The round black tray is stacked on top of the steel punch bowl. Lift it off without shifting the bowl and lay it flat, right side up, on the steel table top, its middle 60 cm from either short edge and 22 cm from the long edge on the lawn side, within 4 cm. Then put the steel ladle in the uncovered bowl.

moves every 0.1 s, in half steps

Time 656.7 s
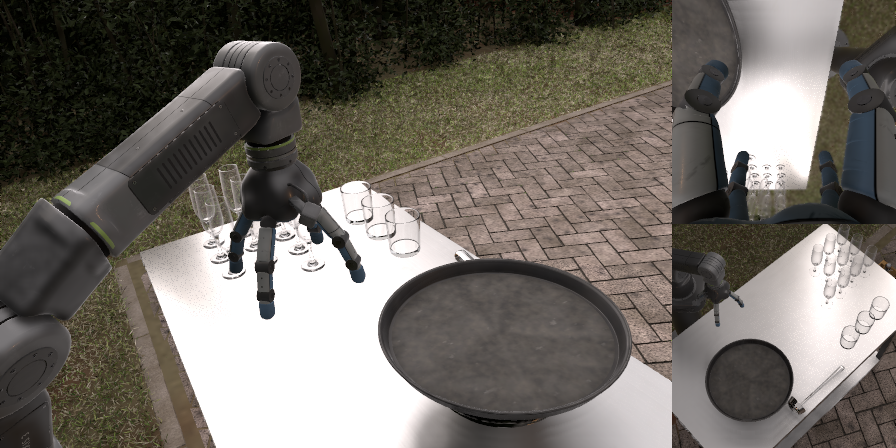C528 R476597404500600500405500530150t500414647i586500647m500586647r414500647e418572344

hold
R503504503496498495500t500506500i494500500m500494500r506500500
R505512509491492489500t500512500i489500500m500489500r511500500
R507520518484486482500t500511500i489500500m500489500r511500500
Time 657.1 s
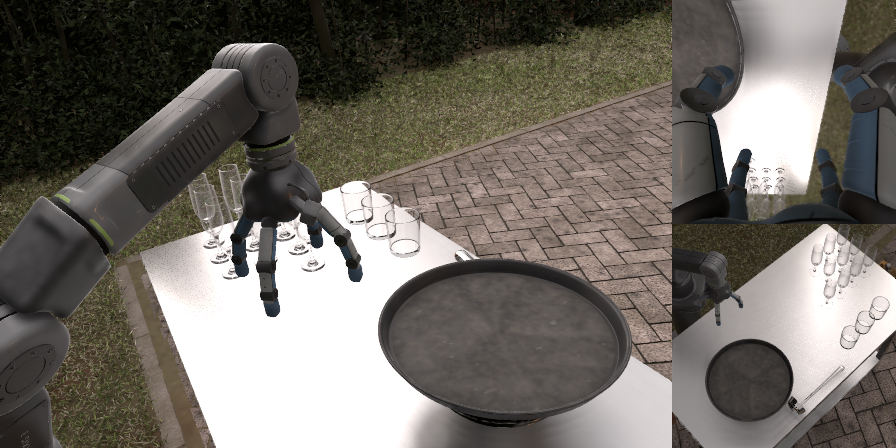C528 R477598405504600497404504528138t500423647i577500647m500577647r423500647e417572345

R510528523480482477500t500509499i490500499m500490499r510500499
R512532526476478473500t500506500i489500500m500489500r511500500
R515534527475478471500t500505500i489500500m500489500r511500500
R514534528477478470500t500505500i488500500m500488500r512500500
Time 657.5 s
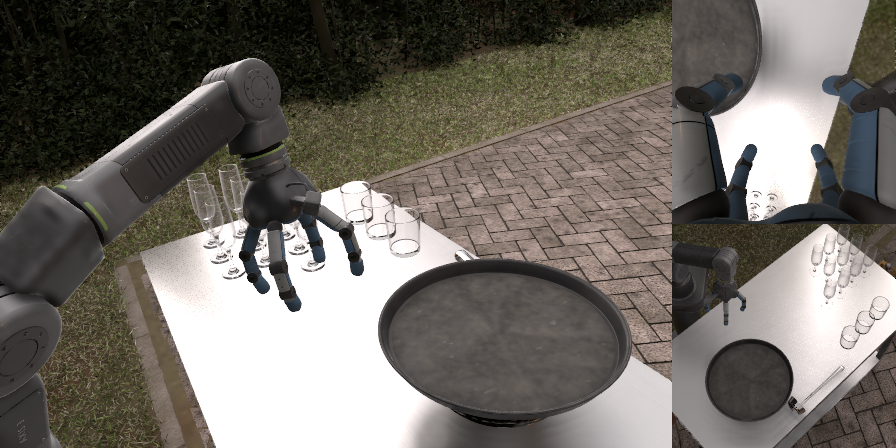C528 R480604409520597485404522514117t500431647i564500647m500564647r436500647e415570348

R514534528477478470500t500507500i489500500m500489500r511500500
R514534528477476470500t500508500i489500500m500489500r511500500
R515536527474476470500t500508500i488500500m500488500r512500500
R515536527474478470500t500508500i488500500m500488500r512500500
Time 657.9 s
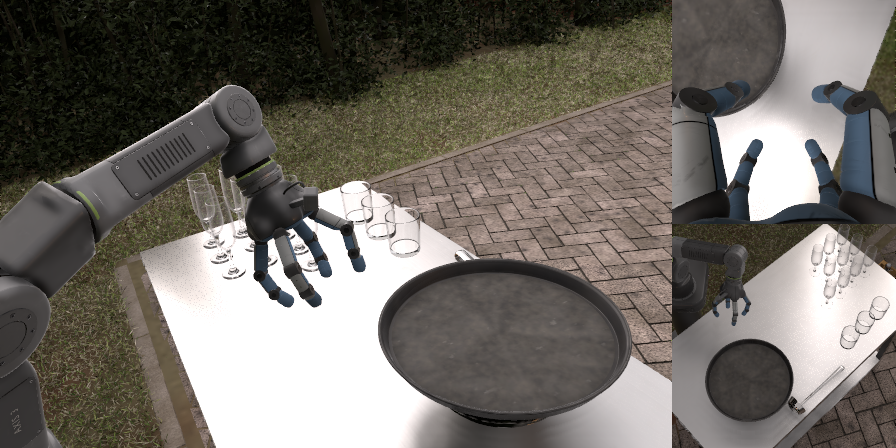C528 R483610413540588475408540496093t500441647i550500647m500550647r450500647e411568351

R514536528475478471500t500509500i488500500m500488500r512500500
R514536528477478470500t500509500i495500500m500495500r505500500
R514536525477476470500t500511500i495500500m500495500r505500500
R512536526477476470500i499500500m500499500r501500500e480492525
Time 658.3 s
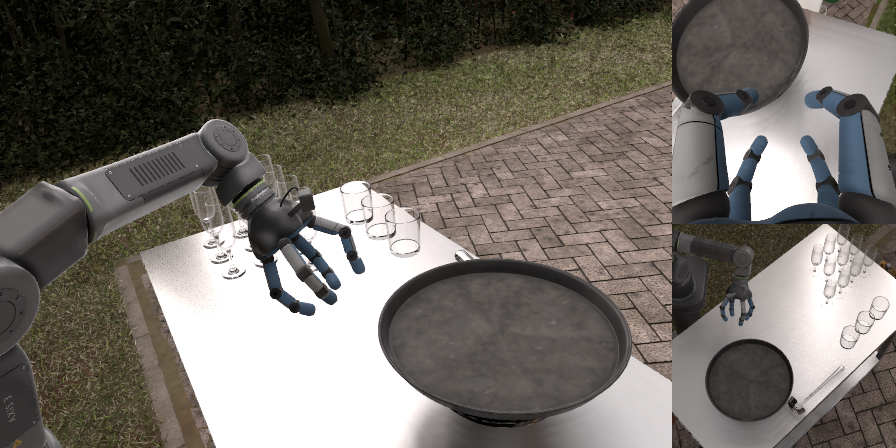C528 R486616418558575469419554477073t500453647i542500647m500542647r458500647e407566355

R514536525475478471500t500509498i484500496m500484496r516500496e478492530
R514536528475478471500t500502500i499500500m500499500r501500500
R515536527474478470500t500505499i494500499m500494499r506500499
R514534525477478470500t500501500i506500501m500506501r494500501
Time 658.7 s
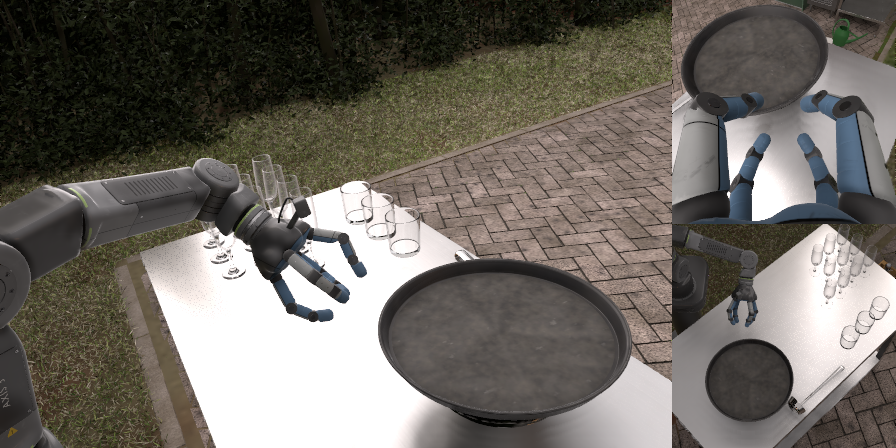C528 R489621422574558468433562458061t500459646i536500646m500536646r464500646e402564362

R512530524479480473500t500501501e429490567
R513528521482482476500t500500501e408496583
R509524516484484482500e409502581
R509522511487488488500e433508566
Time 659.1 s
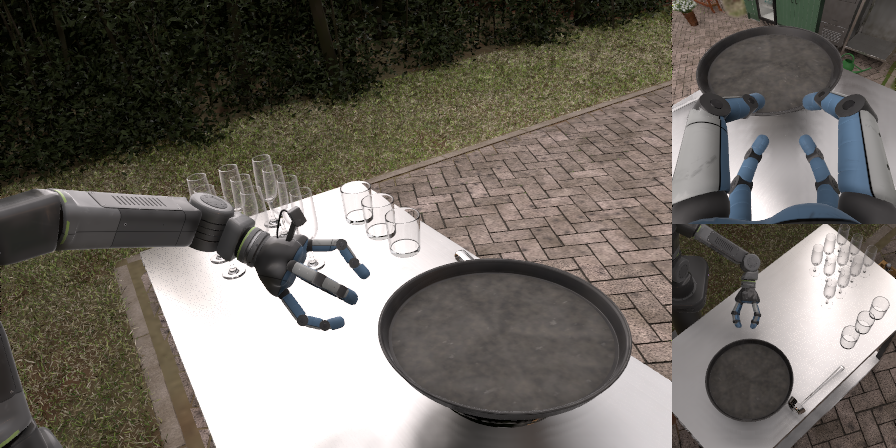C528 R491626425585544470447565445064t500460647i540500646m500540646r460500646e388563375

R505514509492492491500e465506539
Re484504519
hold
hold
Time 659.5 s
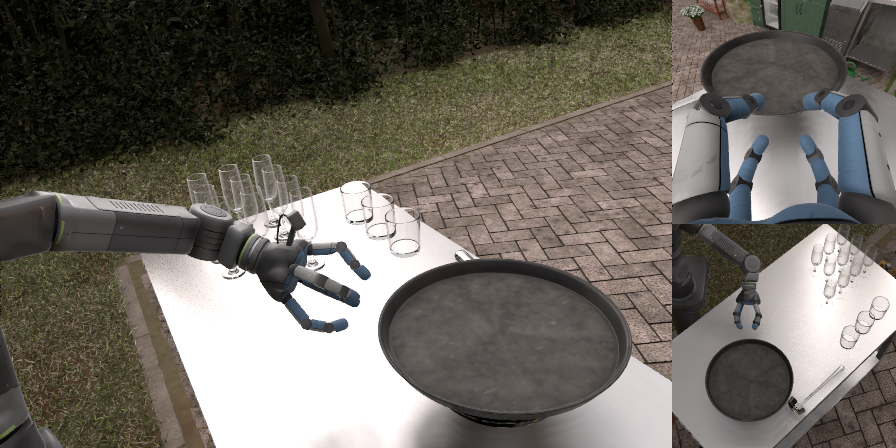C528 R491627426587541471451565442064t500460647i540500646m500540646r460500646e383564381

R502502499t500501500
R512512495t500505500i496500501m500496501r504500501
R525522492t500505500
R536534490t500505500i495500500m500495500r505500500
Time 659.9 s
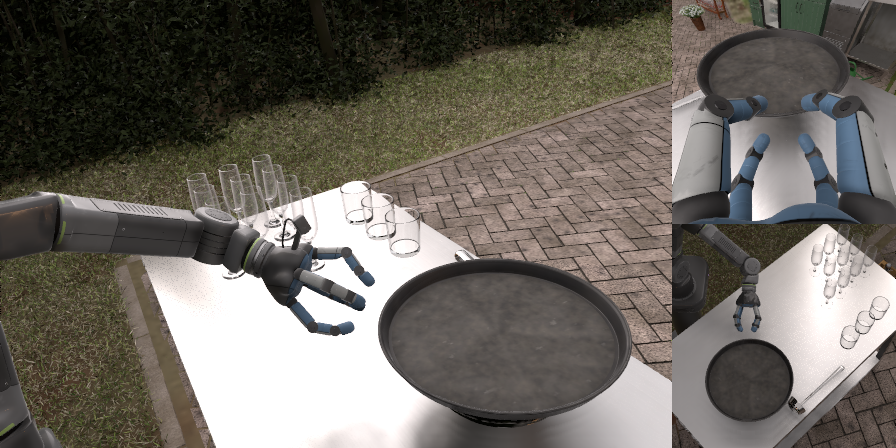C528 R494629426587541471450565442057t500464647i537500647m500537647r463500647e381565383

R542540487t500504500i494500500m500494500r506500500
R544544486t500508497i488500496m500488496r512500496
R545544485t500502500i498500500m500498500r502500500
R539540487t500506499i492500498m500492498r508500498
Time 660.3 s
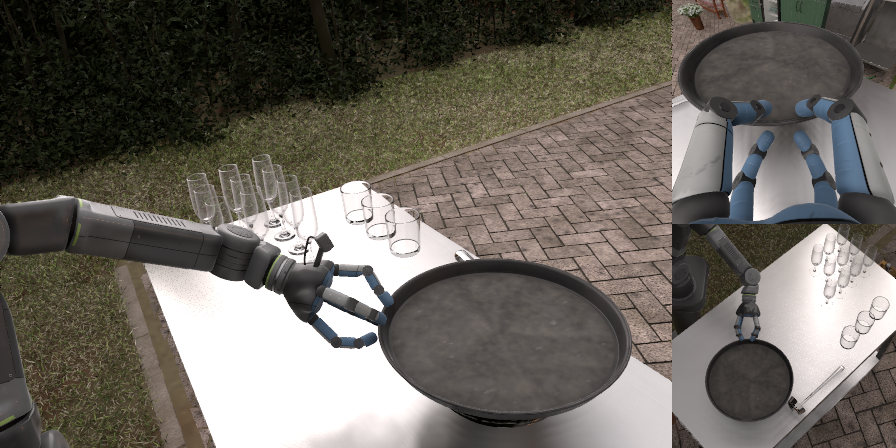C528 R502636423587540471450565442044t500470646i530500645m500530645r470500645e380568394

R533532490t500498502i503500502m500503502r497500502
R519520494t500498501
Ri504500501m500504501r496500501
hold
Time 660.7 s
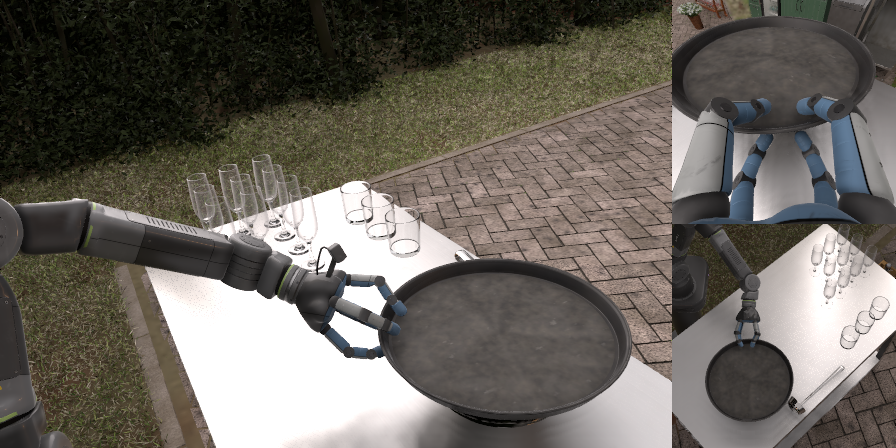C528 R505640422587541471450565442047t500468647i532500647m500532647r468500647e381571400

hold
R500500500
hold
Rt500506500i495500500m500495500r505500500
hold
Rt500506500i495500500m500495500r505500500
Rt500506500i495500500m500495500r505500500
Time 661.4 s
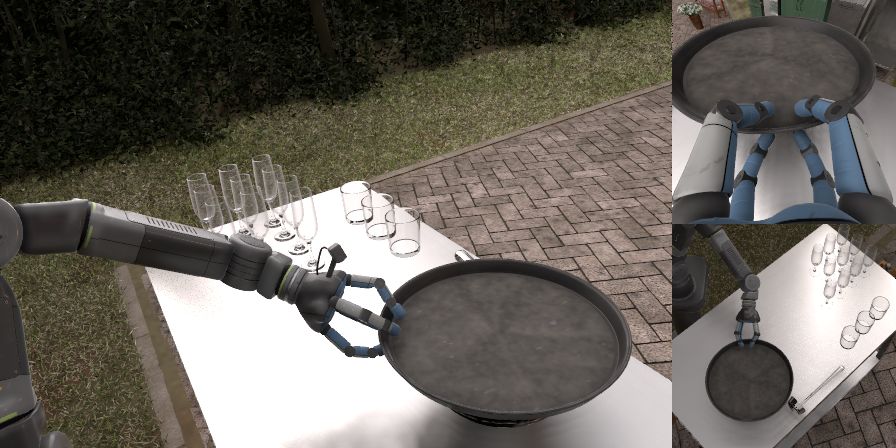C528 R505640422587541471450565442037t500474647i527500647m500527647r473500647e381571400

Rt500506500i495500500m500495500r505500500
Rt500506500i495500500m500495500r505500500
Rt500506500i495500500m500495500r505500500
Rt500506500i495500500m500495500r505500500
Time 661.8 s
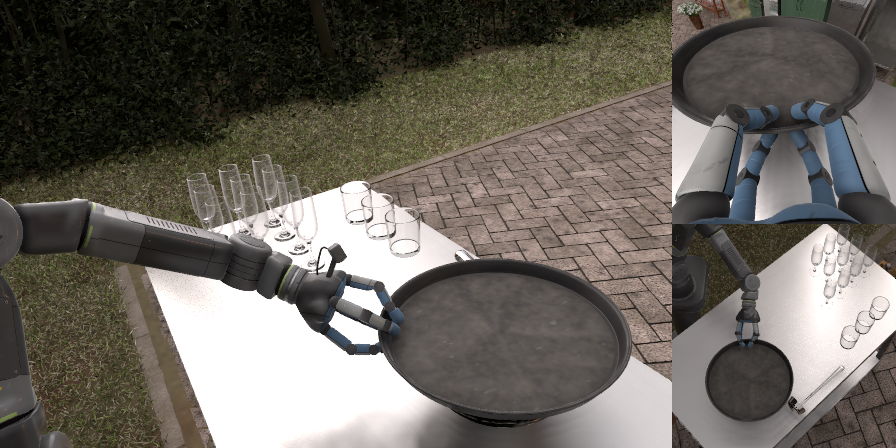C528 R505640422587541471450565442024t500481647i522500647m500522647r478500647e381571400

Rt500506500i495500500m500495500r505500500
Rt500506500i495500500m500495500r505500500
Rt500506500i495500500m500495500r505500500
Ri495500500m500494500r501500500
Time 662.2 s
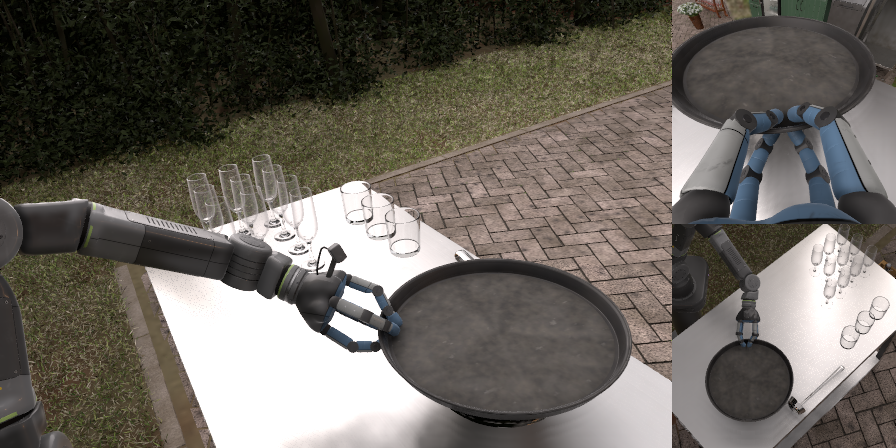C528 R505640422587541471450565442013t500488647i516500647m500517647r482500647e381571400

Rt500500499i494500499m500499499
Ri494500500m500500499
Ri495500500
Ri497500500
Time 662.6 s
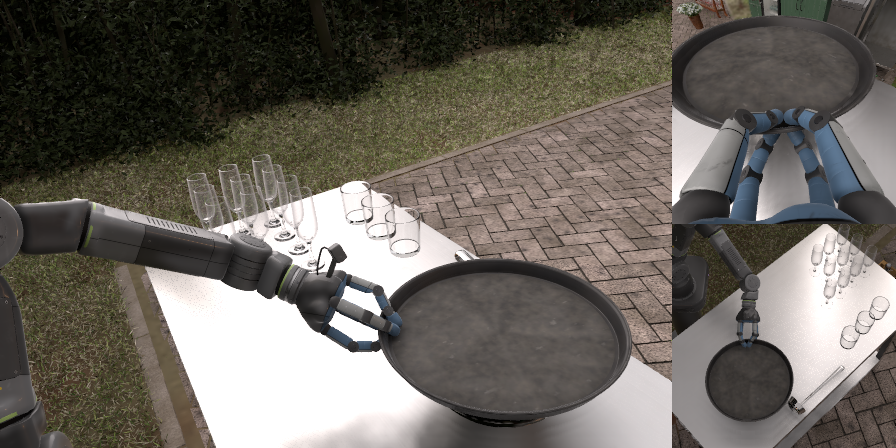C528 R505640422587541471450565442013t500488647i511500647m499517647r482501647e381571400

Rt500513493i484500489m501481490r519499490
Rt500524484i469501475m501466476r535499476
Rt500530477i460501462m501457464r543499464
Rt500527479i461502463m503460466r539497466
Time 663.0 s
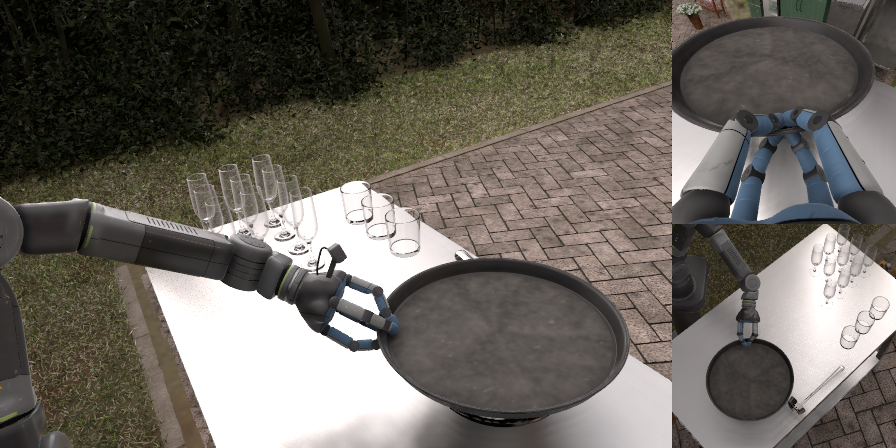C528 R505640422587540471450565442003t500493644i508498645m497512645r488503645e381571400

Rt500526480i461503464m504461467r538496467
Rr538495468
Rm505461467
Rr537494468
R500494500499498498500m506461467
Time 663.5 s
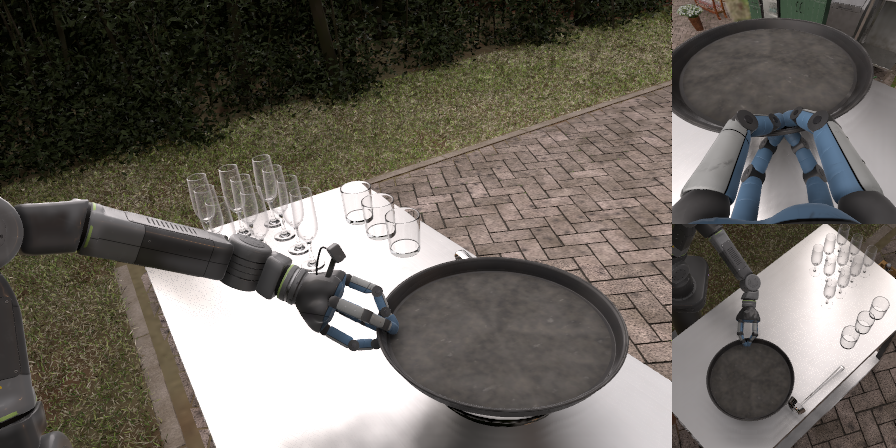C528 R505640422587540471451565442003t500493644i508498645m497512645r488503645e380571401

R500480500496498493500i461504464
R500466500496498490500r537493468
R500454500498500491500t500525481
R500450500i461504464m507462468e495490476
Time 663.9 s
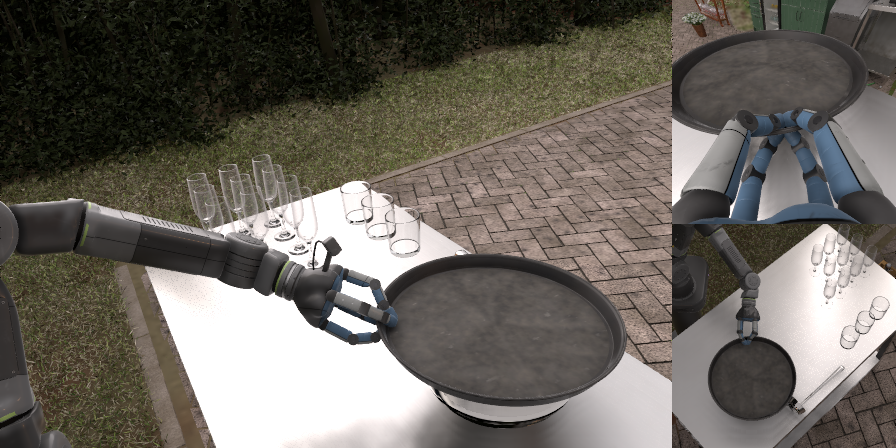C528 R505635422589536471454566441002t500494643i508499644m497512644r489504644e379570399

R500454500499500496500i461504464e496490477
R501464502t500524482m507462467r536491470
R501478502
hold
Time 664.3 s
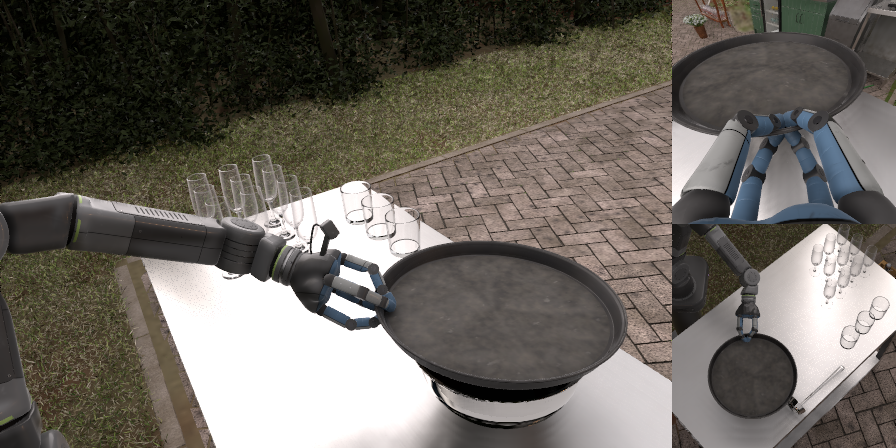C528 R505629422589536471454566440002t500494643i508499644m497512644r489504644e380568395

Ri461505463m508462467r536490470
R498498501499500493500
hold
R500498500499500493500
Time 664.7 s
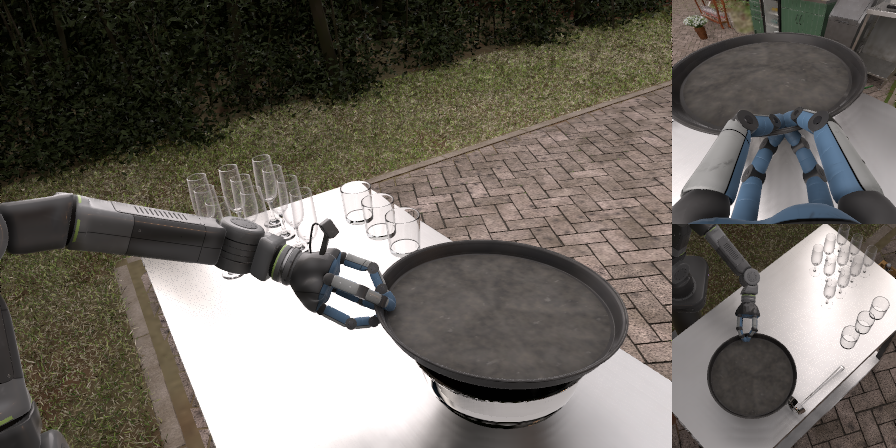C528 R505629422589535471454566440002t500494643i508499644m497512644r489504644e379569395

Ri460506462m509462467r536489470
hold
R497498503
R482498507i460506461r536488470
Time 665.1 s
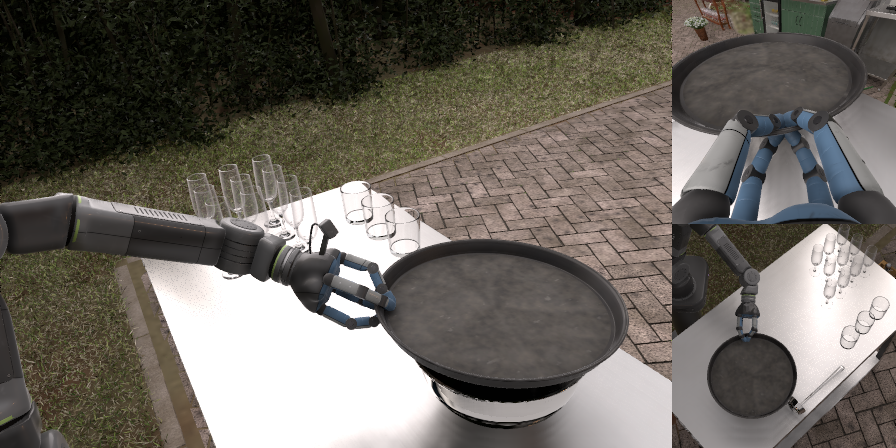C528 R505629422589535471454566440002t500494643i508499644m497512644r489504644e379569395

R463498516500498494500
R439498524499496493500
R421496531499494493500i460507460m510462466r535487470
R401496538499492496500
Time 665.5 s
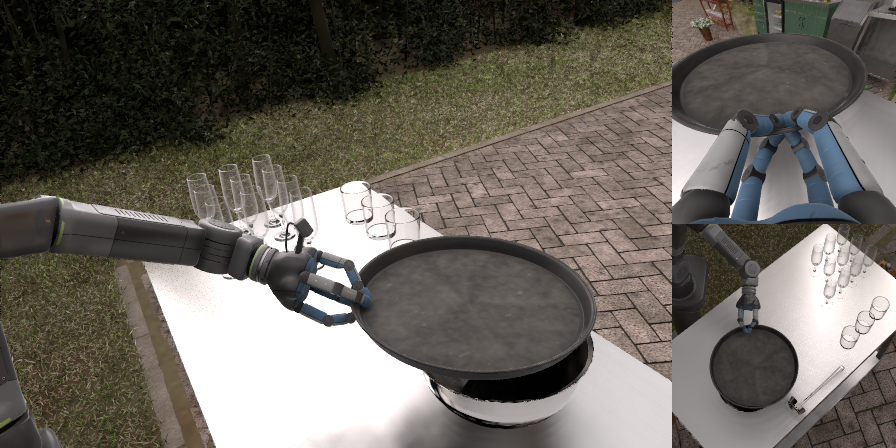C528 R494628427590534473457567439002t500494643i508499644m497512644r489504644e377567389

R392496543499492496500e492484438
R385498544499492496500m511462467r535486471e484490451
R383496545499492496500e465498469
R382496544499492496500e449504481
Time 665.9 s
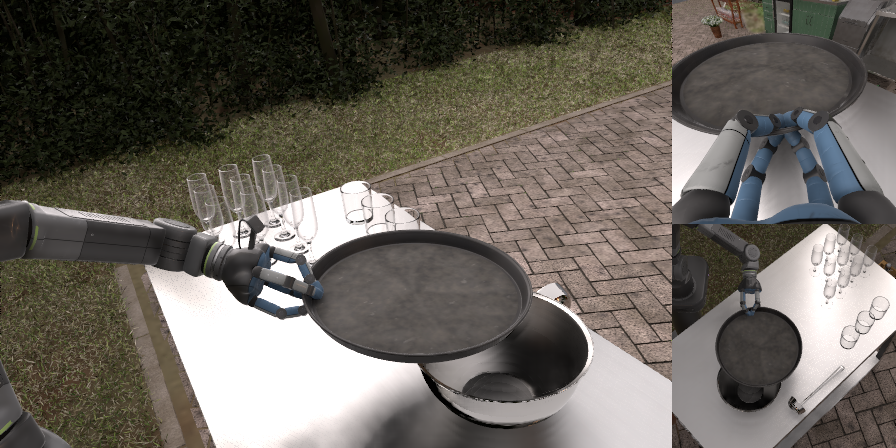C528 R475628435591535478460566437002t500494643i508499644m498512644r489504644e376565380

R380494545500492494500i459508459r535485471e441508487
R379494544500492494500e444510490
R379494544500492494500e450510491
R382496544499492496500m512462466r535484471e455510494
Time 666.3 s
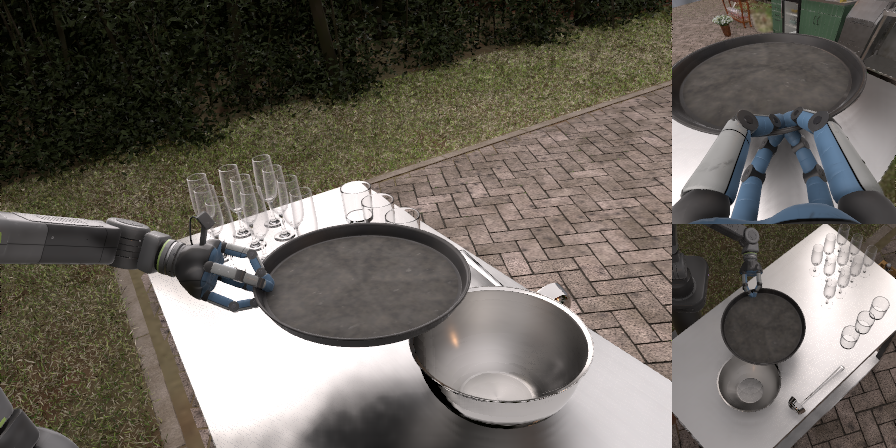C528 R454628442592534483463567435002t500494643i508499644m497512644r489504644e367566377

R382496544499492496500e458510497
R382496544499492496500t499524482i459509458e456512501
R383500545499492496500e451516505
R395520541502494496500t499524482m513462466r534483471e442522516
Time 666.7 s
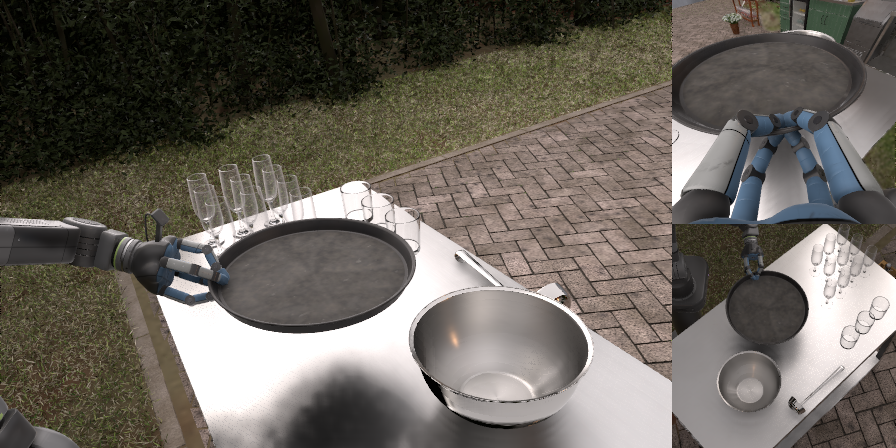C528 R434628450593534487467566433002t500494643i508499644m498512644r489504644e361567377

R409544536502494496500e434530525
R440574523503496497500i458510457e432536535
R468596512e433540542
R490606504503500500500t499524483m514462466r534482472e440542547
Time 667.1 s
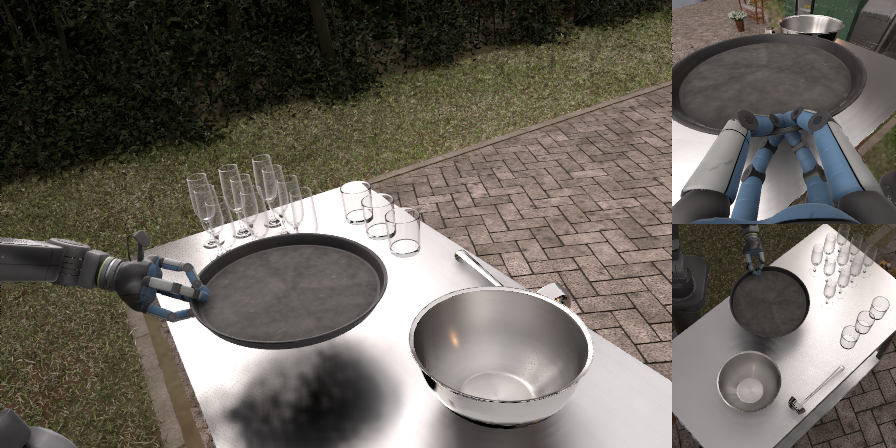C528 R424641454593535490468567433002t500494643i508499644m498512644r489503644e351572382

R497606500503502500500e444544548
R500594500e453542543
R499578498503500497500t499524482i458510456r534481472e460538537
R499560498503500497500e468532527
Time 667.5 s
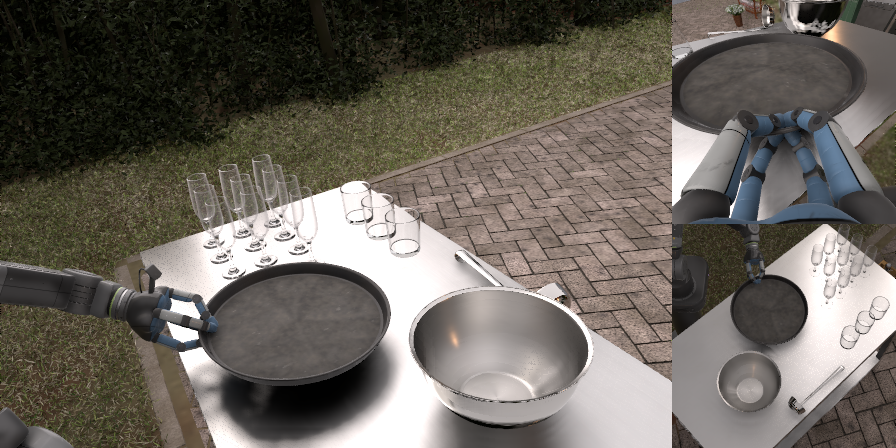C528 R424657454593536490466567434002t500494644i508499644m498512644r488503644e343579390

R500546500e474526519
R500536500502500499500e483518514
R500528500500500503500t499524483i458511455m515462466r533480472e494510511
R500520500499500514500e516490500
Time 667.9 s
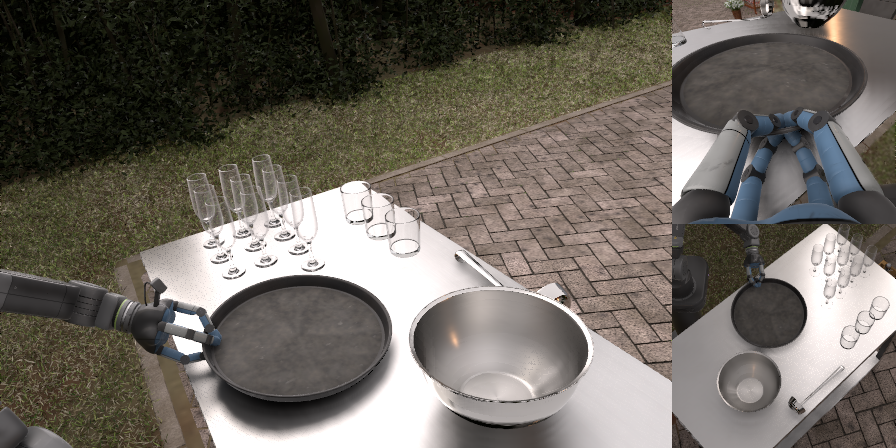C528 R424664454592539490465567434002t500494644i508499644m498512644r488503644e341582393

R501510502498500523500e539470490
R501506502498500534500t499524482i460513460m516462465r533479472e562454483
R501506502497500542500t499524482e580448479
R501506502497500548500t499523483m516461464r534479471e590448475
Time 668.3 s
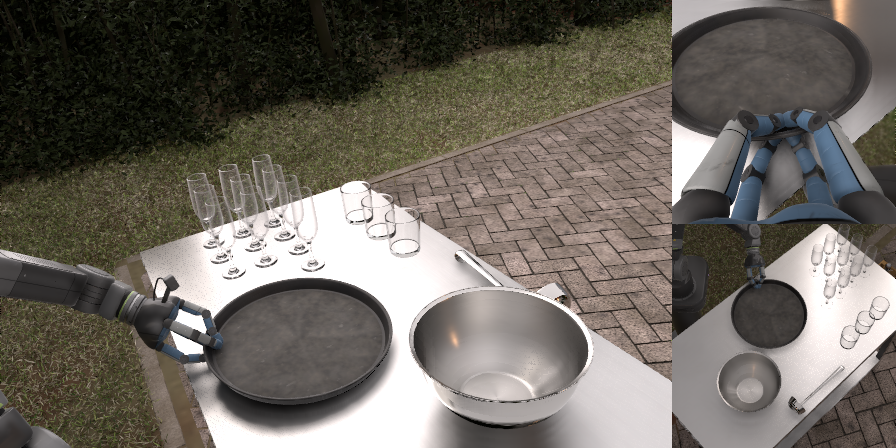C528 R424665454583555489453557433004t500493644i508499644m497513646r487503646e350576392

R503504500496500551500t499523483m517460463r535479470e593452475
R503506500496502551500t499524483i460514460m517459462r536479468e588460477
R503506500497502548500t499524483m518459461r537479467e579468482
R503504500498500541500t500526479i463500467m505458463r542496462e563478485
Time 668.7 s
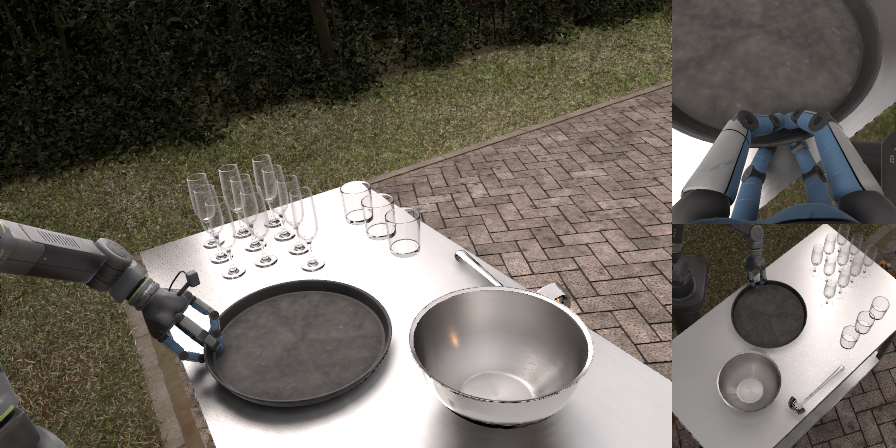C528 R424667454566574487440542432006t500493644i507500643m494515647r484505648e363570389

R500502500499500533500e546484486
R499504498498500523500e530490492
R499504498e517494496
Re510496496
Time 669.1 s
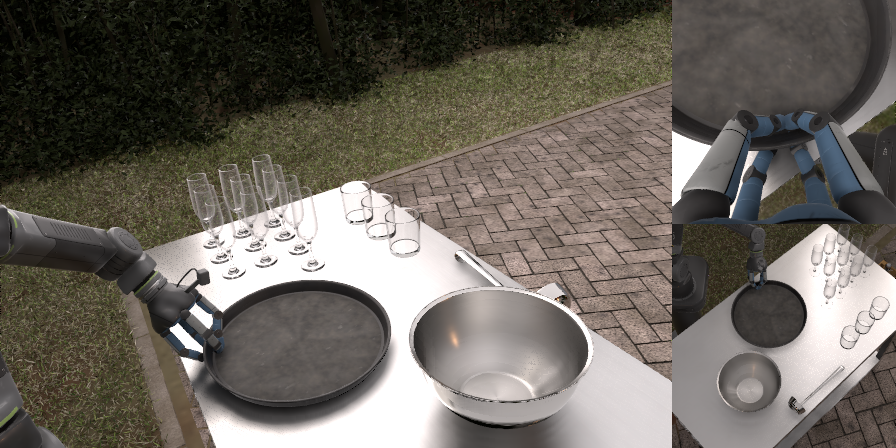C528 R424667454558580487436535432005t500495643i507501643m493516648r484507648e368568388

hold
hold
R499504498501500510500t500523482i464499469m507457462r543494464
R499502498t500513490i475499481m506467474r533494474
R499500498t500493500i501499497m506491491r509494491
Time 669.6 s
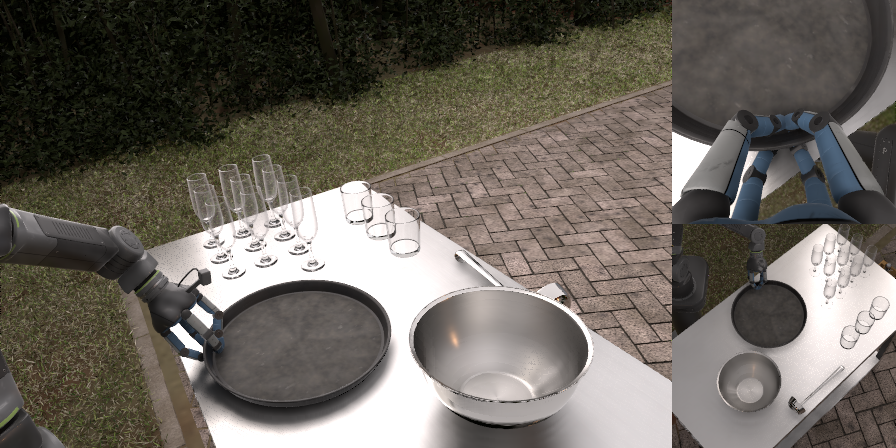C528 R424667454557581487435534432005t500494642i507501643m492516648r484507648e370567387

R499498498t500477504i521499503m506511498r489494498
R499494498t500475505i523499505m507516500r486496499
R500492500t500479504m505519502r484496501
R500492500t500493501i509500502m503509502
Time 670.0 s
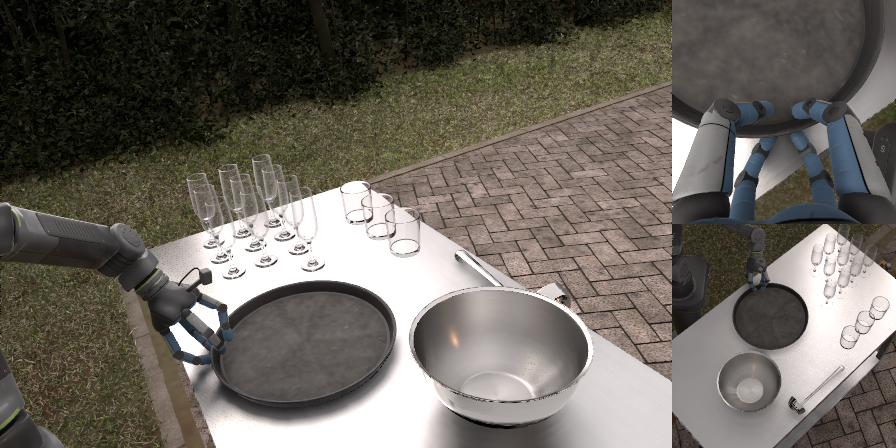C528 R424666454555583487435533432042t500470647i527500646m499528646r472502646e371567386

R497492500t500500501m501502500r497498500
R489480502t500502500m500499500r501500501e501496489
R478462506
R466436513
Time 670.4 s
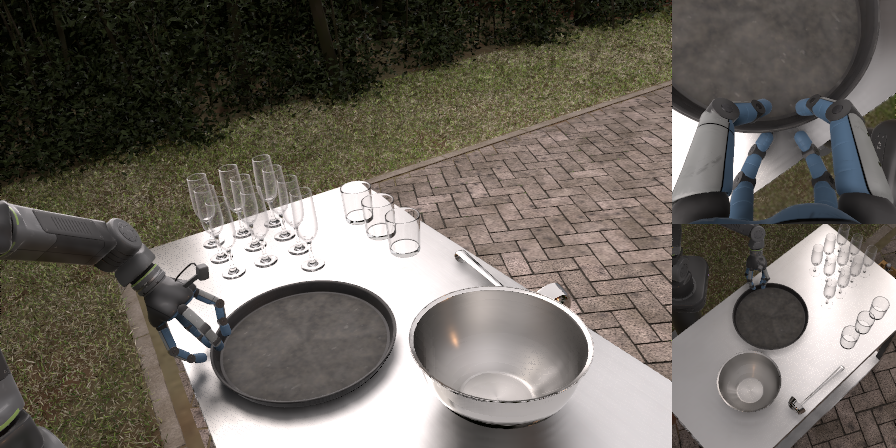C528 R422663455554583487435532432045t500470647i530500647m500531646r469500647e372566384

R470420521502498499500r501500500
R506424532503490495500
R554442541503484492500
R595466542505480490500
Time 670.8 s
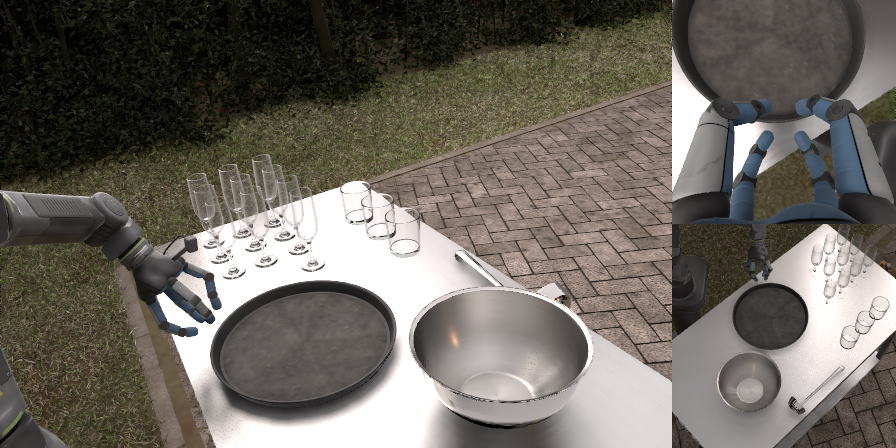C528 R422651460557582491439535429045t500470647i530500647m500530646r470500647e376565381

R613482542505478490500
R620492541506478489500
R622496543506478489500e490512538
R623498541506478489500e493514543
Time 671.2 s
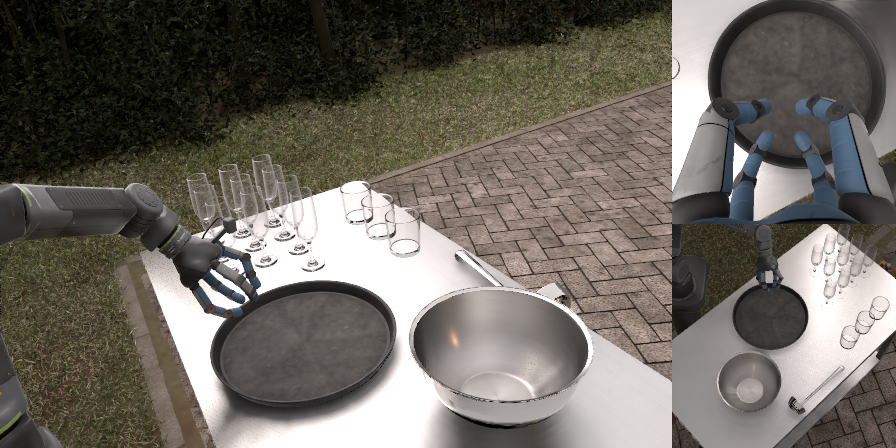C528 R442648467562579501450540423045t500470647i530500647m500530646r470500647e375566386

R623496541506476489500e507512544
R622496540506476489500e527510540
R622498540506478489500e540510540
R623498541506478489500e551510538
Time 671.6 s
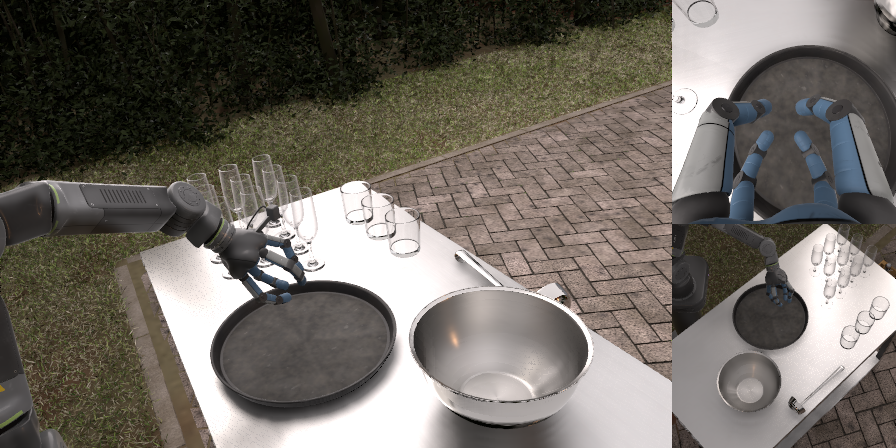C528 R463647475566575512463545419045t500470647i530500647m500530646r470500647e378568394

R623498541506478489500e561512537
R623498541508476491500e568514533
R623498541508476491500e576516530
R623498541508476491500e583518526
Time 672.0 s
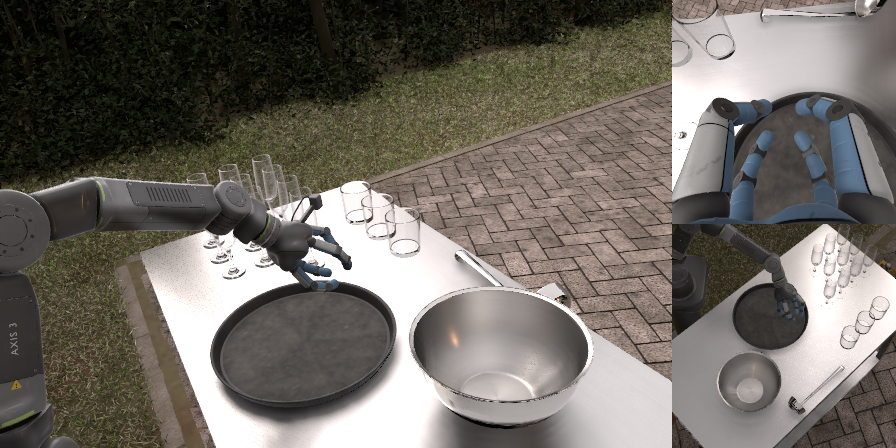C528 R485647482567570523477550416045t500470647i530500647m500530646r470500647e389571400

R623498541508478488500e591522519
R623498541508478488500e600526514
R622498543508478491500e606532509
R623496541508476491500e613538502
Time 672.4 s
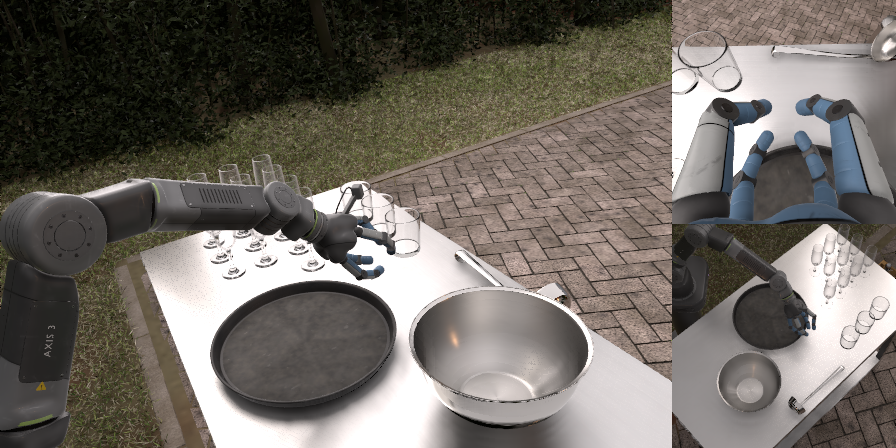C528 R506646490568565534491554416045t500470647i530500647m500530646r470500647e406575404

R622498543508476491500e616546497
R623498541508476491500e621556493
R622498543508478491500e624570488
R619496540508478491500
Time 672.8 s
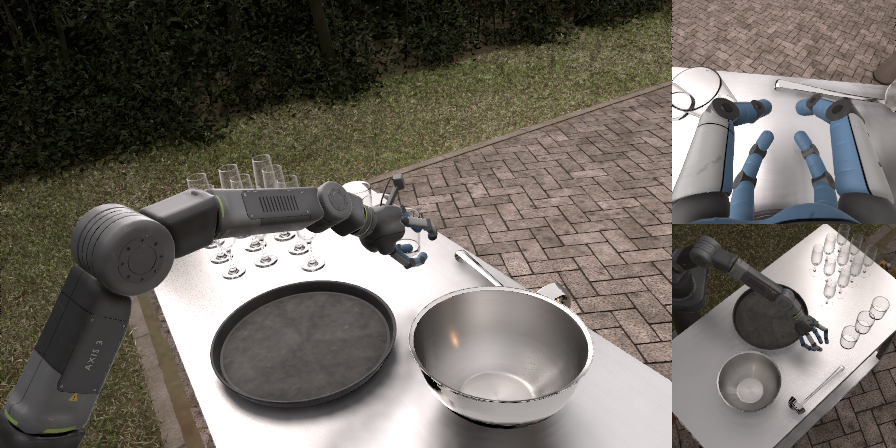C528 R527646497566560546505557418045t500470647i530500647m500530646r470500647e426585403

R608496536508480491500
R586496526506484492500e586576489
R560498517505490493500e562560492
R536498508503494497500e536538495
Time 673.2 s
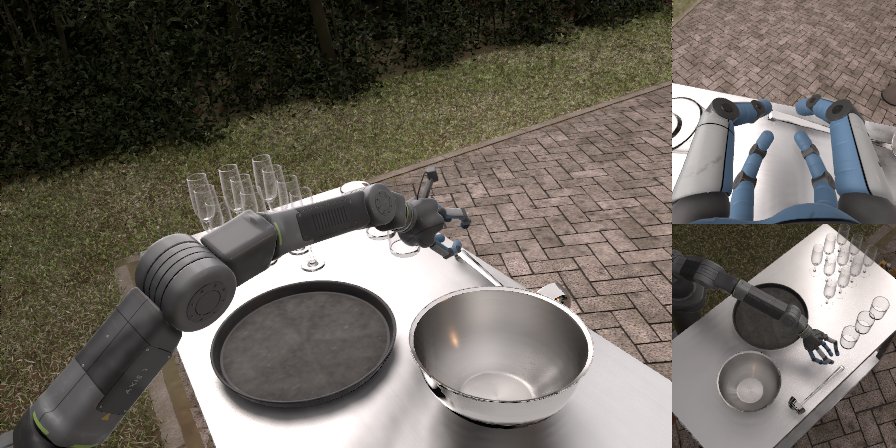C528 R542645503564555554516559421045t500470647i530500647m500530646r470500647e442598401

R520498504e517522498
R508500503502498499500
hold
hold
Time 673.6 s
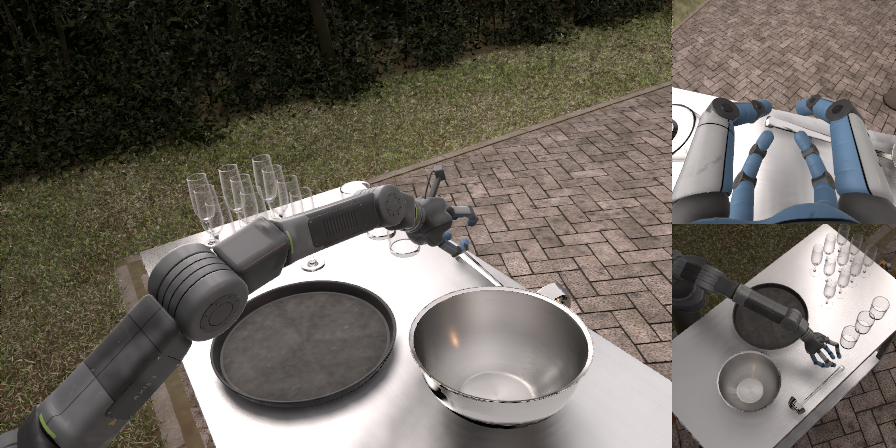C528 R545645503563554555518559421045t500470647i530500647m500530646r470500647e444601401

hold
hold
Rt500504500i500500501m500499501r501500501
Rt500517501i499501504m500494502r501501504
Rt500537497i494503507m500499508r506502507
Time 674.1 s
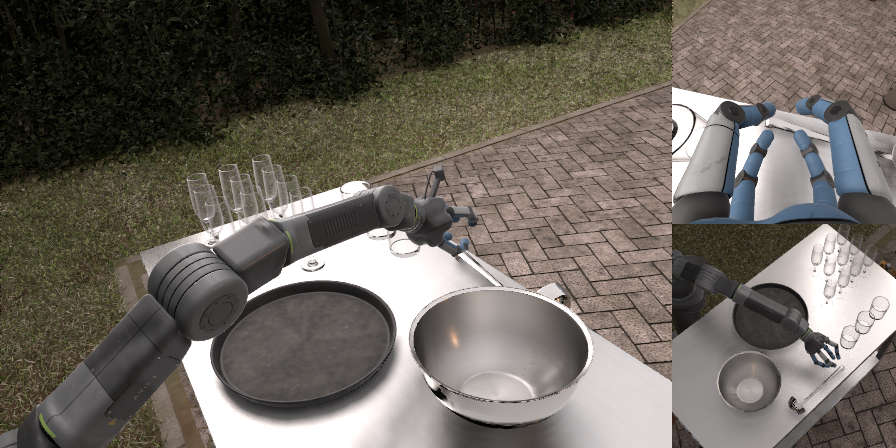C528 R545645503563554555518559421032t500480648i530500650m500528648r470501650e444601401

Rt500551485i494504507m500493508r506502507
Ri492503504m499493505r508502504
hold
Ri495501500r505501500
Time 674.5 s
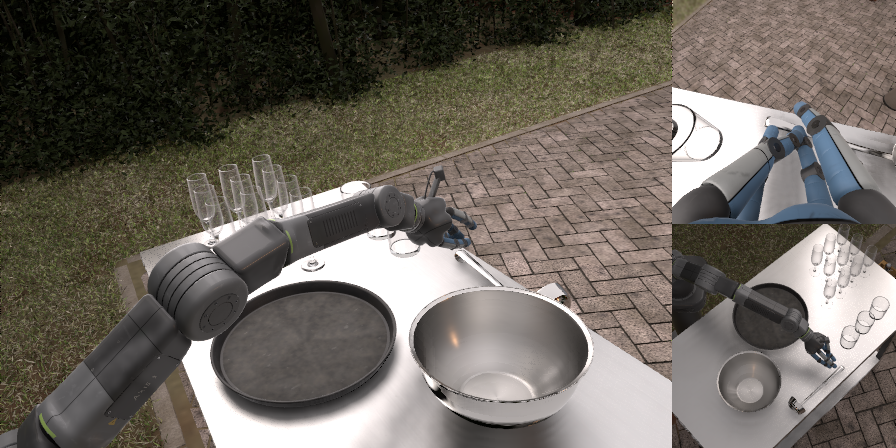C528 R545645503563554555518559421000t500521637i523504656m499527656r476503656e444601401

Rt500502499i496500499r504500499
Rt500499501i491499492m500486491r508499492
Rt500488507i495497475m501490475r506498477
Rt500482509i500496460m501496458r499497461
Rt500478510i510497462m501498462r490498462
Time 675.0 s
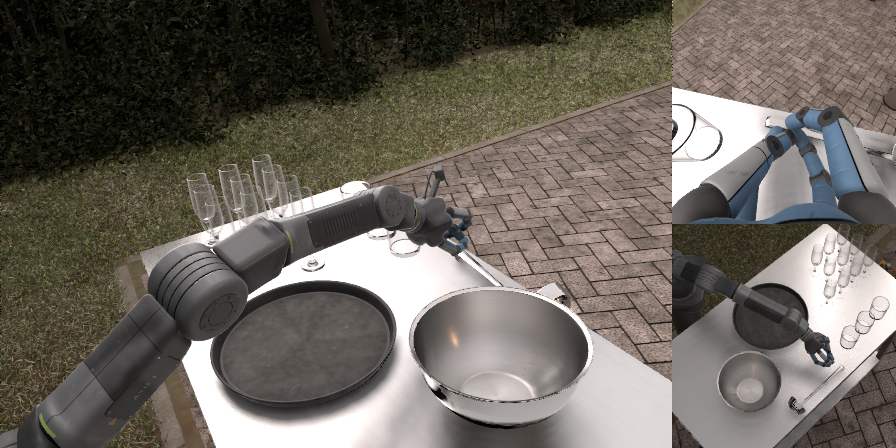C528 R545645503563554555518559421000t500519637i512501632m499528642r488501632e444601401

Rt500484507i511499477m501496468r491499479
Rt500493501i504500489m500503490r494500493
Rt500497500i504500498m500503497r497500497
Rm500501497r498500497
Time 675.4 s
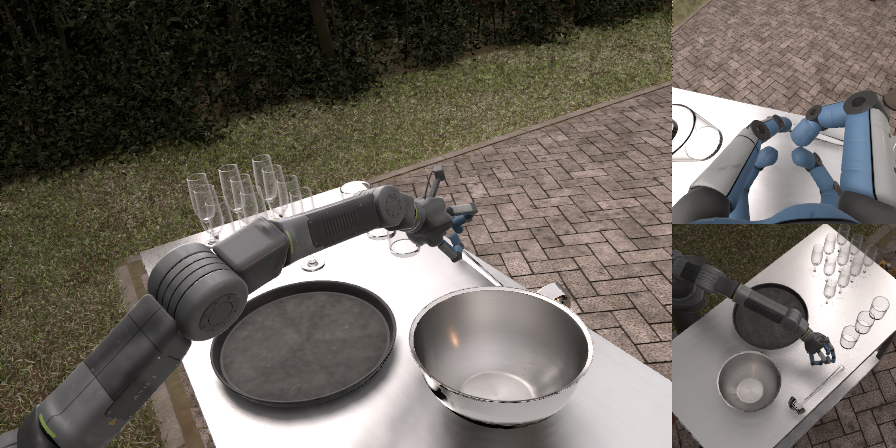C528 R545645503563554555518559421007t500501645i521500608m500524612r478500611e444601401

R504506505501504502500
R509516513504510502500t500500501m500499497r499500499
R515532524508518503500m500499499
R523542533511526504500
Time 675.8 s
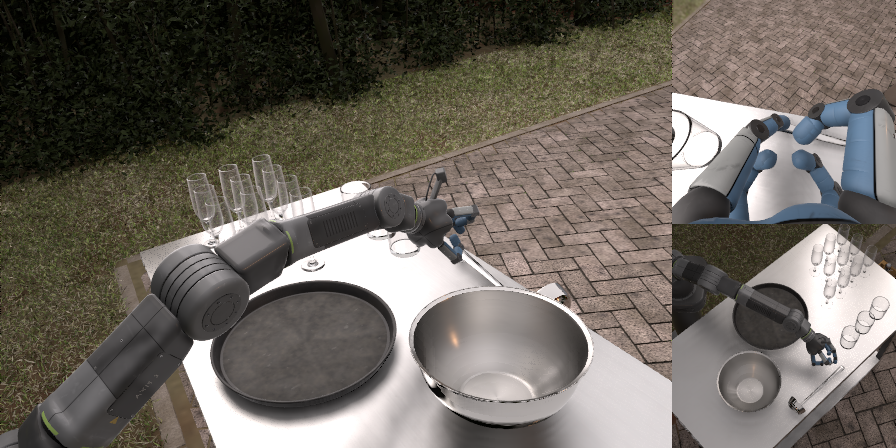C528 R546648505565554553513561422008t500500646i523500609m500523608r477500608e444603405

R527552537514530504500
R527552540514530504500
R524544537513526502500
R518534530510522502500
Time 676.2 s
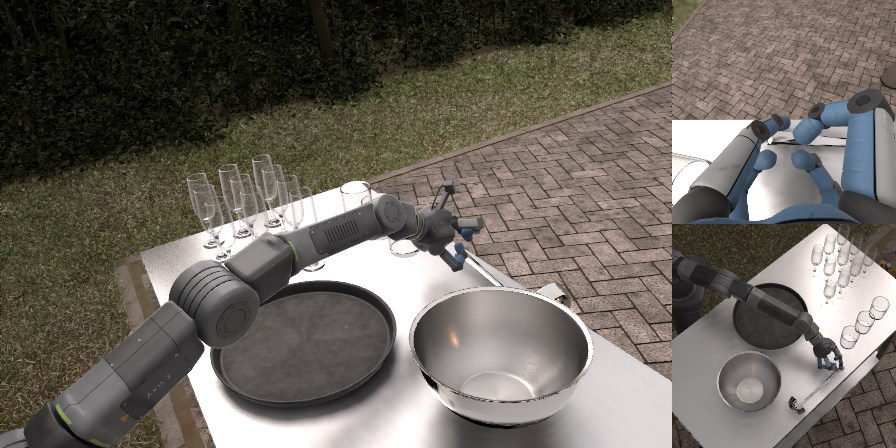C528 R551656511572552545498567426007t500500646i523500609m500523608r477500608e443618416

R511524519507514502500
R506514510504508502500
hold
R501502502500502500500
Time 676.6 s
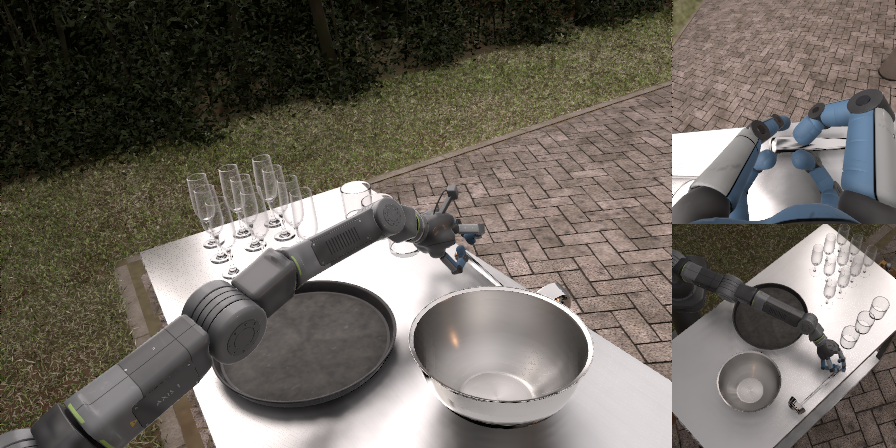C528 R553659514575552542493569428007t500500646i523500609m500523608r477500608e443628421

hold
hold
hold
hold
R502508499488492492500
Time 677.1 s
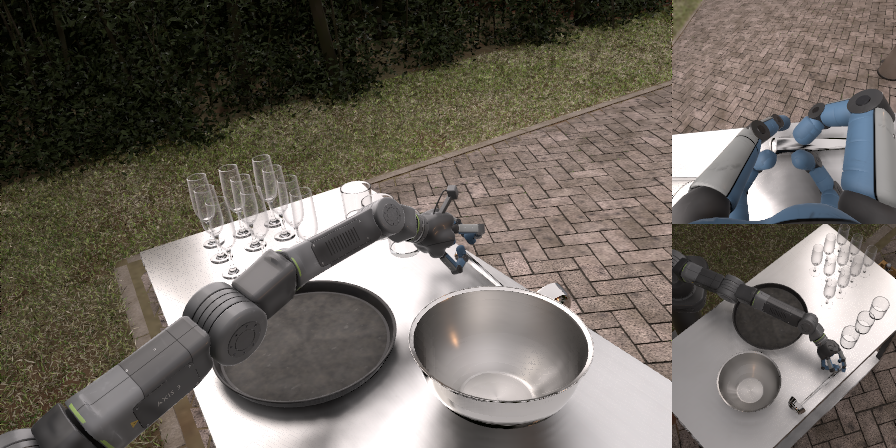C528 R553659514575551542492569428007t500500646i523500609m500523608r477500608e443629421

R500516497477484486500
R502522496477484486500
R500522497
R502520499
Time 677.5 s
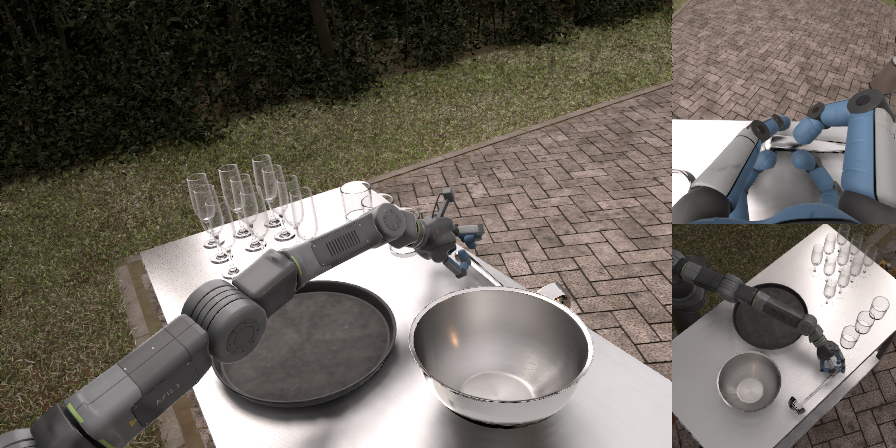C528 R553663513575551542503561421007t500500646i523500609m500523608r477500608e443627420

R500514500
R500512500
R497506500
R496502498
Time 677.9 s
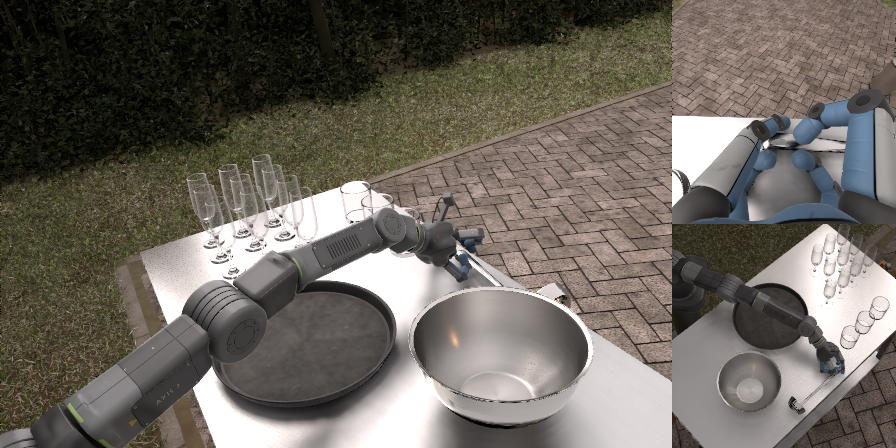C528 R553665513575551542503561421007t500500646i523500609m500523608r477500608e443627420

R493500498
R490500495498500501500
R486500493498500504500
R482498492497500505500
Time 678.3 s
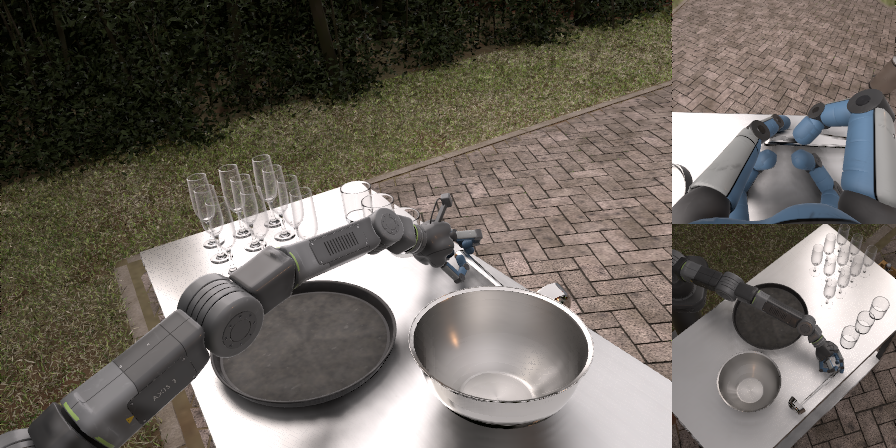C528 R551665513575552542503560420007t500500646i523500609m500523608r477500608e443623420

R477500488497500505500
R471500485497500508500
R466500482495500510500
R462500477494500511500
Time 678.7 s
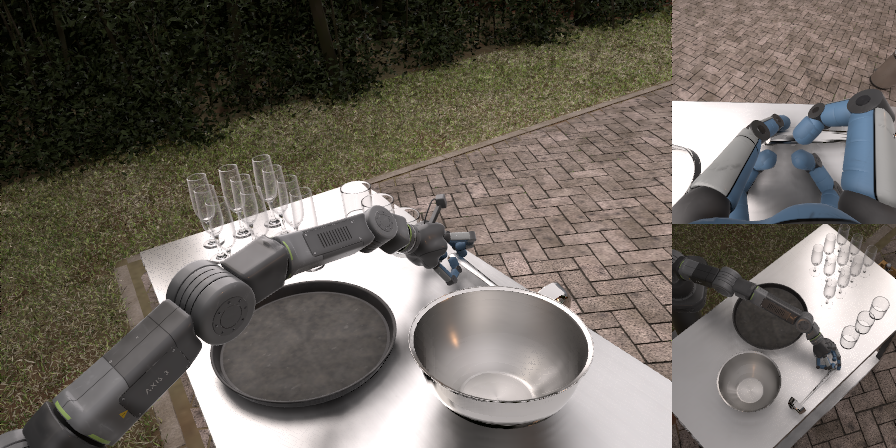C528 R547665510573556541500559419007t500500647i523500609m500523608r477500608e441615418

R458500473492500512500
R455500470492500515500t500501500
R454500466492500515500
R454500463492500515500
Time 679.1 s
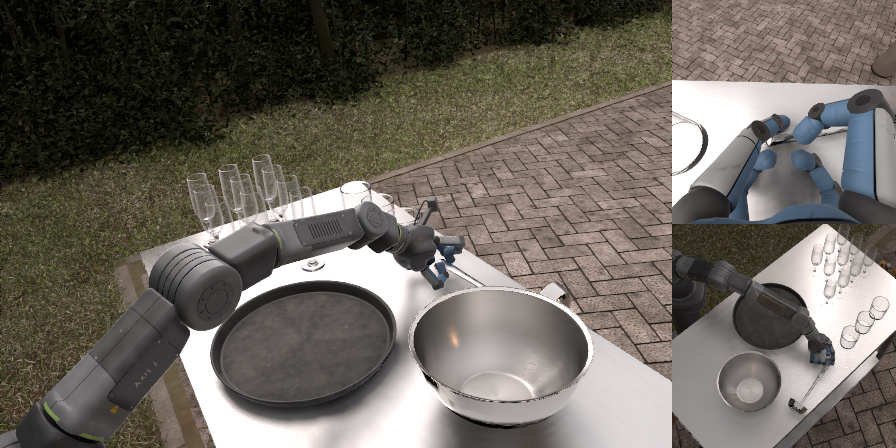C528 R539665505568563538496555417008t500499647i523500609m500523608r477500608e438605414

R455500460492500515500
R456500459490500516500
R458500457490500516500e486458472
R461500457492500515500
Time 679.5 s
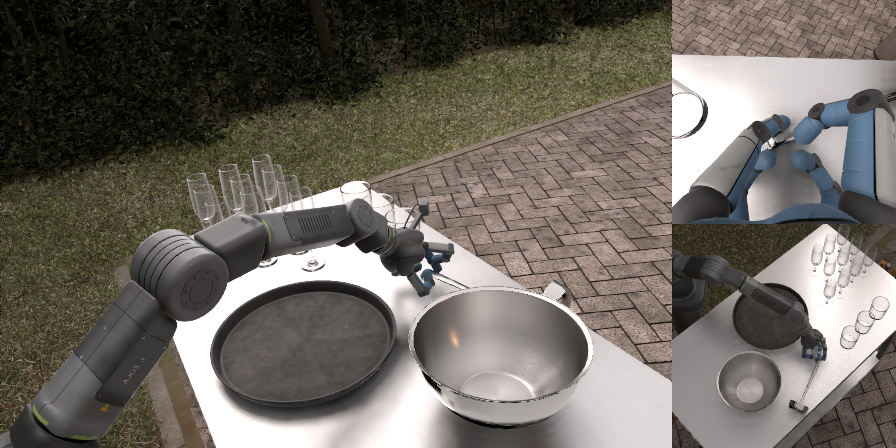C528 R531665498562570535491550414007t500500647i523500609m500523608r477500608e436597408

R465500456492500515500
R471500457493500514500
R473500460492500512500
R477500461494500511500
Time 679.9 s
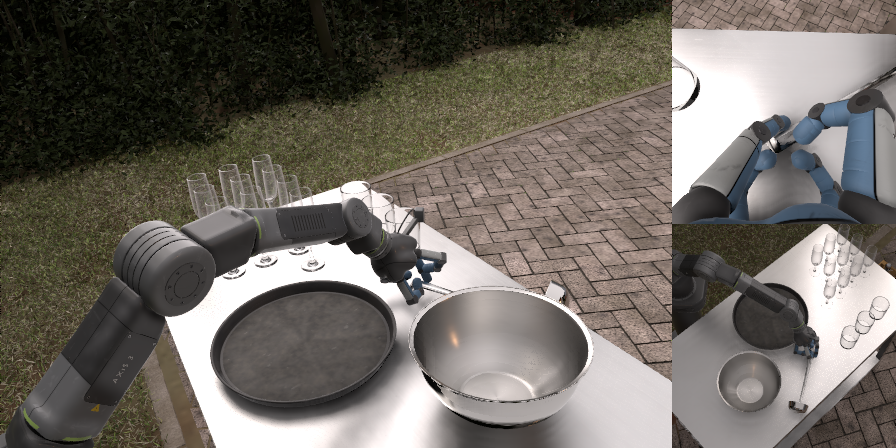C528 R526665491556576532487546412007t500500647i523500609m500523608r477500608e435591403

R480500467494500511500
R485500471495500510500
R487500479497500508500
R493498482
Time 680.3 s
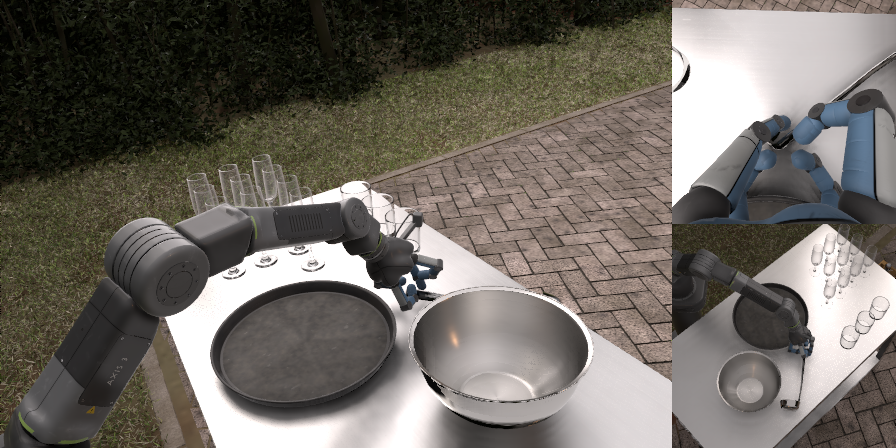C528 R522665485552580529485542411007t500500647i523500609m500523608r477500608e434588399

R494500490497500503500
R499498496
R501494502
R501484504e509502492
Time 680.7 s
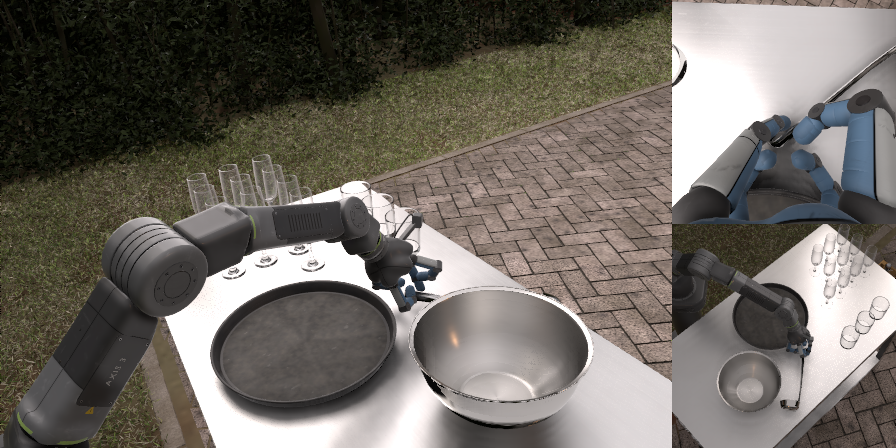C528 R522665484551581528485541410007t500500647i523500609m500523608r477500608e434588399

R501472504
R503454500
R501438502
R502434499
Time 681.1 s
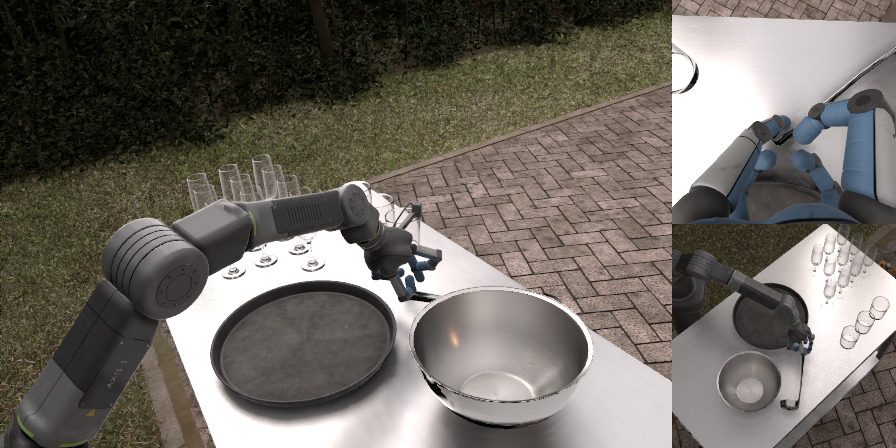C528 R522658485551581528484541410007t500500647i523500609m500523608r477500608e435587397

R498438501
R500456500
R500472500
hold
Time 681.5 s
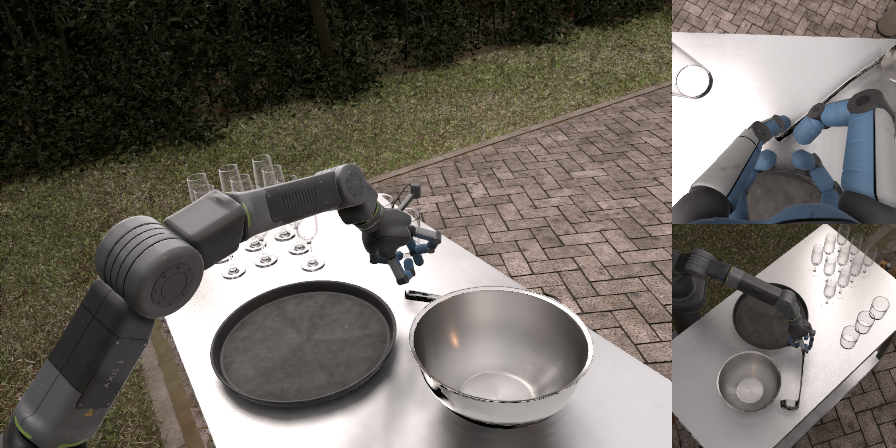C528 R522649485551581528484541410007t500500647i523500609m500523608r477500608e434586396

hold
hold
hold
R513504494503510500500
R529508488504522502500
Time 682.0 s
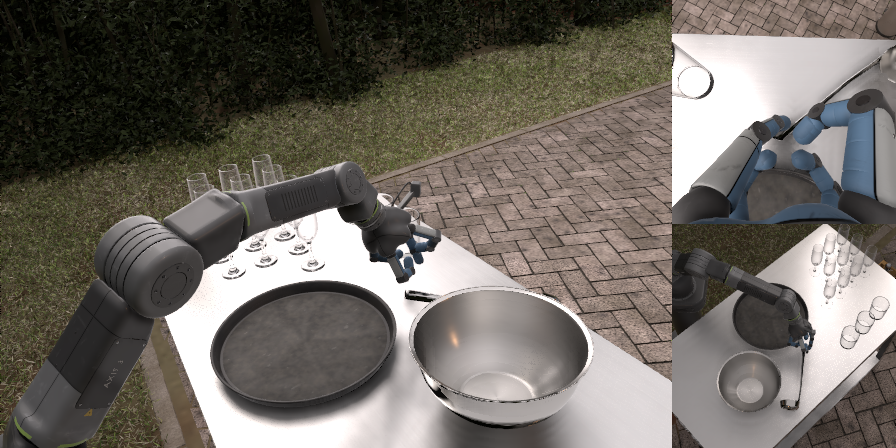C528 R522649484551581528483541410007t500500647i523500609m500523608r477500608e434586396

R550512478506536500500
R563516472507546499500
R575518464509554498500
R581520462510558499500
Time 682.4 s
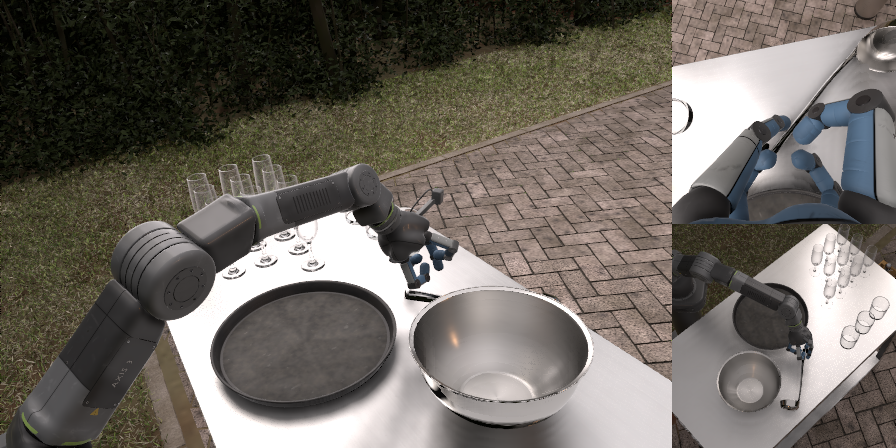C528 R532651480557580518462545419007t500500647i523500609m500523608r477500608e436591400

R582522461508558501500
R579522463507554499500
R569524464504540499500
R559526465503526497500
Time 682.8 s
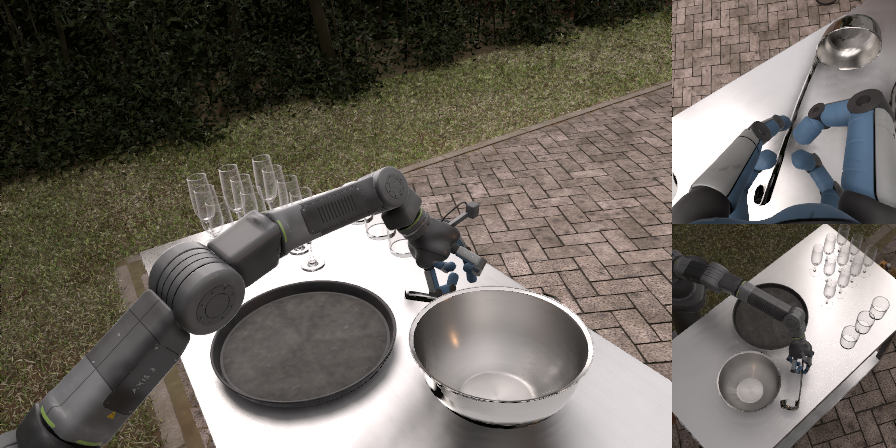C528 R546655473560580503439548437007t500500647i523500609m500523608r477500608e443604408

R546524468502514499500
R535522473
R522514483
R513508491
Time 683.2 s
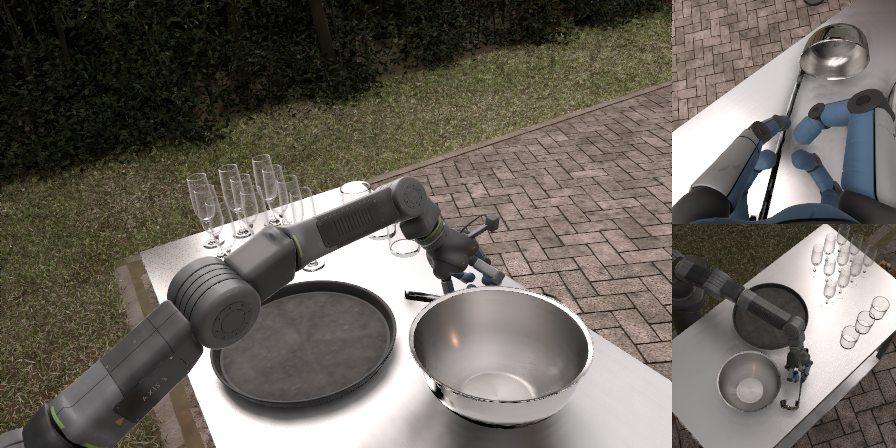C528 R553659468560580499435548442007t500500647i523500609m500523608r477500608e446610408

R505504496
R502502499
hold
hold
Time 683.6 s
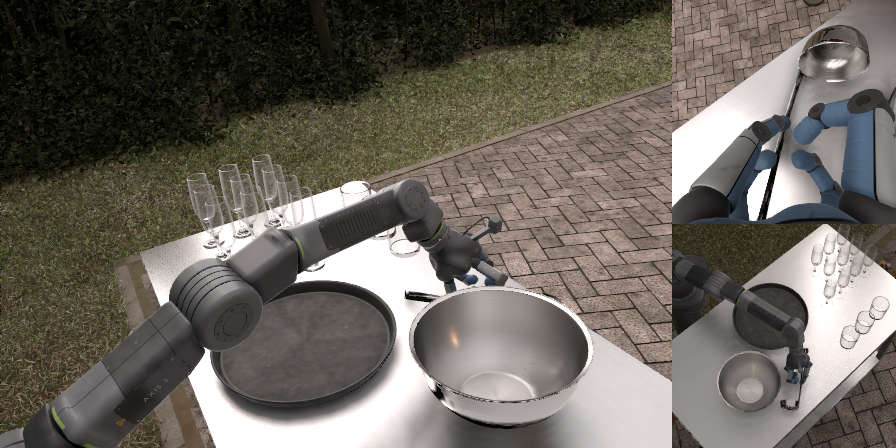C528 R554660467560580499435549441007t500500647i523500609m500523608r477500608e446611408

hold
R496510501
R491518502
R491524502
R496524501
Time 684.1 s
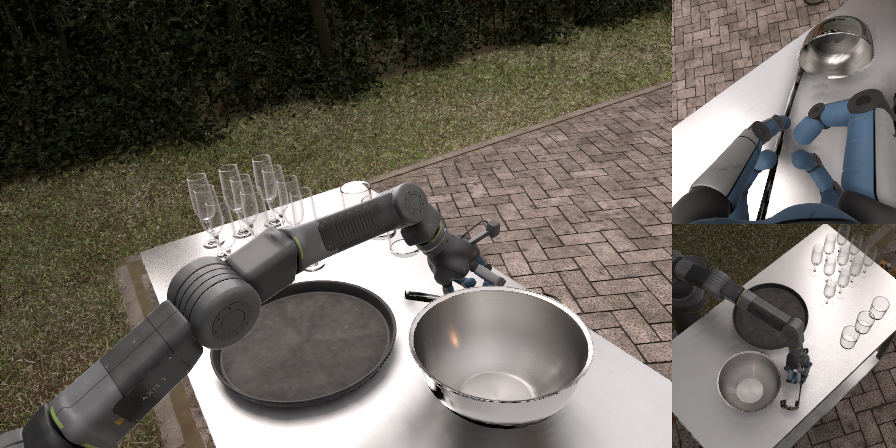C528 R553662467560580499435549441007t500500647i523500609m500523608r477500608e446609408

R500522503
R503518503
R504514505
R504510507
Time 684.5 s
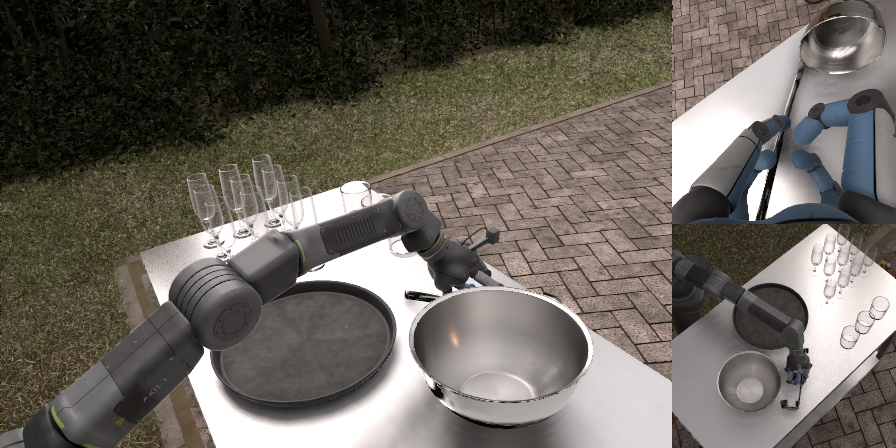C528 R553665468560580499435549441007t500500647i523500609m500523608r477500608e446611408

R504508507
R502508506
R504508505
R501508504
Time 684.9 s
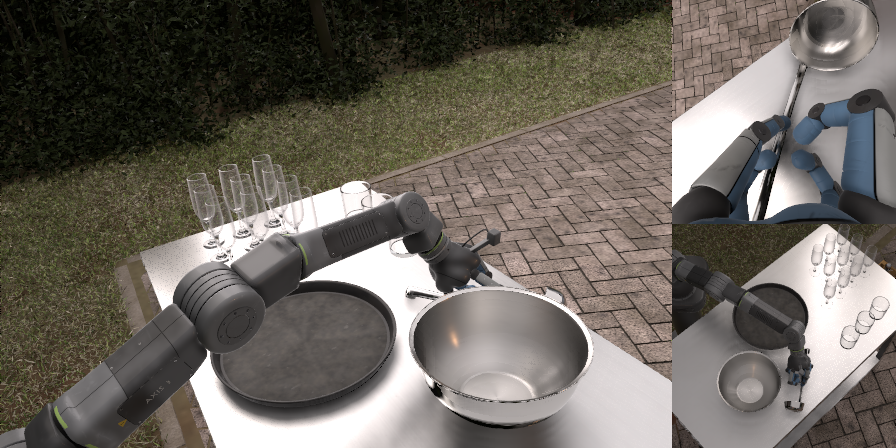C528 R554667469560580499435549441007t500500647i523500609m500523608r477500608e447613409

R501506504
R501504504
R503504503
Rt500499500
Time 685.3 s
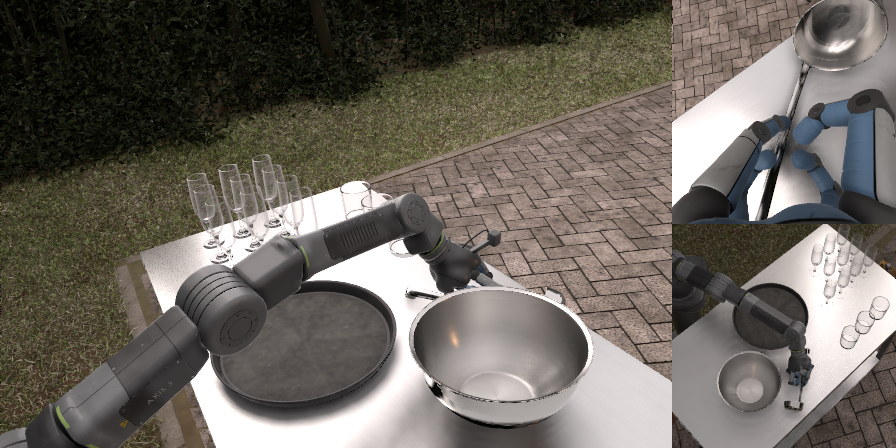C528 R554667470560580499435549441006t500501647i523500609m500523608r477500608e447614410

R501506502
R500506500
R500506500
hold
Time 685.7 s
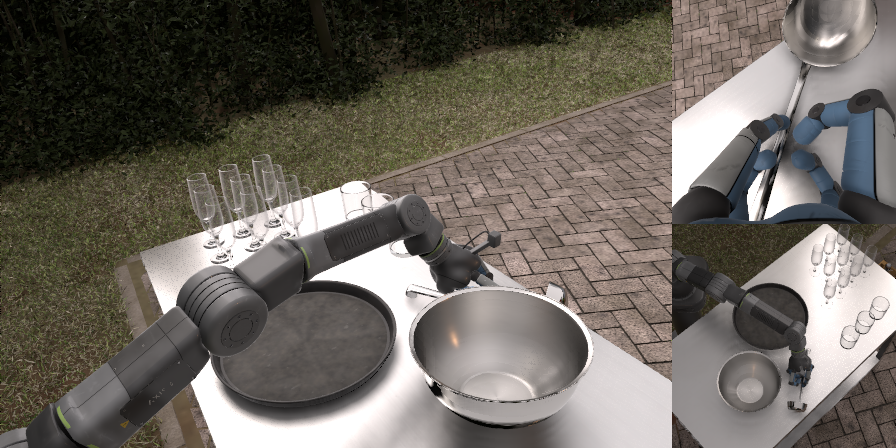C528 R554668470560580499435549441008t500499647i523500609m500523608r477500608e447615410

R500498500t500501500
R500494500
R500490500
R500482500
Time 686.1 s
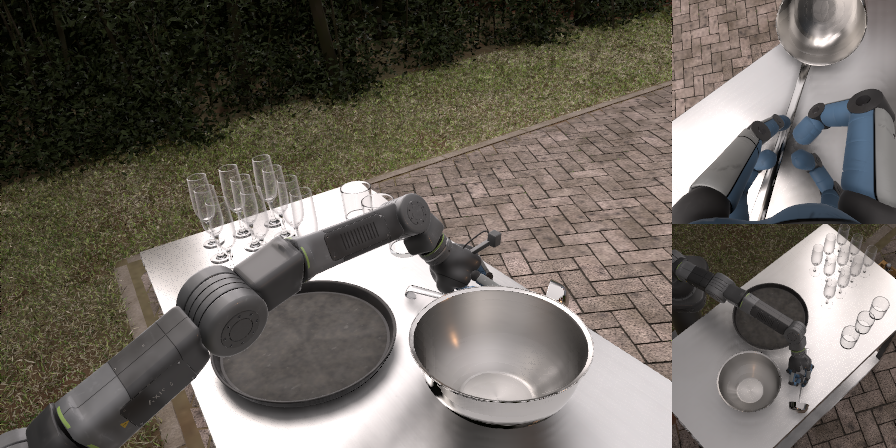C528 R554668470560580499435548441007t500500647i523500609m500523608r477500608e447615410

R498466501
R493450504
R475438514496502495500
R453432525492504494500
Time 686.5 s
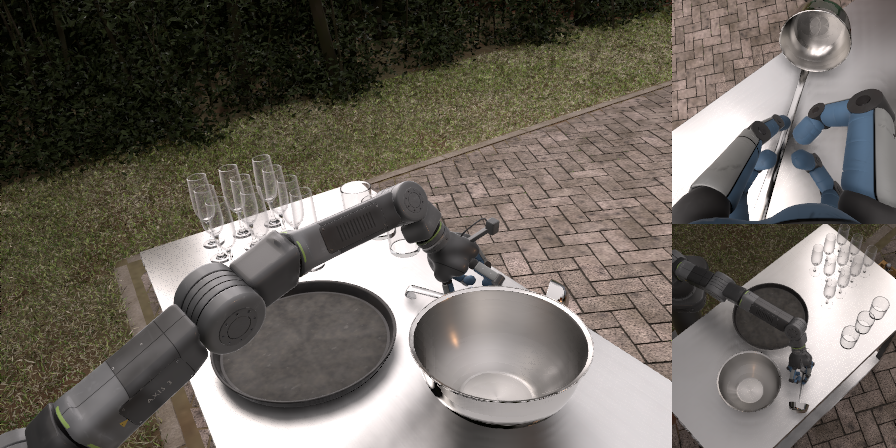C528 R553660470561579499435549441007t500500647i523500609m500523608r477500608e446613410

R434432536488504492500
R425438539487504491500
R434450536488504492500
R450464525491504492500e463482524
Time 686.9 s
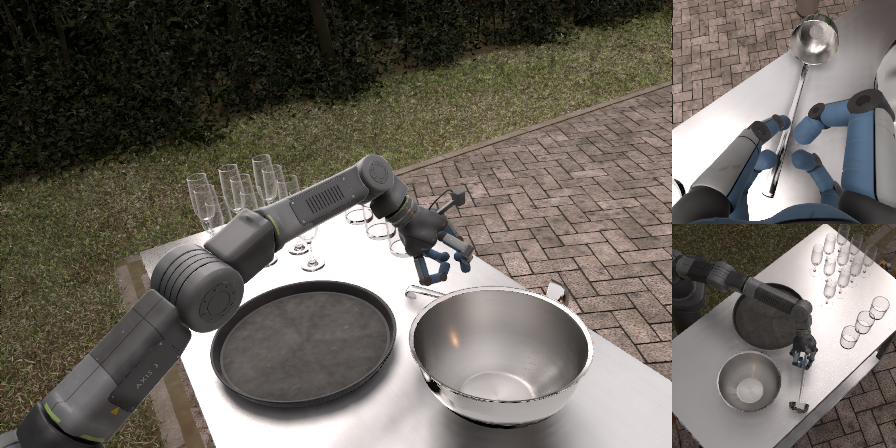C528 R541649477565576492436548439007t500500647i523500609m500523608r477500608e439606414

R471480515
R484488509
hold
hold
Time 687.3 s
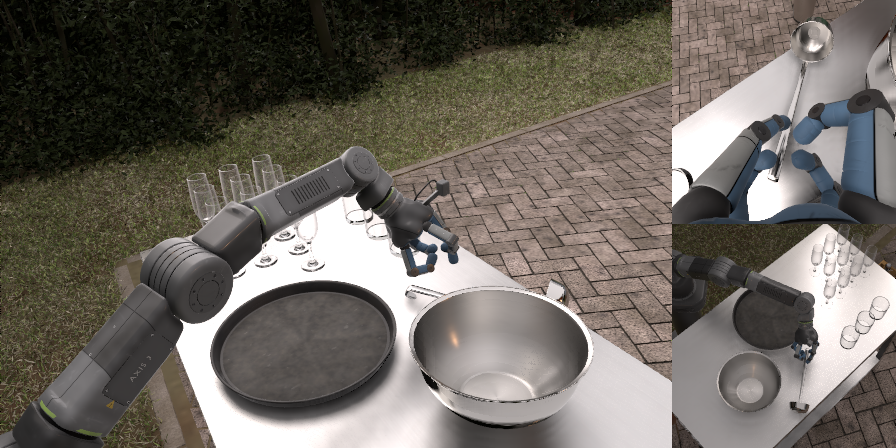C528 R537646478566574490437548439007t500500647i523500609m500523608r477500608e436605416

hold
hold
hold
hold
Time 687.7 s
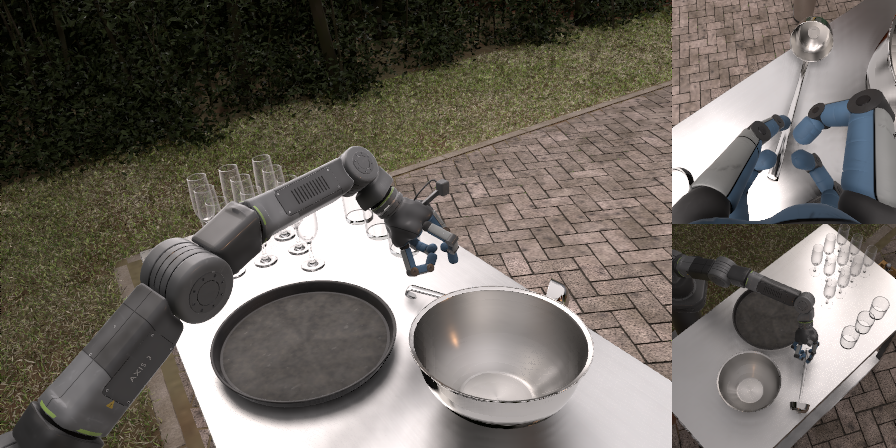C528 R537646479566574490437548439007t500500647i523500609m500523608r477500608e436605416

R500500500
hold
hold
hold
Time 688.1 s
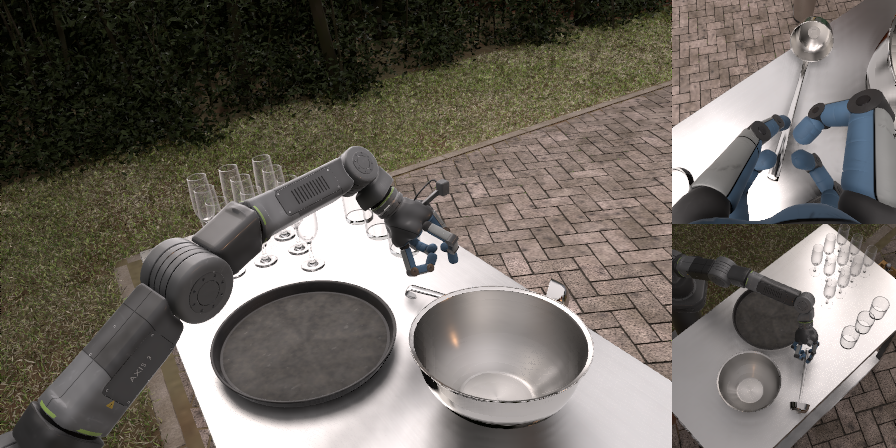C528 R537646479566574490437548439007t500500647i523500609m500523608r477500608e436605416

hold
hold
hold
hold
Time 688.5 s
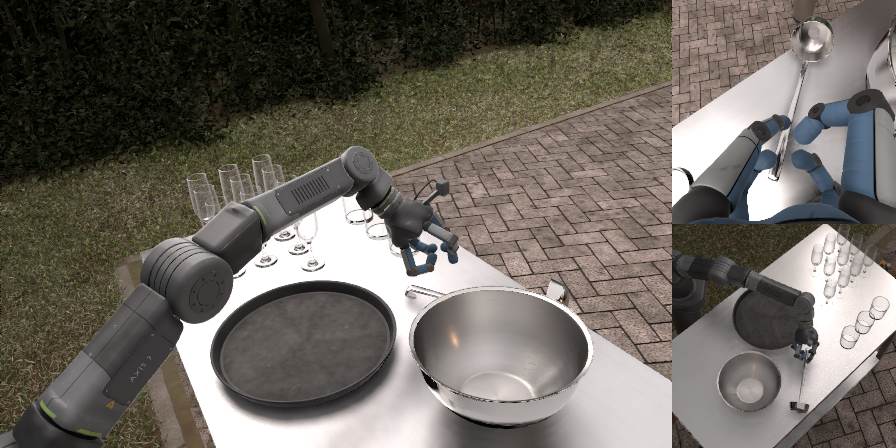C528 R537646479566574490437548439007t500500647i523500609m500523608r477500608e436605416

Rt500496502i501500504m500501504r499500504
Rt500475508i509500521m500510521r490500521
Rt500444508i533500537m500533537r467500537
Rt500429500i549500533m500550533r450500533
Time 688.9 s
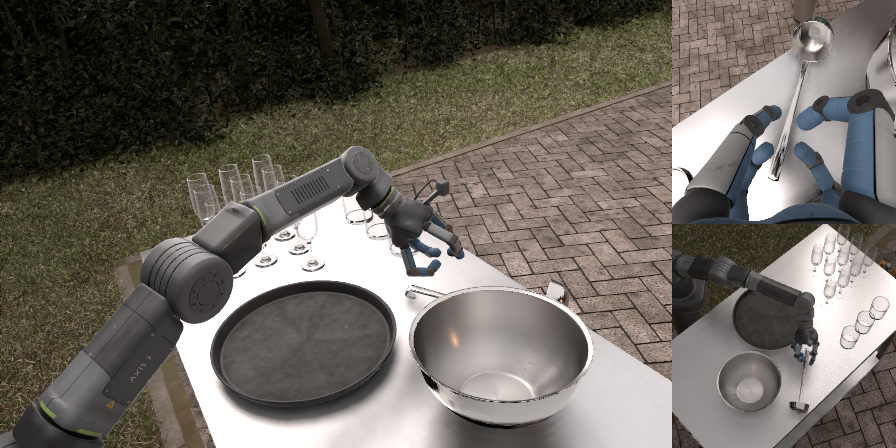C528 R537646479566574490437548439044t500474655i534500631m500534631r466500631e436605416

Rt500440492i551500516m500552516r448500516
Rr467500502
Ri516500498r485500498
Rr495500499
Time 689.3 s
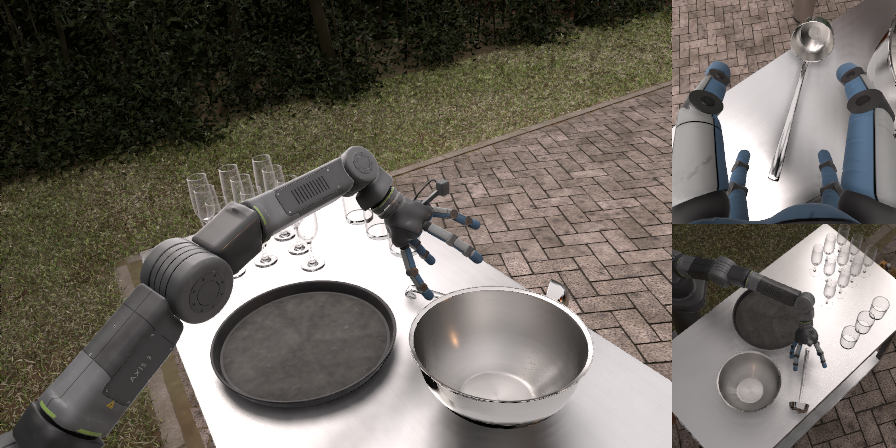C528 R537646479566574490437548439150t500415648i584500647m500584647r416500647e436605416

Ri502500499
Rt500506500i495500500m500495500r506500500
R497500500497502500500t500512500i489500500m500489500r512500500
R494500502498504501500i489500500m500489500r511500500
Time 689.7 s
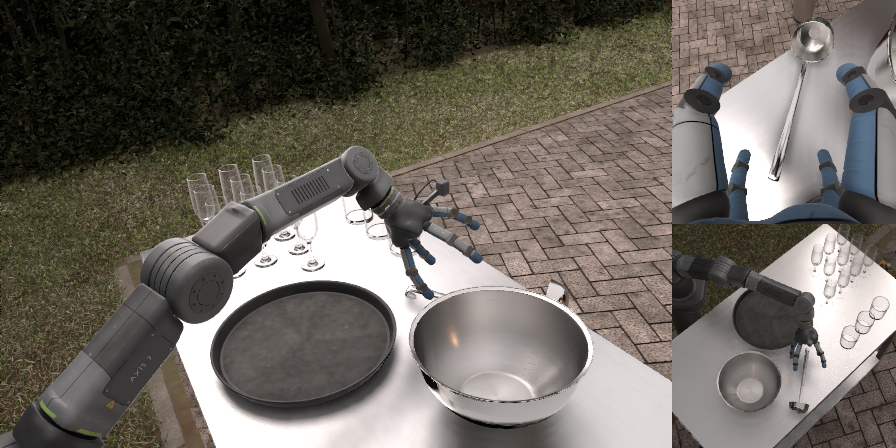C528 R537646478566574489437548439143t500420648i580500647m500579647r421500647e436605416

R493502504500506500500t500509499i490500499m500490499r510500499
R490500504500508500500t500506499i490500499m500490499r511500499
R487500503500508500500t500505500i489500500m500489500r511500500
R485502505500510500500t500506500i488500500m500488500r512500500
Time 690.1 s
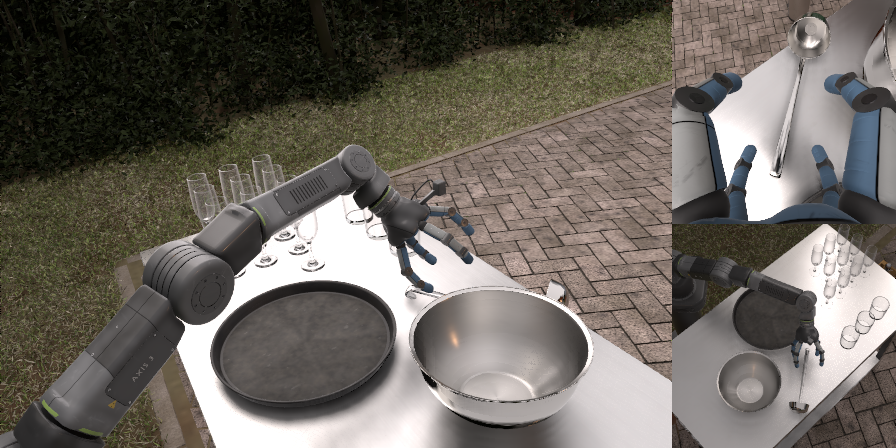C528 R535647479565575486434547442119t500430647i566500646m500566646r435500646e435607418

R484502506500512500500t500507500i488500500m500488500r513500500
R482504507501512502500t500508500i488500500m500488500r512500500
R482504507501512502500t500508500i488500500m500488500r512500500
R484504506501512502500t500508500i488500500m500488500r512500500
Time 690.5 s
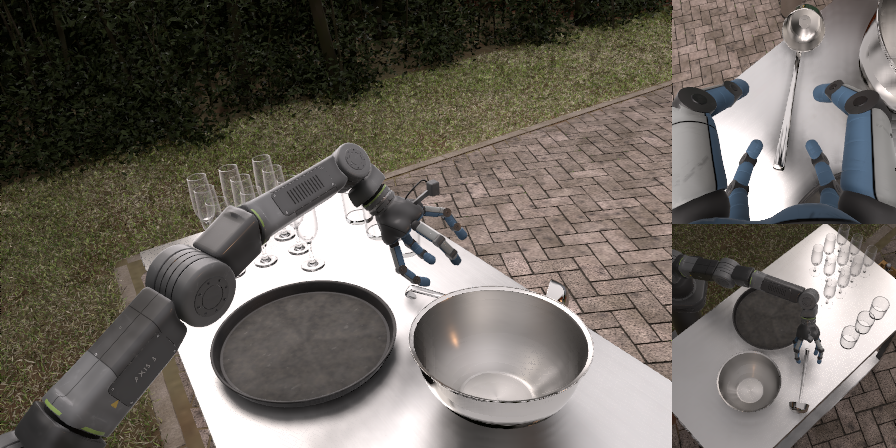C528 R532647480564575482430547447096t500440647i552500647m500552647r449500647e435610421

R484506506498512501500t500509500i488500500m500488500r512500500
R485504505498510501500t500509500i488500500m500488500r512500500
R485506505498510501500t500511500i488500500m500488500r512500500
R487506503500508500500t500512500i488500500m500489500r510500500
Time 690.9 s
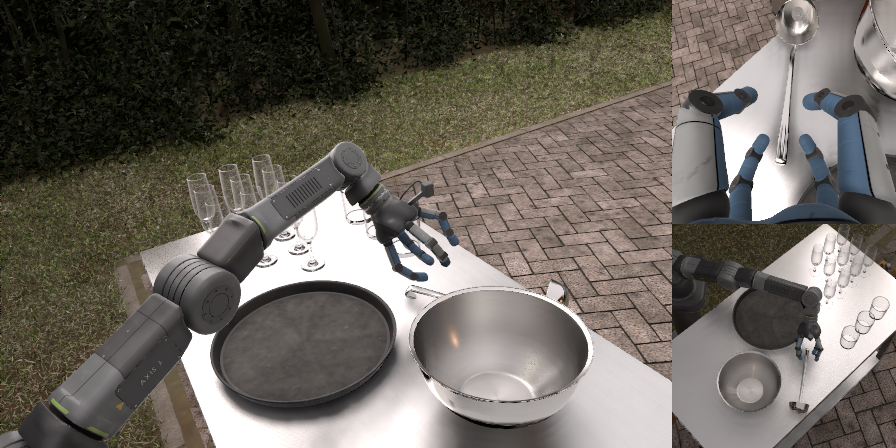C528 R530648481562575478426546451070t500451647i538500647m500538647r463500647e435617424

R490508504500506500500t500512500i495500500m500495500r505500500
R494508502500504500500t500513500i495500500m500496500r504500500
R498510501t500503499i495500499m500495499r505500499
R500510500t500513495i479500492m500479492r521500492
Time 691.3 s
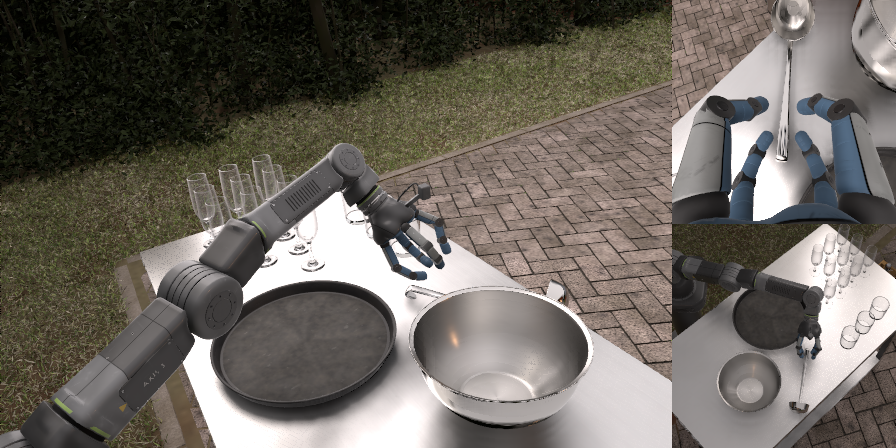C528 R529649481561575476425546453049t500465647i530500647m500531647r470500646e435620426

R500508500t500505500i499500500m500499500r501500500
R500508500t500509498i491500497m500491497r509500497
R500510500t500499502i510500503m500510503r490500503
R500510500m500507502r492500502
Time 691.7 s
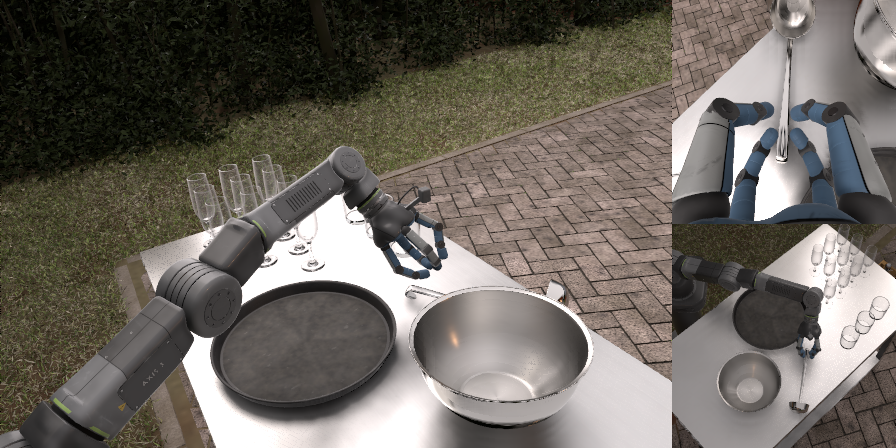C528 R529651481561575476425546453033t500473645i522500644m500522644r479500644e434618425

R500510500t500497502
R500510500
R500508500
R500508500i501500501
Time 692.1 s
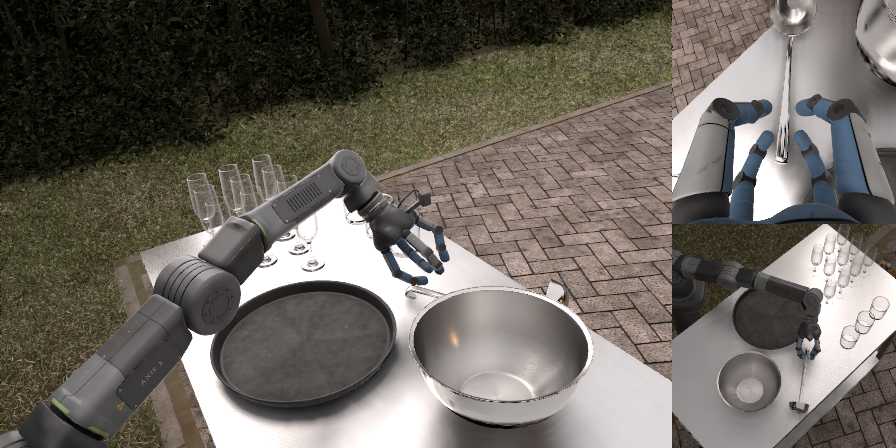C528 R529653481561575476425546453043t500470647i530500646m500529646r470500646e434617425

R500508500
R500510500
R500510500
R500508500
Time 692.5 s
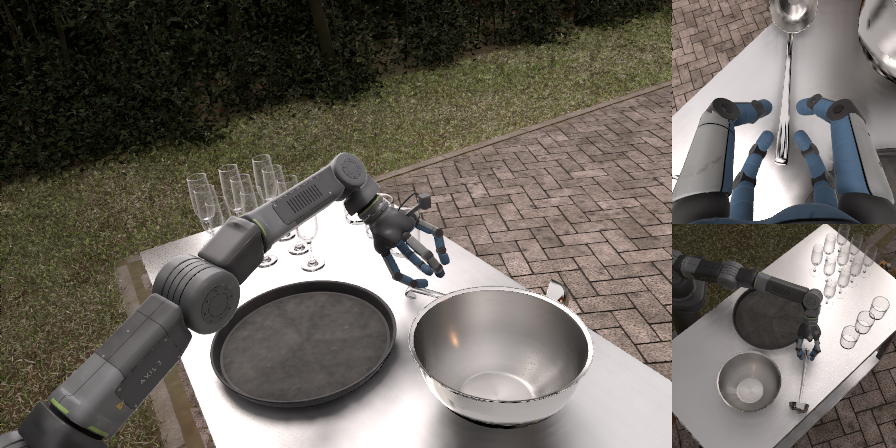C528 R528654481561575476425546453043t500470647i530500647m500529646r470500646e434616424

R500506500
R500506500
R500506500
hold
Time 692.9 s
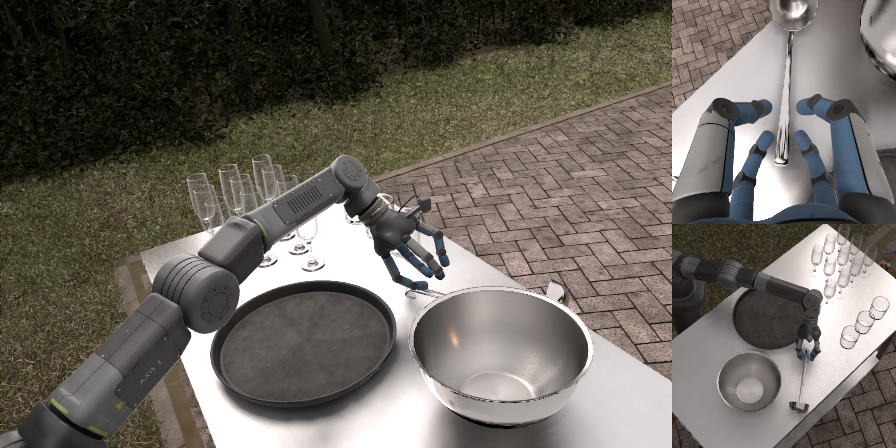C528 R528655481561575476425546453043t500470647i530500647m500529646r470500646e434616424

R500502500
hold
hold
R500514500
R498528501500502500500
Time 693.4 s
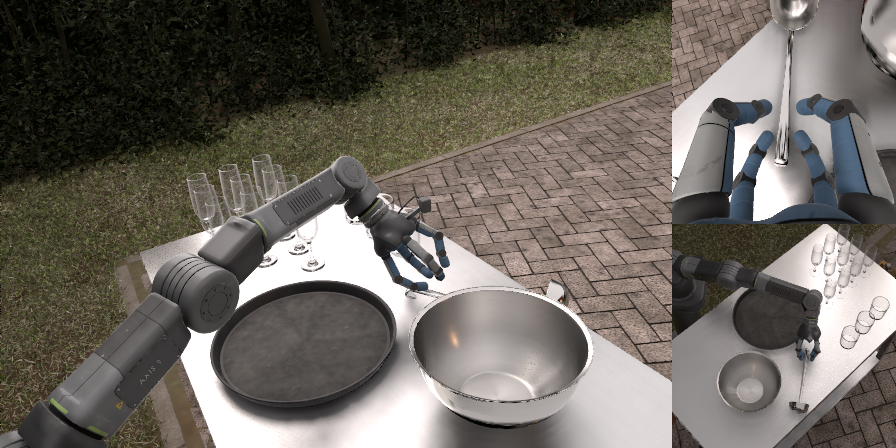C528 R528656481561575476425546453043t500470647i530500647m500529646r470500646e434616424

R498538501
R498542501
R500538500
R500534500
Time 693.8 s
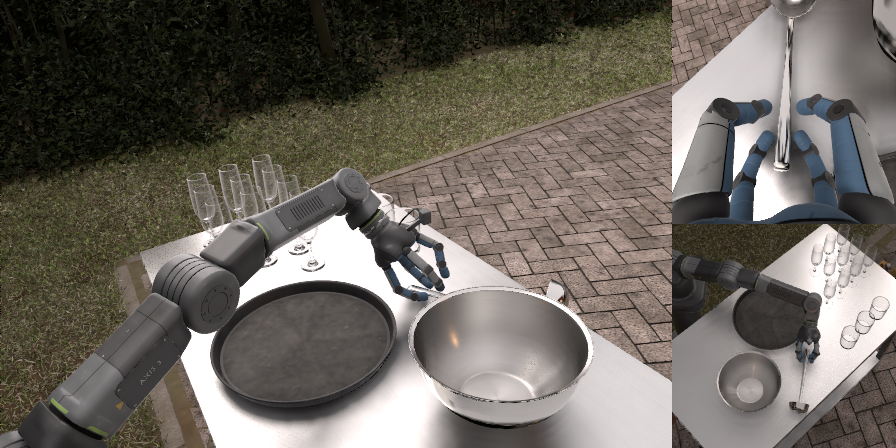C528 R528663481561575475424546454043t500470647i530500647m500529646r470500646e434616424

R500522500
hold
hold
hold
Rt500503500i497500500m500498501r502500501
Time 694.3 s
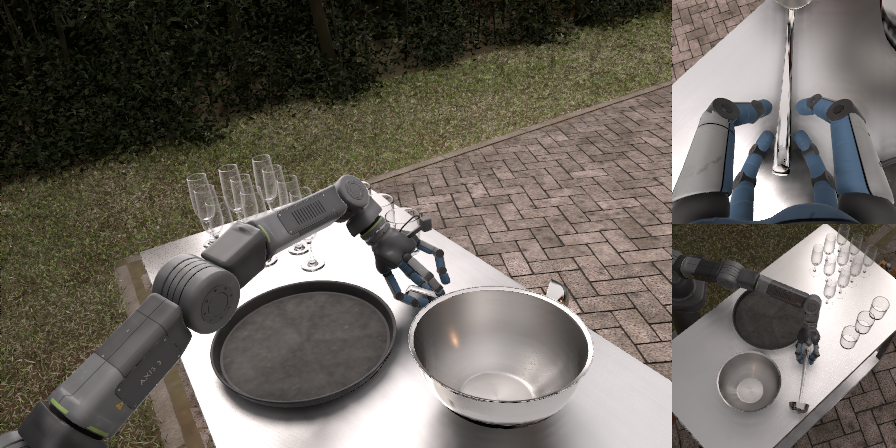C528 R528666481561575475424546454043t500470647i530500647m500529646r470500646e434616424

Rt500509500i491500500m500493501r507500501
Rt500512500i487500500m500488500r512500500
Rt500511500i487500500m500487500r513500500
Rt500508496i487500494m500487494r513500494
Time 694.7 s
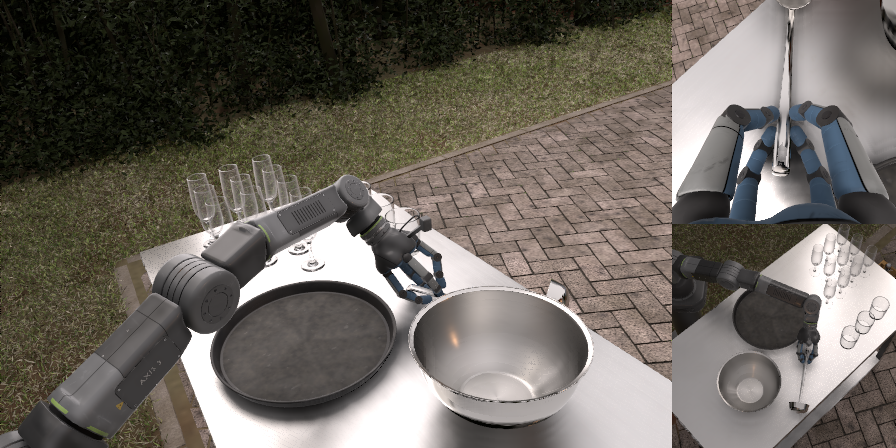C528 R528666481561575475424546454019t500483647i518500647m500518647r481500647e434616424

Rt500518490i474500484m500473484r526500484
R500496500t500526483i464500473m500464473r536500473
R503480500499500496500t500520488i474500483m501473482r527499483
R504460499498500491500t500522486i472501480m502471479r530496479
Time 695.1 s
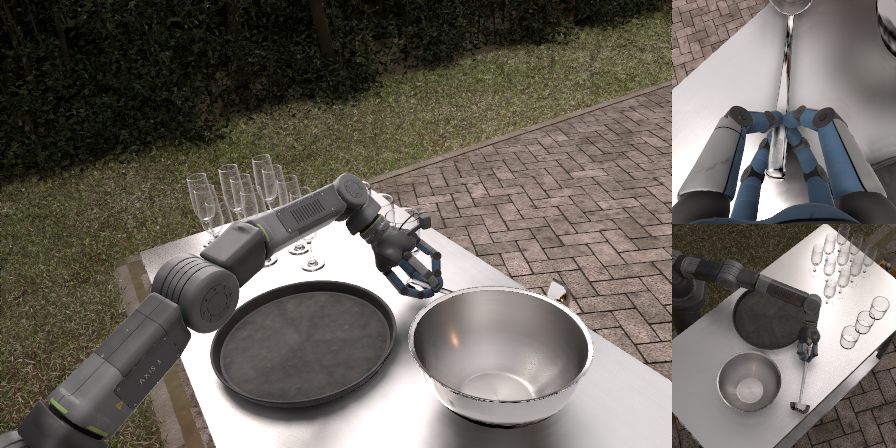C528 R529664481563574475425548454006t500489643i510499642m499510643r489503643e434616424

R507438496494500487500t500522486i471501480m502470478r530496478
R510424494493500482500i472501480m501471479r529497478
R516418491492500478500t500519488i474501481m501474480r527497479
R522418489490500477500t500515490i480501485m497480485r523497483
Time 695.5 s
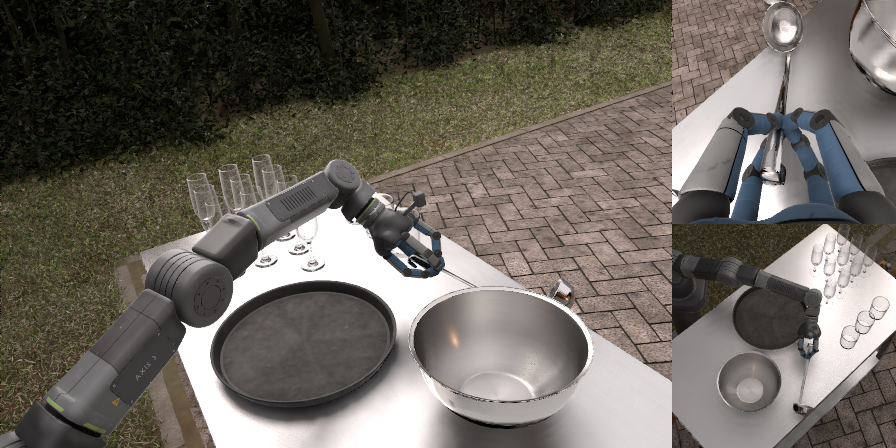C528 R531651480570565472431554451000t500491643i506499641m502506641r492503642e432614424

R522428489492500478500t500510495i486501492m498486491r516496490
R519444491491500481500t500506497i493501496m498492495r509496495
R512466495t500505498i494501497m497494497r507497496
R506484498t500504498i496501498m497495498r506497497
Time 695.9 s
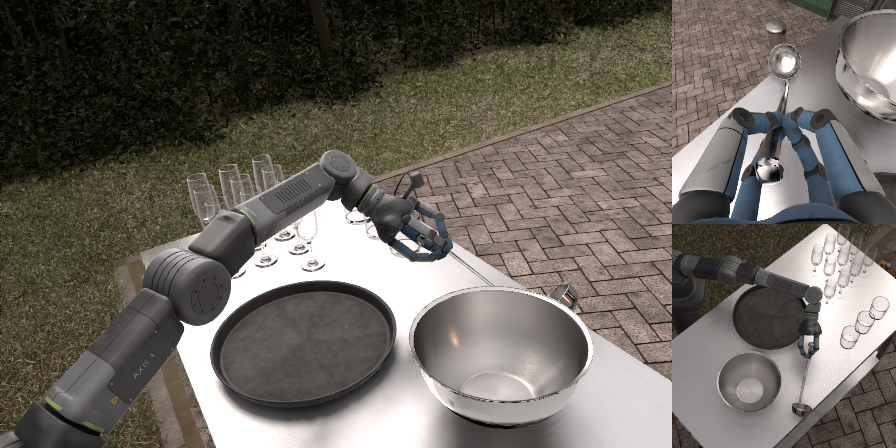C528 R534641479577556469437558449001t500490644i507499642m503507642r491503643e431613425

R502496499500500497500t500504498i496501498m497496498r505497497
Rt500503498i497501499m498497499r504497498
Rt500503499i498501500m498499500r503498499
Rt500502499i500501500m498500500r502498499
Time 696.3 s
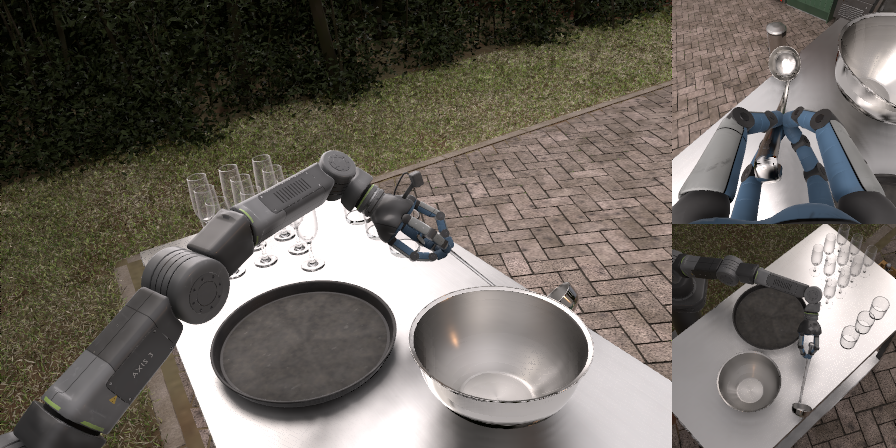C528 R534641479577556469437559449003t500489645i509499643m502508643r490502644e431612425

Rt500501500i501501501m498502501r500498501
R494498500i502501501r499498501
R482496500501498502500t500501500
R466494500500494503500t500501500m499500501r500499500e468440485
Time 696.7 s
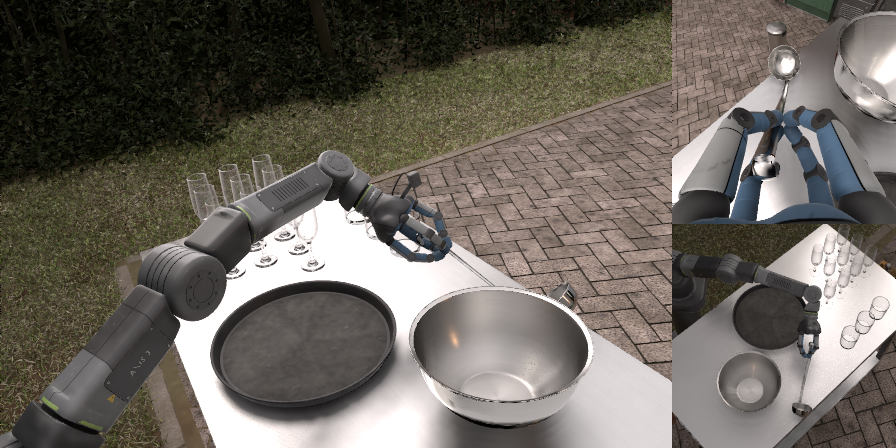C528 R533641479577556470437559449006t500488645i510499644m500510644r488501645e430610424

R452492502501492504500t500499500i502501501m500501501
R442490500501490504500m500501501r500499500
R438490501501490504500t500499500i502500501r499500500
R438490498501488504500m500501501r499499501
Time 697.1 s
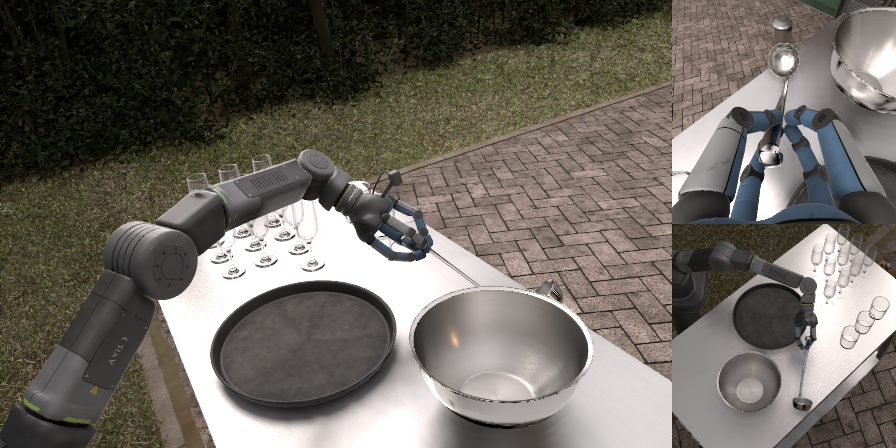C528 R523639479577558475439557445008t500487646i512500645m500511645r487501645e423597420

R440490501501490504500i501500501m500502501r499499501
R449490499501492504500t500500501
R459494501501494504500r500499500
R472496501
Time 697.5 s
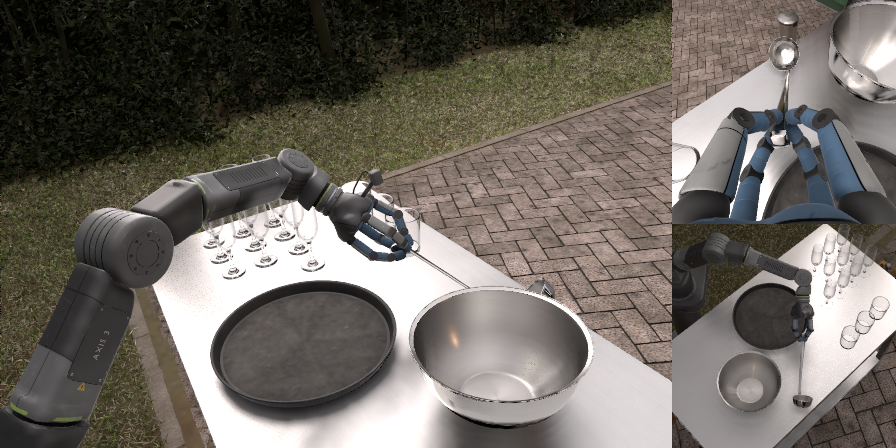C528 R514638479577560479441557443010t500487646i513500646m500513646r486500646e418589416

R484498500501496502500t500498500i502500500m500502500r499500500
R493498501
hold
Rr499499500
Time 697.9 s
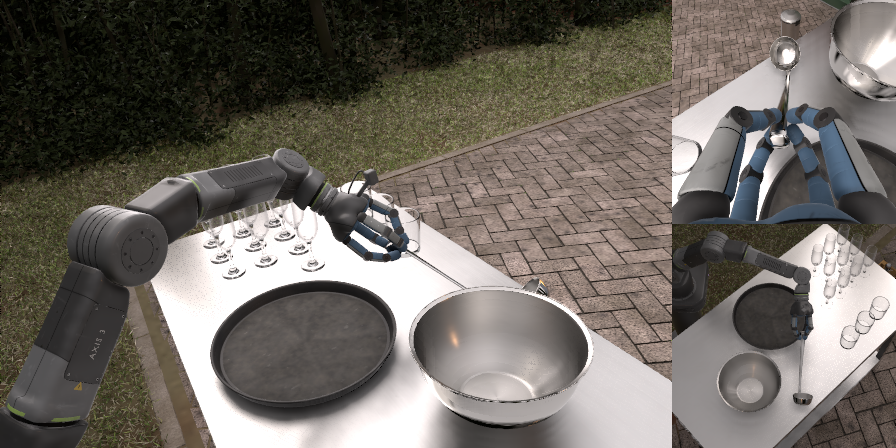C528 R513638479577560480441557442014t500485646i515500646m500515646r485500647e416587415

hold
Rr500499500
hold
Rt500502500i499500500m500498500
Rt500504500i496500500m500496500
Rt500504500
Rt500504500i496500500m500496500
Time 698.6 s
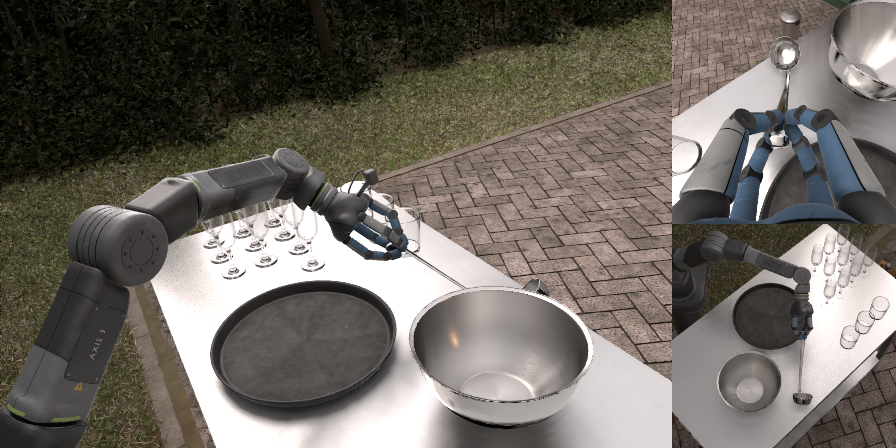C528 R513638479577560480441557442007t500488647i512500646m500512646r484500647e416587415

Rt500505500i496500500m500495500
Rt500499500i496500500
Ri495500500m500495500
Ri495500500m500500499
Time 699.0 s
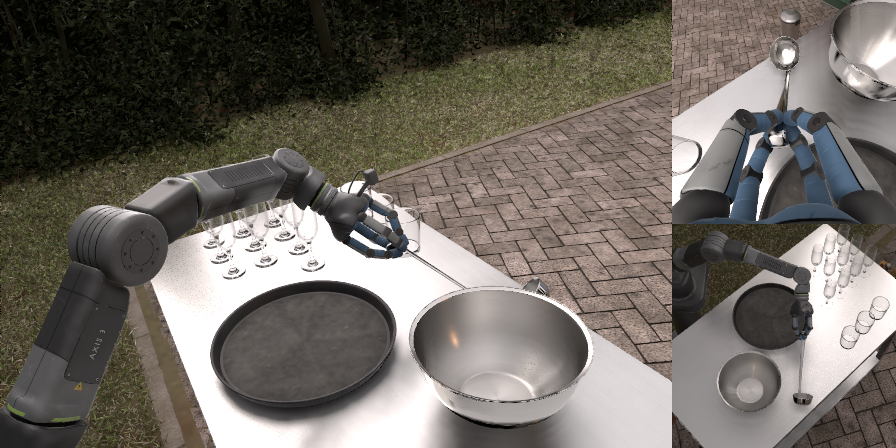C528 R513638479577560480441557442005t500488647i509500647m500508647r484500647e416587415

Rt500507497i492500495m500491495r509500496
Rt500520489i475500482m500474482r526500484
Rt500524484i468500474m500467475r533500477
Ri471499477m501471477r529499480
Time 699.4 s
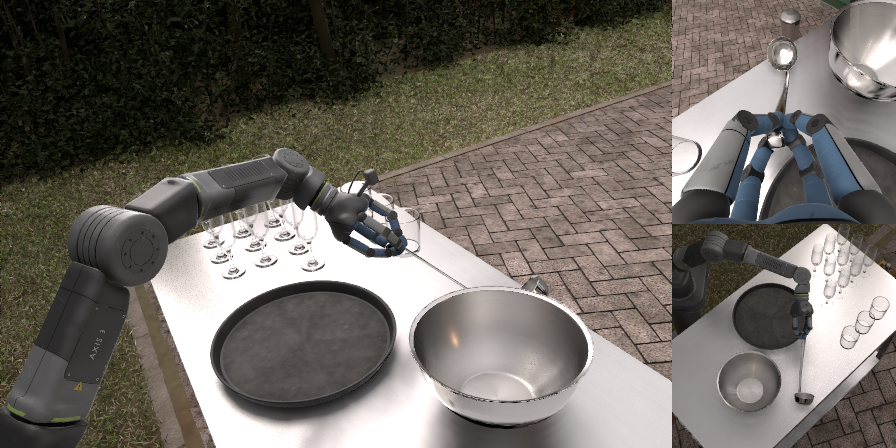C528 R513638479577560480441557442000t500491646i505501645m499504645r489501644e416587415

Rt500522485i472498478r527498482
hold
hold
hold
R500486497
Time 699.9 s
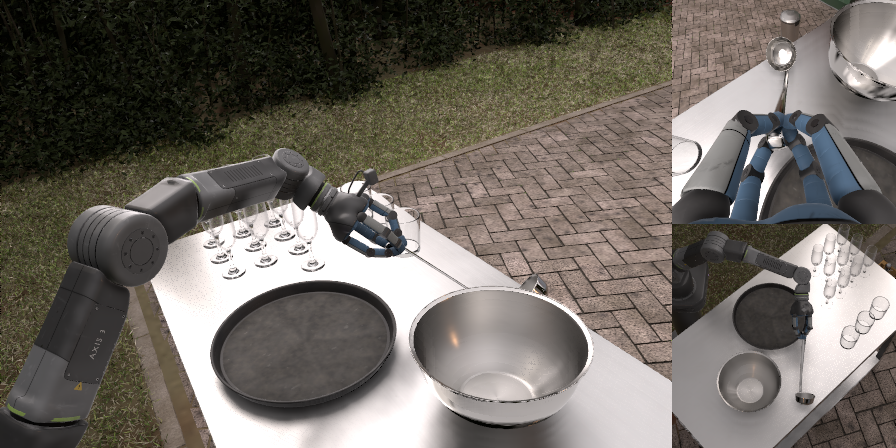C528 R513638479577560480441557442000t500491645i505501645m499505645r489501644e416587415

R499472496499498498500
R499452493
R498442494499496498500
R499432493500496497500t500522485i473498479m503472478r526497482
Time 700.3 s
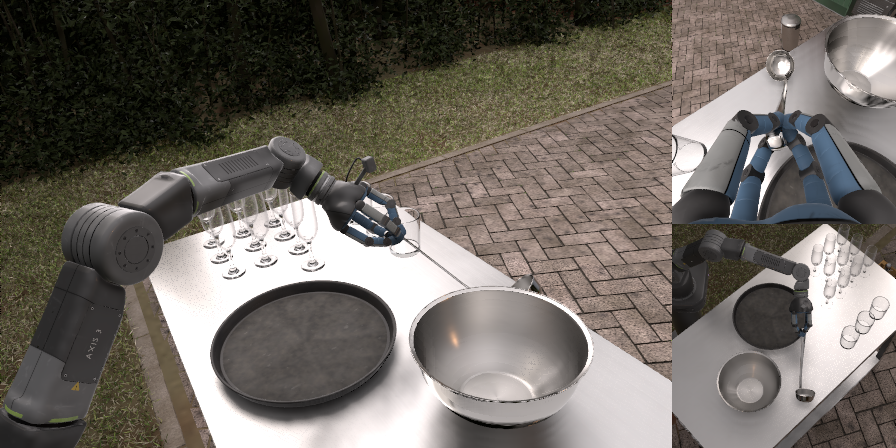C528 R513630478578560481442557441000t500492645i504500645m498504644r488502645e416586413

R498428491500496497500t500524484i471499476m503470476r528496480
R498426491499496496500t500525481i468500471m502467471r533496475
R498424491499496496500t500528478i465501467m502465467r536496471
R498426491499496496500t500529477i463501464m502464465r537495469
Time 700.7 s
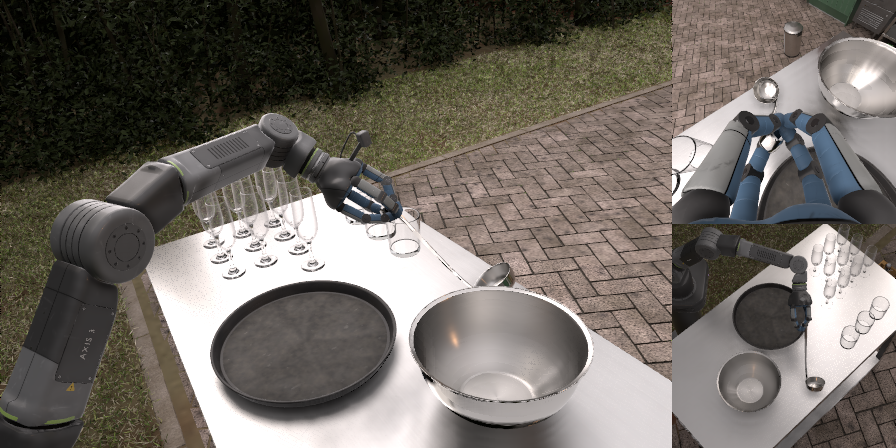C528 R513617477580558483445557439000t500493645i506502645m498500643r489498644e414583410

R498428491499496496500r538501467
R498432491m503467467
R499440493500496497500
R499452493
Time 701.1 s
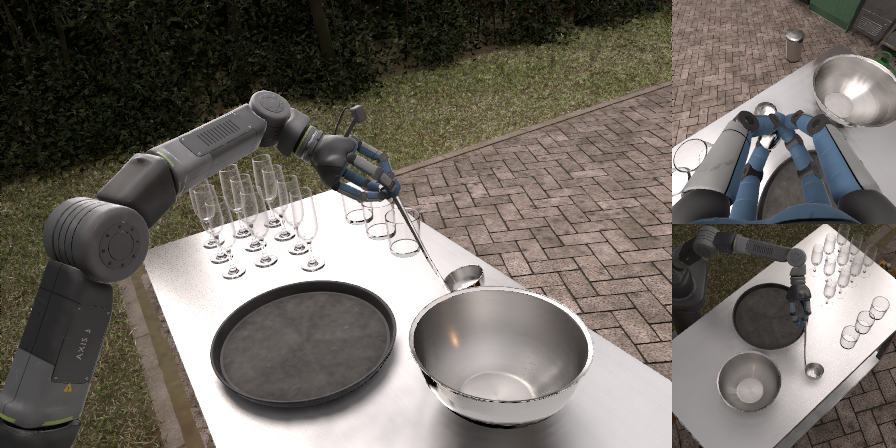C528 R512605475581557484447558438000t500493645i506502645m497501643r489497644e414581408

R499464496
R500478497
R500488500t500526479i465497467m503469470r535502470
Rt500520485i471497476m503476479r528502479
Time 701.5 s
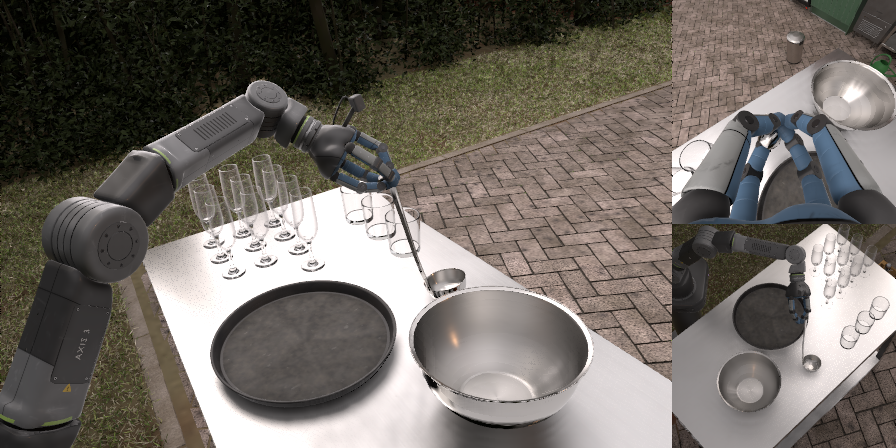C528 R512602475581556485448558438000t500492645i506502645m497501642r489497644e414581408

Rt500514490i479497484m503483486r521501486
Rt500508494i488497491m504492493r512501493
Rt500501498i497496497m505501499r503501498
Rt500498500i501496500m504505502r498501500
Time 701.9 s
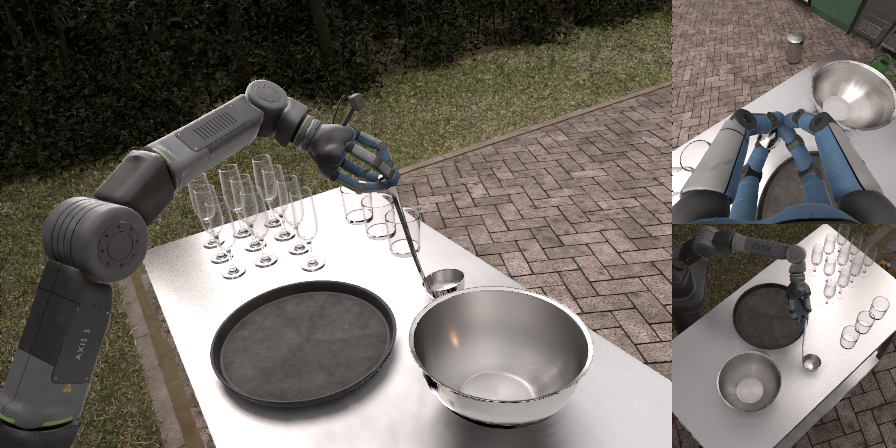C528 R512601475581556485448559438000t500490645i509502645m498502642r487497645e414581408

hold
hold
Rt500504497i492499495m502496498r506500497
Rt500516489i476499482m502479484r523501485
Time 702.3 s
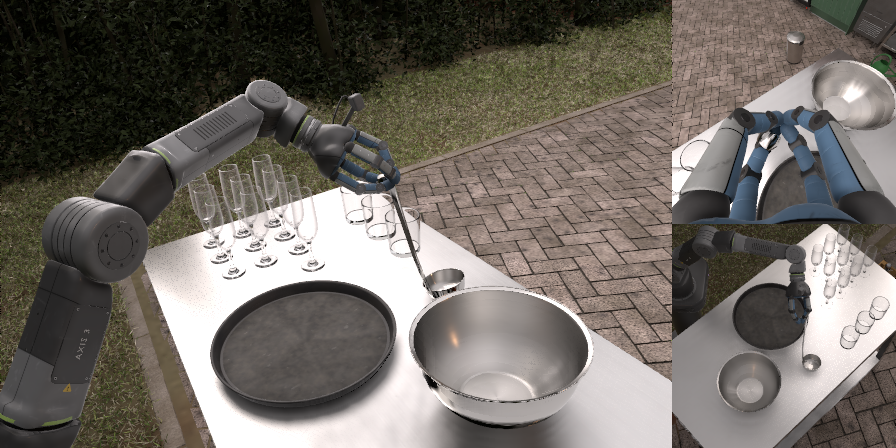C528 R512601475581556485448559438000t500490644i509499645m499504643r488498644e414581408

Rt500526480i464500466m502467469r535501471
Rt500522484i468500472m501472475r529501477
Rt500515490i476499482m501480484r521501486
Rt500509495i484499490m500488492r512500493
Rt500503498i493499496m500496497r504500498
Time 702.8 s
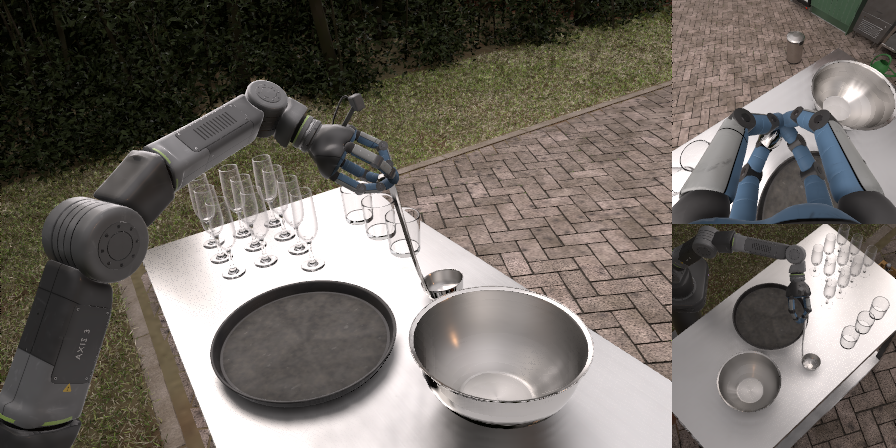C528 R512602475581556485448559438000t500491643i508498644m499503641r490497642e414581408

Rt500497501i502498501m500505502r495500502
Rt500497501
Rm500503502
Rt500504498i494499496m500496498r505501498
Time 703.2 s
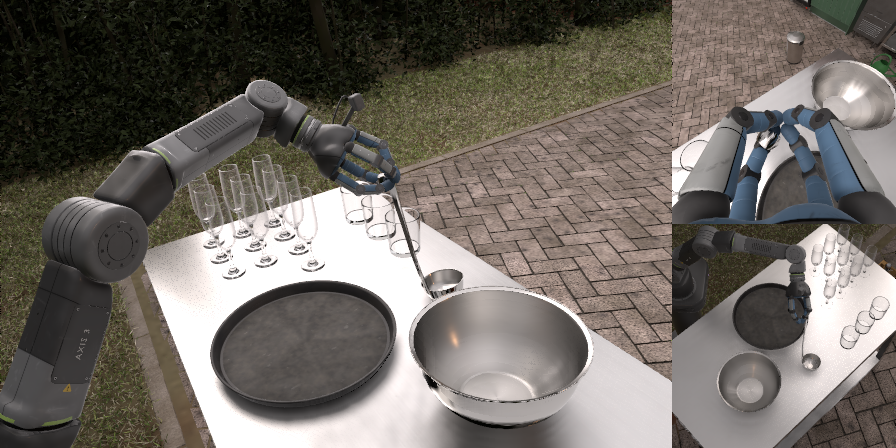C528 R512601475581556485448559438003t500488645i511497645m499507643r486497644e414581408

Rt500516490i478499484m500478485r522501487
Rt500525481i466499469m500465470r535501472
Rt500521484i470499474m500471475r529501477
Rt500523482i466499470m500468471r530504475
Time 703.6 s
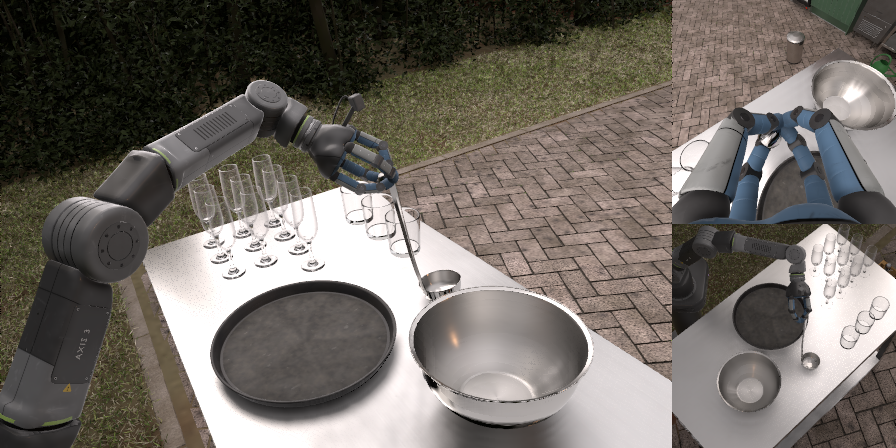C528 R512602475581556485448559438000t500492642i508498642m499503641r493495641e414581408

R508494501499498498500t500519487i471500478m500474479r524504482
R520490501499496496500t500515492i478500486m501480487r518504489
R531484502t500511495i482501490m501485491r513504493
R534482505499496496500t500512495i481501490m501483491r513504493
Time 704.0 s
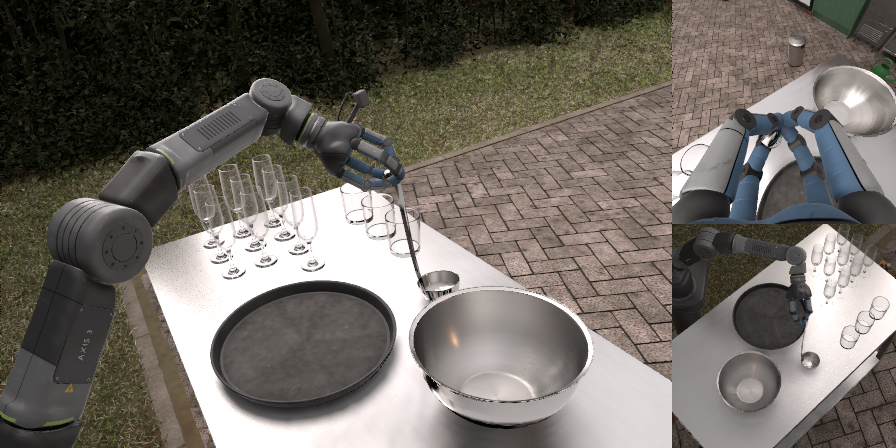C528 R516600475582555486450559437000t500492644i509499644m499504643r492496642e415581408

R535482507499496496500t500513493i479501488m501482489r515504491
R534482505499496496500t500514492i477501486m501480487r517504490
R534480502500496494500t500516491i475501484m501478485r519504488
R533476501500496494500t500519488i471500479m501474480r523504484
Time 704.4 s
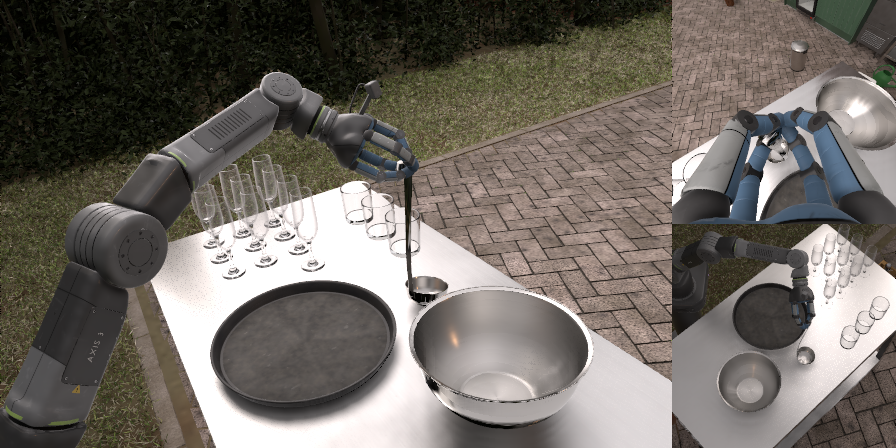C528 R522596476584553488453560435000t500493645i508499645m499504644r492496643e418585411

R524470497500494494500t500522485i467500474m501470476r527504480
R515460490t500524482i464500469m501466471r530504476
R503446479499494496500t500527479i461500465m501463467r533504472
R494436471499494496500t500527478i460500463m501463465r534504470
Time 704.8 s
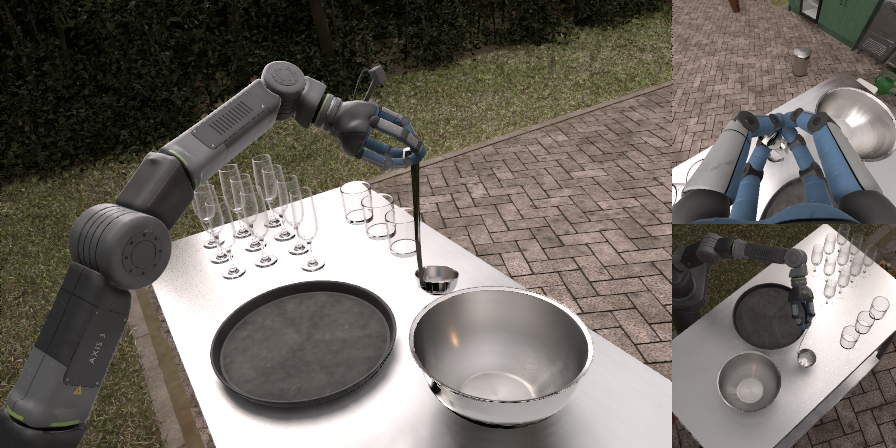C528 R524589474586551490456561434000t500493645i507500645m498504644r492496643e420585410

R487426464499494496500
R484420461502494496500m502463465
R483416456502494496500i461500464
R483416456499494496500
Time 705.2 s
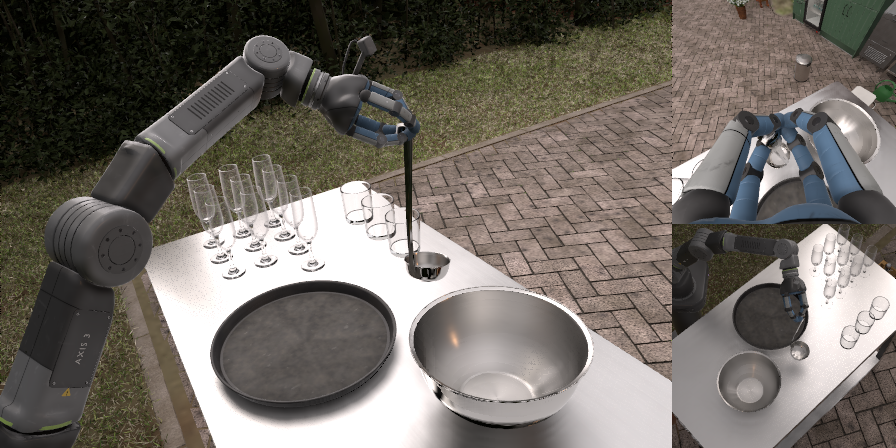C528 R522575467587548493460562432000t500493645i507500645m498504644r492497643e417580404

R485416455499494496500
R486416454499494496500
R497424444
R506434434500498497500
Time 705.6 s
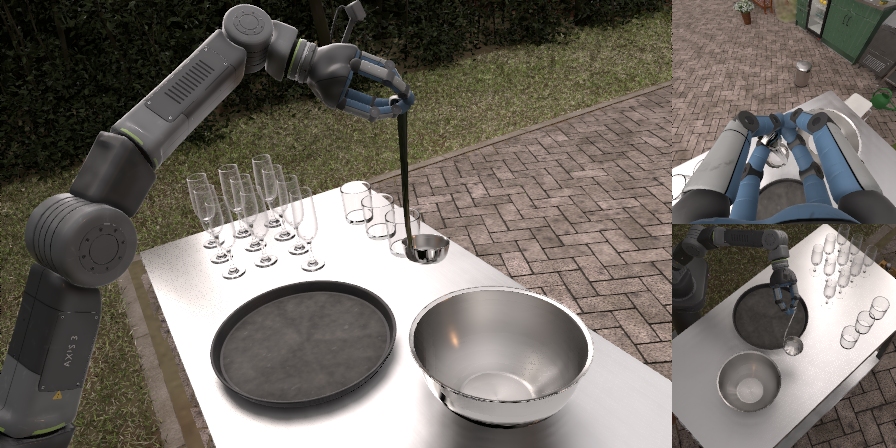C528 R520562459588546496464562431000t500493645i507500645m498504644r492497643e414576399

R518452426
R528468420500502497500
R537484418
R543494415500504500500
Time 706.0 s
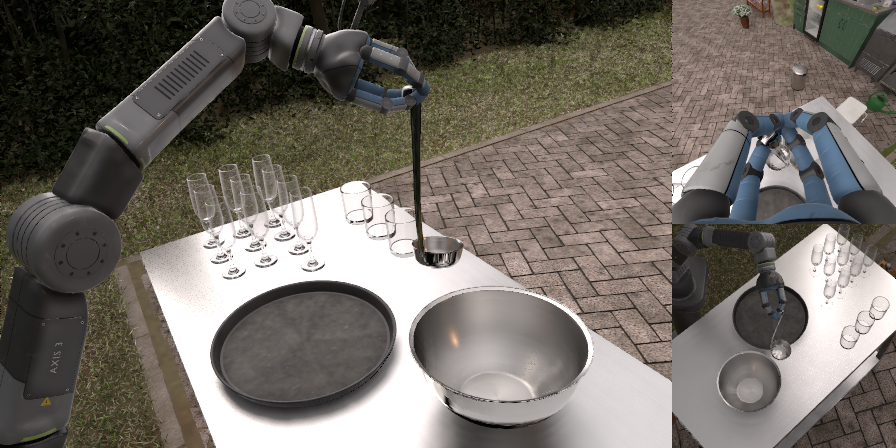C528 R525556445589545495464563431000t500493645i507500645m498504644r492497643e413572391

R544498414500504500500
R546500415500506500500
R544498414500506500500
R544500417500506500500
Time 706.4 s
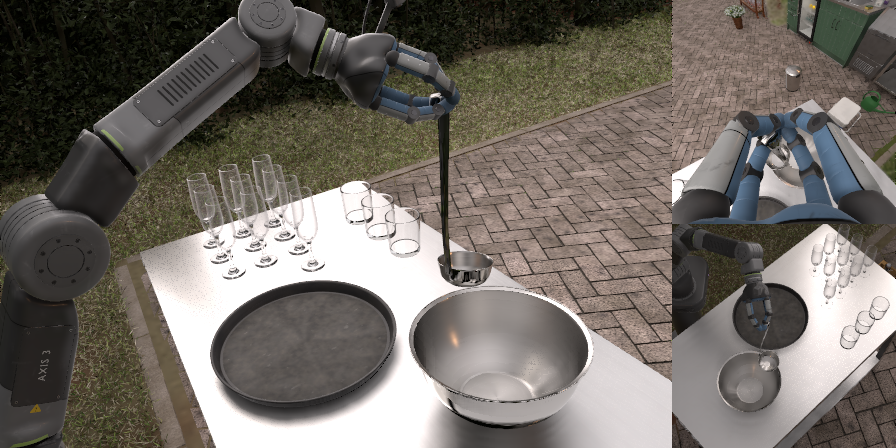C528 R533556430589546492462563432000t500493645i507500645m498504644r492497643e413570385

R544500417500506500500
R543500418
R540498423500504500500
R536498432500504500500
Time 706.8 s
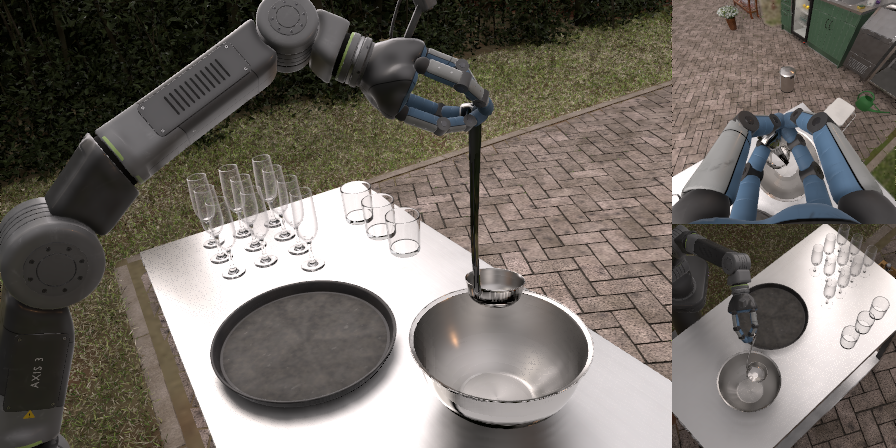C528 R540556416588546490460563433000t500493645i507500645m498504644r492497643e415570381

R528498447
R521500460
R513500475502502499500
R507500486
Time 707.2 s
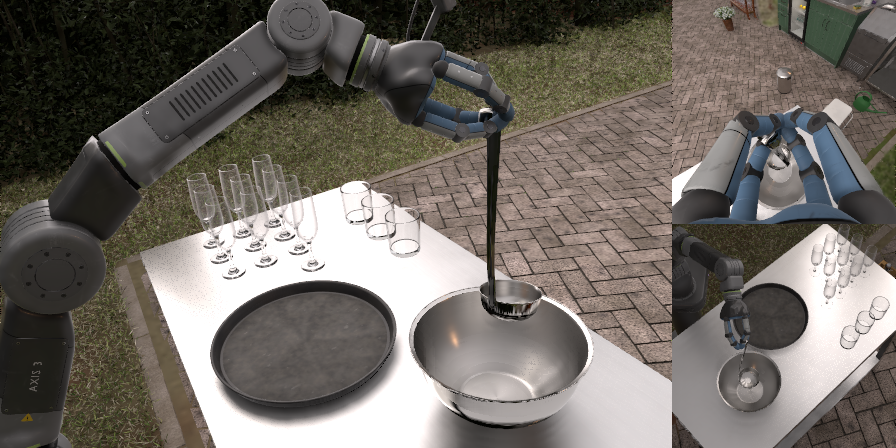C528 R544556410588546489459563434000t500493645i507500645m498504644r492497643e416570379

hold
hold
hold
R500516506
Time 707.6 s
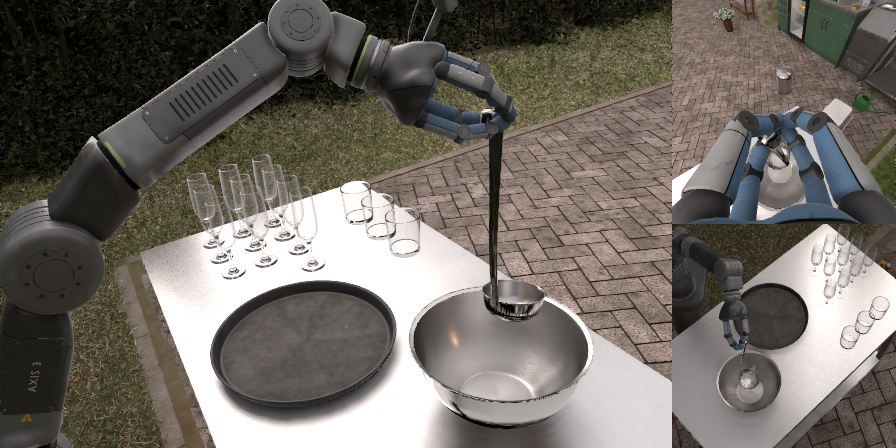C528 R544556409588545489459563434000t500493645i507500645m498504644r492497643e416570379

R500532513
R501554520
R501568523
R501582523
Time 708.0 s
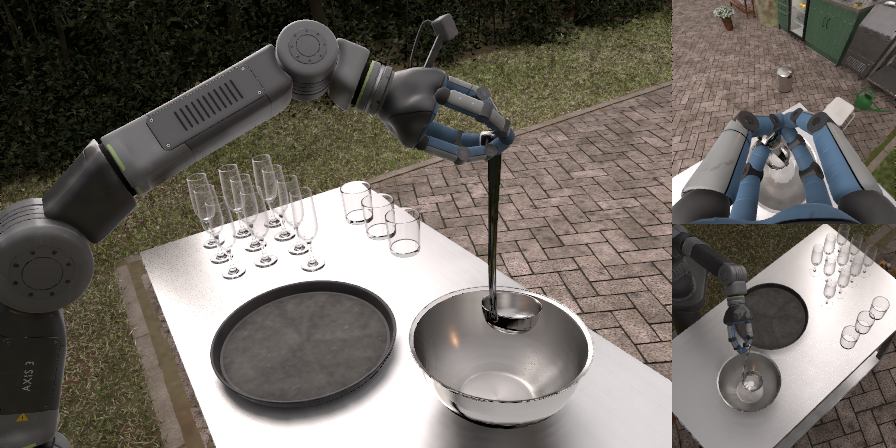C528 R544566412588545489459563434000t500493645i507500645m498504644r492497643e414569379

R500588521
R502594517
R499594511
R500588506
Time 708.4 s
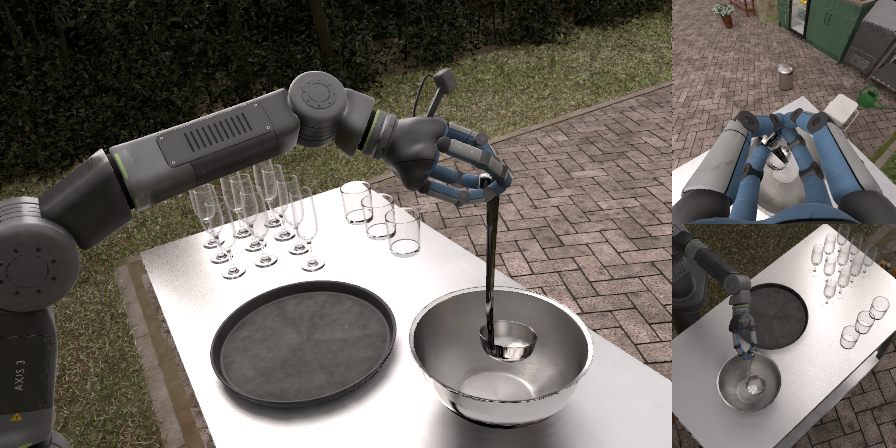C528 R544582415588545489459563434000t500493645i507500645m498504644r492497643e410568378

R500580503
R500566500
R500552500
R500538500
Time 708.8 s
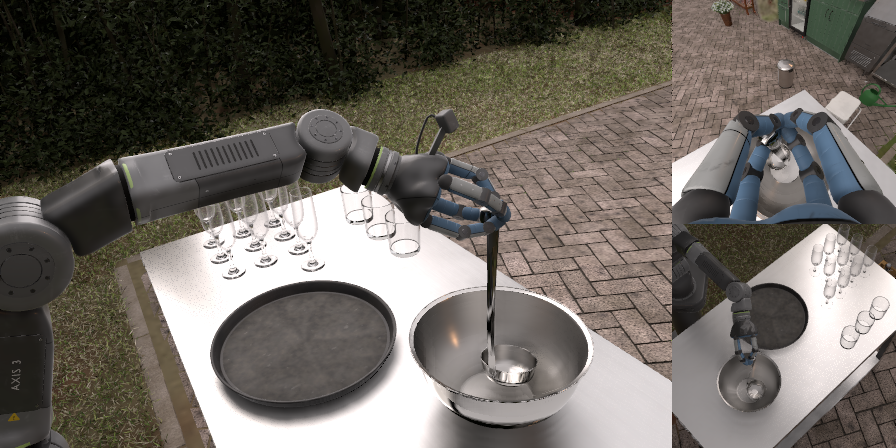C528 R545593415588545489459563434000t500493645i507500645m498504644r492497643e409567378

R499532498
R493526495
R487522488
R475518474
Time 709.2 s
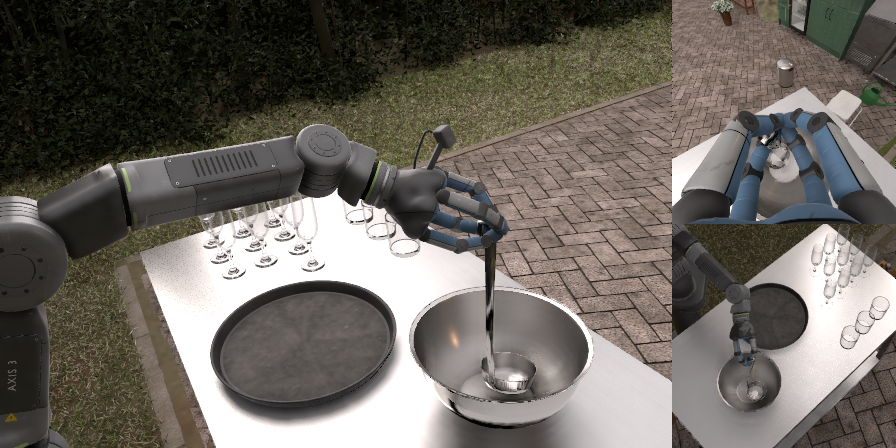C528 R543597414589545489459564434000t500493645i507500645m498504644r492497643e408567377

R464522465498500501500
R454522453
R447522448
R443526443
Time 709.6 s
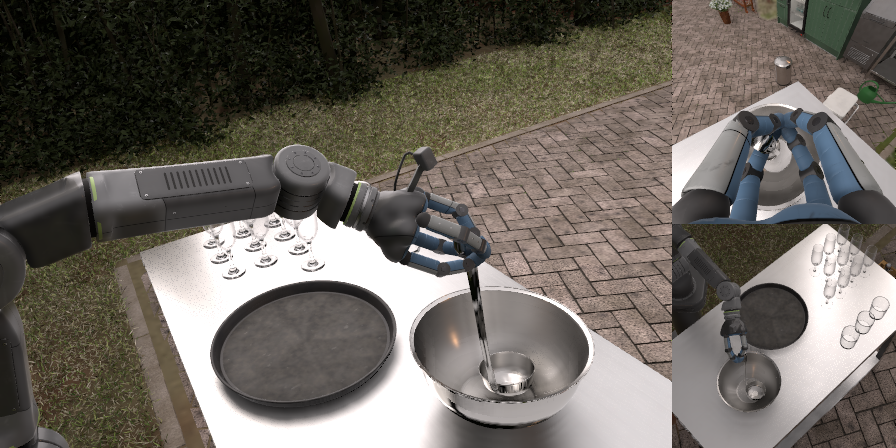C528 R535601406588545489459563434000t500493645i507500645m498504644r492497643e400564372

R442526445
R443530446
R444532448t500524482i465500471m502467472r530503477
R444536448i464500470m502467471r530503476
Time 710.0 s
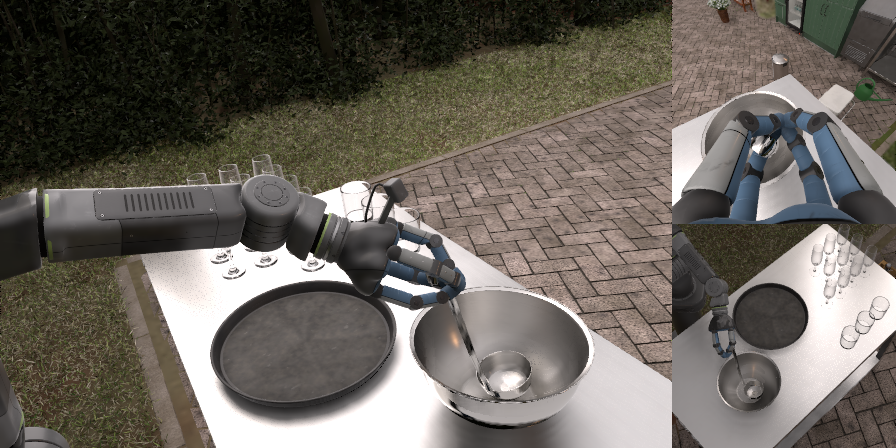C528 R525606397588545489459563434000t500493645i507500645m498504644r491496643e389563366

R447538448t500525481i464500469m502466470r531503475
R451540453i463500468r532504474
R458538457t500526480i462500466m502465468r533504473e461502470
R464536465t500528478i460500463m502463465r535504470
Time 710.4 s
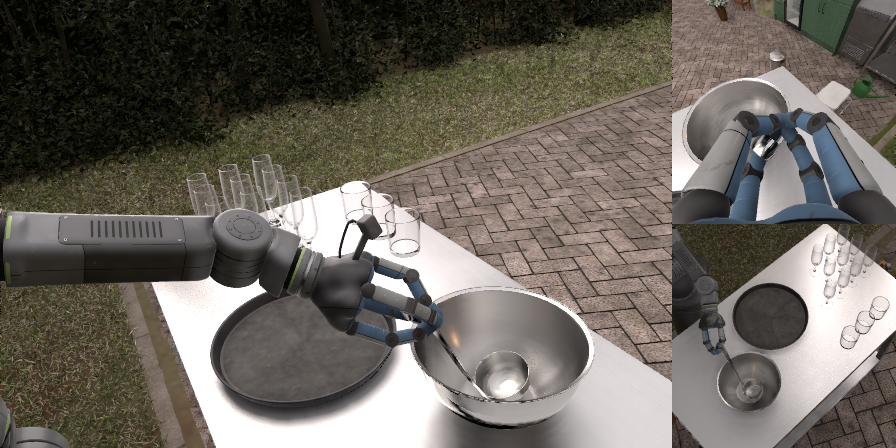C528 R517613388588545488459563434000t500493645i507500645m498504644r491497643e380563361

R469532471
R473528475
R479522479
R485516486
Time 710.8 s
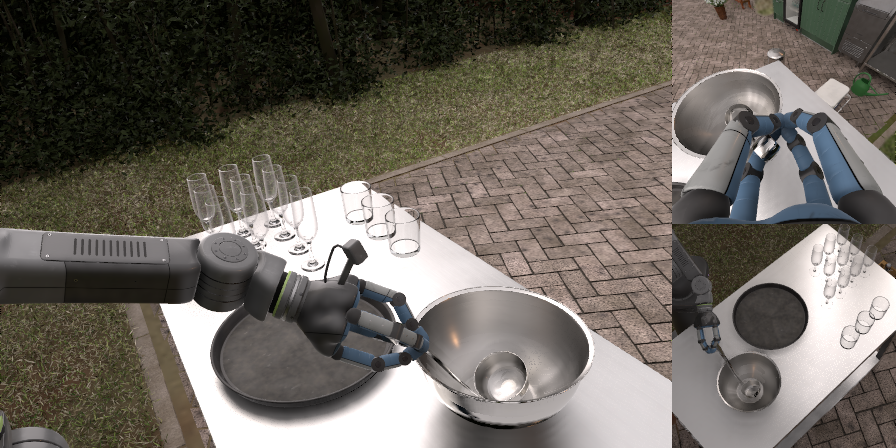C528 R512617384588545489459563434000t500493645i507500645m498504644r492497643e376563358

R492510491
R497504497
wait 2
Rt500523483i466500472m502468473r529504478
Rt500500502i499501502m501501503r497504504
hold
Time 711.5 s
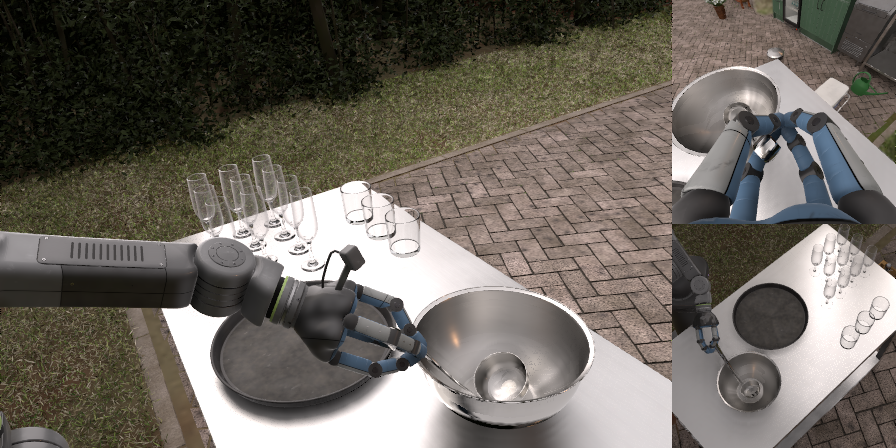C528 R512618384588545488459563434000t500492646i508500646m498505645r490497644e375564357

Rt500502501r498505503
R499502498t500493500i507501499m501509500r495504501
R497504497t500487499i512501498m501514499r491502500
R496508495t500482499i517501499m501518499r486501500
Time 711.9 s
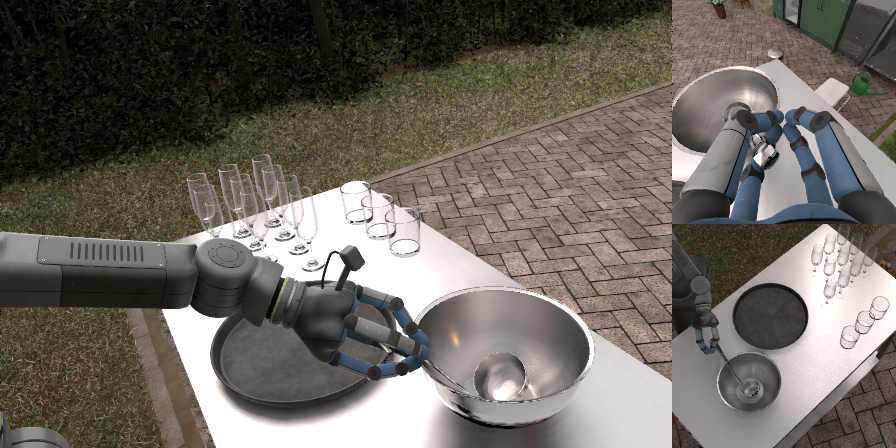C528 R512618383588545488459563434011t500486647i514501647m499513647r484501647e375564357

R493514492t500482500i519500500m500519500r483500500
R492516491t500482500i519499500m500519500r482500500
R492518491t500483500i518499500m500519500r482499500
R492516491i513499500r487499500
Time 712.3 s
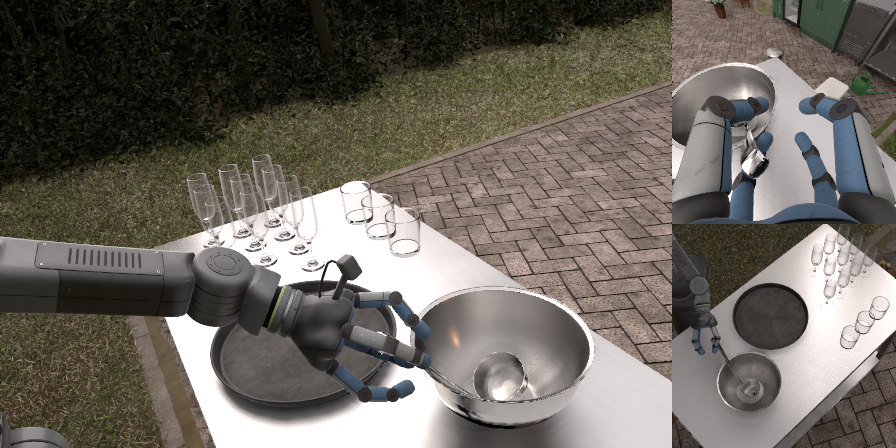C528 R510621382588545488459563434056t500463647i536501647m499535646r464501647e374564357

R492516491m501508500
R492514491
R493512492i501499500
R495510494
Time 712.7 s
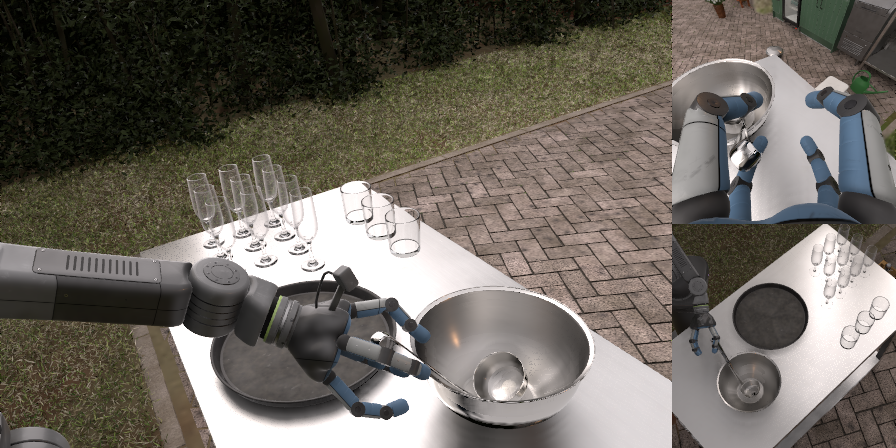C528 R509623381588545488459563434070t500457647i543500647m500543646r457500647e373564357

hold
R497504497
R497502500
R497500500
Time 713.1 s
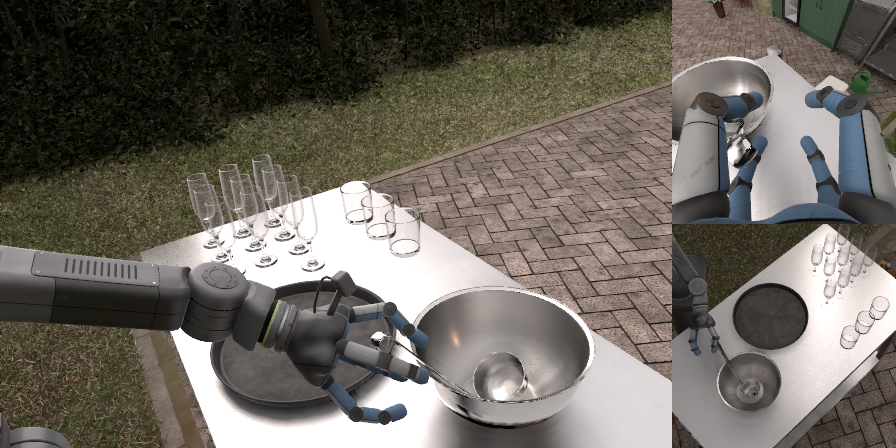C528 R509624380588545488459563434070t500457647i543500647m500543646r457500647e373564357

R496498501
R496498501
R493498501
R493496501
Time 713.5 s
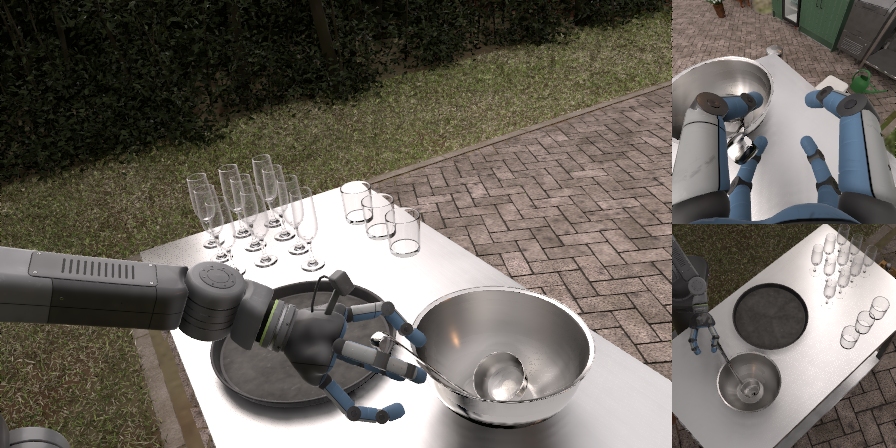C528 R508624380588545488459563434070t500457647i543500647m500543646r457500647e372564356

R493496501
R493496501
R493496501
R493496501
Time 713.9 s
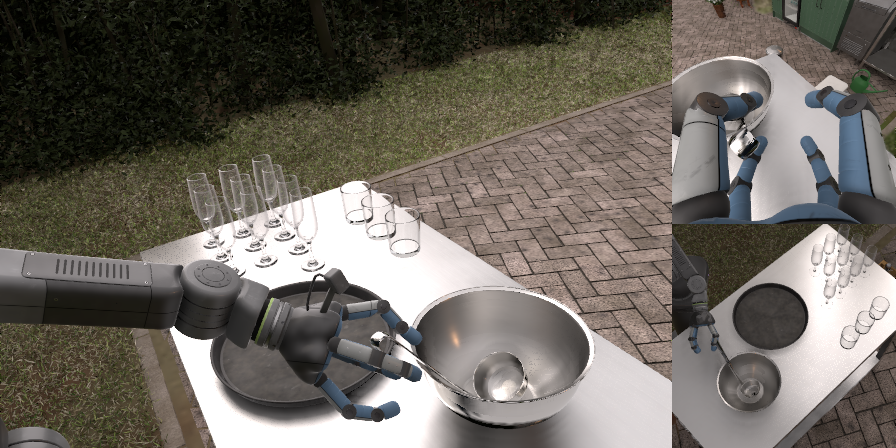C528 R507623380588545488459563434070t500457647i543500647m500543646r457500647e371564355

hold
hold
hold
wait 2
Re505500490
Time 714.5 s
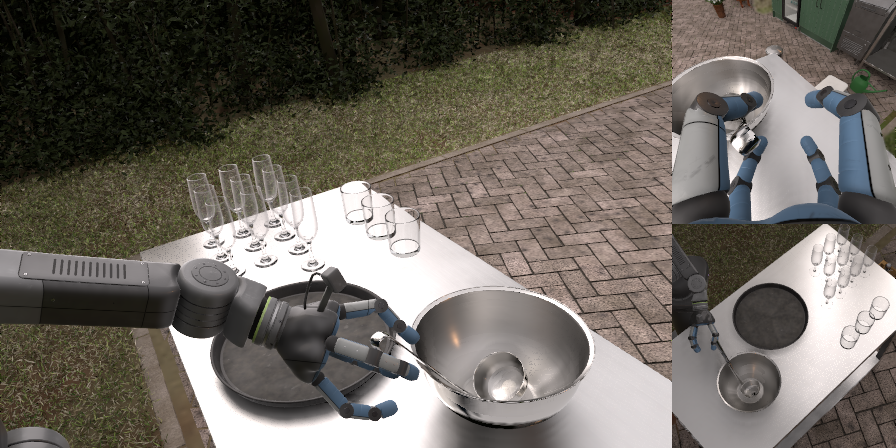C528 R506623381588545488459563434070t500457647i543500647m500543646r457500647e370565355

hold
Re507502481
R491492492
R476480481
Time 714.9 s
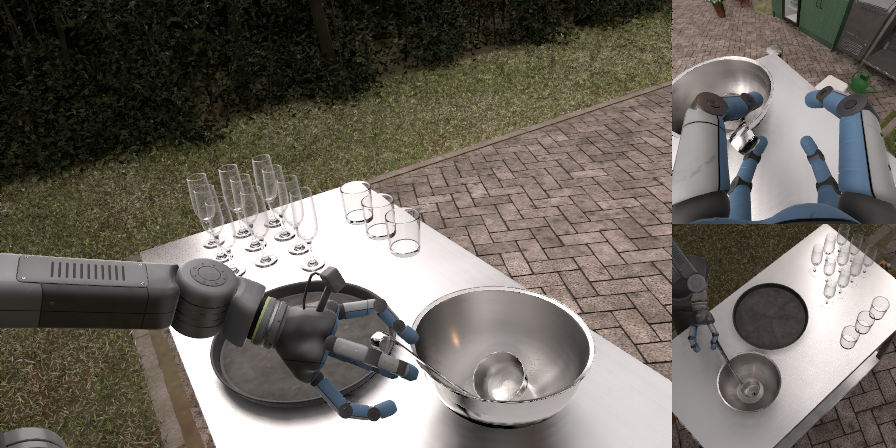C528 R505622380588545488459563434070t500457647i543500647m500543646r457500647e371565352

R461466470
R453456464
R449450459
R449444462
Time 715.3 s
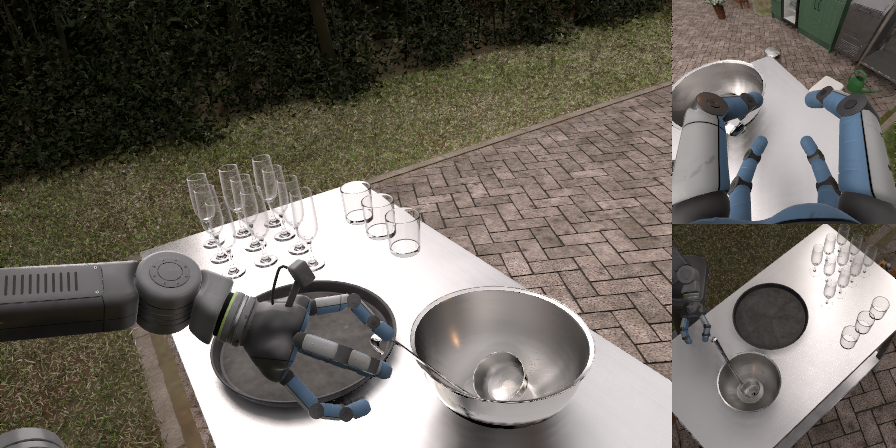C528 R497615374588545488459563434070t500457647i543500647m500543646r457500647e361569344

R450432469
R450416479
R454406487
R457404493
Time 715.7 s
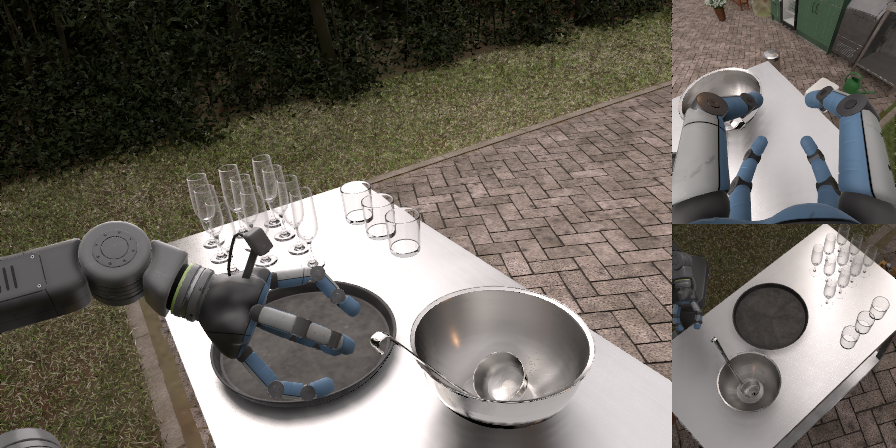C528 R489600370588545489459563434070t500457647i543500647m500543646r457500647e354576334

R466418495
R473438497
R485462497
hold
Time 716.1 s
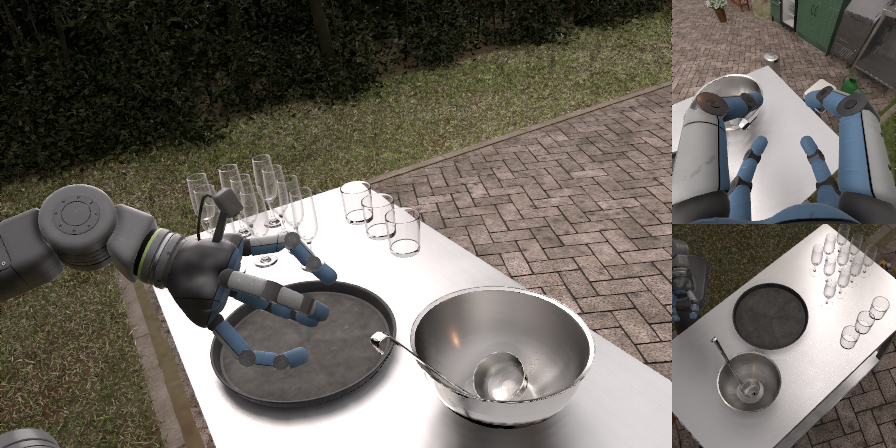C528 R484590369588545489459563434070t500457647i543500647m500543646r457500647e352578330

hold
hold
hold
hold
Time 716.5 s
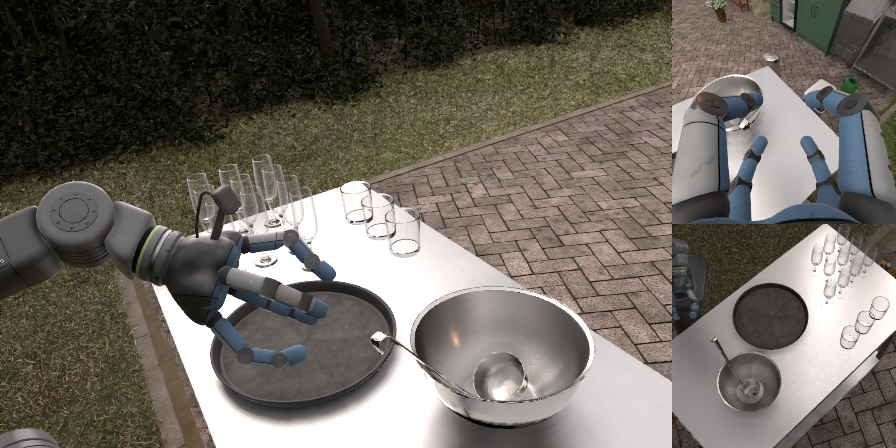C528 R484590369588545488459563434070t500457647i543500647m500543646r457500647e352578330

hold
hold
hold
hold
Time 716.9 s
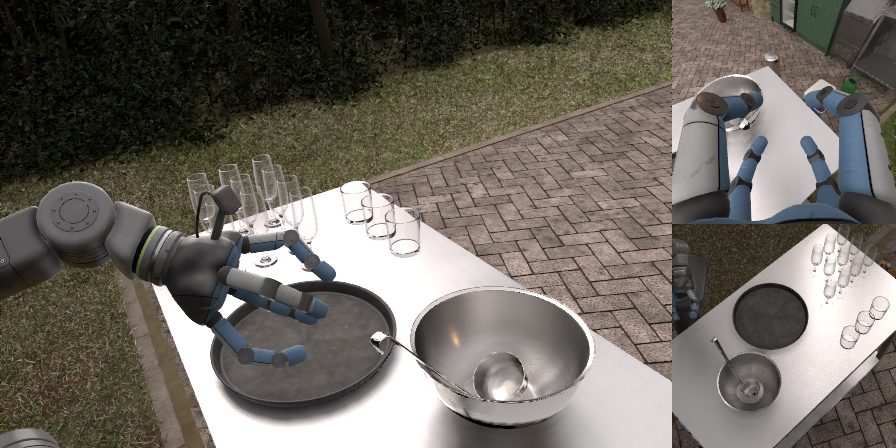C528 R484590369588545488459563434070t500457647i543500647m500543646r457500647e352578330

done
